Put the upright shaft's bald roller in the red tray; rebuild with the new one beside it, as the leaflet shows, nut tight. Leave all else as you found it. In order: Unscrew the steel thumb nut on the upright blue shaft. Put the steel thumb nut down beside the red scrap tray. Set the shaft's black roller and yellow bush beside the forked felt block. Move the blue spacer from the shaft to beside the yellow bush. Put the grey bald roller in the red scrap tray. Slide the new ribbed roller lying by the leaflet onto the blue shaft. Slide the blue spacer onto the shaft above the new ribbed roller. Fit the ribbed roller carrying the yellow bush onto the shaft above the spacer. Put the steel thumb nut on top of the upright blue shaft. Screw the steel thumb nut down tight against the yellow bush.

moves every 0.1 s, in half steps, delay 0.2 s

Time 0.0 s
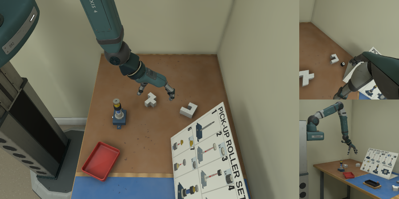C554 R501660371500600500599500489096t515488623i521606624m504606625e449522372

hold
Rm500498500
Ri498500500m500481499
Ri496500500m500456485
Ri495500500m501445462
Rm502459456
Ri498500500m502482469
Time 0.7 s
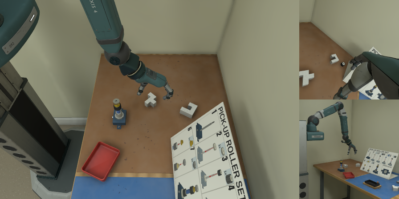C554 R501660371500600500599500489080t515488623i518606624m504561609e449522372

Rm501496487
Rm500499494
Rt500501500i499499500m500500495
R496500499503502500500t500511501i499489501
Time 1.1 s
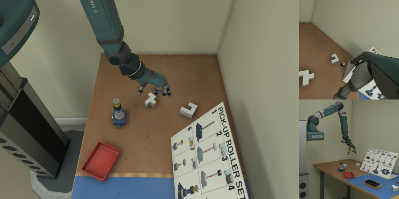C554 R501660371500600500599500489072t515488623i516605624m506544578e449522372

R488500499506508499500t500514501
R478498496508514499500t500515501i500486501
R469498491512520497500t500513500i501487500
R460500490515526497500t500513500i501487500
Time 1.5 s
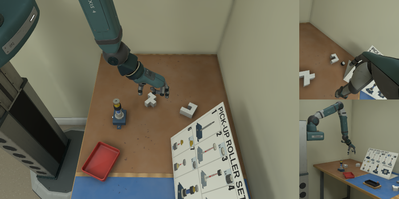C554 R499659371501600504599500483052t515501624i515593625m506544574e449521372

R454500490518528496500t500513500i500488500
R452500491518530493500t500506500i500494500
R450502490519532492500t501522496i501478496m500500498
R448504488519532492500t500502500i500497500m500500501
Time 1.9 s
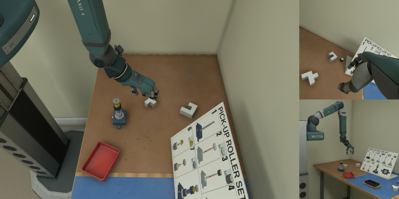C554 R490659369506598516593500463030t515516624i515578625m506544574e448521369

R446504489518530489500i500500501m500500501
R444504490517530488500t499494502i499507502m500500501
R444506490517530488500t500498500
R444508490518530486500
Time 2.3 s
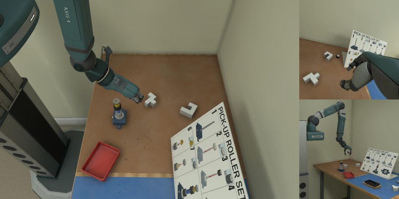C554 R479660367519594527582500442024t515519624i515573626m506544574e449523365

R443508489517528485500
R440510490516528482500
R439512491516528482500
R442512491515526481500
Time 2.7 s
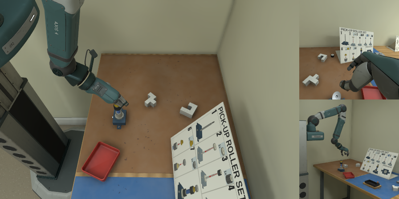C554 R467661365536587533567500426024t515519624i515574626m506544574e452533360

R446512492513522482500
R458510493508518486500
R471508495506512489500
R484504498
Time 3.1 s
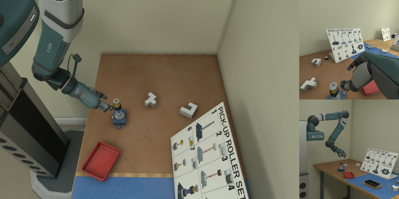C554 R456663363552578533554500416024t515519624i515574626m506544574e455549354

R496502499501502498500
hold
R500500500
hold
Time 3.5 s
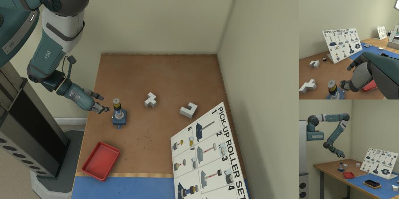C554 R454664363555577533551500414024t515519624i515574626m506544574e456553353

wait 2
R503500502498496503500t500497501i500503500
R506500505497492508500
R513502510493486512500t500498500
R515502514488480516500
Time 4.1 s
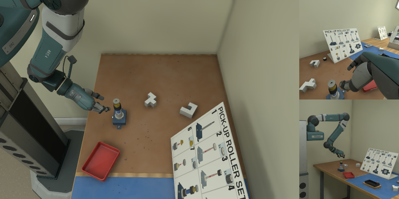C554 R455664364552578533553500415028t515517625i515576626m506544574e455550354

R518502516487476518500
R519502517485474519500
R519502517484472518500
R519500517484470518500
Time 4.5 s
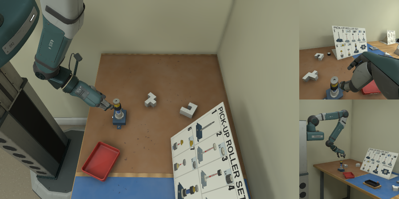C554 R458665367536587532567500426028t515517624i515577626m506544574e455541359

R519500517483470515500
R518502516483470512500
R515504517483470512500
R515504517483470512500
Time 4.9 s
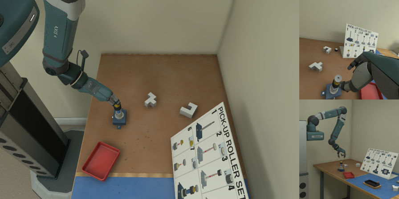C554 R461666370519595526582499443028t515517624i515577626m506544574e453534364

R515506514482470511500
R512510514481468508500
R510516513482468507500
R509520512482470507500
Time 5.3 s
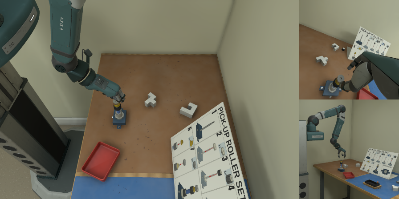C554 R463667373507599516593500463028t515517624i515577626m506544574e453530368

R507522508484472505500
R504522505485476503500
R500518503489482502500
R499514502492488501500
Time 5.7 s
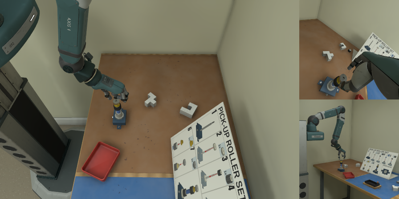C554 R465672374501600504599500484028t515517624i515577626m506544574e454533371

hold
R500502500
hold
hold
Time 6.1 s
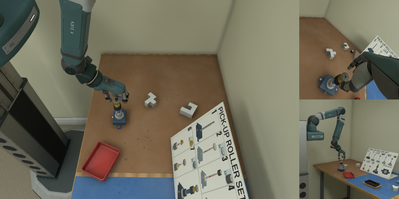C554 R465674374500600500599500489028t515517624i515577626m506544574e455535371

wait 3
R499500502497496500500t500505500i500494499
R496502502494492501500t501520497i502480496m500500498
R496502502492488501500t500507499i500492499m500500499
R495502504490486500500t501520495i502481495m500500498
R495502504490484500500t500495501i499509502m500500501
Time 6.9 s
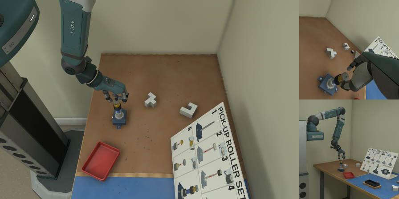C554 R464674374500600497600500493014t516525624i516565624m506544573e455536372

R493504502490484500500t499493501i499510502
R493504502492488501500t499491502i499511502
R496502502494492501500t500496500i500505500m500500501
Rt501500500i500500499
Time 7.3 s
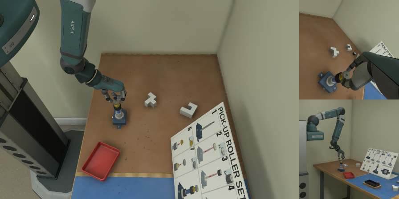C554 R463675375501599490600500504020t515522624i515571626m506543574e456537373

Rt500502500i500498500
Rt500506500i500496500
Ri500496500
Rt500505500i500495500
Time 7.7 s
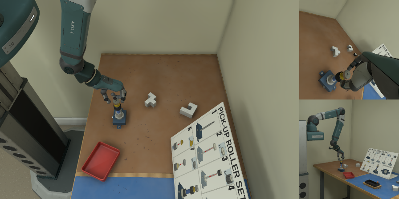C554 R462675375501599488600500507022t515521625i515573625m506543574e456537373

Rt500505500i500495500
Rt500504500i500495500
Rt500505500i500500499
Rt500504500i500501500
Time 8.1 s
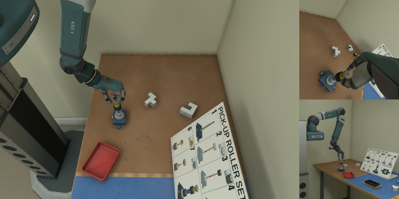C554 R462675375501599488600500507013t515528625i515568626m506543574e456537373

Rt500500499i500498500
Rt502518494i503479494m500500498
Rt504535483i507461482m500500497
R500500500498498499500t506546472i509452470m500500497
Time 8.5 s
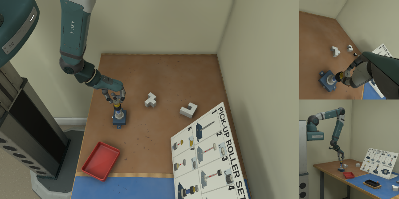C554 R462675375501599488600500507009t516531624i516567626m506543574e456537373

R499500502493490500500i509454471m500500497
R499500502488482499500i510454471m500500497
R499500502484478498500t504540478i509456475m500500497
R500500503487480498500t504543474i510452470m500500497
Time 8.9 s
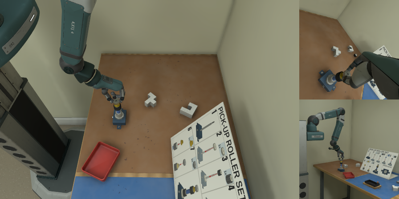C554 R462675375502599484599500514006t518534623i515567625m506544570e456537374

R502500501491488498500m500500497
Rm500500497
Rm500500497
hold
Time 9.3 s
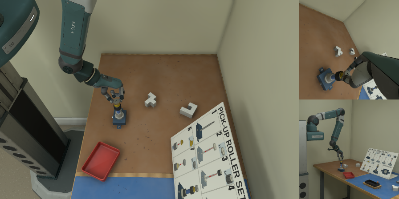C554 R462675375506597477597500523006t519534623i515566625m507544566e456538375

R503500500500500500500t502543474m500501498
R501500498496494499500
R500500500490486497500
R500500500488484496500
R500500500488484496500t500542475
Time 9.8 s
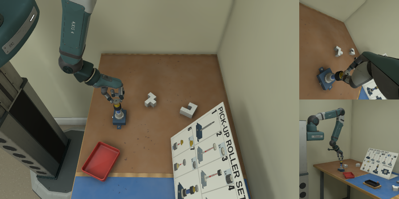C554 R462675375507597475596500527006t520534623i515566625m507545563e457539375

R502500501486484495500
R502502501488484496500
R502502501492490497500
hold
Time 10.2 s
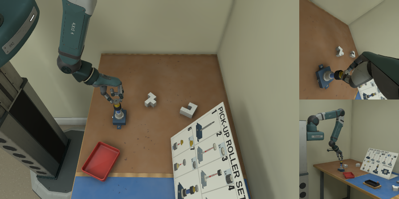C554 R462675375513593467592500538006t521535623i515567625m507545563e457541376

Rt498541475i510451469
hold
hold
R502500501495494496500
R502502501491488496500t497541476i510451468
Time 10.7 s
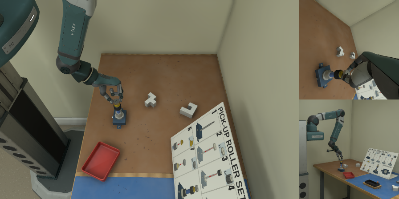C554 R462675375515593465591500541006t521535623i515567625m507545563e457541376

R502502501489486494500
R502502501488486493500
R503502502488486493500t495540477i510450468
R503502502489486492500
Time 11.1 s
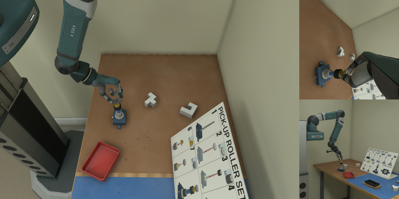C554 R462675374522589460587500549005t521536622i515568625m507545563e458544377

R503502502489488492500
R504502501490488493500
R504502501494492495500
hold
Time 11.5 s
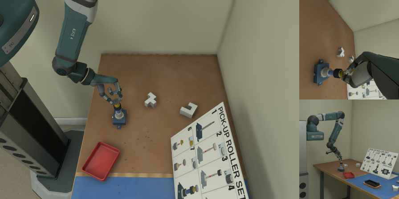C554 R462675375530584455583500556006t519535623i515568625m507545563e459547378

hold
R506500499495496496500
R506502499492492494500
R504502501490490493500
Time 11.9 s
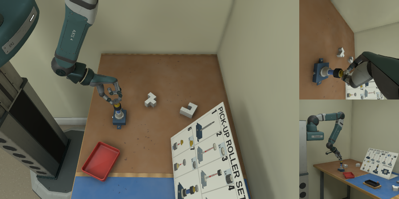C554 R461675374533583454581500558006t519535623i515568625m507545563e459549378

R504502501489490492500
R506502499490490490500
R506502499492492491500
R506502499492492491500
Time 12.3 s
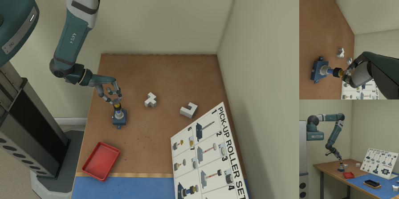C554 R461675375540577451577500564006t517535623i516567625m507545563e460553379

R504502498492492491500
R504502498489492492500t499542475i508451469
R504502498489492492500
R504502498492494491500
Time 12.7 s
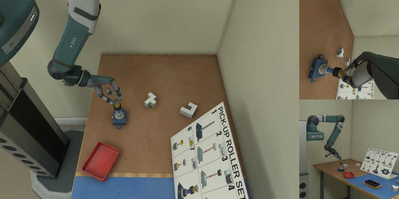C554 R461675375548571448573500568007t515534623i516567624m507545563e461558380

R505502496492494491500
R507502498490494490500
R507500498492494491500
R505500496494496495500
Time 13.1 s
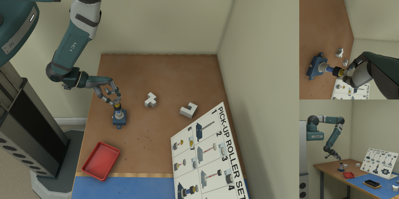C554 R461675375555564447570499571007t514534623i516566624m507545563e461563381

hold
R507500498t503542475
hold
Rt501534483i505461480
Rt500512496i502486496
Rt500499500i500501500
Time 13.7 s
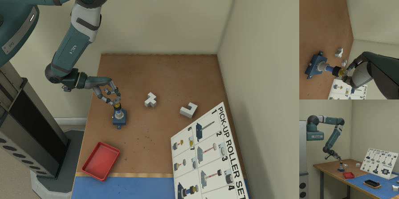C554 R461675375557562446569500573007t514533623i517566624m507545563e461565381

Rt500498500i500504500
Rt499497499i499506500
Rt500490500i499509501m500499505
Rt501489500i499506501m500500506
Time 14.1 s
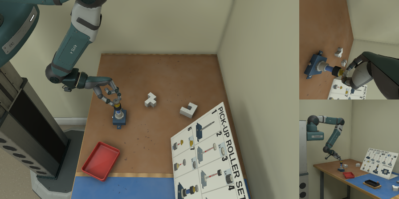C554 R462675375557562446569500573012t514529624i517569624m507545563e461565381

Rt501493501i499500501m500500506
Rt501494501i499501500m500500506
R501498498505502504500i499502500m500499505
R501498498508506509500
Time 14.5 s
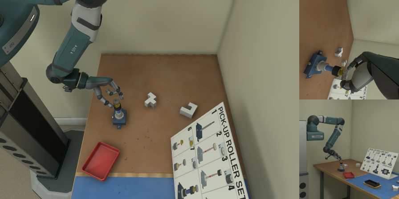C554 R462675375557561446569500573025t515519624i516574626m507544570e461564381

R503498500513510512500
R506496499518512516500
R507494498521516519500
R506494499523520520500
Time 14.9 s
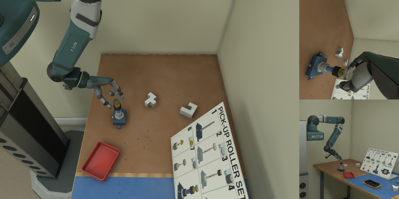C554 R462675375550569448573500569028t515517625i515577625m507543574e461557380

R506494499524522518500
R507496498525524517500
R507496498523526515500
R507496498525526514500
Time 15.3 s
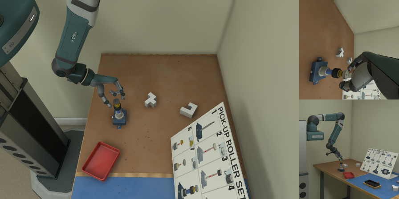C554 R463675375532583455582500557028t515517625i515577625m507543574e459546378

R506496499523526513500
R505496496523526510500
R505498496521528509500
R505498496522530507500
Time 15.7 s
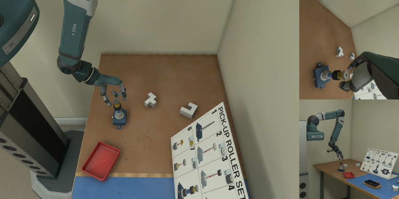C554 R464674375515593466592500540028t515517625i515577625m507543574e457539376

R502498497522530504500
R502496497522530504500
R502498497522530504500
R502498497520530503500
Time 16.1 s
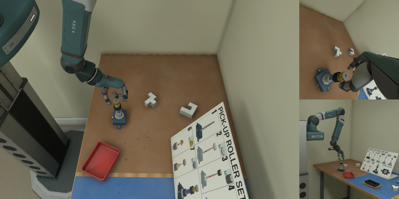C554 R464674374504598481598500518028t515517625i515577625m507543574e456536374

R502498497517526501500
R502498497516524499500
R501500498511518498500
R500500497508512499500
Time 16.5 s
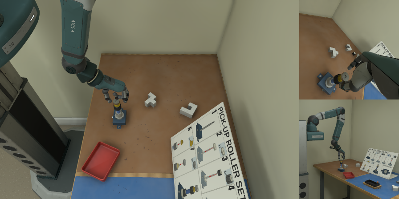C554 R464674374500600495600500497028t515517625i515577625m507543574e455535372

hold
hold
R500500500
hold
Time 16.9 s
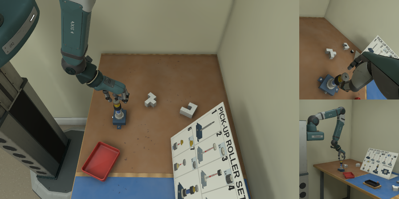C554 R465674374500600500599500489028t515517625i515577625m507543574e455535372

R503500500
R508500499
R516500495
R516500489500504500500
R512498481500506500500
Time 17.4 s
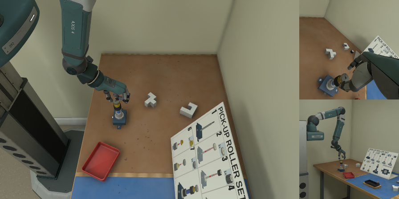C554 R466674374500600500599500489030t515515625i515577625m507543574e455535371

R516498479t499505499
R522500484500504500500
R525500494501502498500t499510499
R528498503500498497500t501512499
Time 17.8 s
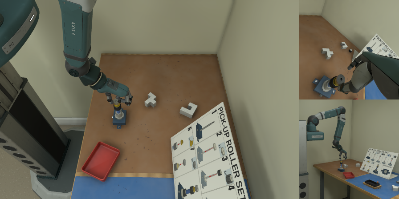C554 R469674371499600500599501486036t514509624i515577625m507543574e454534369

R523498513498496499500t505514500
R518500519500494500500t510514500
R506502525500494500500t513509500
R495502526500494500500t515504501
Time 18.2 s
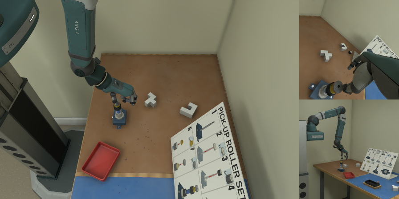C554 R473674373500600500599500489024t505521623i515577625m507543574e454533371

R485502519t510498501
R482500511500498500500t505496501
R478500503t501494501
R478500496500502500500t496494501
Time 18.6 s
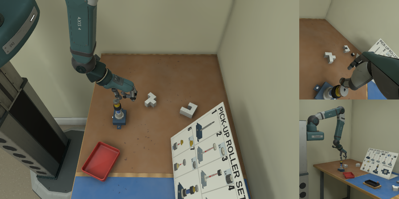C554 R471674377500600500600500493021t521524624i515577625m507543574e455534374

R481500488500506500500t493493500
R487500480500506500500t491493500
R495500476500506500500t489494500
R505500474500506500500t489498500
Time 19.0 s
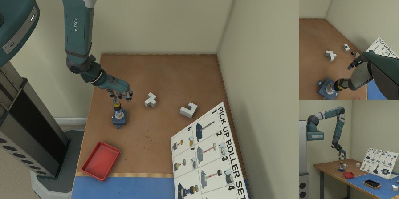C554 R467674375500600500599500490029t522516624i515577625m507543574e455534372

R516500479500506500500t493502499
R521498486t497504499
R522498494t500505500
R523500503498498499500t502506500
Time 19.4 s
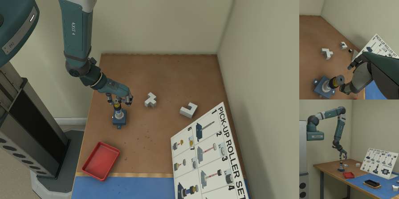C554 R469674371499600500599501486033t509511624i515577625m507543574e454534369

R520500513500496500500t505507500
R514500521500494500500t508508500
R506502525500494500500t511507501
R496502525500494500500t515504502
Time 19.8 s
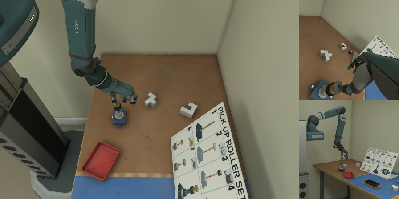C554 R473673373500600500599500489028t503517623i515577625m507543574e454533371

R484502521500496500500t517499502
R478504516t514494502
R476504505t508491501
R475504496500502500500t504490501
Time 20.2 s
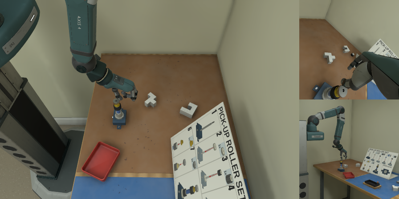C554 R472673377500600500600500493019t519525624i515577625m507543574e455533374

R480500487500504500500t498494500
R486500482500506500500t495496500
R494500478500508500500t494498500
R504500475500508500500t493500500
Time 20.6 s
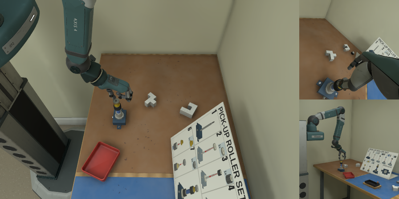C554 R467674375500600500599500490030t523515625i515577625m507543574e455534372

R514498478t493502500
R521498486498502499500t494505500
R526500495t495508499
R528500503500498500500t498510499
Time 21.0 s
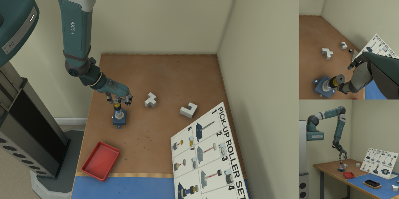C554 R469674371500600500599500486036t514509625i515577625m507543574e454534369

R523498513500496500500t502512499
R518500519501494498500t508512500
R509500524501494498500t512510501
R496502525500494500500t515506501
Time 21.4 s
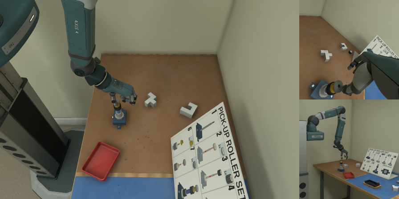C554 R473673373500600500599500489027t503517623i515577625m507543574e454533371

R486502522500496500500t516500502
R479504514t512496501
R476502505t507493501
R478500496500502500500t501492501
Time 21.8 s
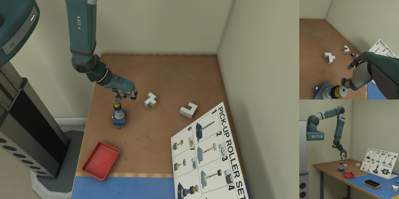C554 R471673377500600500600500493019t520526624i515577625m507543574e455533374

R483500487500504500500t497493501
R485500483500506500500t494494501
R483500489t492494500
R482500497t491497500
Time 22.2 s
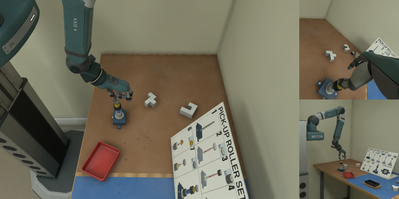C554 R467673375500600500599500490028t523517625i515577625m507543574e455534372

R488500499t494499500
Rt498502500
hold
R500500500
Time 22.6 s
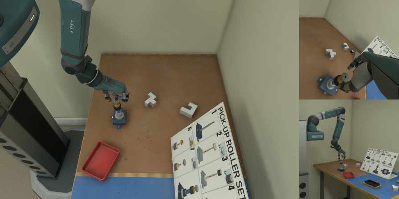C554 R465673374500600500599500489030t514515625i515577625m507543574e455535372

hold
hold
hold
R503500482500506500500
R511500466500510500500
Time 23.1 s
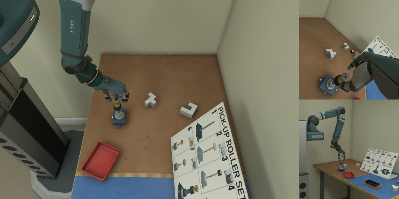C554 R465673374500600500599500489029t515516625i515577625m507543574e455535372

R521500466500510500500
R528500476
R521500496500500500500
R510500513500496500500
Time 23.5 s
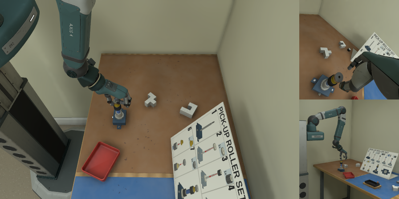C554 R469673368500600500599500483029t515516625i515577625m507543574e454534367

R512500517500494500500
R518500513t504501500
R518500516500496500500t508503500
R514500521500494500500t511504500
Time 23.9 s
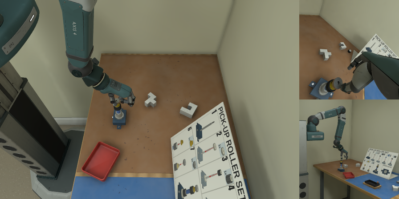C554 R472673371500600500599500487031t507514624i515577625m507543574e454533370

R505502524500494500500t514502501
R493500525500496500500t518501501
R481502521502498501500t518495502
R478504513500498500500t510493501
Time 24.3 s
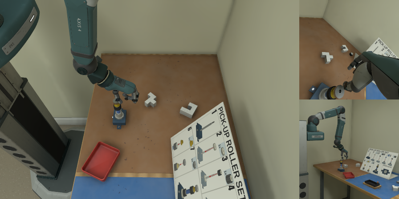C554 R474673375500600500600500492021t515524623i515577625m507543574e454533373

R476502502t503493501
R478500496500502500500t494497500
R484500488500506500500t492499500
R487500480500508500500t492501500
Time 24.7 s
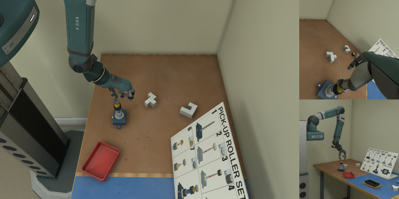C554 R469673377500600500600500492029t522516625i515577625m507543574e455534374

R495500476500508500500t492501500
R504500475500506500500t492503500
R516500479500504500500t492505499
R522498484t495507499
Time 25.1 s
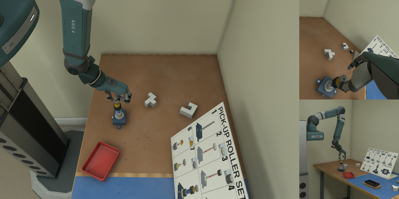C554 R467673372500600500599501487033t516512625i515577625m507543574e454534370

R525498494t498508499
R525498504t502509499
R522500514501496498500t505508500
R517500521498494499500t508507500
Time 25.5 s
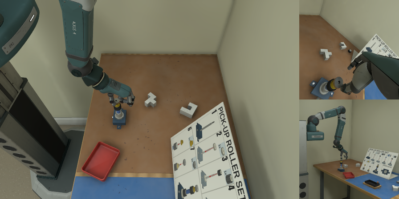C554 R471673371499600500599501486030t506515624i515577625m507543574e454533370

R507500523500492500500t511504501
R496500525500494500500t514501501
R484500521500496500500t514496502
R479500514t508493501
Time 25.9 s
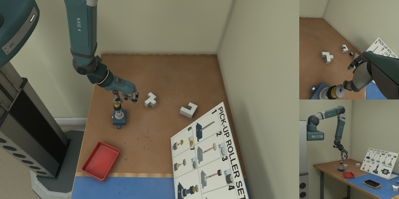C554 R473673375500600500600500492019t513526623i515577625m507543574e454533373

R476500505t504491501
R478500496500502500500t500492501
R483500487500504500500t498493501
R485502483500506500500t496495501
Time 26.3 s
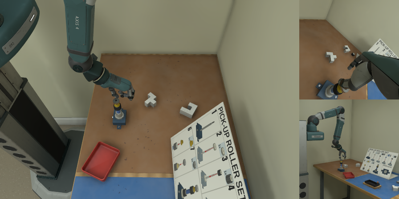C554 R469673377500600500600500492026t522519624i515577625m507543574e455533374

R484502488t494497500
R482500497t494499500
R487498500t496501500
Rt498502500
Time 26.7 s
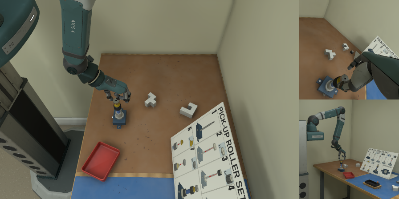C554 R465673374500600500599500489031t517514625i515577625m507543574e455534372

Rt499503500
hold
hold
hold
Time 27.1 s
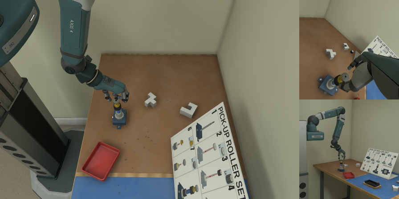C554 R465673374500600500599500489028t515516625i515577625m507543574e455534372

hold
R502504517500494500500
R506506532500490500500
R519504527500492500500
R530502510
R523500493500502500500
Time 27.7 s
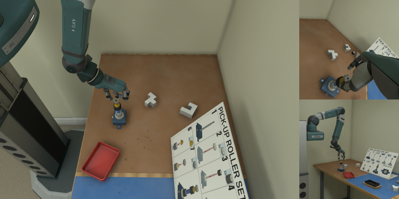C554 R466674378500600500600500494028t515516625i515577625m507543574e455535376

R506500482500506500500
R495500484500506500500
R489500484500504500500t496501499
R491500483500504500500t494501499
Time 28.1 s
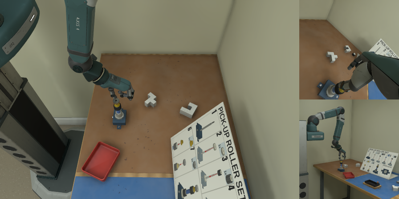C554 R469674377500600500600500492029t519516625i515577625m507543574e455534374

R495500481500506500500t492502499
R501500478t491504499
R507500480498504499500t492506499
R515498487t494508499
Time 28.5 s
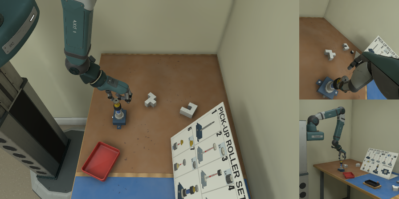C554 R467674374500600500599500488033t518512625i515577625m507543574e455535371

R517498488500504500500t497509499
R514500478500506500500t501510499
R506500472500508500500t504509500
R476500492500504500500t505504500
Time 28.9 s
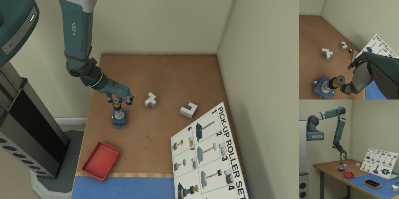C554 R469674370500600500599500485030t508515624i515577625m507543574e454534368

R453498519500496500500t504498501
R470500550500486500500t503496501
R502500567500480500500
R525500549500484500500t501497500
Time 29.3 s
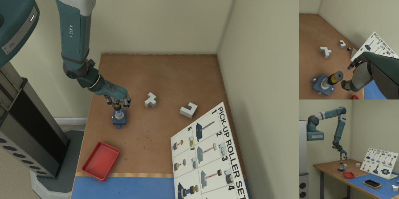C554 R464674371500600500599500485025t514520624i515577625m507543574e455535370

R534500518
R522500494500500500500t500499500
R506500482500504500500
R495500484500506500500
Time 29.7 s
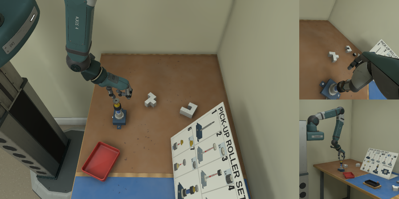C554 R469674379500600500600500494028t515517624i515577625m507543574e455534375

R491500486500506500500t496501500
R491500483500506500500t494501500
R495500481500506500500t492502500
R501500478t491504500
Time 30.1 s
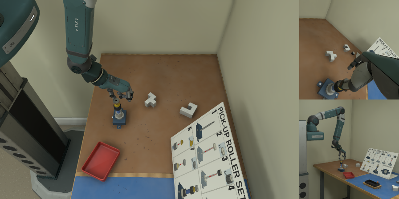C554 R468674376500600500600500490030t521515625i515577625m507543574e455534372

R507500480498504499500t491506499
R514500485t494508499
R518500486500504500500t497509499
R516498479500506500500t501509499
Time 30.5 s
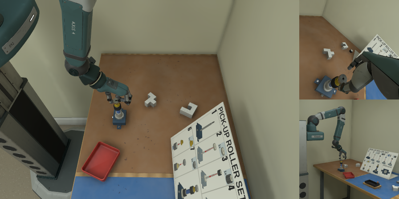C554 R468674372500600500599500487033t511512625i515577625m507543574e455535369

R505498474500508500500t504508499
R474500491500504500500t505503500
R453500519500496500500t504497501
R470500550498486499500t503496501
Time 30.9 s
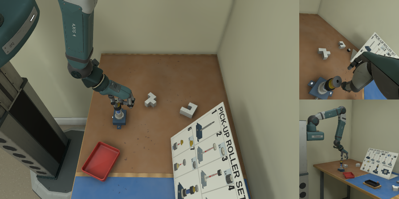C554 R470674368500600500598500482024t511521623i515577625m507543574e454534367

R502500567500480500500
R525500549500484500500t501498500
R533500520
R522500494500502500500
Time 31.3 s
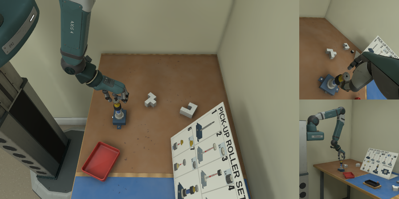C554 R465674378500600500600500493027t515518624i515577625m507543574e455535375

R508498483500506500500
R496498482500506500500
R489500484500504500500
R491500483500504500500t494501500
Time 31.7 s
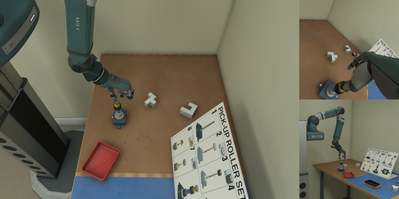C554 R469674377500600500600500492029t519516625i515577625m507543574e455534374

R495500481500506500500t492502500
R503500480500506500500t491504500
R509500482
R514500485498502499500t494508499
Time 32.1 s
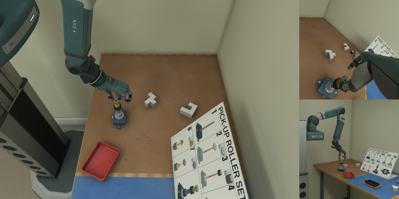C554 R467674374500600501599501488033t518512625i515577625m507543574e455534371

R517500485500504500500t497510499
R514500478500506500500t500511499
R505500474498508499500t503509499
R476500492500504500500t504503500
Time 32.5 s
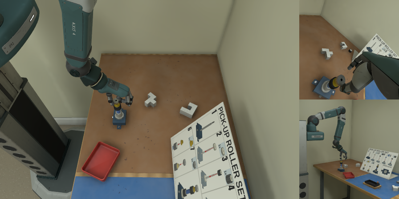C554 R470674370499600500599501485030t509515624i515577625m507543574e454534368

R452498514500498500500t504497500
R463498515t503496501
Rt502496501
Rt501498500
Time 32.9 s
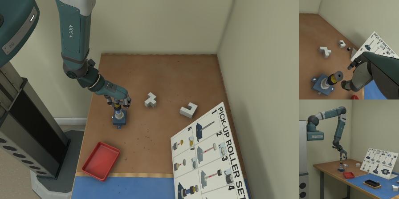C554 R464674370500600500599500484025t514520624i515577625m507543574e455535367

R500502500
Rt500504500i500495500
R499500502503504500500t501505500i501496500
R500500500506510499500t500504500i500496500
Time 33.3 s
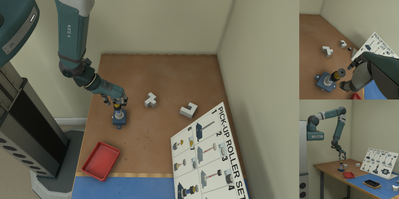C554 R463674370500600500599500484028t515517624i515577625m507543574e455535368

R498500499510516497500t500503499i500496499
R498500499514520495500t500499500i500499500
R497500500516526495500t500499500
R497500500520528493500
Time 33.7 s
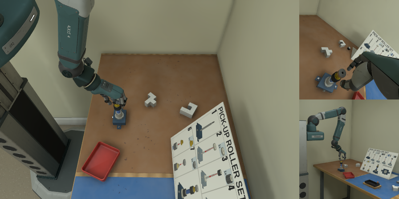C554 R463674370501600506597500475020t515522624i515571625m507543574e455536367

R497500500520530490500
R499500502520528490500
R496502502520528490500
R496502502520526487500
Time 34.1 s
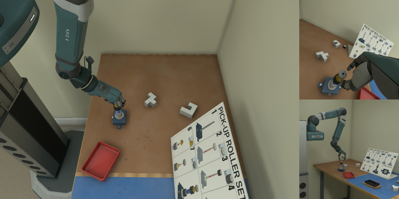C554 R463674371510598519590500456022t515521624i515572625m507543574e456539366

R496502502519526485500
R493502502519526485500
R493502502521524483500
R495502504519522482500
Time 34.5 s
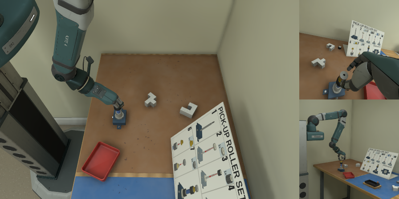C554 R463674372524592531579500438022t515521624i515572625m507543574e457546365

R496504505520522480500
R495504504520520477500
R495504504517516478500
R496502502515514481500
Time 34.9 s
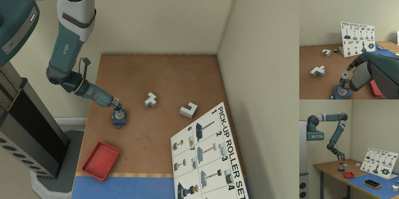C554 R462674373542582539567500426022t515521624i515572625m507543574e459556365

R498502503511510486500
R499502502507506490500
hold
R500500500
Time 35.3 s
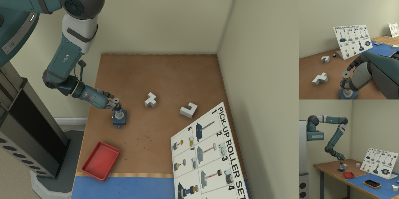C554 R462674374556572542560500420022t515521624i515572625m507543574e460564365

hold
Rt500511500i500488500
hold
Rt500511500i500494500
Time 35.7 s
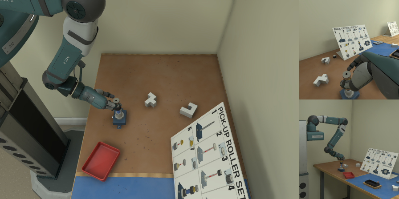C554 R462674374557571542560500420018t515523624i515570626m507543574e460564365

Rt500499500i500496499
Rt500502498i501492497m500500499
Rt501506497i502488496m500500497
Rt501508498
Rm500500497
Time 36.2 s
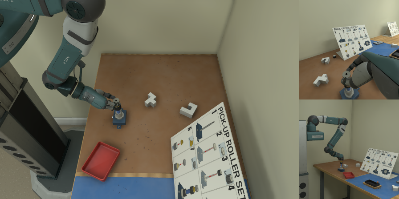C554 R462674374557571542560500420011t515528624i515565626m507543573e460564365

Rm500500497
Rm500500497
Rm500500497
Rm500500497
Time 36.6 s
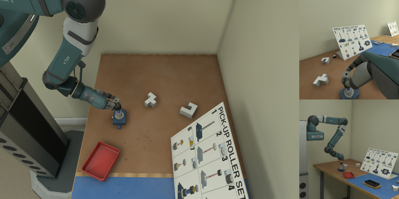C554 R462674374557571542560500420010t515529624i516565625m507543568e460564365

hold
Rm500500497
hold
R499498502495494506500
R503496502484486521500m500501498
R506496502477476527500
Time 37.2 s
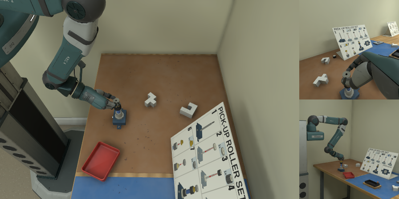C554 R462674374556571542560500420010t515529624i515565625m507544564e460563365

R505494504474472528500
R505494504474470528500
R505496504473468525500
R505496504474466521500
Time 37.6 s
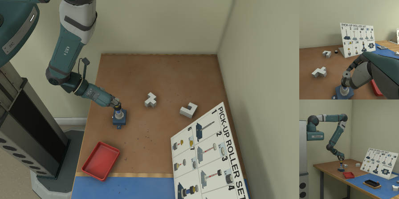C554 R463674374534587536573500432011t516529624i515565625m507545563e458548366

R504496505474464518500
R504498505473464515500
R504498505475462513500
R502498507474462511500t499506498i501491498
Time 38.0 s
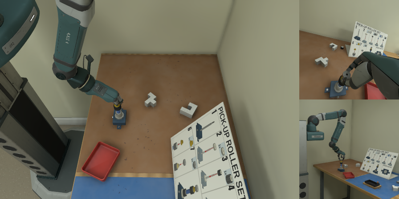C554 R463674374513596523588500453011t516529624i515565625m507545563e456540368

R501498506474462508500t499505498i501493498
R501498506475462506500t499504499i501493499
R501500506474460505500t499505499i501492498
R500500507473460502500t499504499i501493498
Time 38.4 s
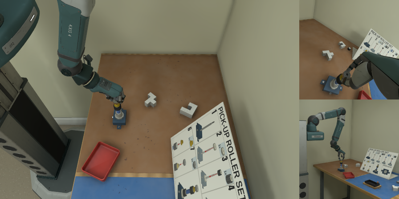C554 R463674374501600506598500480011t516529624i515565625m507545563e455536371

R498500506474462501500t499502500i501495499m500500502
R498500506474462498500t499503499i501494499
R498500506472462497500t499502499i500495499m500500503
R496502505474462495500t499503499
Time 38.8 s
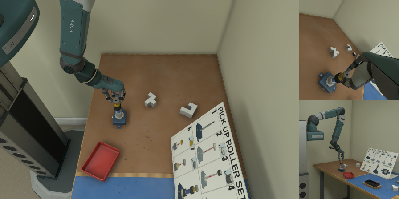C554 R463674375502599486600500510012t516528624i515565625m507544564e456536374

R496502505473464492500
R495502506473464489500t499504499i501494498
R494502505471464488500t499505499i501493498m500500499
R495502504471466485500
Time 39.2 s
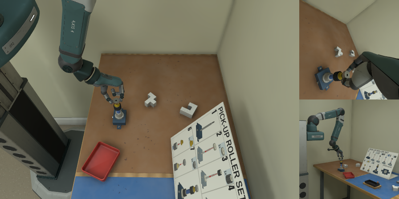C554 R463674375513594468593500537012t516528624i515565625m507544566e457540377

R495504504471468483500t500506499i501493499
R493504502471470478500m500500499
R493504502471472475500t500507498i501492498
R494504501477480480500t501508498m500501499
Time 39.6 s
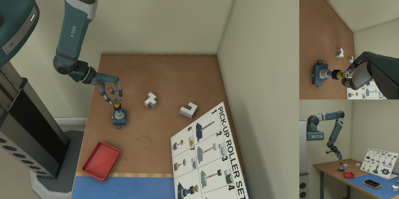C554 R462674375534582454580500560011t515528624i515564625m507544565e460549380

R497500500487490490500t501509498i502490497
Rm500500499
hold
hold
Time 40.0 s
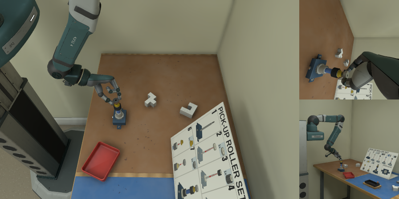C554 R462674375549571449572500569011t515528624i515564625m507545564e460556381

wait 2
R500502500t501507498i501493498
Rt500502500i500498500
Rt500499500i500501500
Rt500497500i500503500
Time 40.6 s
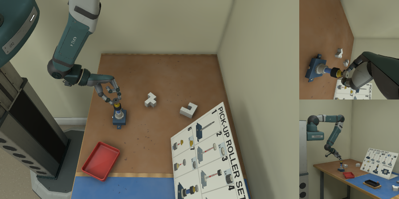C554 R462674375549571449573500569011t515528624i516564625m507545563e461556381

Rt500496500i500504500
hold
Rt500499500i500503500m500499503
Rt500499500i500502500m500499507
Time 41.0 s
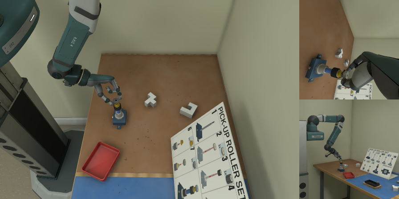C554 R462674375549571449573500569017t515524624i516568626m507545563e461556381

Rt500506501i499494500m499499511
Rt500510501i499495500
Rt500510500i500494500
Rt500502499
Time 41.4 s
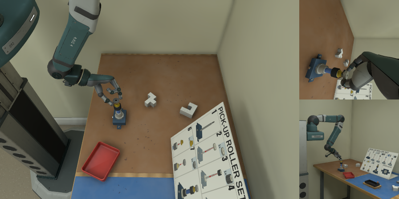C554 R462674375549571449573500569012t515528625i515566626m506543573e461556381

Rt501504498i501493498m500500499
Rt501508497i501489497m500500497
Rt502511497i502488496
Rt501512497m500500497
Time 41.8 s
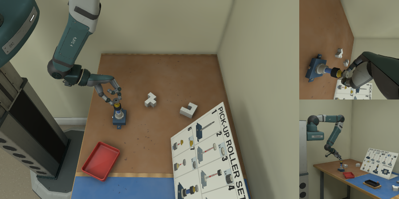C554 R462674375549571449573500569011t515528624i515564626m506543573e461556381

Rm500500497
Ri501490497m500500497
Rm500500497
hold
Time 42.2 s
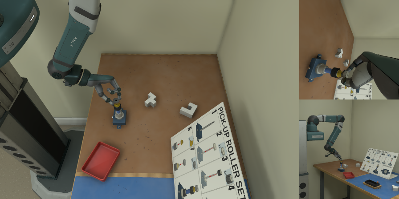C554 R462674375549571449573500569010t515528624i515564625m506543569e461556381

Rm500500497
hold
Rm500500497
hold
R500494500
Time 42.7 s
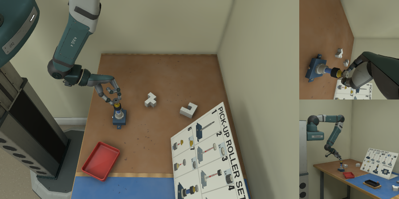C554 R462674375549571449573500569010t515528624i515564625m506543566e461556381

R498484499m500501498
R498474499
R502468497
R508472486500504500500
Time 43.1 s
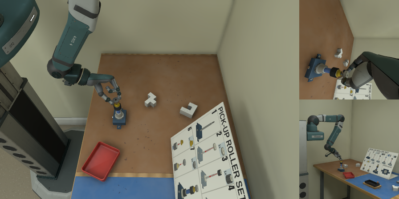C554 R462672375549571449573500569011t515528624i515564625m506544563e460553381

R513482472500510500500
R521502456500514500500
R529524442500518500500
R532546434500520500500
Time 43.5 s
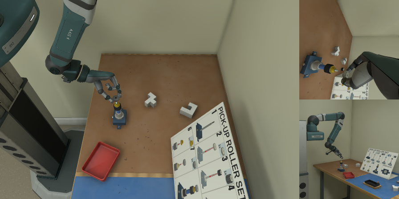C554 R464667371546571446576500565011t515528624i515564625m506544563e459548375

R532562434500520500500
R531572436500518500500
R529578442500516500500
R524582448500512500500
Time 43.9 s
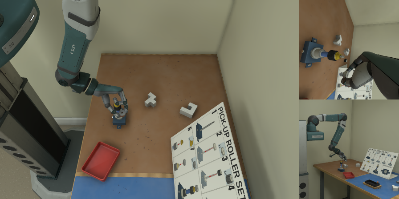C554 R471678357538571441584500554011t515528624i515564625m506544563e459557363

R521584456500510500500
R514574468500508500500
R509562479
R504546491500502500500
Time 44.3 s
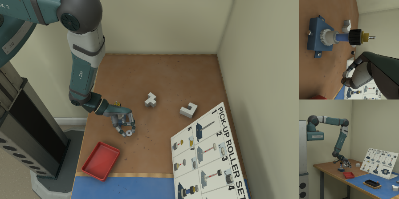C554 R476696346533571437589500546011t515528624i515564625m506544563e457573357

R501532498t501509498i501492498
R502518501t500503499i500497499
Rt500499500i500501500
R499500502t500497500i500503500
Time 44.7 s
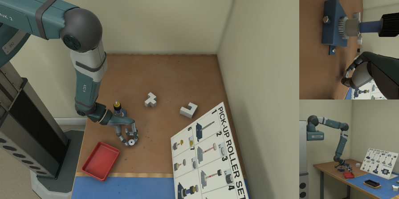C554 R477706344532571437590500545011t515528624i515564625m506544563e456580356

Rt500495500i500505500
Rt500491500i500510500m500499505
Rt500494500i500508500m500498507
Ri500504500m500499509
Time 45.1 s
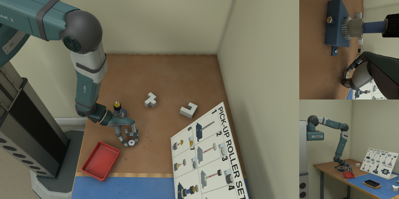C554 R477706345532571437589500545017t515524624i515568625m506544563e456580356

Rt501499500m500500506
Rm500501504
Rm500501502
hold
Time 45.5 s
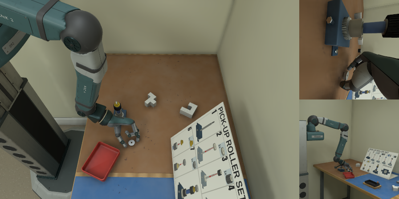C554 R477706345532571437589500545024t515519624i515574625m506543572e456580356

Rm500500501
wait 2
R500484500
R500466500
R499446502
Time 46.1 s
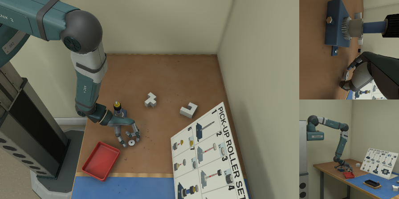C554 R477705345532571437589500545025t515519624i515574625m506543574e456579356

R496430505500498500500t500498500i500502500
R489424522500496500500
R477426540502492501500
R468434559502486501500
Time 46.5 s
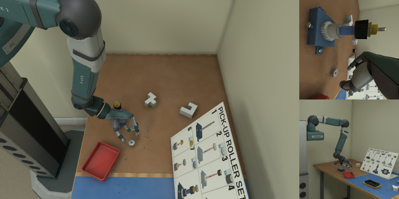C554 R476691347533571438589500546027t515518624i515576625m506543574e458565357

R461442571502484501500
R454452580502480501500
R451464584502478501500
R454478580502476501500
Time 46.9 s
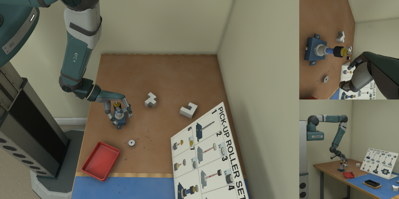C554 R468678362539572443583500556027t515517624i515576625m506543574e460555368

R460492573502478501500
R472506554502482501500
R485518533500488500500
R500530510500496500500
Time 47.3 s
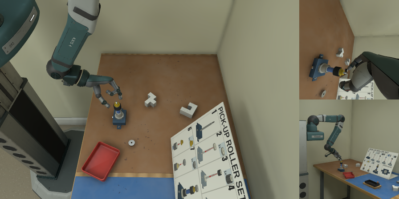C554 R459675377547573450573500569027t515517624i515576625m506543574e461557382

R514536491502504501500t500507500i500494500
R518532483502506501500t500513500i500488500
R514524485500506500500t500512500i500488500
R509512492t500508500
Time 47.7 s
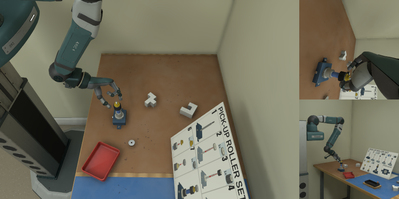C554 R461682376546573450573500568019t515523625i515571625m506543574e461563381

Rt500503499i501496499
Rt501509497i502491497m500500497
Rt501514496i502486496
Ri502487496m500500497
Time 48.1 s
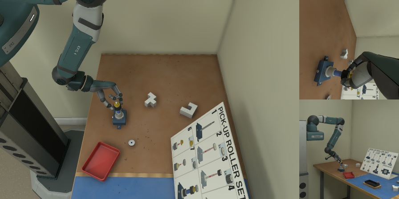C554 R462683375546573450574500567013t515526625i515567625m506543573e461564380

Rt501515496i502486496m500500497
Rm500500497
Rm500500497
hold
R500498500m500500497
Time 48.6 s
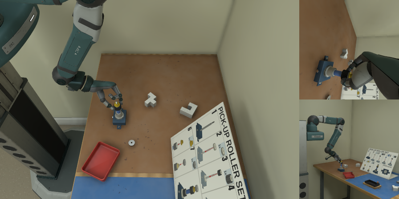C554 R462683375546573450574500567013t516527624i516566625m507544568e461564380

R500486500
R500468500
R500446500m500501497
R502434501
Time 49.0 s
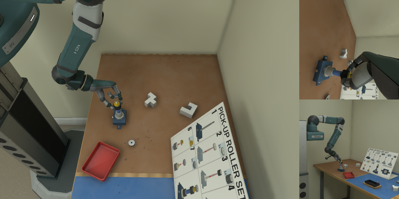C554 R462680375546573450574500567013t516527624i516566625m507544565e461561380

R504438505500498500500
R509452512500496500500
R518478526500492500500
R528504539500488500500
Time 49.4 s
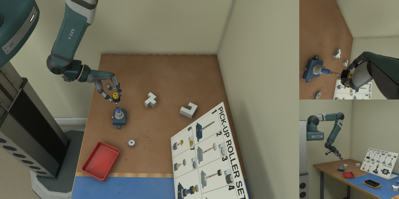C554 R463667377546573450573500568013t516527624i516566625m507545563e459547382

R534534551500484500500
R539558557500482500500
R538574559500484500500
R535582557501486498500
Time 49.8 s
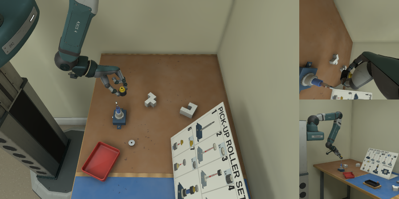C554 R470674387552573456565500576013t515527624i516566625m507545563e459550391

R531588551501488498500
R526588545500490500500
R519580535500492500500
R512568524500494500500
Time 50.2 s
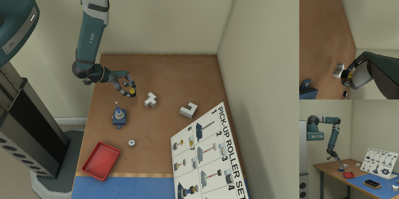C554 R478693398556573461558500582013t516527624i516566625m507545563e459567399

R505552514
R501536506t501511497i501490497
R499518502t500504499i500497499
Rt500499500i500501500
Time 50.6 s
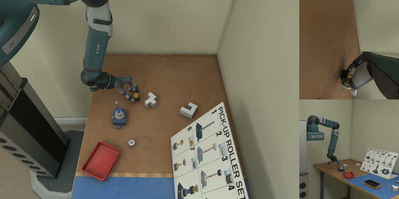C554 R479705401557573462555500583013t516527624i516566625m507545563e457578401

Rt500497500i500503500
Rt500495500i500504500
Rt500490500i500509500m500499505
Rt500493500i500507500m500498507
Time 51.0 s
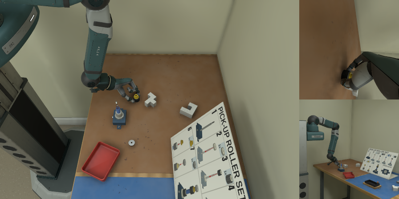C554 R479705401557573462555500583018t515524624i515570625m507545563e457579401

Ri500504500m500498507
Rm500500506
Rm500501504
Rm500501503
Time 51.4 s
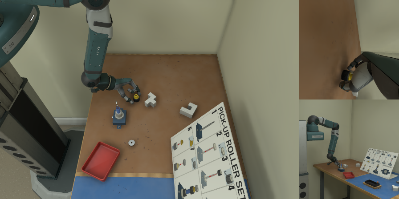C554 R479705401557573462555500583027t515517624i515576625m507542571e457578401

hold
hold
R500486500
R498468499t500505500i500496500
R495450496
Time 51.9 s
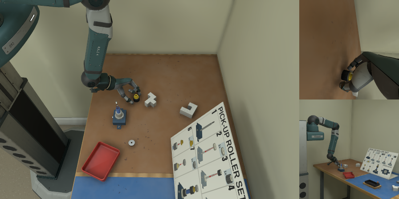C554 R479705401557573462555500583028t515517624i515576625m507543574e457577401

R490440490500502500500t500505500i500496500
R479446479500504500500t500501500i500499500
R464456468500508500500t500504499i500496499m500500499
R450462454500510500500t500502500i500498500m499500500
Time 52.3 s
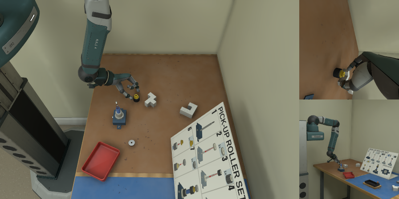C554 R477694400557573462556500583021t515522624i515572625m507543574e459567400

R441464445500514500500t500502500i500497500
R440470444500514500500t500500501i500500501m500500501
R446478446500514500500t500502500i500498500
R461492453500514500500t499500500i499500500
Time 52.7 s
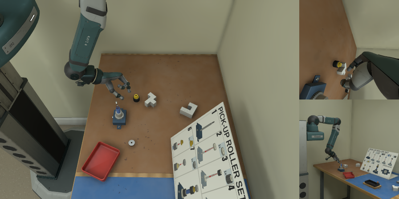C554 R466685390553574458563500578017t515524624i516570625m506543574e460564393

R477508460500512500500t500499500
R498522466498512499500t500499500
R514530468500510500500t500505500i500495500
R518530473499508502500t500505500i500495500
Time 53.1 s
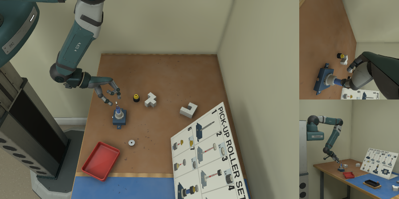C554 R459685380549573453570500571017t515524624i515570625m506543574e461568385

R515524481500506500500t500505500i500495500
R507512490t500504500i500495500
Rt500504500i501495500
R500500500t500504500i501495500
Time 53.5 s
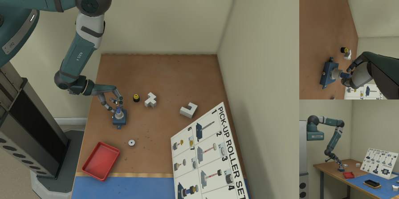C554 R462691375546573450574500567010t515529624i515565625m506543574e461572380

Rt500504500i501495500
Rt500501499i500498499
Rt501505498i501495498m500500498
Rt501509497i501491497m500500497
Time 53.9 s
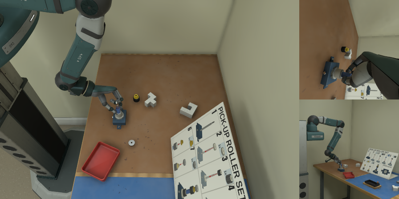C554 R462691375546573450574500567005t515532625i516561626m506543574e461572380

Rm500500497
R500498500m500500497
R500484500m500500497
R500468500m500500497
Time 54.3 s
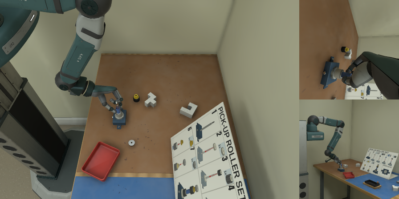C554 R462691375546573450574500567004t515533624i516560625m507544571e461571380

R500448500m500500497
R501434498
R501428498m500500497
R500428500
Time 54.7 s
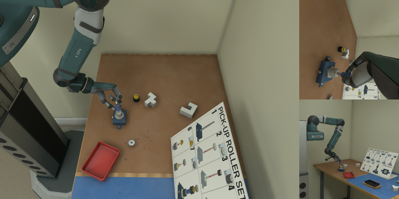C554 R462682376546573450574500567004t515532624i516559625m507544568e461561381

R502438507500498500500m500500497
R507452518500494500500
R513474535500488500500
R522496554498482499500m500501498
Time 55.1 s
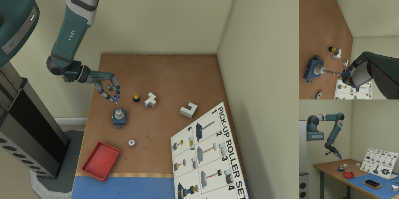C554 R462668377546574450573500568004t515532624i516559625m507544565e459546382

R527520571498478499500
R528538582500476500500
R530550583500476500500
R528560582500478500500
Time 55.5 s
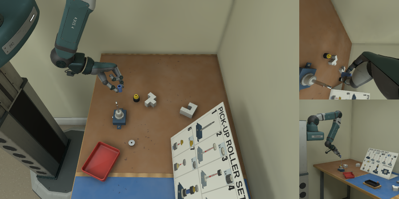C554 R467669389553573457563500578005t515532624i516560625m507545563e458547395

R525568577502480501500
R523572573502482501500
R522576567500484500500
R520578560500486500500
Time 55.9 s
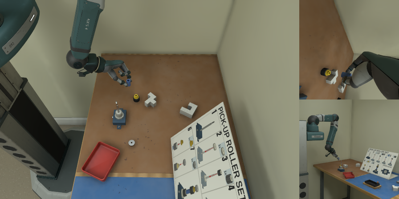C554 R474682407559573466550500587005t515532624i516560625m507545562e456559407

R513572545502490501500
R507560530502494501500
R504546518
R500534507t501506498i501494498
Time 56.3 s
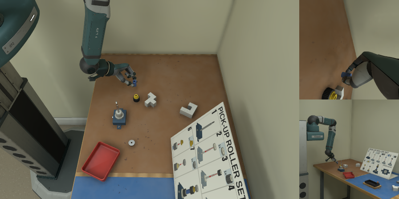C554 R478699418562573471542500591005t515532624i516560625m507545562e454573413

R499518502t500502500i500498500
Rt500499500i500501500
Rt500497500i500503500
Rt500495500i500505500
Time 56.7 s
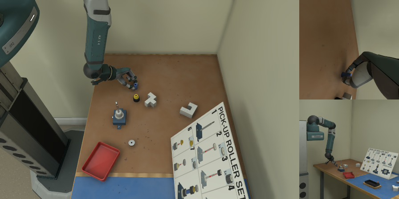C554 R478705419562573472542500591006t515532624i515560626m507545562e453577414

Rt500492500i500509500m500499505
Rt500495500m500499504
Rt500497500m500498508
Rm499499507
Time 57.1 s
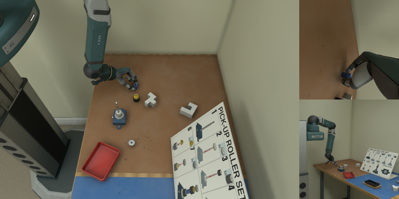C554 R478705419562573472542500591015t515525624i516567625m507544565e453577414

Rm499500506
Rm500500502
Rm500501502
hold
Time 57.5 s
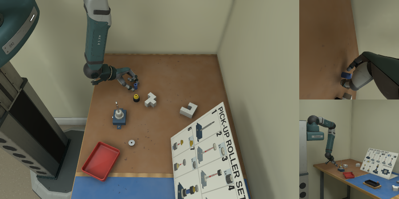C554 R478705419562573472542500591018t515524624i516571625m506543573e453577414

hold
R500484500
R498466499t500493500i499506500
R494450491500502500500
R489444479500504500500
R477456460500508500500t500498500
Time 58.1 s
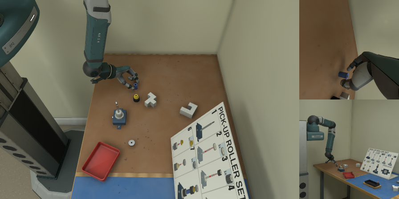C554 R478700419562573472542500591023t515521624i515574626m506544574e454571414

R468470440500512500500
R458480423500518500500
R452486411500520500500
R449490406498524499500
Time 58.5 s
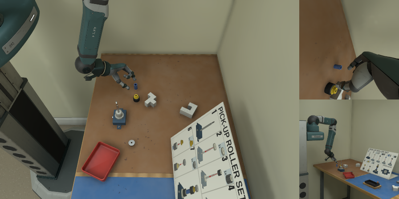C554 R472691409559574467548500588028t515517624i515576626m506544574e457566407

R451494405498526499500
R460502414500526500500
R472510428500522500500
R494522442498518499500
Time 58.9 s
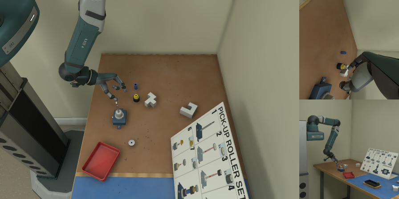C554 R461689389553574457563500578028t515517624i515576626m506544574e460571392

R511532456498516499500t500506500i500493500
R515534467500512500500t500512500i500487500
R514526478t500512500i500487500
R508514489499504502500t500511500i500493500
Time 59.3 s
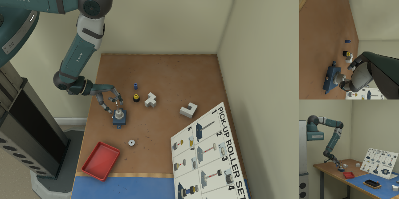C554 R460694377547573451573500569023t515520624i515573626m506544574e460577382

Rt501500500i501496499
R503500500500500500500t501504498i502490497m500500498
Rt501510496i502484495m500500497
Rt501513496i502484495m500500497
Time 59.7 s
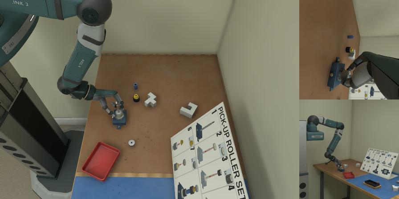C554 R462697375546573450574500567014t515526625i515567626m506544574e460577380

Rm500500497
Rm500500497
Rm500500497
R500498500m500500497
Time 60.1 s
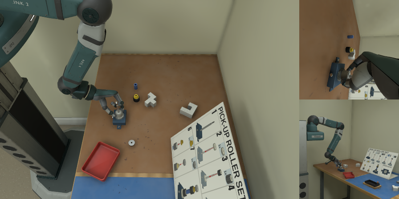C554 R462697375546573450574500567013t516526624i515566625m506544570e460577380

R500484500
R500466500t500513497m500500497
R501448498
R500434497m500500497
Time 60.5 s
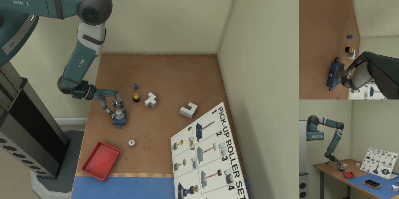C554 R462695376546573450574500567013t516526624i515565625m506544567e460574381

R498424499
R500424497
R500426497m500501499
R499430494500502500500
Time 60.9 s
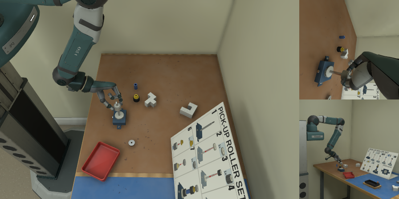C554 R462680376546573450574500567013t515526624i515565625m506544564e461559380

R497444480500506500500
R491464463500512500500
R486486439500520500500
R483504419498528499500
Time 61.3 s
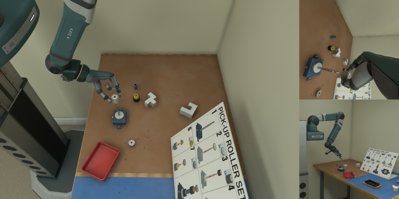C554 R461666373544574448576500565014t515526624i515565625m506545563e459546377

R479518406498532499500
R477530402500534500500
R478540403500534500500
R477548405500532500500
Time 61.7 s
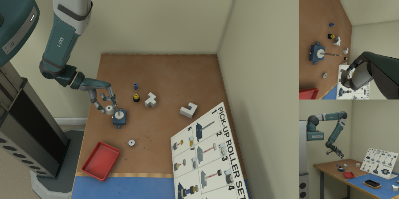C554 R457668355532573440588500547014t515526624i515565625m506545563e457550358

R479556409500530500500
R480560414500528500500
R480558424499524502500
R483550437499520502500
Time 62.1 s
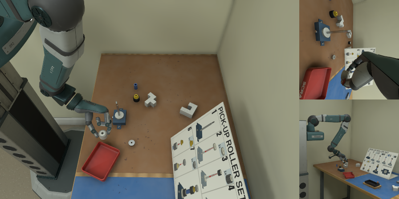C554 R453680335517574434597500525014t515526624i515565625m506545563e450560339

R488538453500514500500
R493526470500510500500
R497512485
R498504496
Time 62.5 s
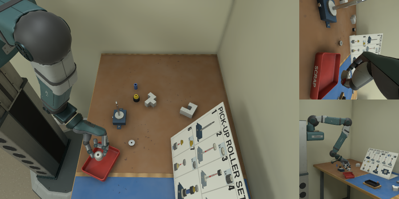C554 R449689323509573433599500512014t515526624i515565625m506545563e445567331

hold
hold
hold
hold
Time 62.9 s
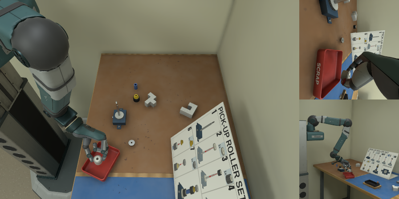C554 R449691321508573432599500511014t515526624i515565625m506545563e445568331

hold
R502514501
R503530502
R505544504500498500500
R504552505
R502546504500498500500
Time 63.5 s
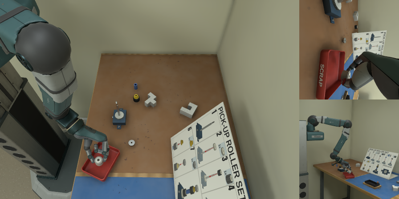C554 R450696322508573433599500512014t515526624i515565625m506545563e445573331

R502534504t501510498i502489498
R500518503t500503499i501496499
Rt500499500i500501500
Rt500497500i500503500
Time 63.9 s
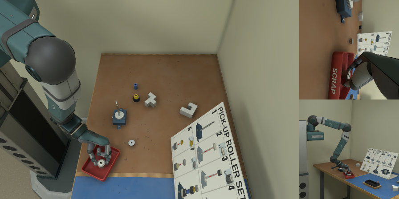C554 R450704322509573433599500513014t515526624i515566626m506545563e444581332

R500500500t500495500i500505500
Rt500491500i500510500m500499505
Rt500494500i500508500m500500506
Rm500500506
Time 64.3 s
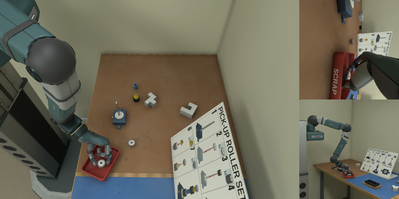C554 R450704322509573433599500513023t515520624i515572626m506545564e444581332

Ri500501500m500500506
Rm500499505
hold
hold
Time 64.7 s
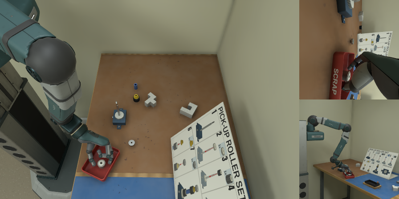C554 R450704322509573433599500513028t515517624i515576626m506544573e444581332

R500486500m500500501
R500468500
R500446500
R502430501
R510428507500496500500
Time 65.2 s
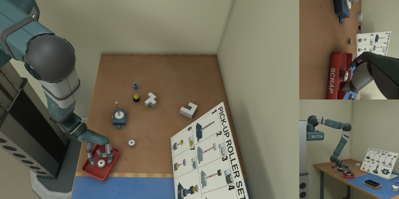C554 R450699323508573433599500513028t515517624i515576626m506544574e445574332

R522436514500494500500
R541450529503488500500
R558464542506484502500
R574472549506482502500
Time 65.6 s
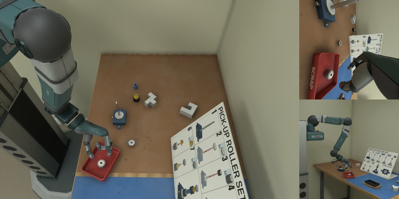C554 R454685325511574434599500516028t515517624i515576626m506544574e448559336

R584476551507480500500
R590484551509482502500
R594492549509484502500
R597498544506486502500
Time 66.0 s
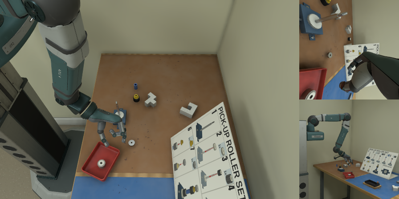C554 R470679336519577439595500530028t515517624i515576626m506544574e454549349

R598502542506488502500
R597506541508490503500
R597510541508490503500
R597514538506492502500
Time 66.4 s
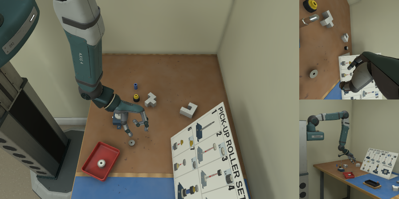C554 R491679345523581445592500539028t515517624i515576626m506544574e456546360

R598518537506492502500
R599522535506494502500
R597524534506496502500
R596526533506496502500
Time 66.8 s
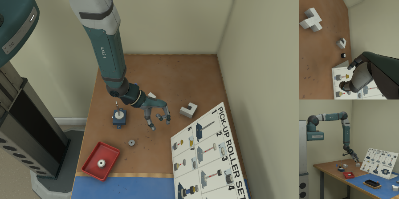C554 R512683353524583450589501545028t515517624i515576626m506544574e459551367

R596528533504496501500
R587526528504496501500
R572522525504498501500
R551518519
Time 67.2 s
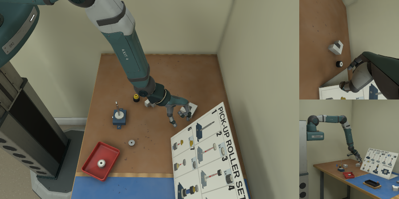C554 R533689359524586454588501547028t515517624i515576626m506544574e460563371

R533512513
R517506508
hold
R500500503500500500500
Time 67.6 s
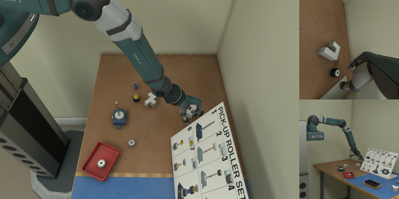C554 R543692363524587456588500548028t515517624i515576626m506544574e460570373

hold
hold
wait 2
R498504499503504502500
R501510498508508503500
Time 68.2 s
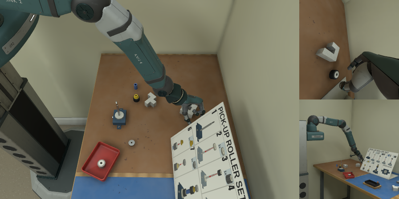C554 R544692363524587456588500548028t515517624i515576626m506544574e460570373

R504516498512512504500
R504520498515516507500
R502522497520522507500
R502524497522526507500
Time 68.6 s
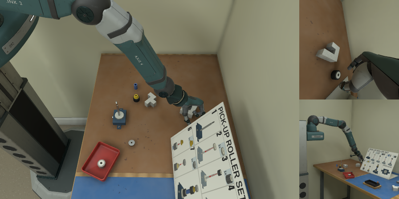C554 R544695363518590461591500542028t515517624i515576626m506544574e460574373

R505524496522526507500
R502526497521526506500
R502524497519524505500
R502518497516520502500t500506500i500493500
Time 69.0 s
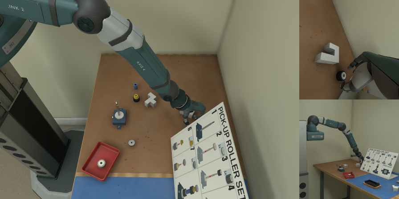C554 R544701363507596474597500524028t515517624i515576626m506544574e459581372

R501512498512516501500t500512500i500487500
R500508500507510500500i500487500
R500504500t500510500i500493499
Rt501500500
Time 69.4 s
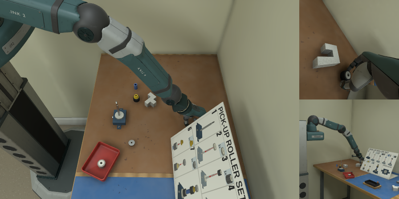C554 R544704363502599484599500510016t515524624i515568626m506544574e458585371

R500502500500500500500t501505498i501491497m500500498
Rt501511497i502486496m500500497
R500500500t501514496i502486496m500500497
Ri502486496m500500497
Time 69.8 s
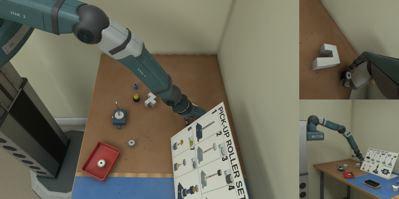C554 R544705363501599484600500509014t515525624i515564625m506544572e458585371

Rt501514496m500500497
Rt501514497m500500497
R500496500m500500497
R500484500
R498468499m500500497
R489450502
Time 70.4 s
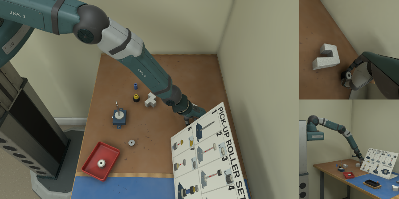C554 R544704363501599484600500509014t515525624i515564625m507544568e458584371

R478438503m500500497
R454436508
R434438510
R422440513m500501499
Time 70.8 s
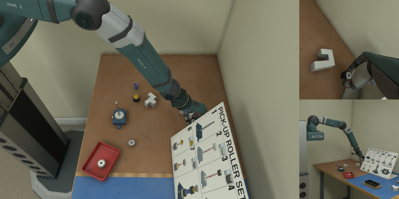C554 R541693363502599484600500509014t515525624i515565625m507544564e460566371

R413444515
R409450514
R406454514
R405458516500498503500
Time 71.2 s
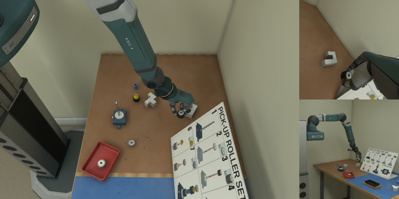C554 R523680366502599484600499510014t515525624i515565625m507545563e458545371

R402462516
R401468515
R399472516
R399476516500498500500
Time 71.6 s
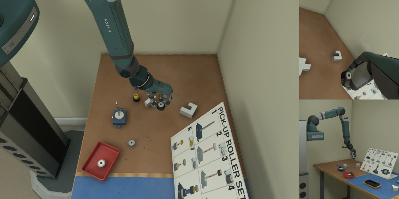C554 R502671369502599484599500511014t515525624i515565625m507545563e454531373

R399482516
R399490516
R405498516500498503500
R422504513
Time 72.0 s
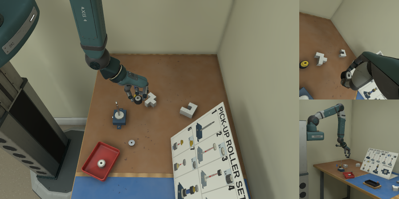C554 R480666372503599484599499511014t515525624i515565625m507545563e451526374

R440508510
R462516507
R482520504
R494514501
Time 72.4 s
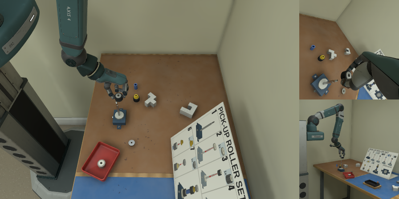C554 R464667375502599485599500512014t515525624i515565625m507545563e453529374

hold
hold
hold
R500500500
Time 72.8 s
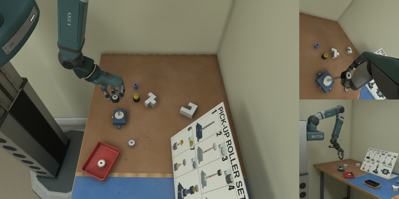C554 R463670375502599485599500512014t515525624i515565625m507545563e454531374

hold
hold
R499508502500498500500
R499518502
R502522501
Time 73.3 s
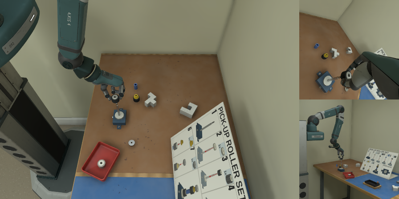C554 R463670375502599485599500513014t515525624i515565625m507545563e454532374

R502520501498498499500
R500512500496494499500
R499506502491490498500
R499504502487482498500
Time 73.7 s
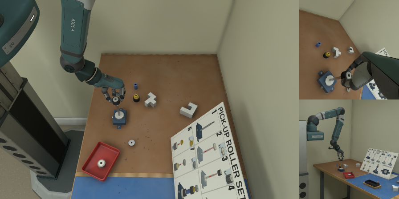C554 R463674375502599483599500515014t515525624i515565625m507545563e456536375

R498504503485478496500
R498506503482476494500
R496506502480474493500
R495504504480474493500
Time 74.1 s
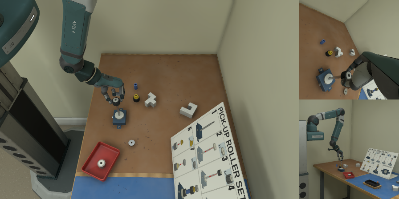C554 R463675375509596473595500530014t515525624i515565625m507545563e457539376

R495504504479474491500
R496506502479474491500
R496506502478476489500
R496506502480476487500
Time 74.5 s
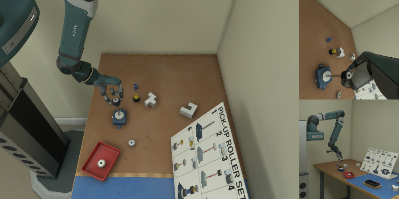C554 R462676376521590461588500548014t515526624i515565625m507545563e458544378

R494506501478478486500
R494508501479480484500
R496508502481482485500
R496508502484486488500
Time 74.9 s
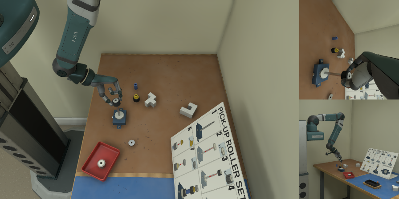C554 R462677376538580453578500562014t515526624i515565625m507545563e460553380

R497506500488490489500
R498510499
R500512500497498498500
R500508500
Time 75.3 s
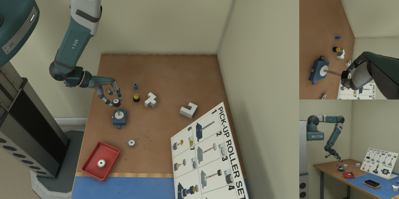C554 R462678376547572450573500568014t515526624i515565625m507545563e461560381

hold
hold
hold
R500512500
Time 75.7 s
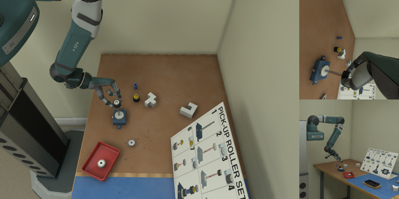C554 R462679376548572449573500569014t515526624i515565625m507545563e461561381

R500526500
R500542500
R500552500
R500554500
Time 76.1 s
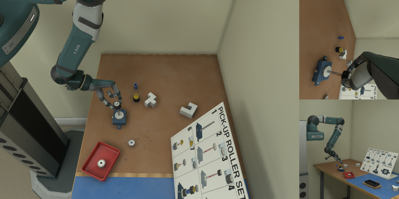C554 R462685376548572449573500569014t515526624i515565625m507545563e461567381

R500552500
R500542500
R500528500t500510497i502490497
R500514500t500504499i501497499
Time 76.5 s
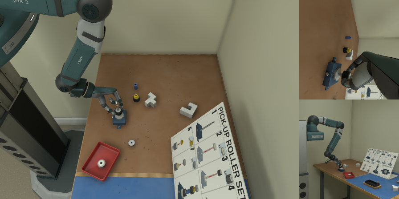C554 R462695376548572449573500569014t515526624i515565625m507545563e460577381

Rt500499500i500501500
Rt500497500i499503500
Rt500495500i500504500
Rt500490500i500511500m500499505
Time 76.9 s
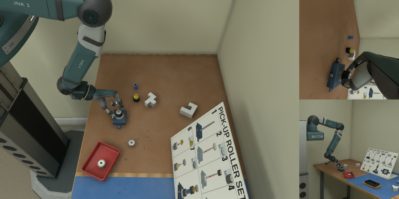C554 R462697376548572449573500569017t515524624i515567625m507545563e460579381

Rt500494500i500509500m500498507
Ri500505500m500498508
Rm499500506
hold
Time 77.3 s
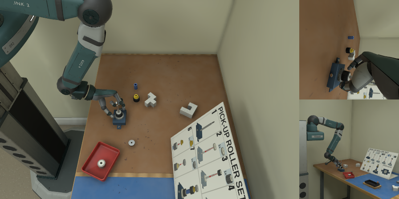C554 R462697376548572449573500569027t515517624i515576625m507543570e460579381

Rm500501502
hold
Rm500500501
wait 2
R492488507500498500500
R485476516500494500500
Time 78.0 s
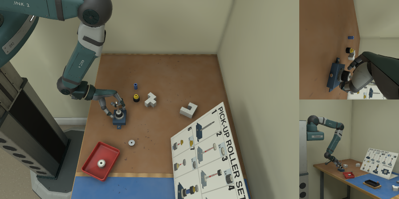C554 R462697376548572449573500569028t515517624i515576625m506543574e460579381

R479466527500490500500
R479462537500486500500t500505500i500495500
R496470548500484500500
R516484555502482501500i500495500
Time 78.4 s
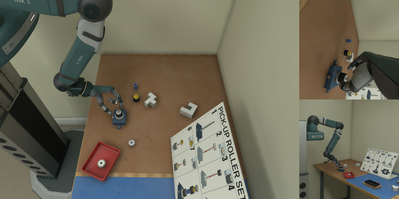C554 R458691380550572452569500573028t515517624i515576625m506543574e460574387

R535496569502480501500t500504500i500497500
R548502582500476500500t500502500i500497500
R552508587500478500500t501506499i501493499m500500498
R553510588502480501500t500501500i500497500m500500501
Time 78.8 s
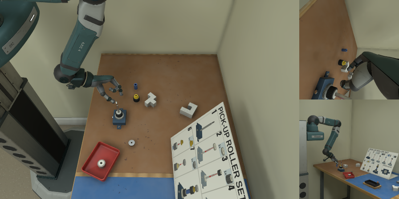C554 R463689394556572460558500582020t515522624i515571625m506543574e458568400

R548512582502482501500t501506499i501493499m500500499
R541512572502486501500t500499501i499503501m500500501
R529510555502490501500
R518506536502494501500
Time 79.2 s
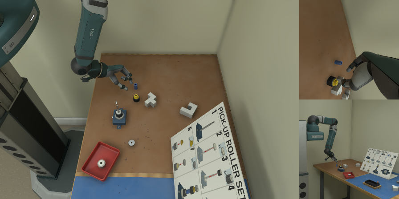C554 R474691412561573469545500589012t516527624i516565625m506543573e455565411

R508502519500496500500i500502500
hold
hold
hold
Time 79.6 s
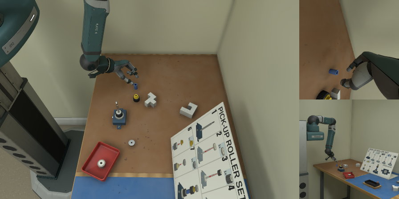C554 R478692419562573472541500591017t515524625i515569626m506543574e454565414

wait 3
R500514500
R500530500
R500542500
R498546499t500506500i500494500
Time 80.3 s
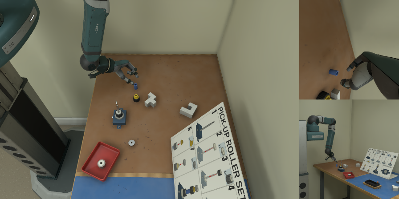C554 R478694419562573472541500591017t515524625i516570626m506543574e454568414

R498540499
R500532500t500506500i500494500
R500518500t500505500i500493500
Rt500504500i500494500
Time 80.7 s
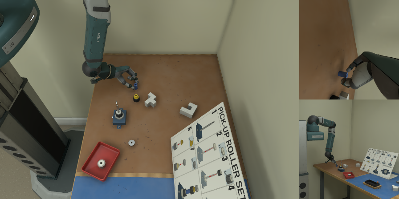C554 R478703419562573472541500591010t515529625i516565626m506543574e453577414

Rt500505500i501493500
Rt500503499i501496499
Rt500507498i501493497m500500498
Rt501510497i501490496m500500497
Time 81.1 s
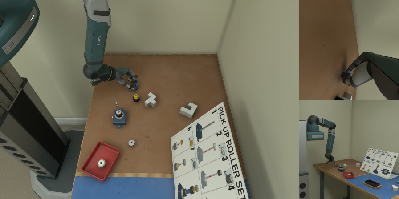C554 R478705419562573472541500591005t515532625i516560627m506543574e453577414

Rt501510497m500500497
Rt501511497i501490497m500500497
R500498500m500500497
R500484500t501510497m500500497
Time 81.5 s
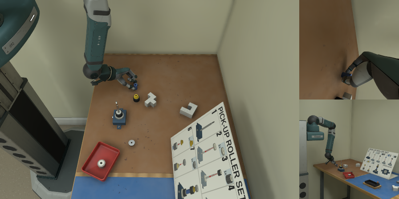C554 R478705419562573472541500591004t515533625i516559626m506544571e453577414

R498466499
R496446492500502500500m500500497
R495430481500504500500
R487422460500508500500
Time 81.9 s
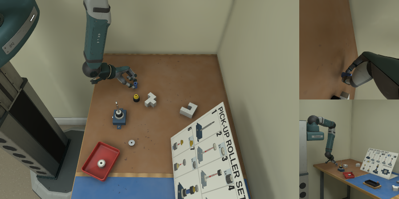C554 R477700419562573472541500591004t515533624i516559626m506544568e454571414

R481422443500512500500i502490497m500500497
R477426432500516500500
R474432425500518500500
R472438418500522500500m500501498
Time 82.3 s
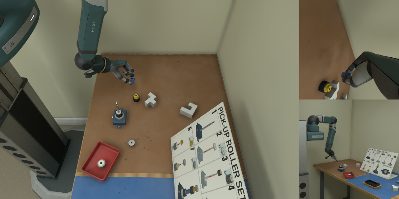C554 R474683409560573467548500588004t515533624i516559626m506544565e456556407

R471446413500524500500
R471456410498526499500
R471468410498526499500
R475484423500522500500
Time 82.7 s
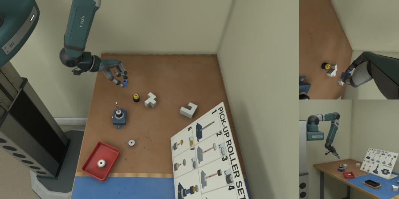C554 R468670392554574459561500579004t515533624i516559626m506545563e458547393

R480498440500518500500
R486512462500512500500
R493520480500506500500
R499514492
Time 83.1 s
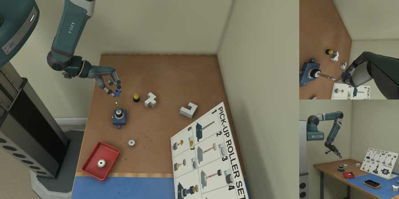C554 R463667377547573451573500569004t515533624i516559626m506545562e459548382

hold
hold
hold
hold
hold
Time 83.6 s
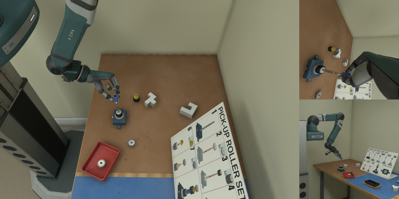C554 R462670376546573450574500567004t515533624i516559626m506545562e460550381

hold
R498508499
R498520499
R498530499
R500534500
R500532500
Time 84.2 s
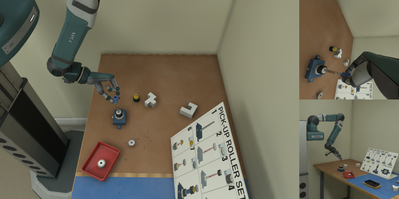C554 R462674376546573450574500567004t515533624i516559626m506545562e460554381

R500526500
R500514500
hold
hold
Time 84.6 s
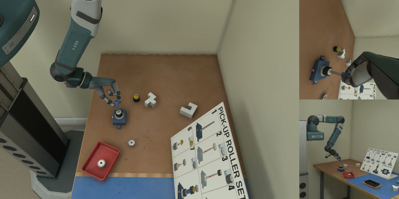C554 R462679376546573450574500567004t515533624i516559626m506545562e461560381

R498512499t502510497
R498526499
R500540500
R500548500
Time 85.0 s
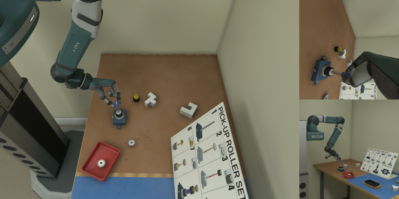C554 R462682375546573450574500567004t516533624i516560626m506545562e461563381

R500540500
R500528500t501507498i501492498
R500514500t500502499i500497499
Rt500499500i500501500
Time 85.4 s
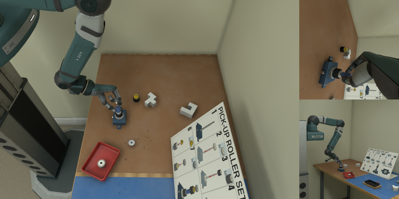C554 R462690375546573450574500567004t516533624i516560626m506545562e461571380

R500500500t500497500i500503500
Rt500495500i500505500
Rt500490500i500511499m500499505
Rt499494500i499508499m500499504
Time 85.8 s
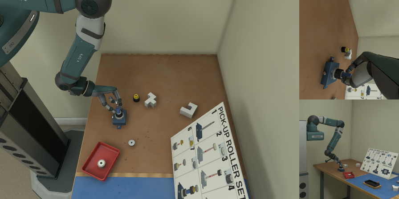C554 R462691376546573450574500567009t516530624i516563626m506545562e461572381

Rm500499509
Ri499500500m500499507
Rm500500506
hold
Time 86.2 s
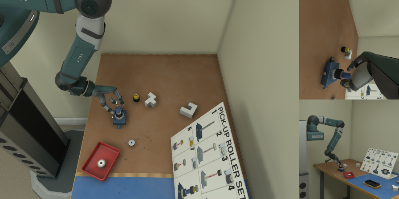C554 R462691376546573450574500567018t515523624i515570625m506543571e461572381

hold
R494490505500498500500m500500501
R486480515500494500500
R480468523500492500500
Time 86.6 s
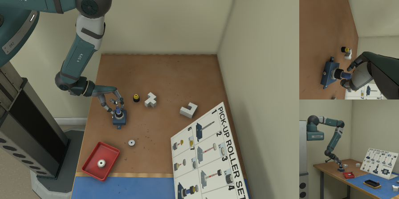C554 R462690376546573450574500568018t515523624i515570625m506543574e461571381

R481464528500490500500t500494500i500506500
R491472531500488500500
R509484532500488500500i500505500
R529500535500488500500
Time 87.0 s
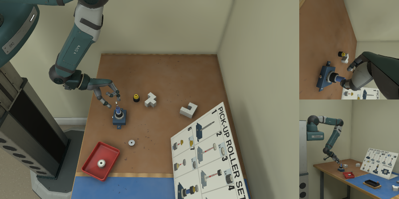C554 R458683382550573453569500573024t515520624i515574625m507543574e461566387

R545512540500488500500
R555522547500488500500
R561530552500488500500
R558532549500488500500
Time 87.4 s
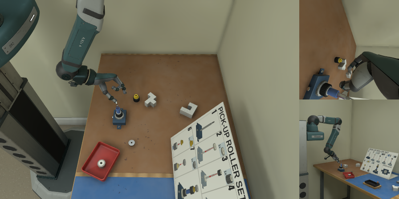C554 R467685391554573458562500579027t515518624i515576625m507543574e460564395

R548528542500490500500
R534522531
R521514521502496501500
R509506512
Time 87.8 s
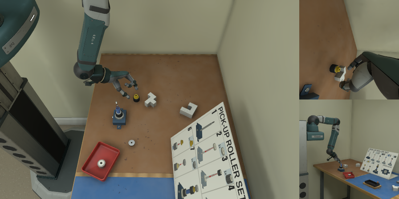C554 R478692399556573461556500583027t515518624i515576625m507543574e459566400

R502502504
hold
hold
hold
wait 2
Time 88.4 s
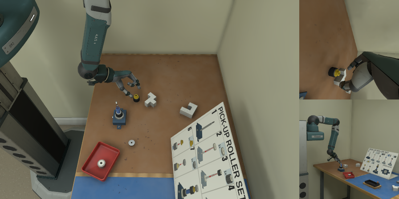C554 R479693401557573462556500583027t515518624i515576625m507543574e458566401

R500514500
R500530500
R500542500
R502546501t500508500i500494500
R500540500t500514500i500488500
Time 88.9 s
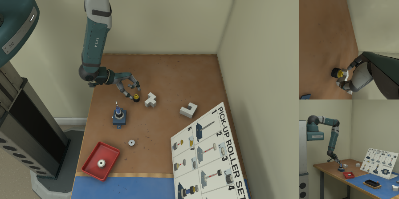C554 R479698401557573462556500583027t515518624i515576625m507543574e458571401

R499530502t500513500i500488500
R499518502t500502500i500496500
Rt501504498i501495498m500500499
Rt502510497i502490497m500500497
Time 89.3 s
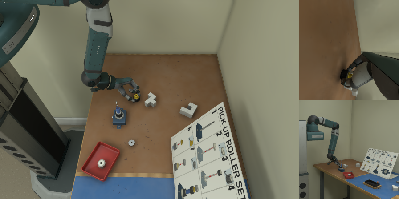C554 R479705401557573462555500583014t514527625i515568626m507543574e457578401

Rt502514496i502487496
Ri502488497m500500497
Rt502514497i502487497m500500497
Rm500500497
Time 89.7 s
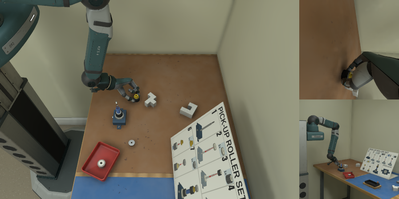C554 R479705401557573462555500583012t515528624i515567625m507543571e457578401

Rm500500497
R500498500m500500497
R501486498
R501468498m500500497
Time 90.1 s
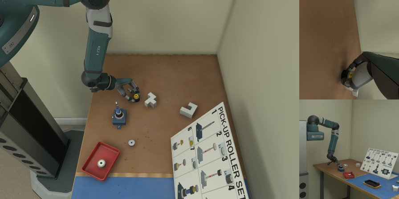C554 R479705401557573462555500583012t515528624i516567625m507544567e457578401

R496444495
R490426487500502500500
R482416471500506500500m500501498
R474414458501510498500
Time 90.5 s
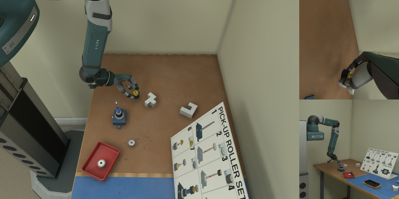C554 R478694400556573462556500583012t515528624i516567625m507544564e458567400

R466418449501512498500
R462422441500514500500
R458432436500518500500
R458444433500518500500
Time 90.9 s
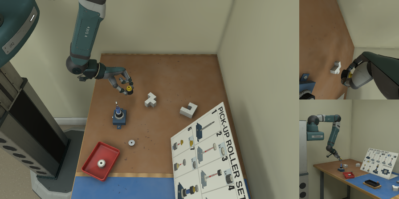C554 R471676390553573457563500577013t515528624i516567625m507545563e459552393

R463466439498518499500
R470488450498514499500
R480506467500510500500
R491516483500506500500
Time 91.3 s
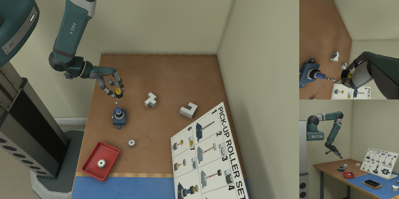C554 R463668378547573451572500569013t515528624i516567625m507545563e459547383

R496514492
hold
hold
hold
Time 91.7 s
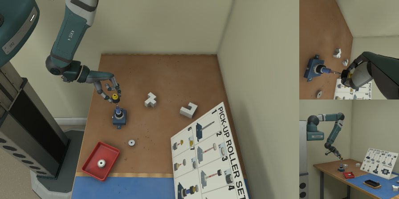C554 R462670375546573450574500567013t515528624i516567625m507545563e460551380

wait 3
R500508500
R499518502
R499530502
R500536500
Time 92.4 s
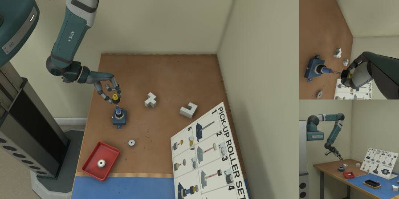C554 R462672375546573450574500567013t515528624i516567625m507545563e460553380

R498532499
R500522500
R500512500
hold
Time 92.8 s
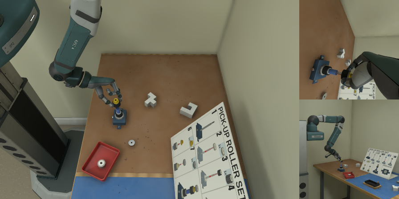C554 R462678375546573450574500567013t515528624i516567625m507545563e461560380

hold
hold
R500508500
R500518500
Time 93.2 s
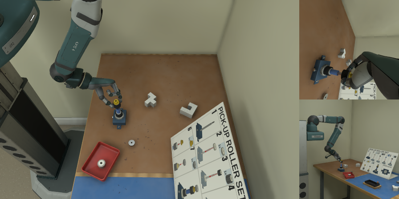C554 R462679375546573450574500567013t515528624i516567625m507545563e461560380

R500520500
R500518500t502510497i501490497
Rt500503499i500496499
Rt500499500i500501500
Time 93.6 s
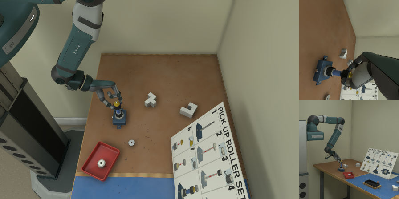C554 R462683375546573450574500567013t515528624i516567625m507545563e461564380

R499500502t499497500i500503500
Rt500495500i501505500
Rt500490500i500509500m500499505
Rt500492500i500506500m500498507
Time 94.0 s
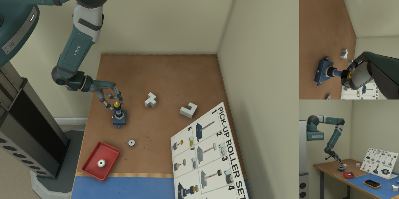C554 R462683376546573450574500567018t515525624i516571625m507545563e461565381

Rt500495500m500498507
Rm500500506
Rm500501505
hold
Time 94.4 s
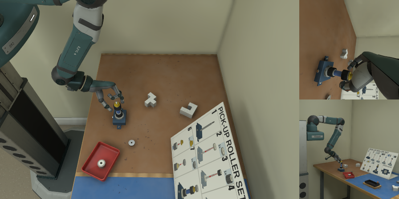C554 R462683376546573450574500567027t515517624i516577625m507542571e461565381

hold
R495488504500498500500
R489476512500496500500
R483462519500492500500
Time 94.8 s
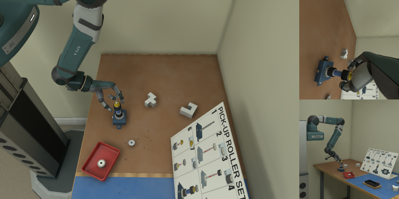C554 R461682376546573450574500568028t515517624i516576625m507543574e461564381

R481452521500492500500t500501500
R485456513t500505500i500495500m500500499
R493466500t500501500i499500500m499500500
R509478479498506499500t500506499i500494499m500500499
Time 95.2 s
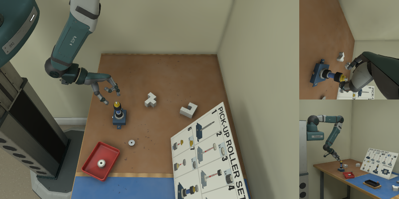C554 R458673380548573452571500571026t515518624i516576625m507543574e460557385

R523492460498512499500t500499500i499500500m500500501
R534508443498518499500t500499500
R541522430498522499500i500502500
R541534426498522499500
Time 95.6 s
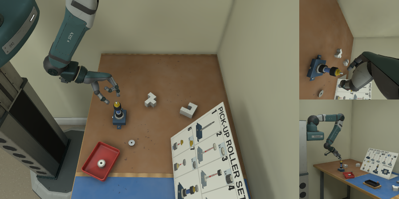C554 R462671372545572447576500565023t515520624i515573625m506543574e460552377

R541546426498520499500
R539554429498518499500
R538558433498516499500
R531556443498512499500
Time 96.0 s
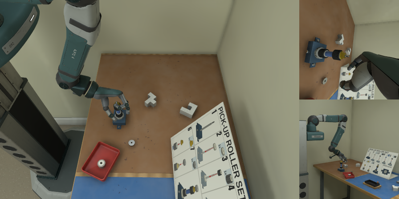C554 R471681356537571440585500552025t515519624i515574625m506543575e459558364

R525550454500510500500
R517536468500506500500
R510524480500504500500
R504512491
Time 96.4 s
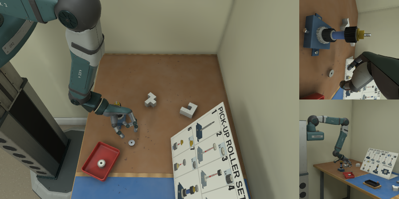C554 R476692346532571437589500545025t515519624i515574625m506543575e458566357

hold
R500500500
hold
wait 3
R500514500
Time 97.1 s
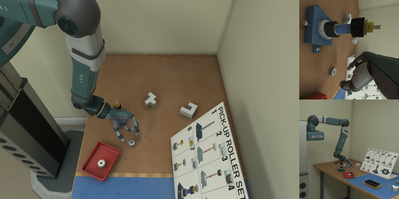C554 R477693345532571437589500545025t515519624i515574625m506543575e457568356

R500530500
R500540500
R500546500t500506500i500495500
R502542501t500512500i500489500
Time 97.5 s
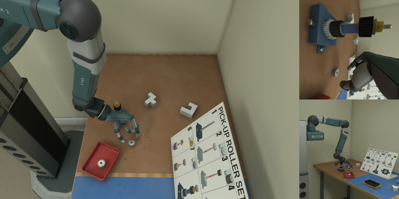C554 R477699344532571437589500545025t515519624i515574625m506543575e457573356

R502530501t500512500i500489500
R500516503t500510500i500490500
R499506502t500500499i500499499m500500499
Rt501504498i501495498m500500497
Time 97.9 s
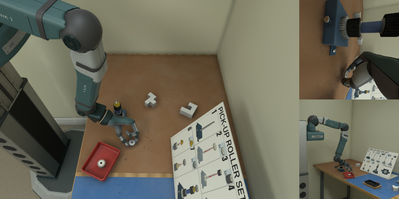C554 R477706345532571437589500545011t514529625i515566626m506543575e456580356

Rt503507497i502492497
Rt502508498i501493498m500500497
Rt502509498i501492498m500500497
Rm500500497
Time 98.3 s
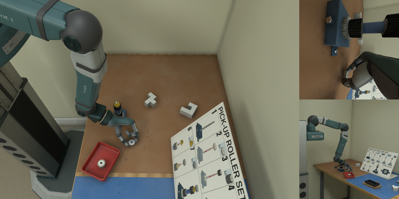C554 R477706345532571437589500545010t515529624i516565625m507544572e456580356

Rm500500497
R500498500m500500497
R500484500
R500466500m500500497
R497442508500498500500
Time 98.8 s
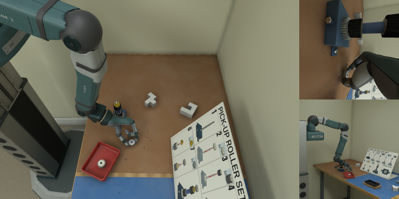C554 R477705345532571437589500545010t515529624i515565625m507544567e456579356

R492424517500496500500m500500497
R483414532500492500500
R475412546500488500500
R470416560500486500500t500509498m500501499
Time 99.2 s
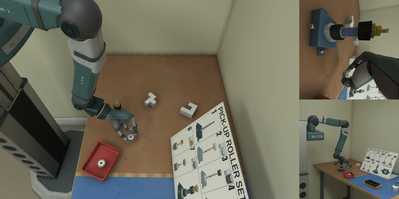C554 R476692348533571438588500547010t516529624i515565625m507544564e458564359

R466422567500482500500
R463434572498480499500
R463446572498478499500
R465466566500480500500
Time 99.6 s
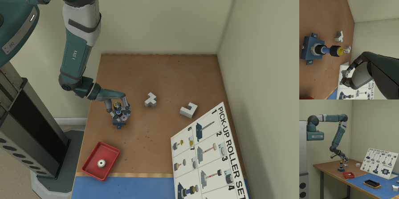C554 R469674361540571442582500557011t515529624i515565625m507545563e459551369

R472488554500482500500
R483508535500488500500
R491518518500494500500
R497514508
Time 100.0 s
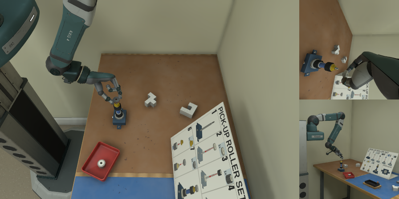C554 R462668374548571448574500568011t515529624i515565625m507545563e460550380

hold
hold
hold
hold
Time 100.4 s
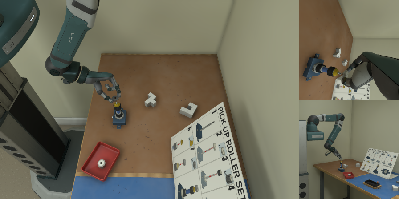C554 R462670375549571449572500569011t515529624i515565625m507545563e460553381

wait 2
R501508498
R502516497
R501518496
R500516497
R500508500
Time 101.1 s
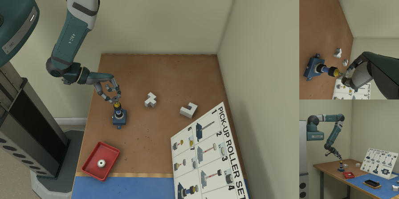C554 R462672375549571448573500569011t515529624i515565625m507545563e460555380

hold
hold
R500500500505504504500
R501498498510508507500
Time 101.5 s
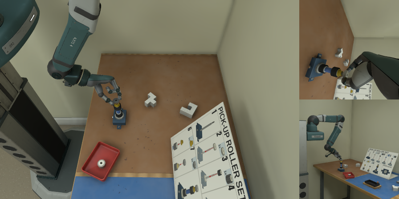C554 R462674375549571448573500569010t515529624i515565625m507545563e461556380

R501498498514512511500
R504498498518516513500
R504496498521520516500
R504496498522522517500
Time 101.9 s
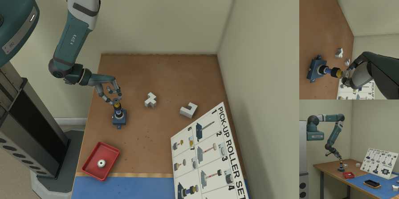C554 R462674375540577451577500563010t514529624i515565625m507545563e460550379

R505498496523524515500
R504498495523526515500
R502498497523528513500
R502498497523528510500
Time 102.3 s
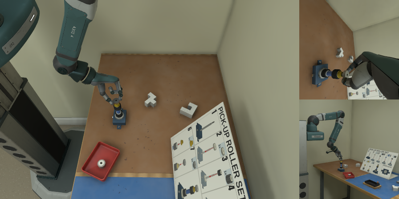C554 R463674375523589460587500549010t514529624i515565625m507545563e458542377

R504498495523528510500
R504498495522530507500
R501500496522530504500
R501500496522530504500
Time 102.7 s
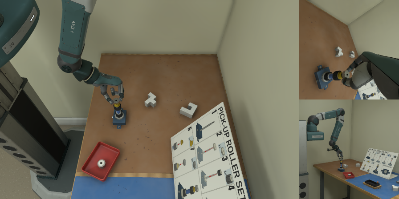C554 R463674375508596473596500530010t514529624i515565625m507545563e456537375

R501500496522530504500
R501500496520530503500
R501500496519528502500
R501500496516524499500
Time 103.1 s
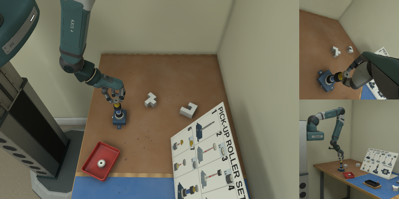C554 R463674375501599488600500507010t514529624i515565625m507545563e455535373

R500500497511518498500t503508498
R500500497508512499500
R500498497
R500494500
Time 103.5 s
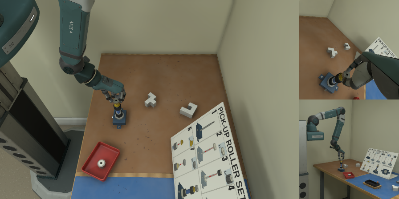C554 R463674374500600499600500491010t515529624i515565625m507545563e455535371

R500494500500500500500
hold
hold
hold
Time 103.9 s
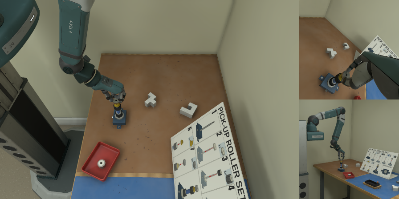C554 R463673374500600500599500489011t516529624i515565625m507545563e455535371

hold
R500500500t500509498i501490498
R500502500t500507498i501493498
Rt500502500i500498500
Rt500499500i500501500
Rt500497500i500503500
Rt500495500i500505500
Rt500489500i500511500m500499505
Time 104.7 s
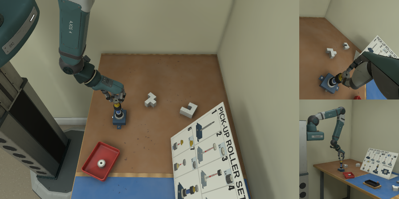C554 R463673374500600500599500489013t515527624i515567625m507545563e455535371

Ri500508500m500498507
Rt500494500i500505500m500499509
hold
Rm499501504
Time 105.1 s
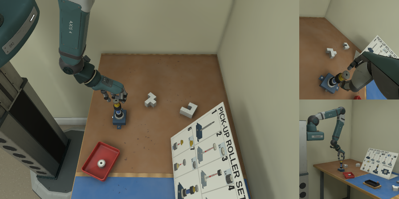C554 R463674374500600500599500489027t515517624i515576625m507543570e455535371

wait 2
Rm500500501
R506498499
R514498498
R511498498
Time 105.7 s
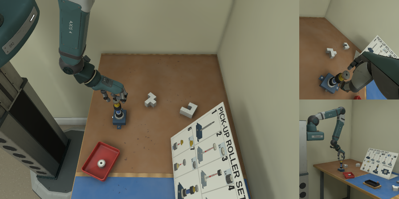C554 R463673374500600500599500489028t515517624i515576625m506544574e455535371

hold
hold
hold
hold
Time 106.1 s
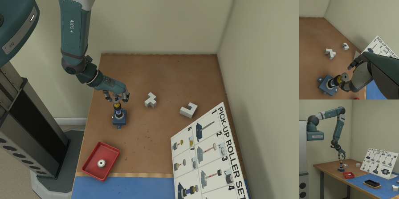C554 R465673374500600500599500489028t515517624i515576625m506544574e455534371

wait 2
R508500499
R518500499
R518500509500498500500
R518500516500494500500
R519500515t502505500
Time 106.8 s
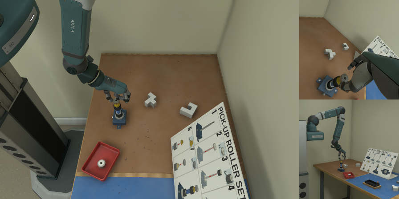C554 R467673374500600500599500489031t514514624i515576625m506544574e455534372

R523500510501498498500t502507500
R526500499t502510500
R526500489498502499500t500512500
R521500483500504500500t497514499
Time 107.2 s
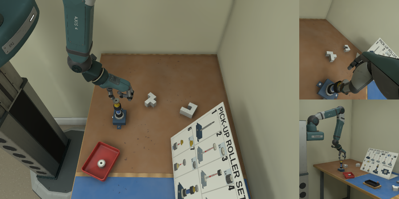C554 R470673377500600500600500492036t517509625i515576625m506544574e455533374

R513500477500506500500t492513499
R502500474498506499500t489508499
R490500477498504499500t486502499
R481500485500504500500t491498500
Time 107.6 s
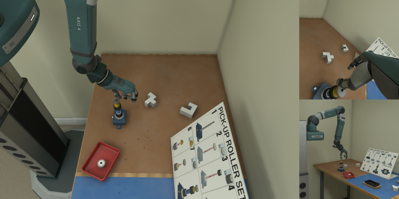C554 R474673373500600500599500488021t522524624i515576625m506544574e454533371

R478500493t494495500
R479500501t498493501
R480502510500498500500t501492501
R485502516500496500500t503492501
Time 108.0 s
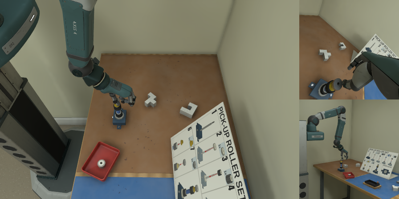C554 R470673370500600500599500485020t509525623i515576625m506544574e454533369

R490502523500494500500t506491501
R499502524500492500500t509493501
R510500523500492500500t511497501
R521500516t509501501
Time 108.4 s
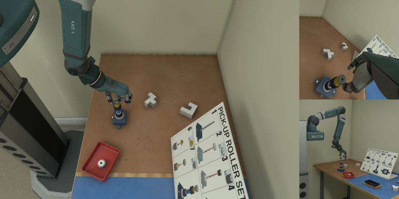C554 R467673374500600500599500489031t508514624i515576625m506544574e455534372

R524500508t506504500
R524500501t503507500
R523498493t500508500
R518500483500504500500t497509500
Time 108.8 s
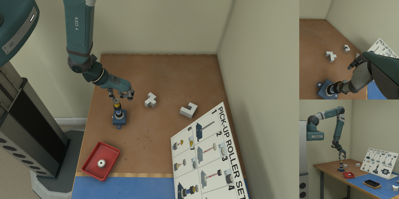C554 R470673377500600500600500492035t520510625i515576625m506544574e455533374

R511500476500506500500t494509499
R502500474500506500500t491507499
R494500475498506499500t489504500
R482500484t487498501
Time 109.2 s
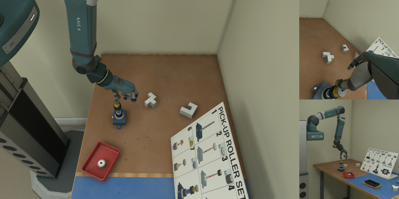C554 R473673373500600500599500488025t529519624i515576625m506544574e454533371

R475500493500502500500t486494501
R473502502t487490501
R474502511499498502500t491486501
R481500518499494502500t498486501
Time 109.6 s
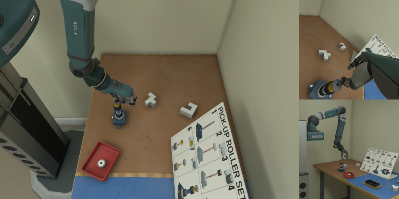C554 R471673370500600500599500485017t512528623i515576625m506544574e454534369

R490500523500494500500t503490500
R502500524500494500500t505494500
R510500523500492500500t506498500
R518500516t506501501
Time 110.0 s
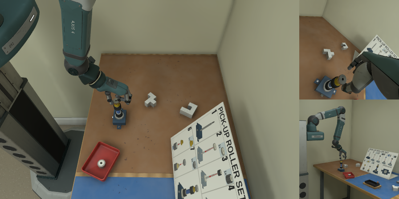C554 R467673374500600500599500489032t508513624i515576625m506544574e455534372

R521500509500498500500t506504501
R526500499t505508501
R524500491t503511500
R519500482501504498500t500514500
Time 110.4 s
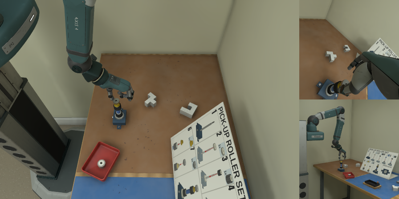C554 R470673377499600500600501492039t515506624i515576625m506544574e455533374

R514500475501506498500t495516499
R505500474500506500500t491515499
R494502475500506500500t488510499
R483502482t485503500
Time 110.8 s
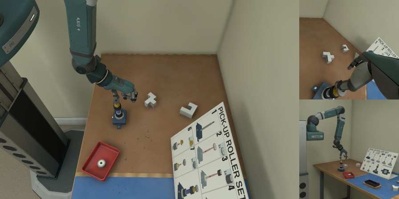C554 R473673374500600500599500488029t530516624i515576625m506544574e454533371

R476500492500502500500t486497500
R475500503500500500500t488493501
R474500511500496500500t491490501
R481502515500494500500t497488501
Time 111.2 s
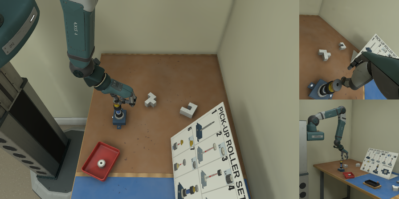C554 R471673370500600500599500485016t513529623i515576625m506544574e454534369

R489502522500494500500t502488501
R499502524500494500500t506491501
R509500524500494500500t509494502
R518500516500494500500t510499501
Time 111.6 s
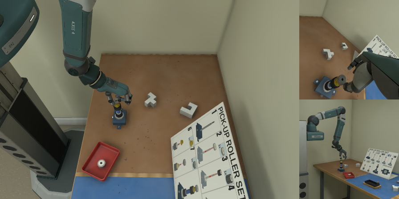C554 R467674374500600500599500489030t504515623i515576625m506544574e455534372

R524500508t509504501
R526500499t507508500
R524498491500502500500t504511500
R519500482500504500500t500514500
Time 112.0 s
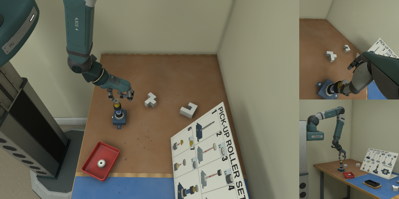C554 R470674377500600500600500493039t516506625i515576625m506544574e455534374

R514500475501506498500t496515500
R504500475501506498500t493513499
R493500477500506500500
R482502481500504500500t488501500
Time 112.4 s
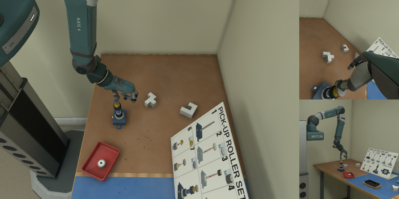C554 R473674374500600500599500488027t530518624i515576625m506544574e454533371

R477502490t486496500
R473502502t486492501
R474502511t489487501
R479500517500494500500t496485502
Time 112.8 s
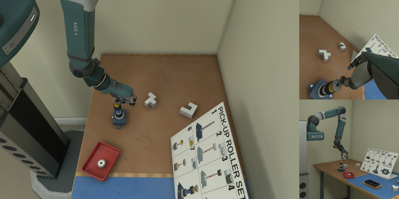C554 R471674370500600500599500485015t515530622i515576625m506544574e454534369

R486502522499494502500t501485502
R485502516t505488502
R481500508500498500500t508493501
Rt507500500
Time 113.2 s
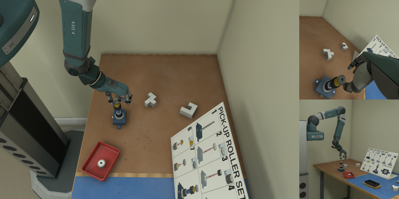C554 R467674374500600500599500489030t506515624i515576625m506544574e455535371

R496500499t505504500
Rt503505500
hold
Rt501502500
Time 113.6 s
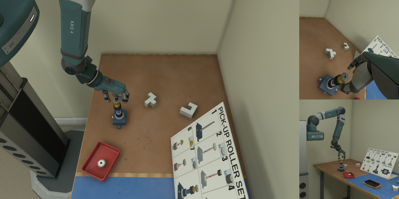C554 R465674374500600500599500489031t514514624i515576625m506544574e455535371

hold
R500500500
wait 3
R507500478500508500500
R515500461500512500500
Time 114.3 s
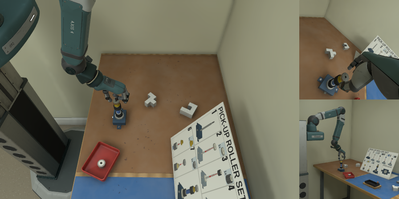C554 R465674374500600500599500489029t515516624i515576625m506544574e455535371

R518500476500506500500
R515500504500498500500
R504500518500494500500
R496500522500494500500t502502500
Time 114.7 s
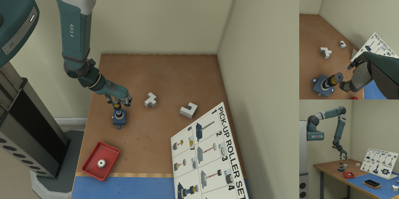C554 R468674370500600500599500485030t513515624i515576625m506544574e454534368

R496500522500494500500t505503500
R503500522500494500500t506504500
R513500520500494500500t507505500
R519500515501496498500t506507500
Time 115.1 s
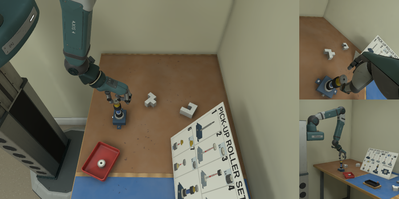C554 R467674375499600500600501490032t512513624i515576625m506544574e455534372

R524500508t505509500
R524500501t502510499
R523500493t499510499
R517500485500502500500t496509499
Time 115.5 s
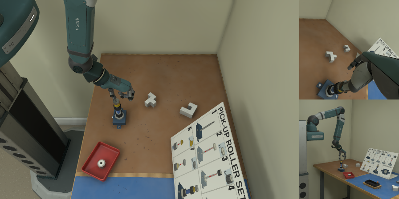C554 R471674377500600500600500492031t521514625i515576625m506544574e455534374

R509500479500504500500t494505500
R503500477500506500500t490503500
R494500478500506500500t489499500
R486500482500504500500t492496500
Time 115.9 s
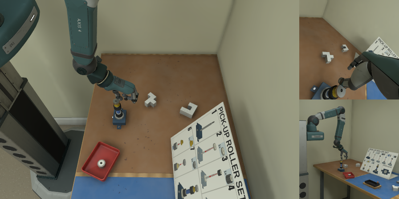C554 R474674373500600500599500488020t519525624i515576625m506544574e454534371

R480502490500504500500t495493500
R476502495t497491501
R476500502t500490501
R479500511500496500500t502489501
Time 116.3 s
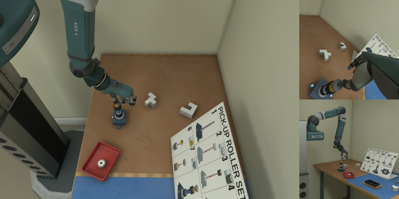C554 R471674370500600500599500485020t510525623i515576625m506544574e454534369

R484502518500494500500t504490501
R489502522500494500500t507492501
R488500516t509496501
R482500507t507500501
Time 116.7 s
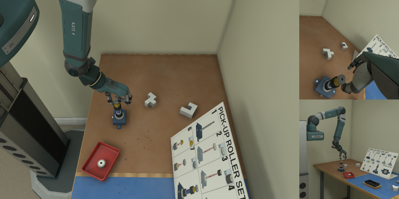C554 R467674373500600500599500488033t511512624i515576625m506544574e455535371

Rt502503500
Rt499505500
hold
hold
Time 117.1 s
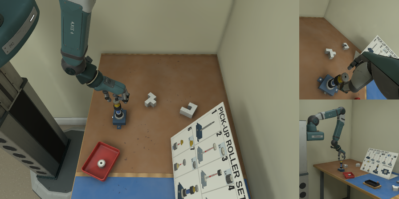C554 R465674374500600500599500489031t516514625i515576625m506544574e455535371

hold
hold
hold
R498504483500506500500
R497506468500510500500
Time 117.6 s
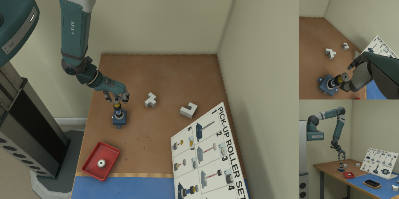C554 R465674374500600500599500489029t515516625i515576625m506544574e455535371

R511504468500508500500
R526500482
R524500501500498500500
R511500516500494500500
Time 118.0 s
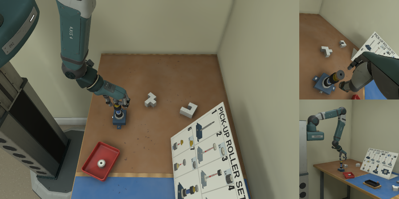C554 R467675369500600500599500483029t515516625i515576625m506544574e455536367

R499500517500494500500t501501500
R494500518500496500500t504502500
R495500519500496500500t507503500
R500500520500496500500t508504500
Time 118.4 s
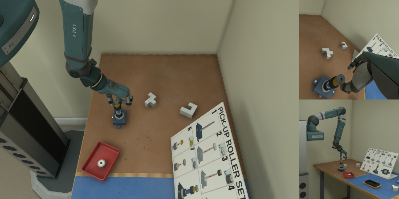C554 R468675372500600500599500487031t510514624i515576625m506544574e455536370

R507500518500496500500t509506500
R513498515500496500500t508508500
R517498511t506509499
R520500510501498498500t503510499
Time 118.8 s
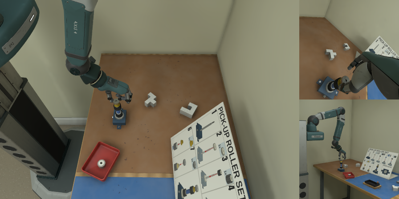C554 R468675376499600500600501491033t517511625i515576625m506544574e455535373

R519500517501494498500t499510499
R510500523500492500500t497508499
R477498513t496500500
R450498492500502500500t496496501
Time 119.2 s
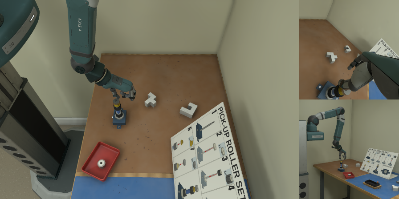C554 R471675379500600500600500495023t519522624i515576625m506544574e455535376

R459500458500514500500t497495501
R486502436500522500500
R513502447500516500500
R528500473
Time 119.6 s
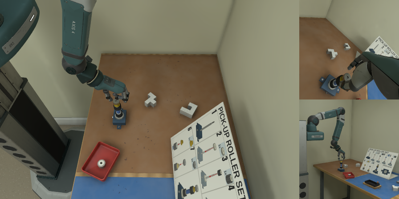C554 R464675372500600500599500486027t516518625i515577625m506544574e455536369

R523500500500498500500
R509500514500496500500
R499500517500494500500
R495500516
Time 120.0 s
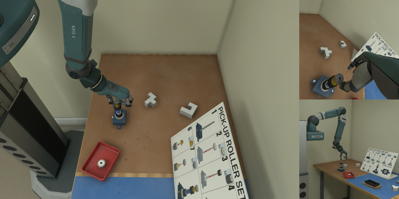C554 R468675370500600500599500485029t511515624i515577625m506544574e455535368

R495500519500496500500t507502500
R499500522500494500500t510502500
R505498519t512504500
R513498515501496498500t510506500
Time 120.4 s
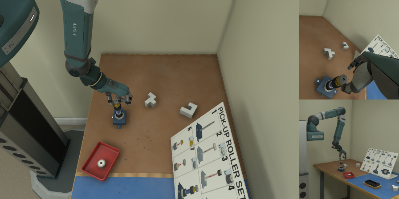C554 R467675374499600500599501490033t510512624i515577625m506544574e455536372

R518500509t506508500
R520500507500496500500t502509499
R517500518500494500500t499509499
R509500524500492500500t496507499
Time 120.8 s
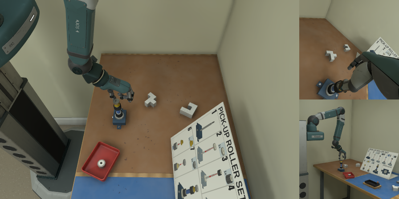C554 R470675377500600500600500492030t522515624i515577625m506544574e455535374

R479500514500496500500t495501500
R451498498500502500500t496497501
R459498494t497496501
R484500498
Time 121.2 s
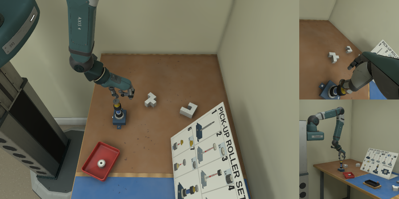C554 R466675379500600500600500494025t517520624i515577625m506544574e456536376

hold
R500502500500500500500
R500500500
Rt499504500i500496500
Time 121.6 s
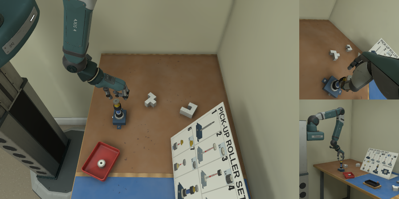C554 R464675379500600500600500494027t516518625i515577625m506544574e456536375

R498500496503506500500t500505500
R498500493506512499500t500503500
R497500488510518497500t500504499i500497499
R493500482512524497500t499500500i500499500
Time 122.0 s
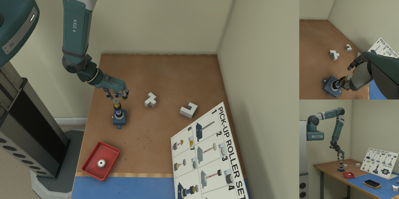C554 R464675378500600502599500490022t515521625i515573625m506544574e456537375

R492502481514526498500t500499500
R493502482512524497500
R495500486510520497500
R496500492507514498500
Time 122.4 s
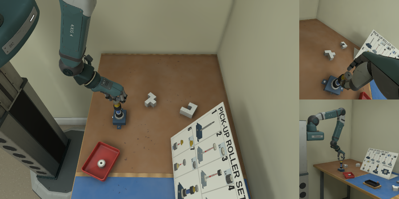C554 R463675375503599512596500472021t515522624i515573625m506544574e456538370

R498500496
R500500497
hold
hold
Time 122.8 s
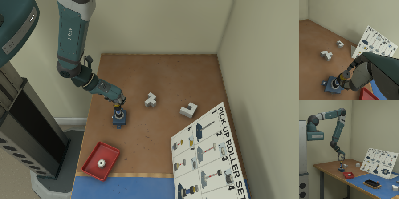C554 R462675374505599515594500466022t515521624i515573625m506544574e456539369

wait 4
Rt500505500i500495500
hold
Rt500505500i500495500
Rt500504500i500495500
Rt500504500i500495500
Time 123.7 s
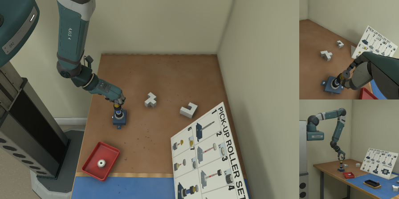C554 R462675374505599515594500466015t515526624i515568625m506544574e456539369

Rt500504500i500498500
Rt500502500i500501500
Rt501516495i502482494m500500499
Rt503533486i506466485m500500497
Rt506543476i509456474
R500500500501502498500i509457475m500500497
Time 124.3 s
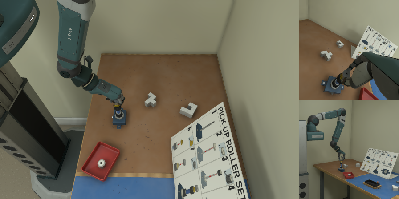C554 R462675374505599515594500466008t515531624i515565625m506544573e456539369

R500500500507508498500t507543476m500500497
R498500499511516496500i509456474m500500497
R498500499512520494500t507541477m500500497
R498500499512518494500
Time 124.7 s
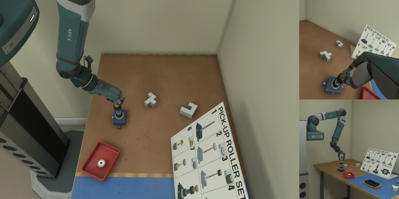C554 R462675374508598518592500461007t514532624i516565625m506544569e456540368

R498500499508512496500t509541477m500500497
hold
Rm500500497
hold
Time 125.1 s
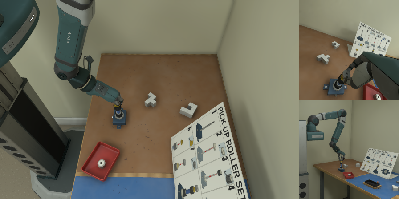C554 R462675374513596523588500453007t512532623i516565625m506544566e457542368

hold
R501500498504506498500t511541477m500501498
R498500499508512496500
R498500499509514494500
R498502499510514493500
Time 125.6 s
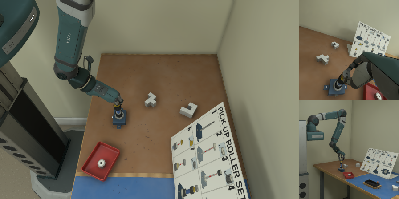C554 R462675374515595526586500449007t512532623i516565625m506545563e457543367

R498502499509514492500
R498500499508512493500
R500500497t513541477i509456474
hold
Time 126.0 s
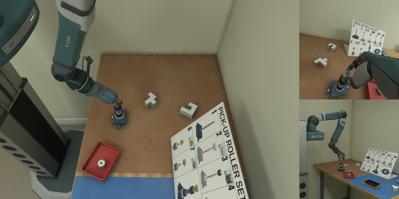C554 R462675374522593531581500441007t511533623i516565625m506545562e458546367

hold
hold
R500502500505508496500
R500502500509512492500
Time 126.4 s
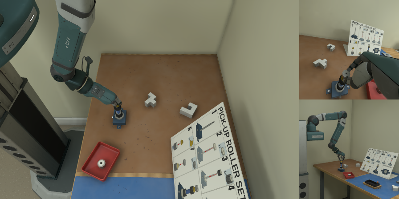C554 R462675374523592531580500441007t512533623i515565625m506545562e458546367

R498502499510514490500t513541477i510457475
R498502499510514490500
R498502499510514490500
R500502500510512490500
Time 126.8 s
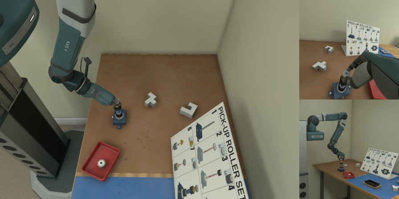C554 R462675374531588535575500433007t512533623i515565625m506545562e458550366

R500502500506508495500
hold
hold
R500502500504504495500
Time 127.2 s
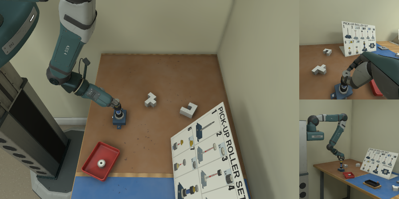C554 R462675374537585538571500429007t513533623i515565625m506545562e459553366

R498502499507508490500t513541477
R498502499509510492500
R500502500509510492500
R500502500507508490500
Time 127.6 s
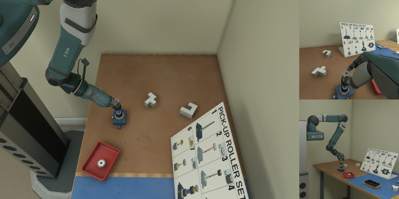C554 R462675374542582539568500426007t513533623i515566625m506545562e459556366

R498502499507508490500
R498502499507508490500
R500502500508508489500
R500502500508508489500
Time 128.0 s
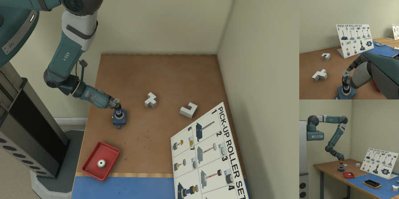C554 R462675374550576541563500423007t513533623i515566625m506545562e460561365

R498504499507508490500
R501502498
Rt514540477
hold
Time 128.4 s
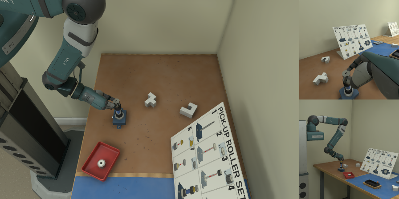C554 R461675374556571542560500420007t513533623i515566625m506545562e460566365

hold
Rt507522492i504475491
Rt499500500i500499500
Rt500498500i500502500
Rt500496500i500504500
Rt501490500i500508500m500499503
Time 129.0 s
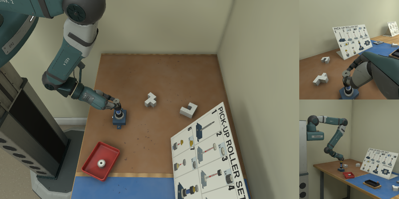C554 R461675374557571542560500420009t512532624i515567626m506545562e460566365

Rt502489501i500508500m500499507
Rt502492501i500502500m500498507
Rt502498501i501498500m500499507
R500500500499500502500m500500505
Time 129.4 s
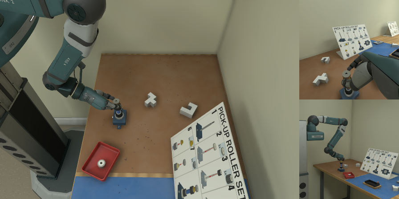C554 R462675374557571542560500420023t514522624i515575626m506544567e460566365

R500500500496496505500m500501504
R502498501492492511500i500499500
R503498500488488516500
R504496501485484519500
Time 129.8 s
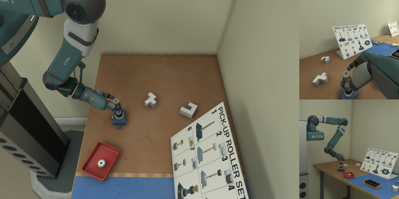C554 R462676374554573542561500421022t515521625i516573626m506543573e460563365

R504496501481480521500
R504496501480478520500
R504496501480476520500
R506498502480474520500
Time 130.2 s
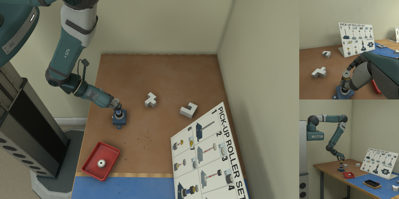C554 R462675374538585537571500429022t515521625i515572626m506544574e459553366

R506498502479474517500
R504498501482476514500
R502498501483478512500
R502498501486480509500
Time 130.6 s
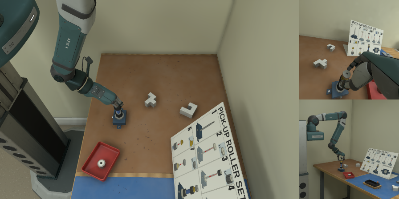C554 R462675374520594529583500444022t515521625i515572626m506544574e457544367

R502498501491486506500
R502498501496492502500
R502500501
R500500500500500500500
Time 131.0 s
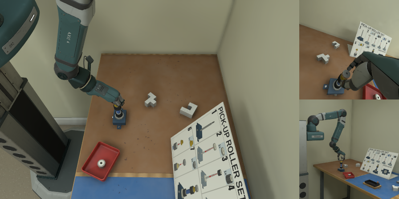C554 R462675374511597522589500455022t515521625i515572626m506544574e457541368

hold
R500500500
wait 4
Rt500506500i500494500
hold
Rt500506500i500494500
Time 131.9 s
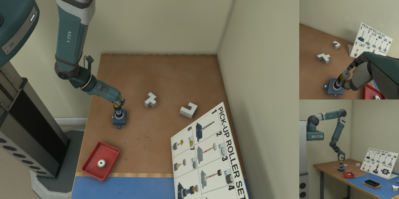C554 R462675374511597522589500455021t515521625i515572626m506544574e457541368

Rt500505500i500494500
Rt500505500i500499500
Rt500502500
Rt502517495i503481494m500500499
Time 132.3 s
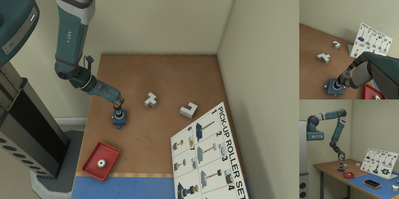C554 R462675374511597522589500455011t515528625i515566626m506544574e457541368

Rt504533485i506464484m500500497
Rt506544475i509455473
R498500499504506498500m500500497
R498500499509514494500t506544475i509455473m500500497
R497500498512516494500t506543476m500500497
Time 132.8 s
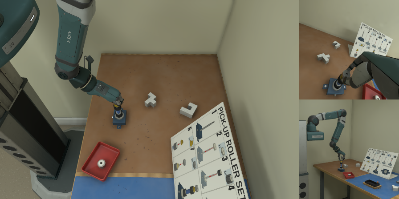C554 R462675374512597523589500454008t515531624i515564625m506544571e457542368

R497500498509514494500m500500497
R500500497505508496500
Rt509543476m500500497
R500500497
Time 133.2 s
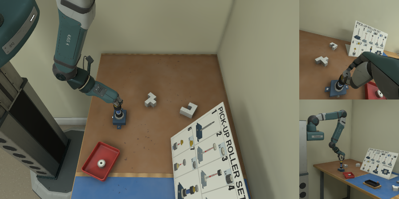C554 R462675374518594528584500446007t513532624i516565625m507544567e457544367

Rm500500497
R500500497501502498500
R497500498505508496500
R498502496510514493500m500501498
R496502495512516491500
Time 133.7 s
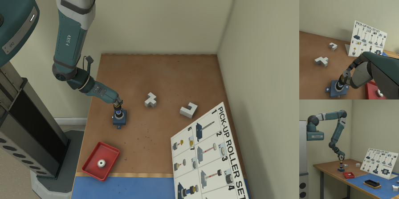C554 R462675374519594529583500444007t513532624i516565626m507544564e457545367

R497500498512514491500
R498502499506510495500
hold
Rt511539480i508458477
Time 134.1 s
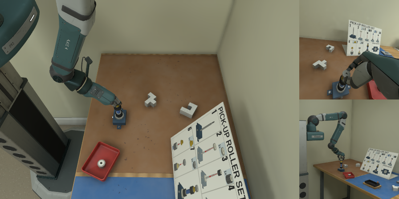C554 R462675374528590534577500436007t512532624i516565626m507545562e458548366

Rt512542476i509455473
hold
R498500499504506495500
R497502498508510493500
R498502496509512492500
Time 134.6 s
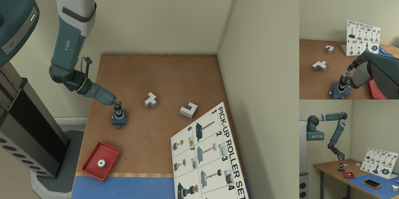C554 R462675374529590534576500435007t512532624i516565626m507545562e458549366

R498502496509512492500
R497502498509510492500
R498502496507510490500
R498502496t514541477
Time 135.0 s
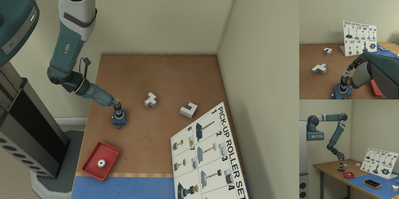C554 R462675374537585537571501430007t511533623i516566626m507545562e459553366

hold
hold
R500502497504506495500
R498502496509510492500
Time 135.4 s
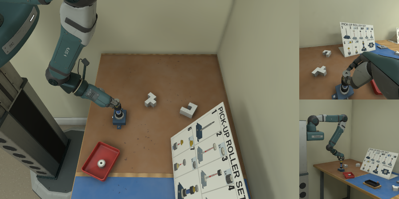C554 R462675374540583538569500428007t511534623i516566626m507545562e459555366

R498502496507510490500
R498502496507508490500t515540477i510454473
R498502496507510490500
R498504496508510489500
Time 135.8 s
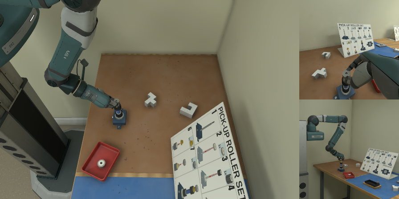C554 R462675374547579540565500424007t511534623i516566626m507545562e459560365

R498502496508508489500
R500502497507508490500
R501502498
hold
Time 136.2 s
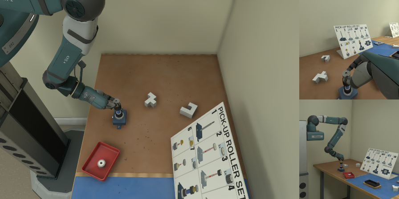C554 R461675374555572542560500420006t514534623i515566625m507545562e460565365

hold
Rt507522492i505474491
Rt499500500i500500501
Rt500498500i499502500
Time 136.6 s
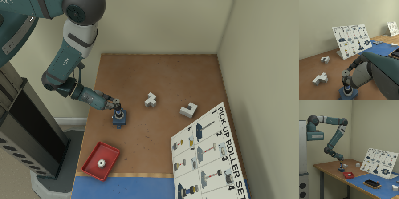C554 R461676374557571542560500420007t514534623i516566626m507545562e460566365

Rt500497499i498504499
Rt501490500i499508499m500499503
Rt502488500i500508499m500498507
Rt502491501i500502500m500499509
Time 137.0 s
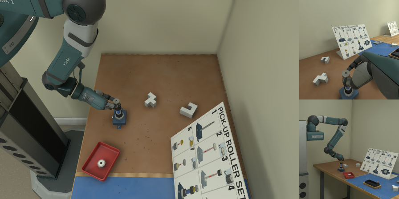C554 R461676374557571542559500420014t513528623i515571625m507545563e460566365

Rt501497501i500498500
R500500500499500502500m500501505
R500498500496496505500
R503498500492492511500t500501500
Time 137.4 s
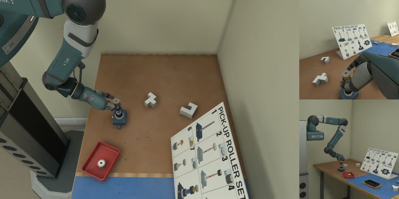C554 R461676374556571542560500420023t515520624i515573625m507543572e460566365

R504498501488488516500
R504496501484484518500m500500501
R504496501481480521500
R504498501480478523500
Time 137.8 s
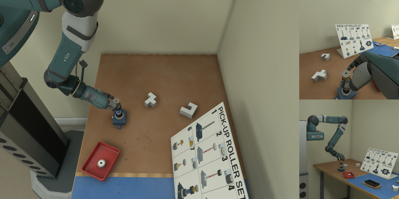C554 R462675374545580539566500425022t515521624i515573625m507544574e459558365

R506498502480476520500
R506496502479476517500
R506496502479474517500
R503498502481474515500
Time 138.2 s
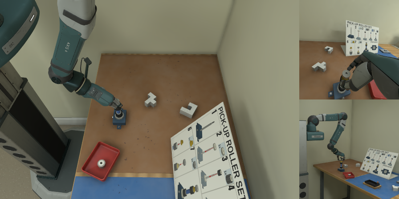C554 R462675374526591532578500438022t515521624i515573625m507544574e458548366

R503498502483478512500
R504498501487482508500
R502500501491486506500
R502500501495492504500
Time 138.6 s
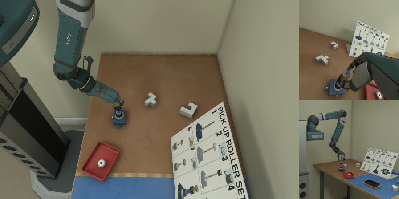C554 R462675374513596524588500452022t515521624i515573625m507544574e457542368

hold
hold
hold
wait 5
R498498499t500505500i500495500
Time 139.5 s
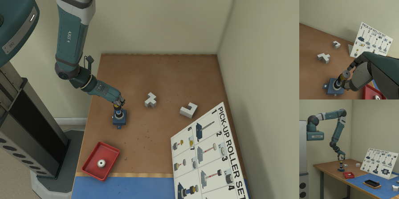C554 R462675374511597522589500455022t515521624i515573625m507544574e457541368

hold
Ri500495500
Rt500504500i500495500
Rt500504500i500495500
Rt500504500i500499500
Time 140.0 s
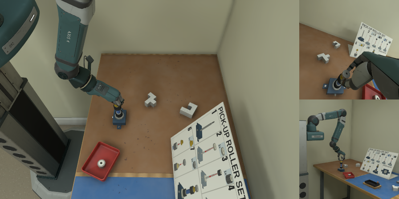C554 R462675374511597522589500455014t515526624i515567626m507544574e457541368

Rt500504500
Rt500507498i501490497
Rt502524491i505472489m500500497
Rt505539480i509459478
Rt506542477i508456474m500500497
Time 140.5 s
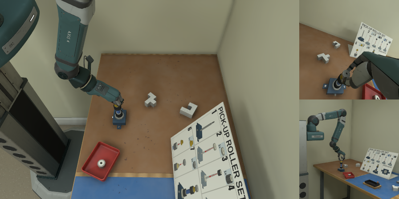C554 R462675374511597522589500455009t515530624i516565625m507544574e457541368

R500500503505506496500m500500497
R499500502509512494500m500500497
R498500499510514493500m500500497
R498500499510514493500m500500497
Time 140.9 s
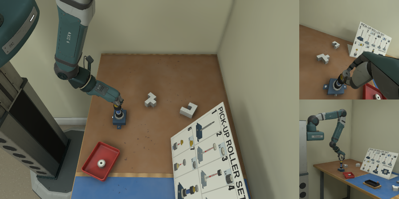C554 R462675374514596524587500451007t514532623i515565625m507544569e457542367

hold
R500500500503504500500t509540477m500500497
hold
Rt510540478m500500497
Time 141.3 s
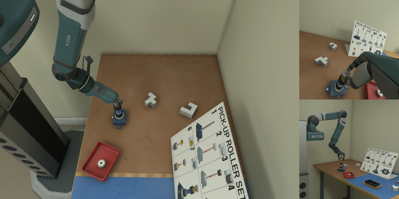C554 R462675374518594528584500445007t512532623i516565625m507544566e457544367

hold
R498500499505506496500
R498500499509514492500
R498502499512516491500
R497502498512514491500
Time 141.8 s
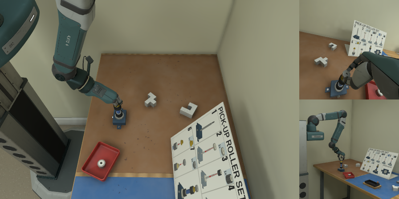C554 R462675374521593530582500442007t512532623i516565625m507544563e458546367

R497500498506510495500t513540478m500501499
hold
hold
R498500499504506495500
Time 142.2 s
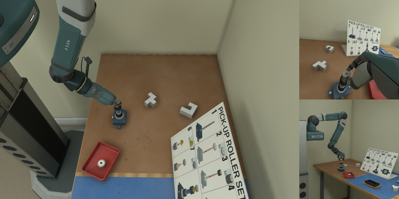C554 R462675374528590534577500436007t511533623i516565625m507545563e458548366

R498502499509510492500
R497502498509512492500
R497502498507510490500t515540478i509457475
R497502498507510490500
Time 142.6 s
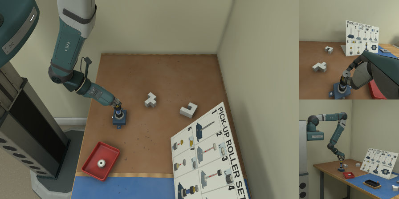C554 R462675374532588536574500433007t510533623i516565625m507545562e459551366

R498502499509510492500
hold
R500502500502502497500
R501502498501502498500
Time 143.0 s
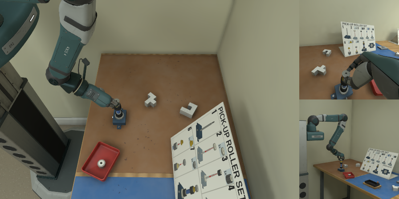C554 R462675374540583538569500428006t511534622i515565625m507545562e459555366

Rt516539478
Rt513530486i507465484
Rt505511497i502487497
Rt499499500i500502500
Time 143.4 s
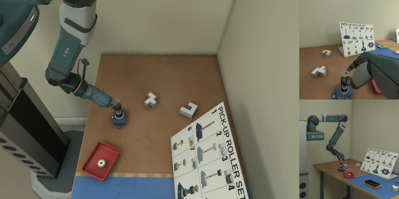C554 R461675374541583538568500427006t512534622i515565625m507545562e459555365

R505500504t498497500i500504500
Rt499495500i500505500
Rt502489501i500507500m500499505
Rt504488501i500505500m500498507
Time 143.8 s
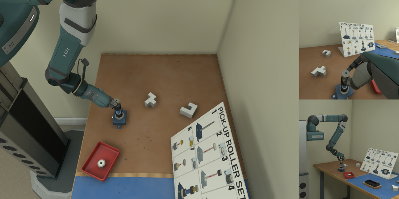C554 R462675374541583539568500427011t511531623i515569625m507545562e459555365

Rt503493501i500501500m499499509
Rt502498501
R501500498498498503500m500500504
R501500498494494505500t501501500
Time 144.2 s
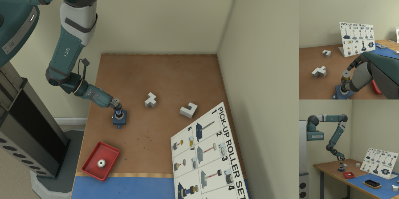C554 R462675374541583539568500427023t514520624i515574625m506543570e459555365

R502498501491490508500t501501500m500500502
R503498502489486512500
R504498501485482513500
R504498501483478515500
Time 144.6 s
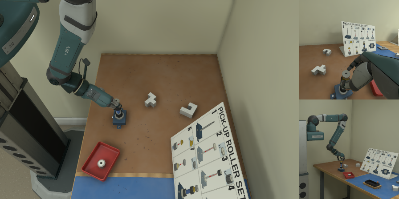C554 R462675374535586536572500431022t515521624i515573625m506543573e459551366

R503498502482476514500
R503498502482476514500
R503498502484478511500
R504498501487482508500
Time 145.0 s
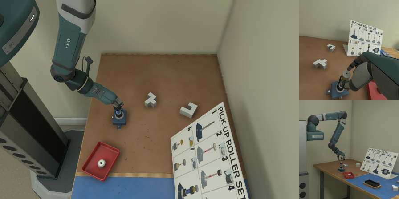C554 R462675374520594529583500444022t515521624i515573625m506543574e457544367

R502498501491488506500
R500498500495492504500
R500500500496496502500
R500500500499498502500
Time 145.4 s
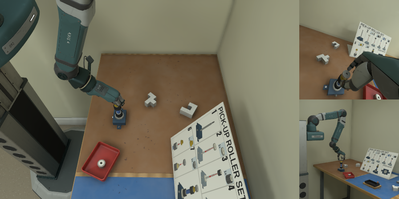C554 R462675374512597522589500454022t515521624i515573625m506543574e457541368

hold
hold
hold
hold
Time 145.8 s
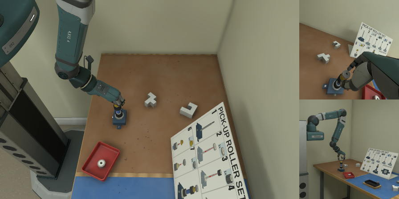C554 R462675374511597522590500456022t515521624i515573625m506543574e457541368

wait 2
R500502500t500505500i500495500
hold
Ri500494500
Rt500504500i500494500
Rt500504500i500494500
Rt500504500i500499500
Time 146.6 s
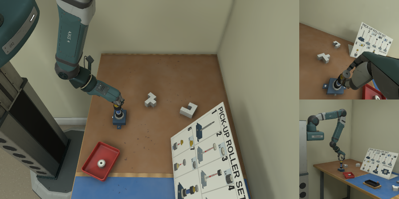C554 R462675374511597522590500456013t515526624i515567626m506543574e457541368

Rt500504500
Rt501516495i503481494m500500499
Rt503532486i506464484m500500497
Rt506543476i510454473
R500500500501502498500m500500497
R499498502505506496500m500500497
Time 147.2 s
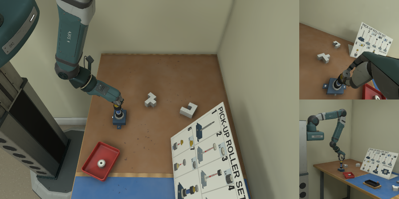C554 R462675374511597522590500455008t515531624i516564626m506543572e457541368

R500500500509512494500m500500497
R500500500512516494500i510455473m500500497
R498500499509514494500
R498500499505508496500m500500497
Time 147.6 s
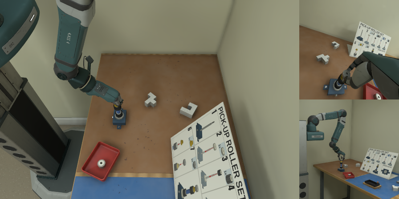C554 R462675374515596525586500450007t513532624i515564625m506543568e457543367

hold
Rt510541477m500500497
hold
R500500500501502498500
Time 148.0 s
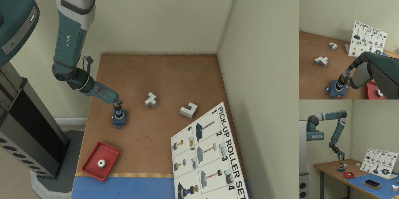C554 R462675374518594528584500446007t512532623i515565625m506543565e457544367

R500500500505508496500m500501499
R500500500510514493500
R498500499512516491500
R498500499512514491500
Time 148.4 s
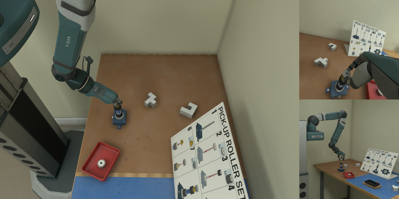C554 R462675374522593531581500441007t511532623i515565626m506544563e458546367

R498500499506510495500
Rt513541478m500501499
R501500498
hold
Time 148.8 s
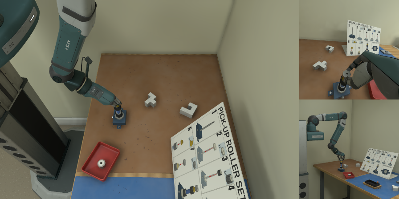C554 R462675374528590534577500436007t510533623i516565626m506545562e458548366

R501500498501502498500t514541477
R500500497504506495500
R498502499506508492500
R498502499509510492500
R498500499509512492500t516540477i510455473
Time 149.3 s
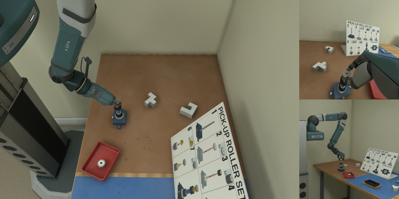C554 R462675374531588535575500434007t510533623i516565626m506545562e459550366

R500502497509512492500
R498502496507510490500
R500500497505506494500
R501500498
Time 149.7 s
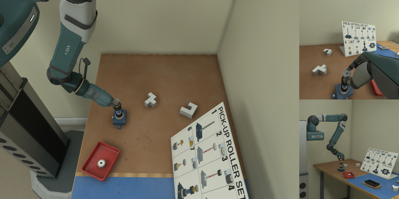C554 R462675374539584538570500428007t511533623i515566626m506545562e459554366

hold
hold
R501502498504506495500
R501502498507508490500
R500502500507510490500
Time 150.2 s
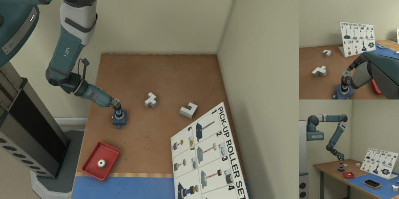C554 R462675374541583539569500427007t512533623i515566626m506545562e459556366

R501502498509510492500
R501502498508510489500t516539478
R501502498508508489500
R501502498507508490500
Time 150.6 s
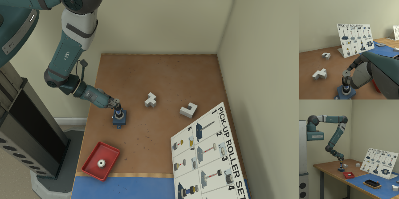C554 R462675374549577541564500423007t511534622i515566626m506545562e460561366

R501502498507508490500
hold
hold
R504502498501502498500
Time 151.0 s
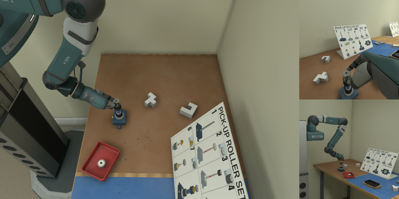C554 R461675374556571542560500420006t511534622i515567626m506545562e460565366

hold
Rt518538478i512454474
Rt514530486i507463483
Rt505511497i502486497
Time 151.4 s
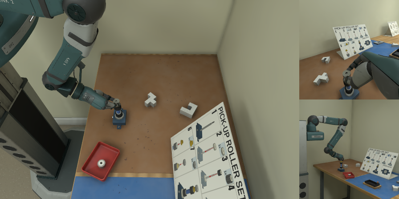C554 R462675374556571543560500420007t511534622i515567626m506545562e460566366

Rt500499500i500501500
Rt500497500i500503500
Rt501495500i500505500
Rt503489501i500507499m500499505
Rt505488501i500503499m500498507
Rt504492501i500500499m500499508
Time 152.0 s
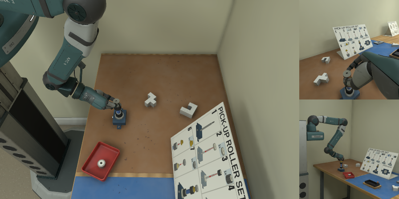C554 R462676374557571542560500420014t511529623i515572626m506545562e460566365

Rt502498501i500498500m500500506
R500498500496498505500m500500505
R500498500494494508500
R502498501490490513500
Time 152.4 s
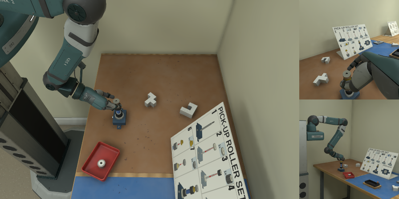C554 R462676374556571542560500420023t515520624i515573625m506544571e460565365

R504498501487486518500
R506496499481482521500
R504496501480478523500
R504496501480478520500
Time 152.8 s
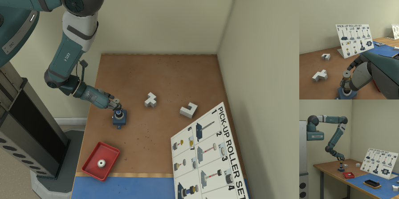C554 R462676374545580540566500425022t515521624i515573625m506543574e459556366

R504496501481476518500
R504498501479474517500
R503498502481474515500
R503498502482476514500
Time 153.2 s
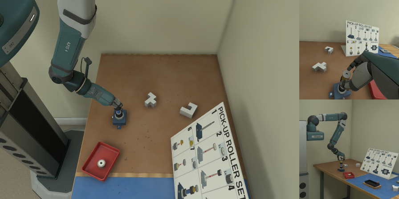C554 R462675374526591533578500438022t515521624i515573625m506543574e458547367

R502498501484478511500
R502498501488484506500
R502498501492490504500
hold
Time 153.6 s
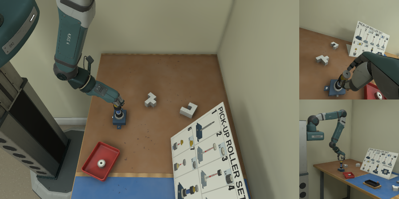C554 R462675374513596524588500452022t515521624i515573625m506543574e457542368

hold
R500502500500500500500
hold
R500500500
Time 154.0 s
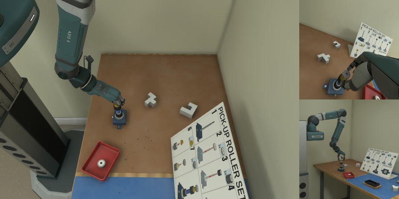C554 R462675374511597522590500455022t515521624i515573625m506543574e457541368

hold
hold
R500486500t500498500i500502500
R500474500499498502500
R501472498496494502500
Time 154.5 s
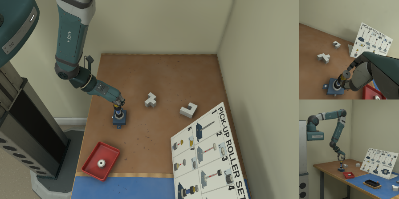C554 R463674374511597522590500455022t515521624i515573625m506543574e456540368

R503476500492490504500t500494500i500505500
R506480499488484506500t500490500i500510500
R507482498485478506500
R505484496482474507500
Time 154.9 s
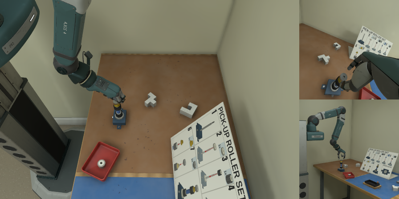C554 R463669373507598517593500463031t515515624i515579625m506543574e454532369

R505486496481472505500
R507488498481472505500
R506490499480472503500
R506490499480472503500
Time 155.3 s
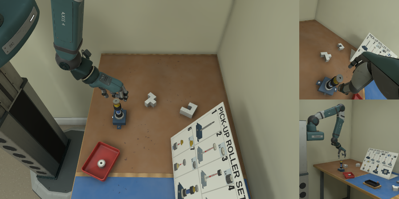C554 R464666372500600503598500482039t515510624i515584625m506543574e451527370

R504492498480472503500
R505492496480472500500
R505492496478472499500
R504492498478472499500
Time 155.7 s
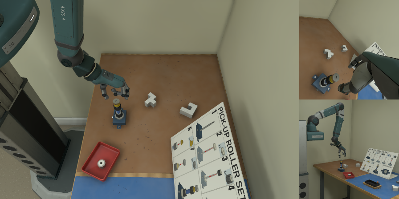C554 R465664371501599488600500504039t515510624i515584625m506543574e450524371

R503494500480472497500
R504494498478474496500
R502494497479474494500
R502494497481478495500
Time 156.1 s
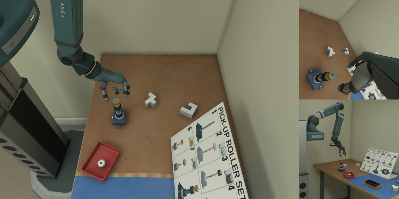C554 R466662370507596473597500525039t515510624i515584625m506543574e450524372

R502494497484480495500
R501496498488486496500
R501498498492492497500
R501498498497496498500
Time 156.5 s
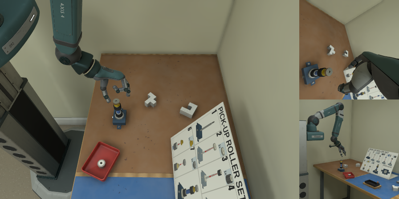C554 R467661369515591463592500538039t515510624i515584625m506543574e450524373

hold
hold
R500500500500500500500
hold
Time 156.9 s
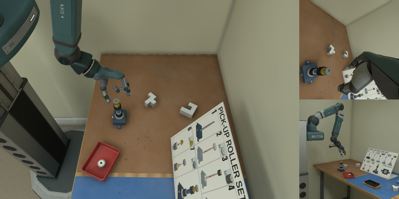C554 R467661369517591461592500540039t515510624i515584625m506543574e451525373

hold
hold
hold
hold
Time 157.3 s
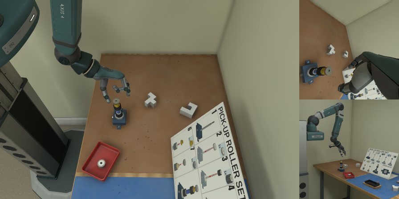C554 R467661369517591461592500540039t515510624i515584625m506543574e451525373

hold
hold
hold
hold
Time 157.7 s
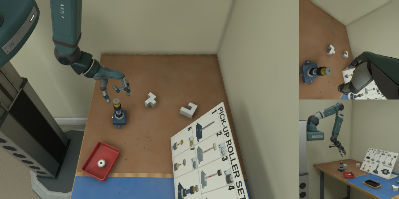C554 R467661369517591461592500540039t515510624i515584625m506543574e451525373

done
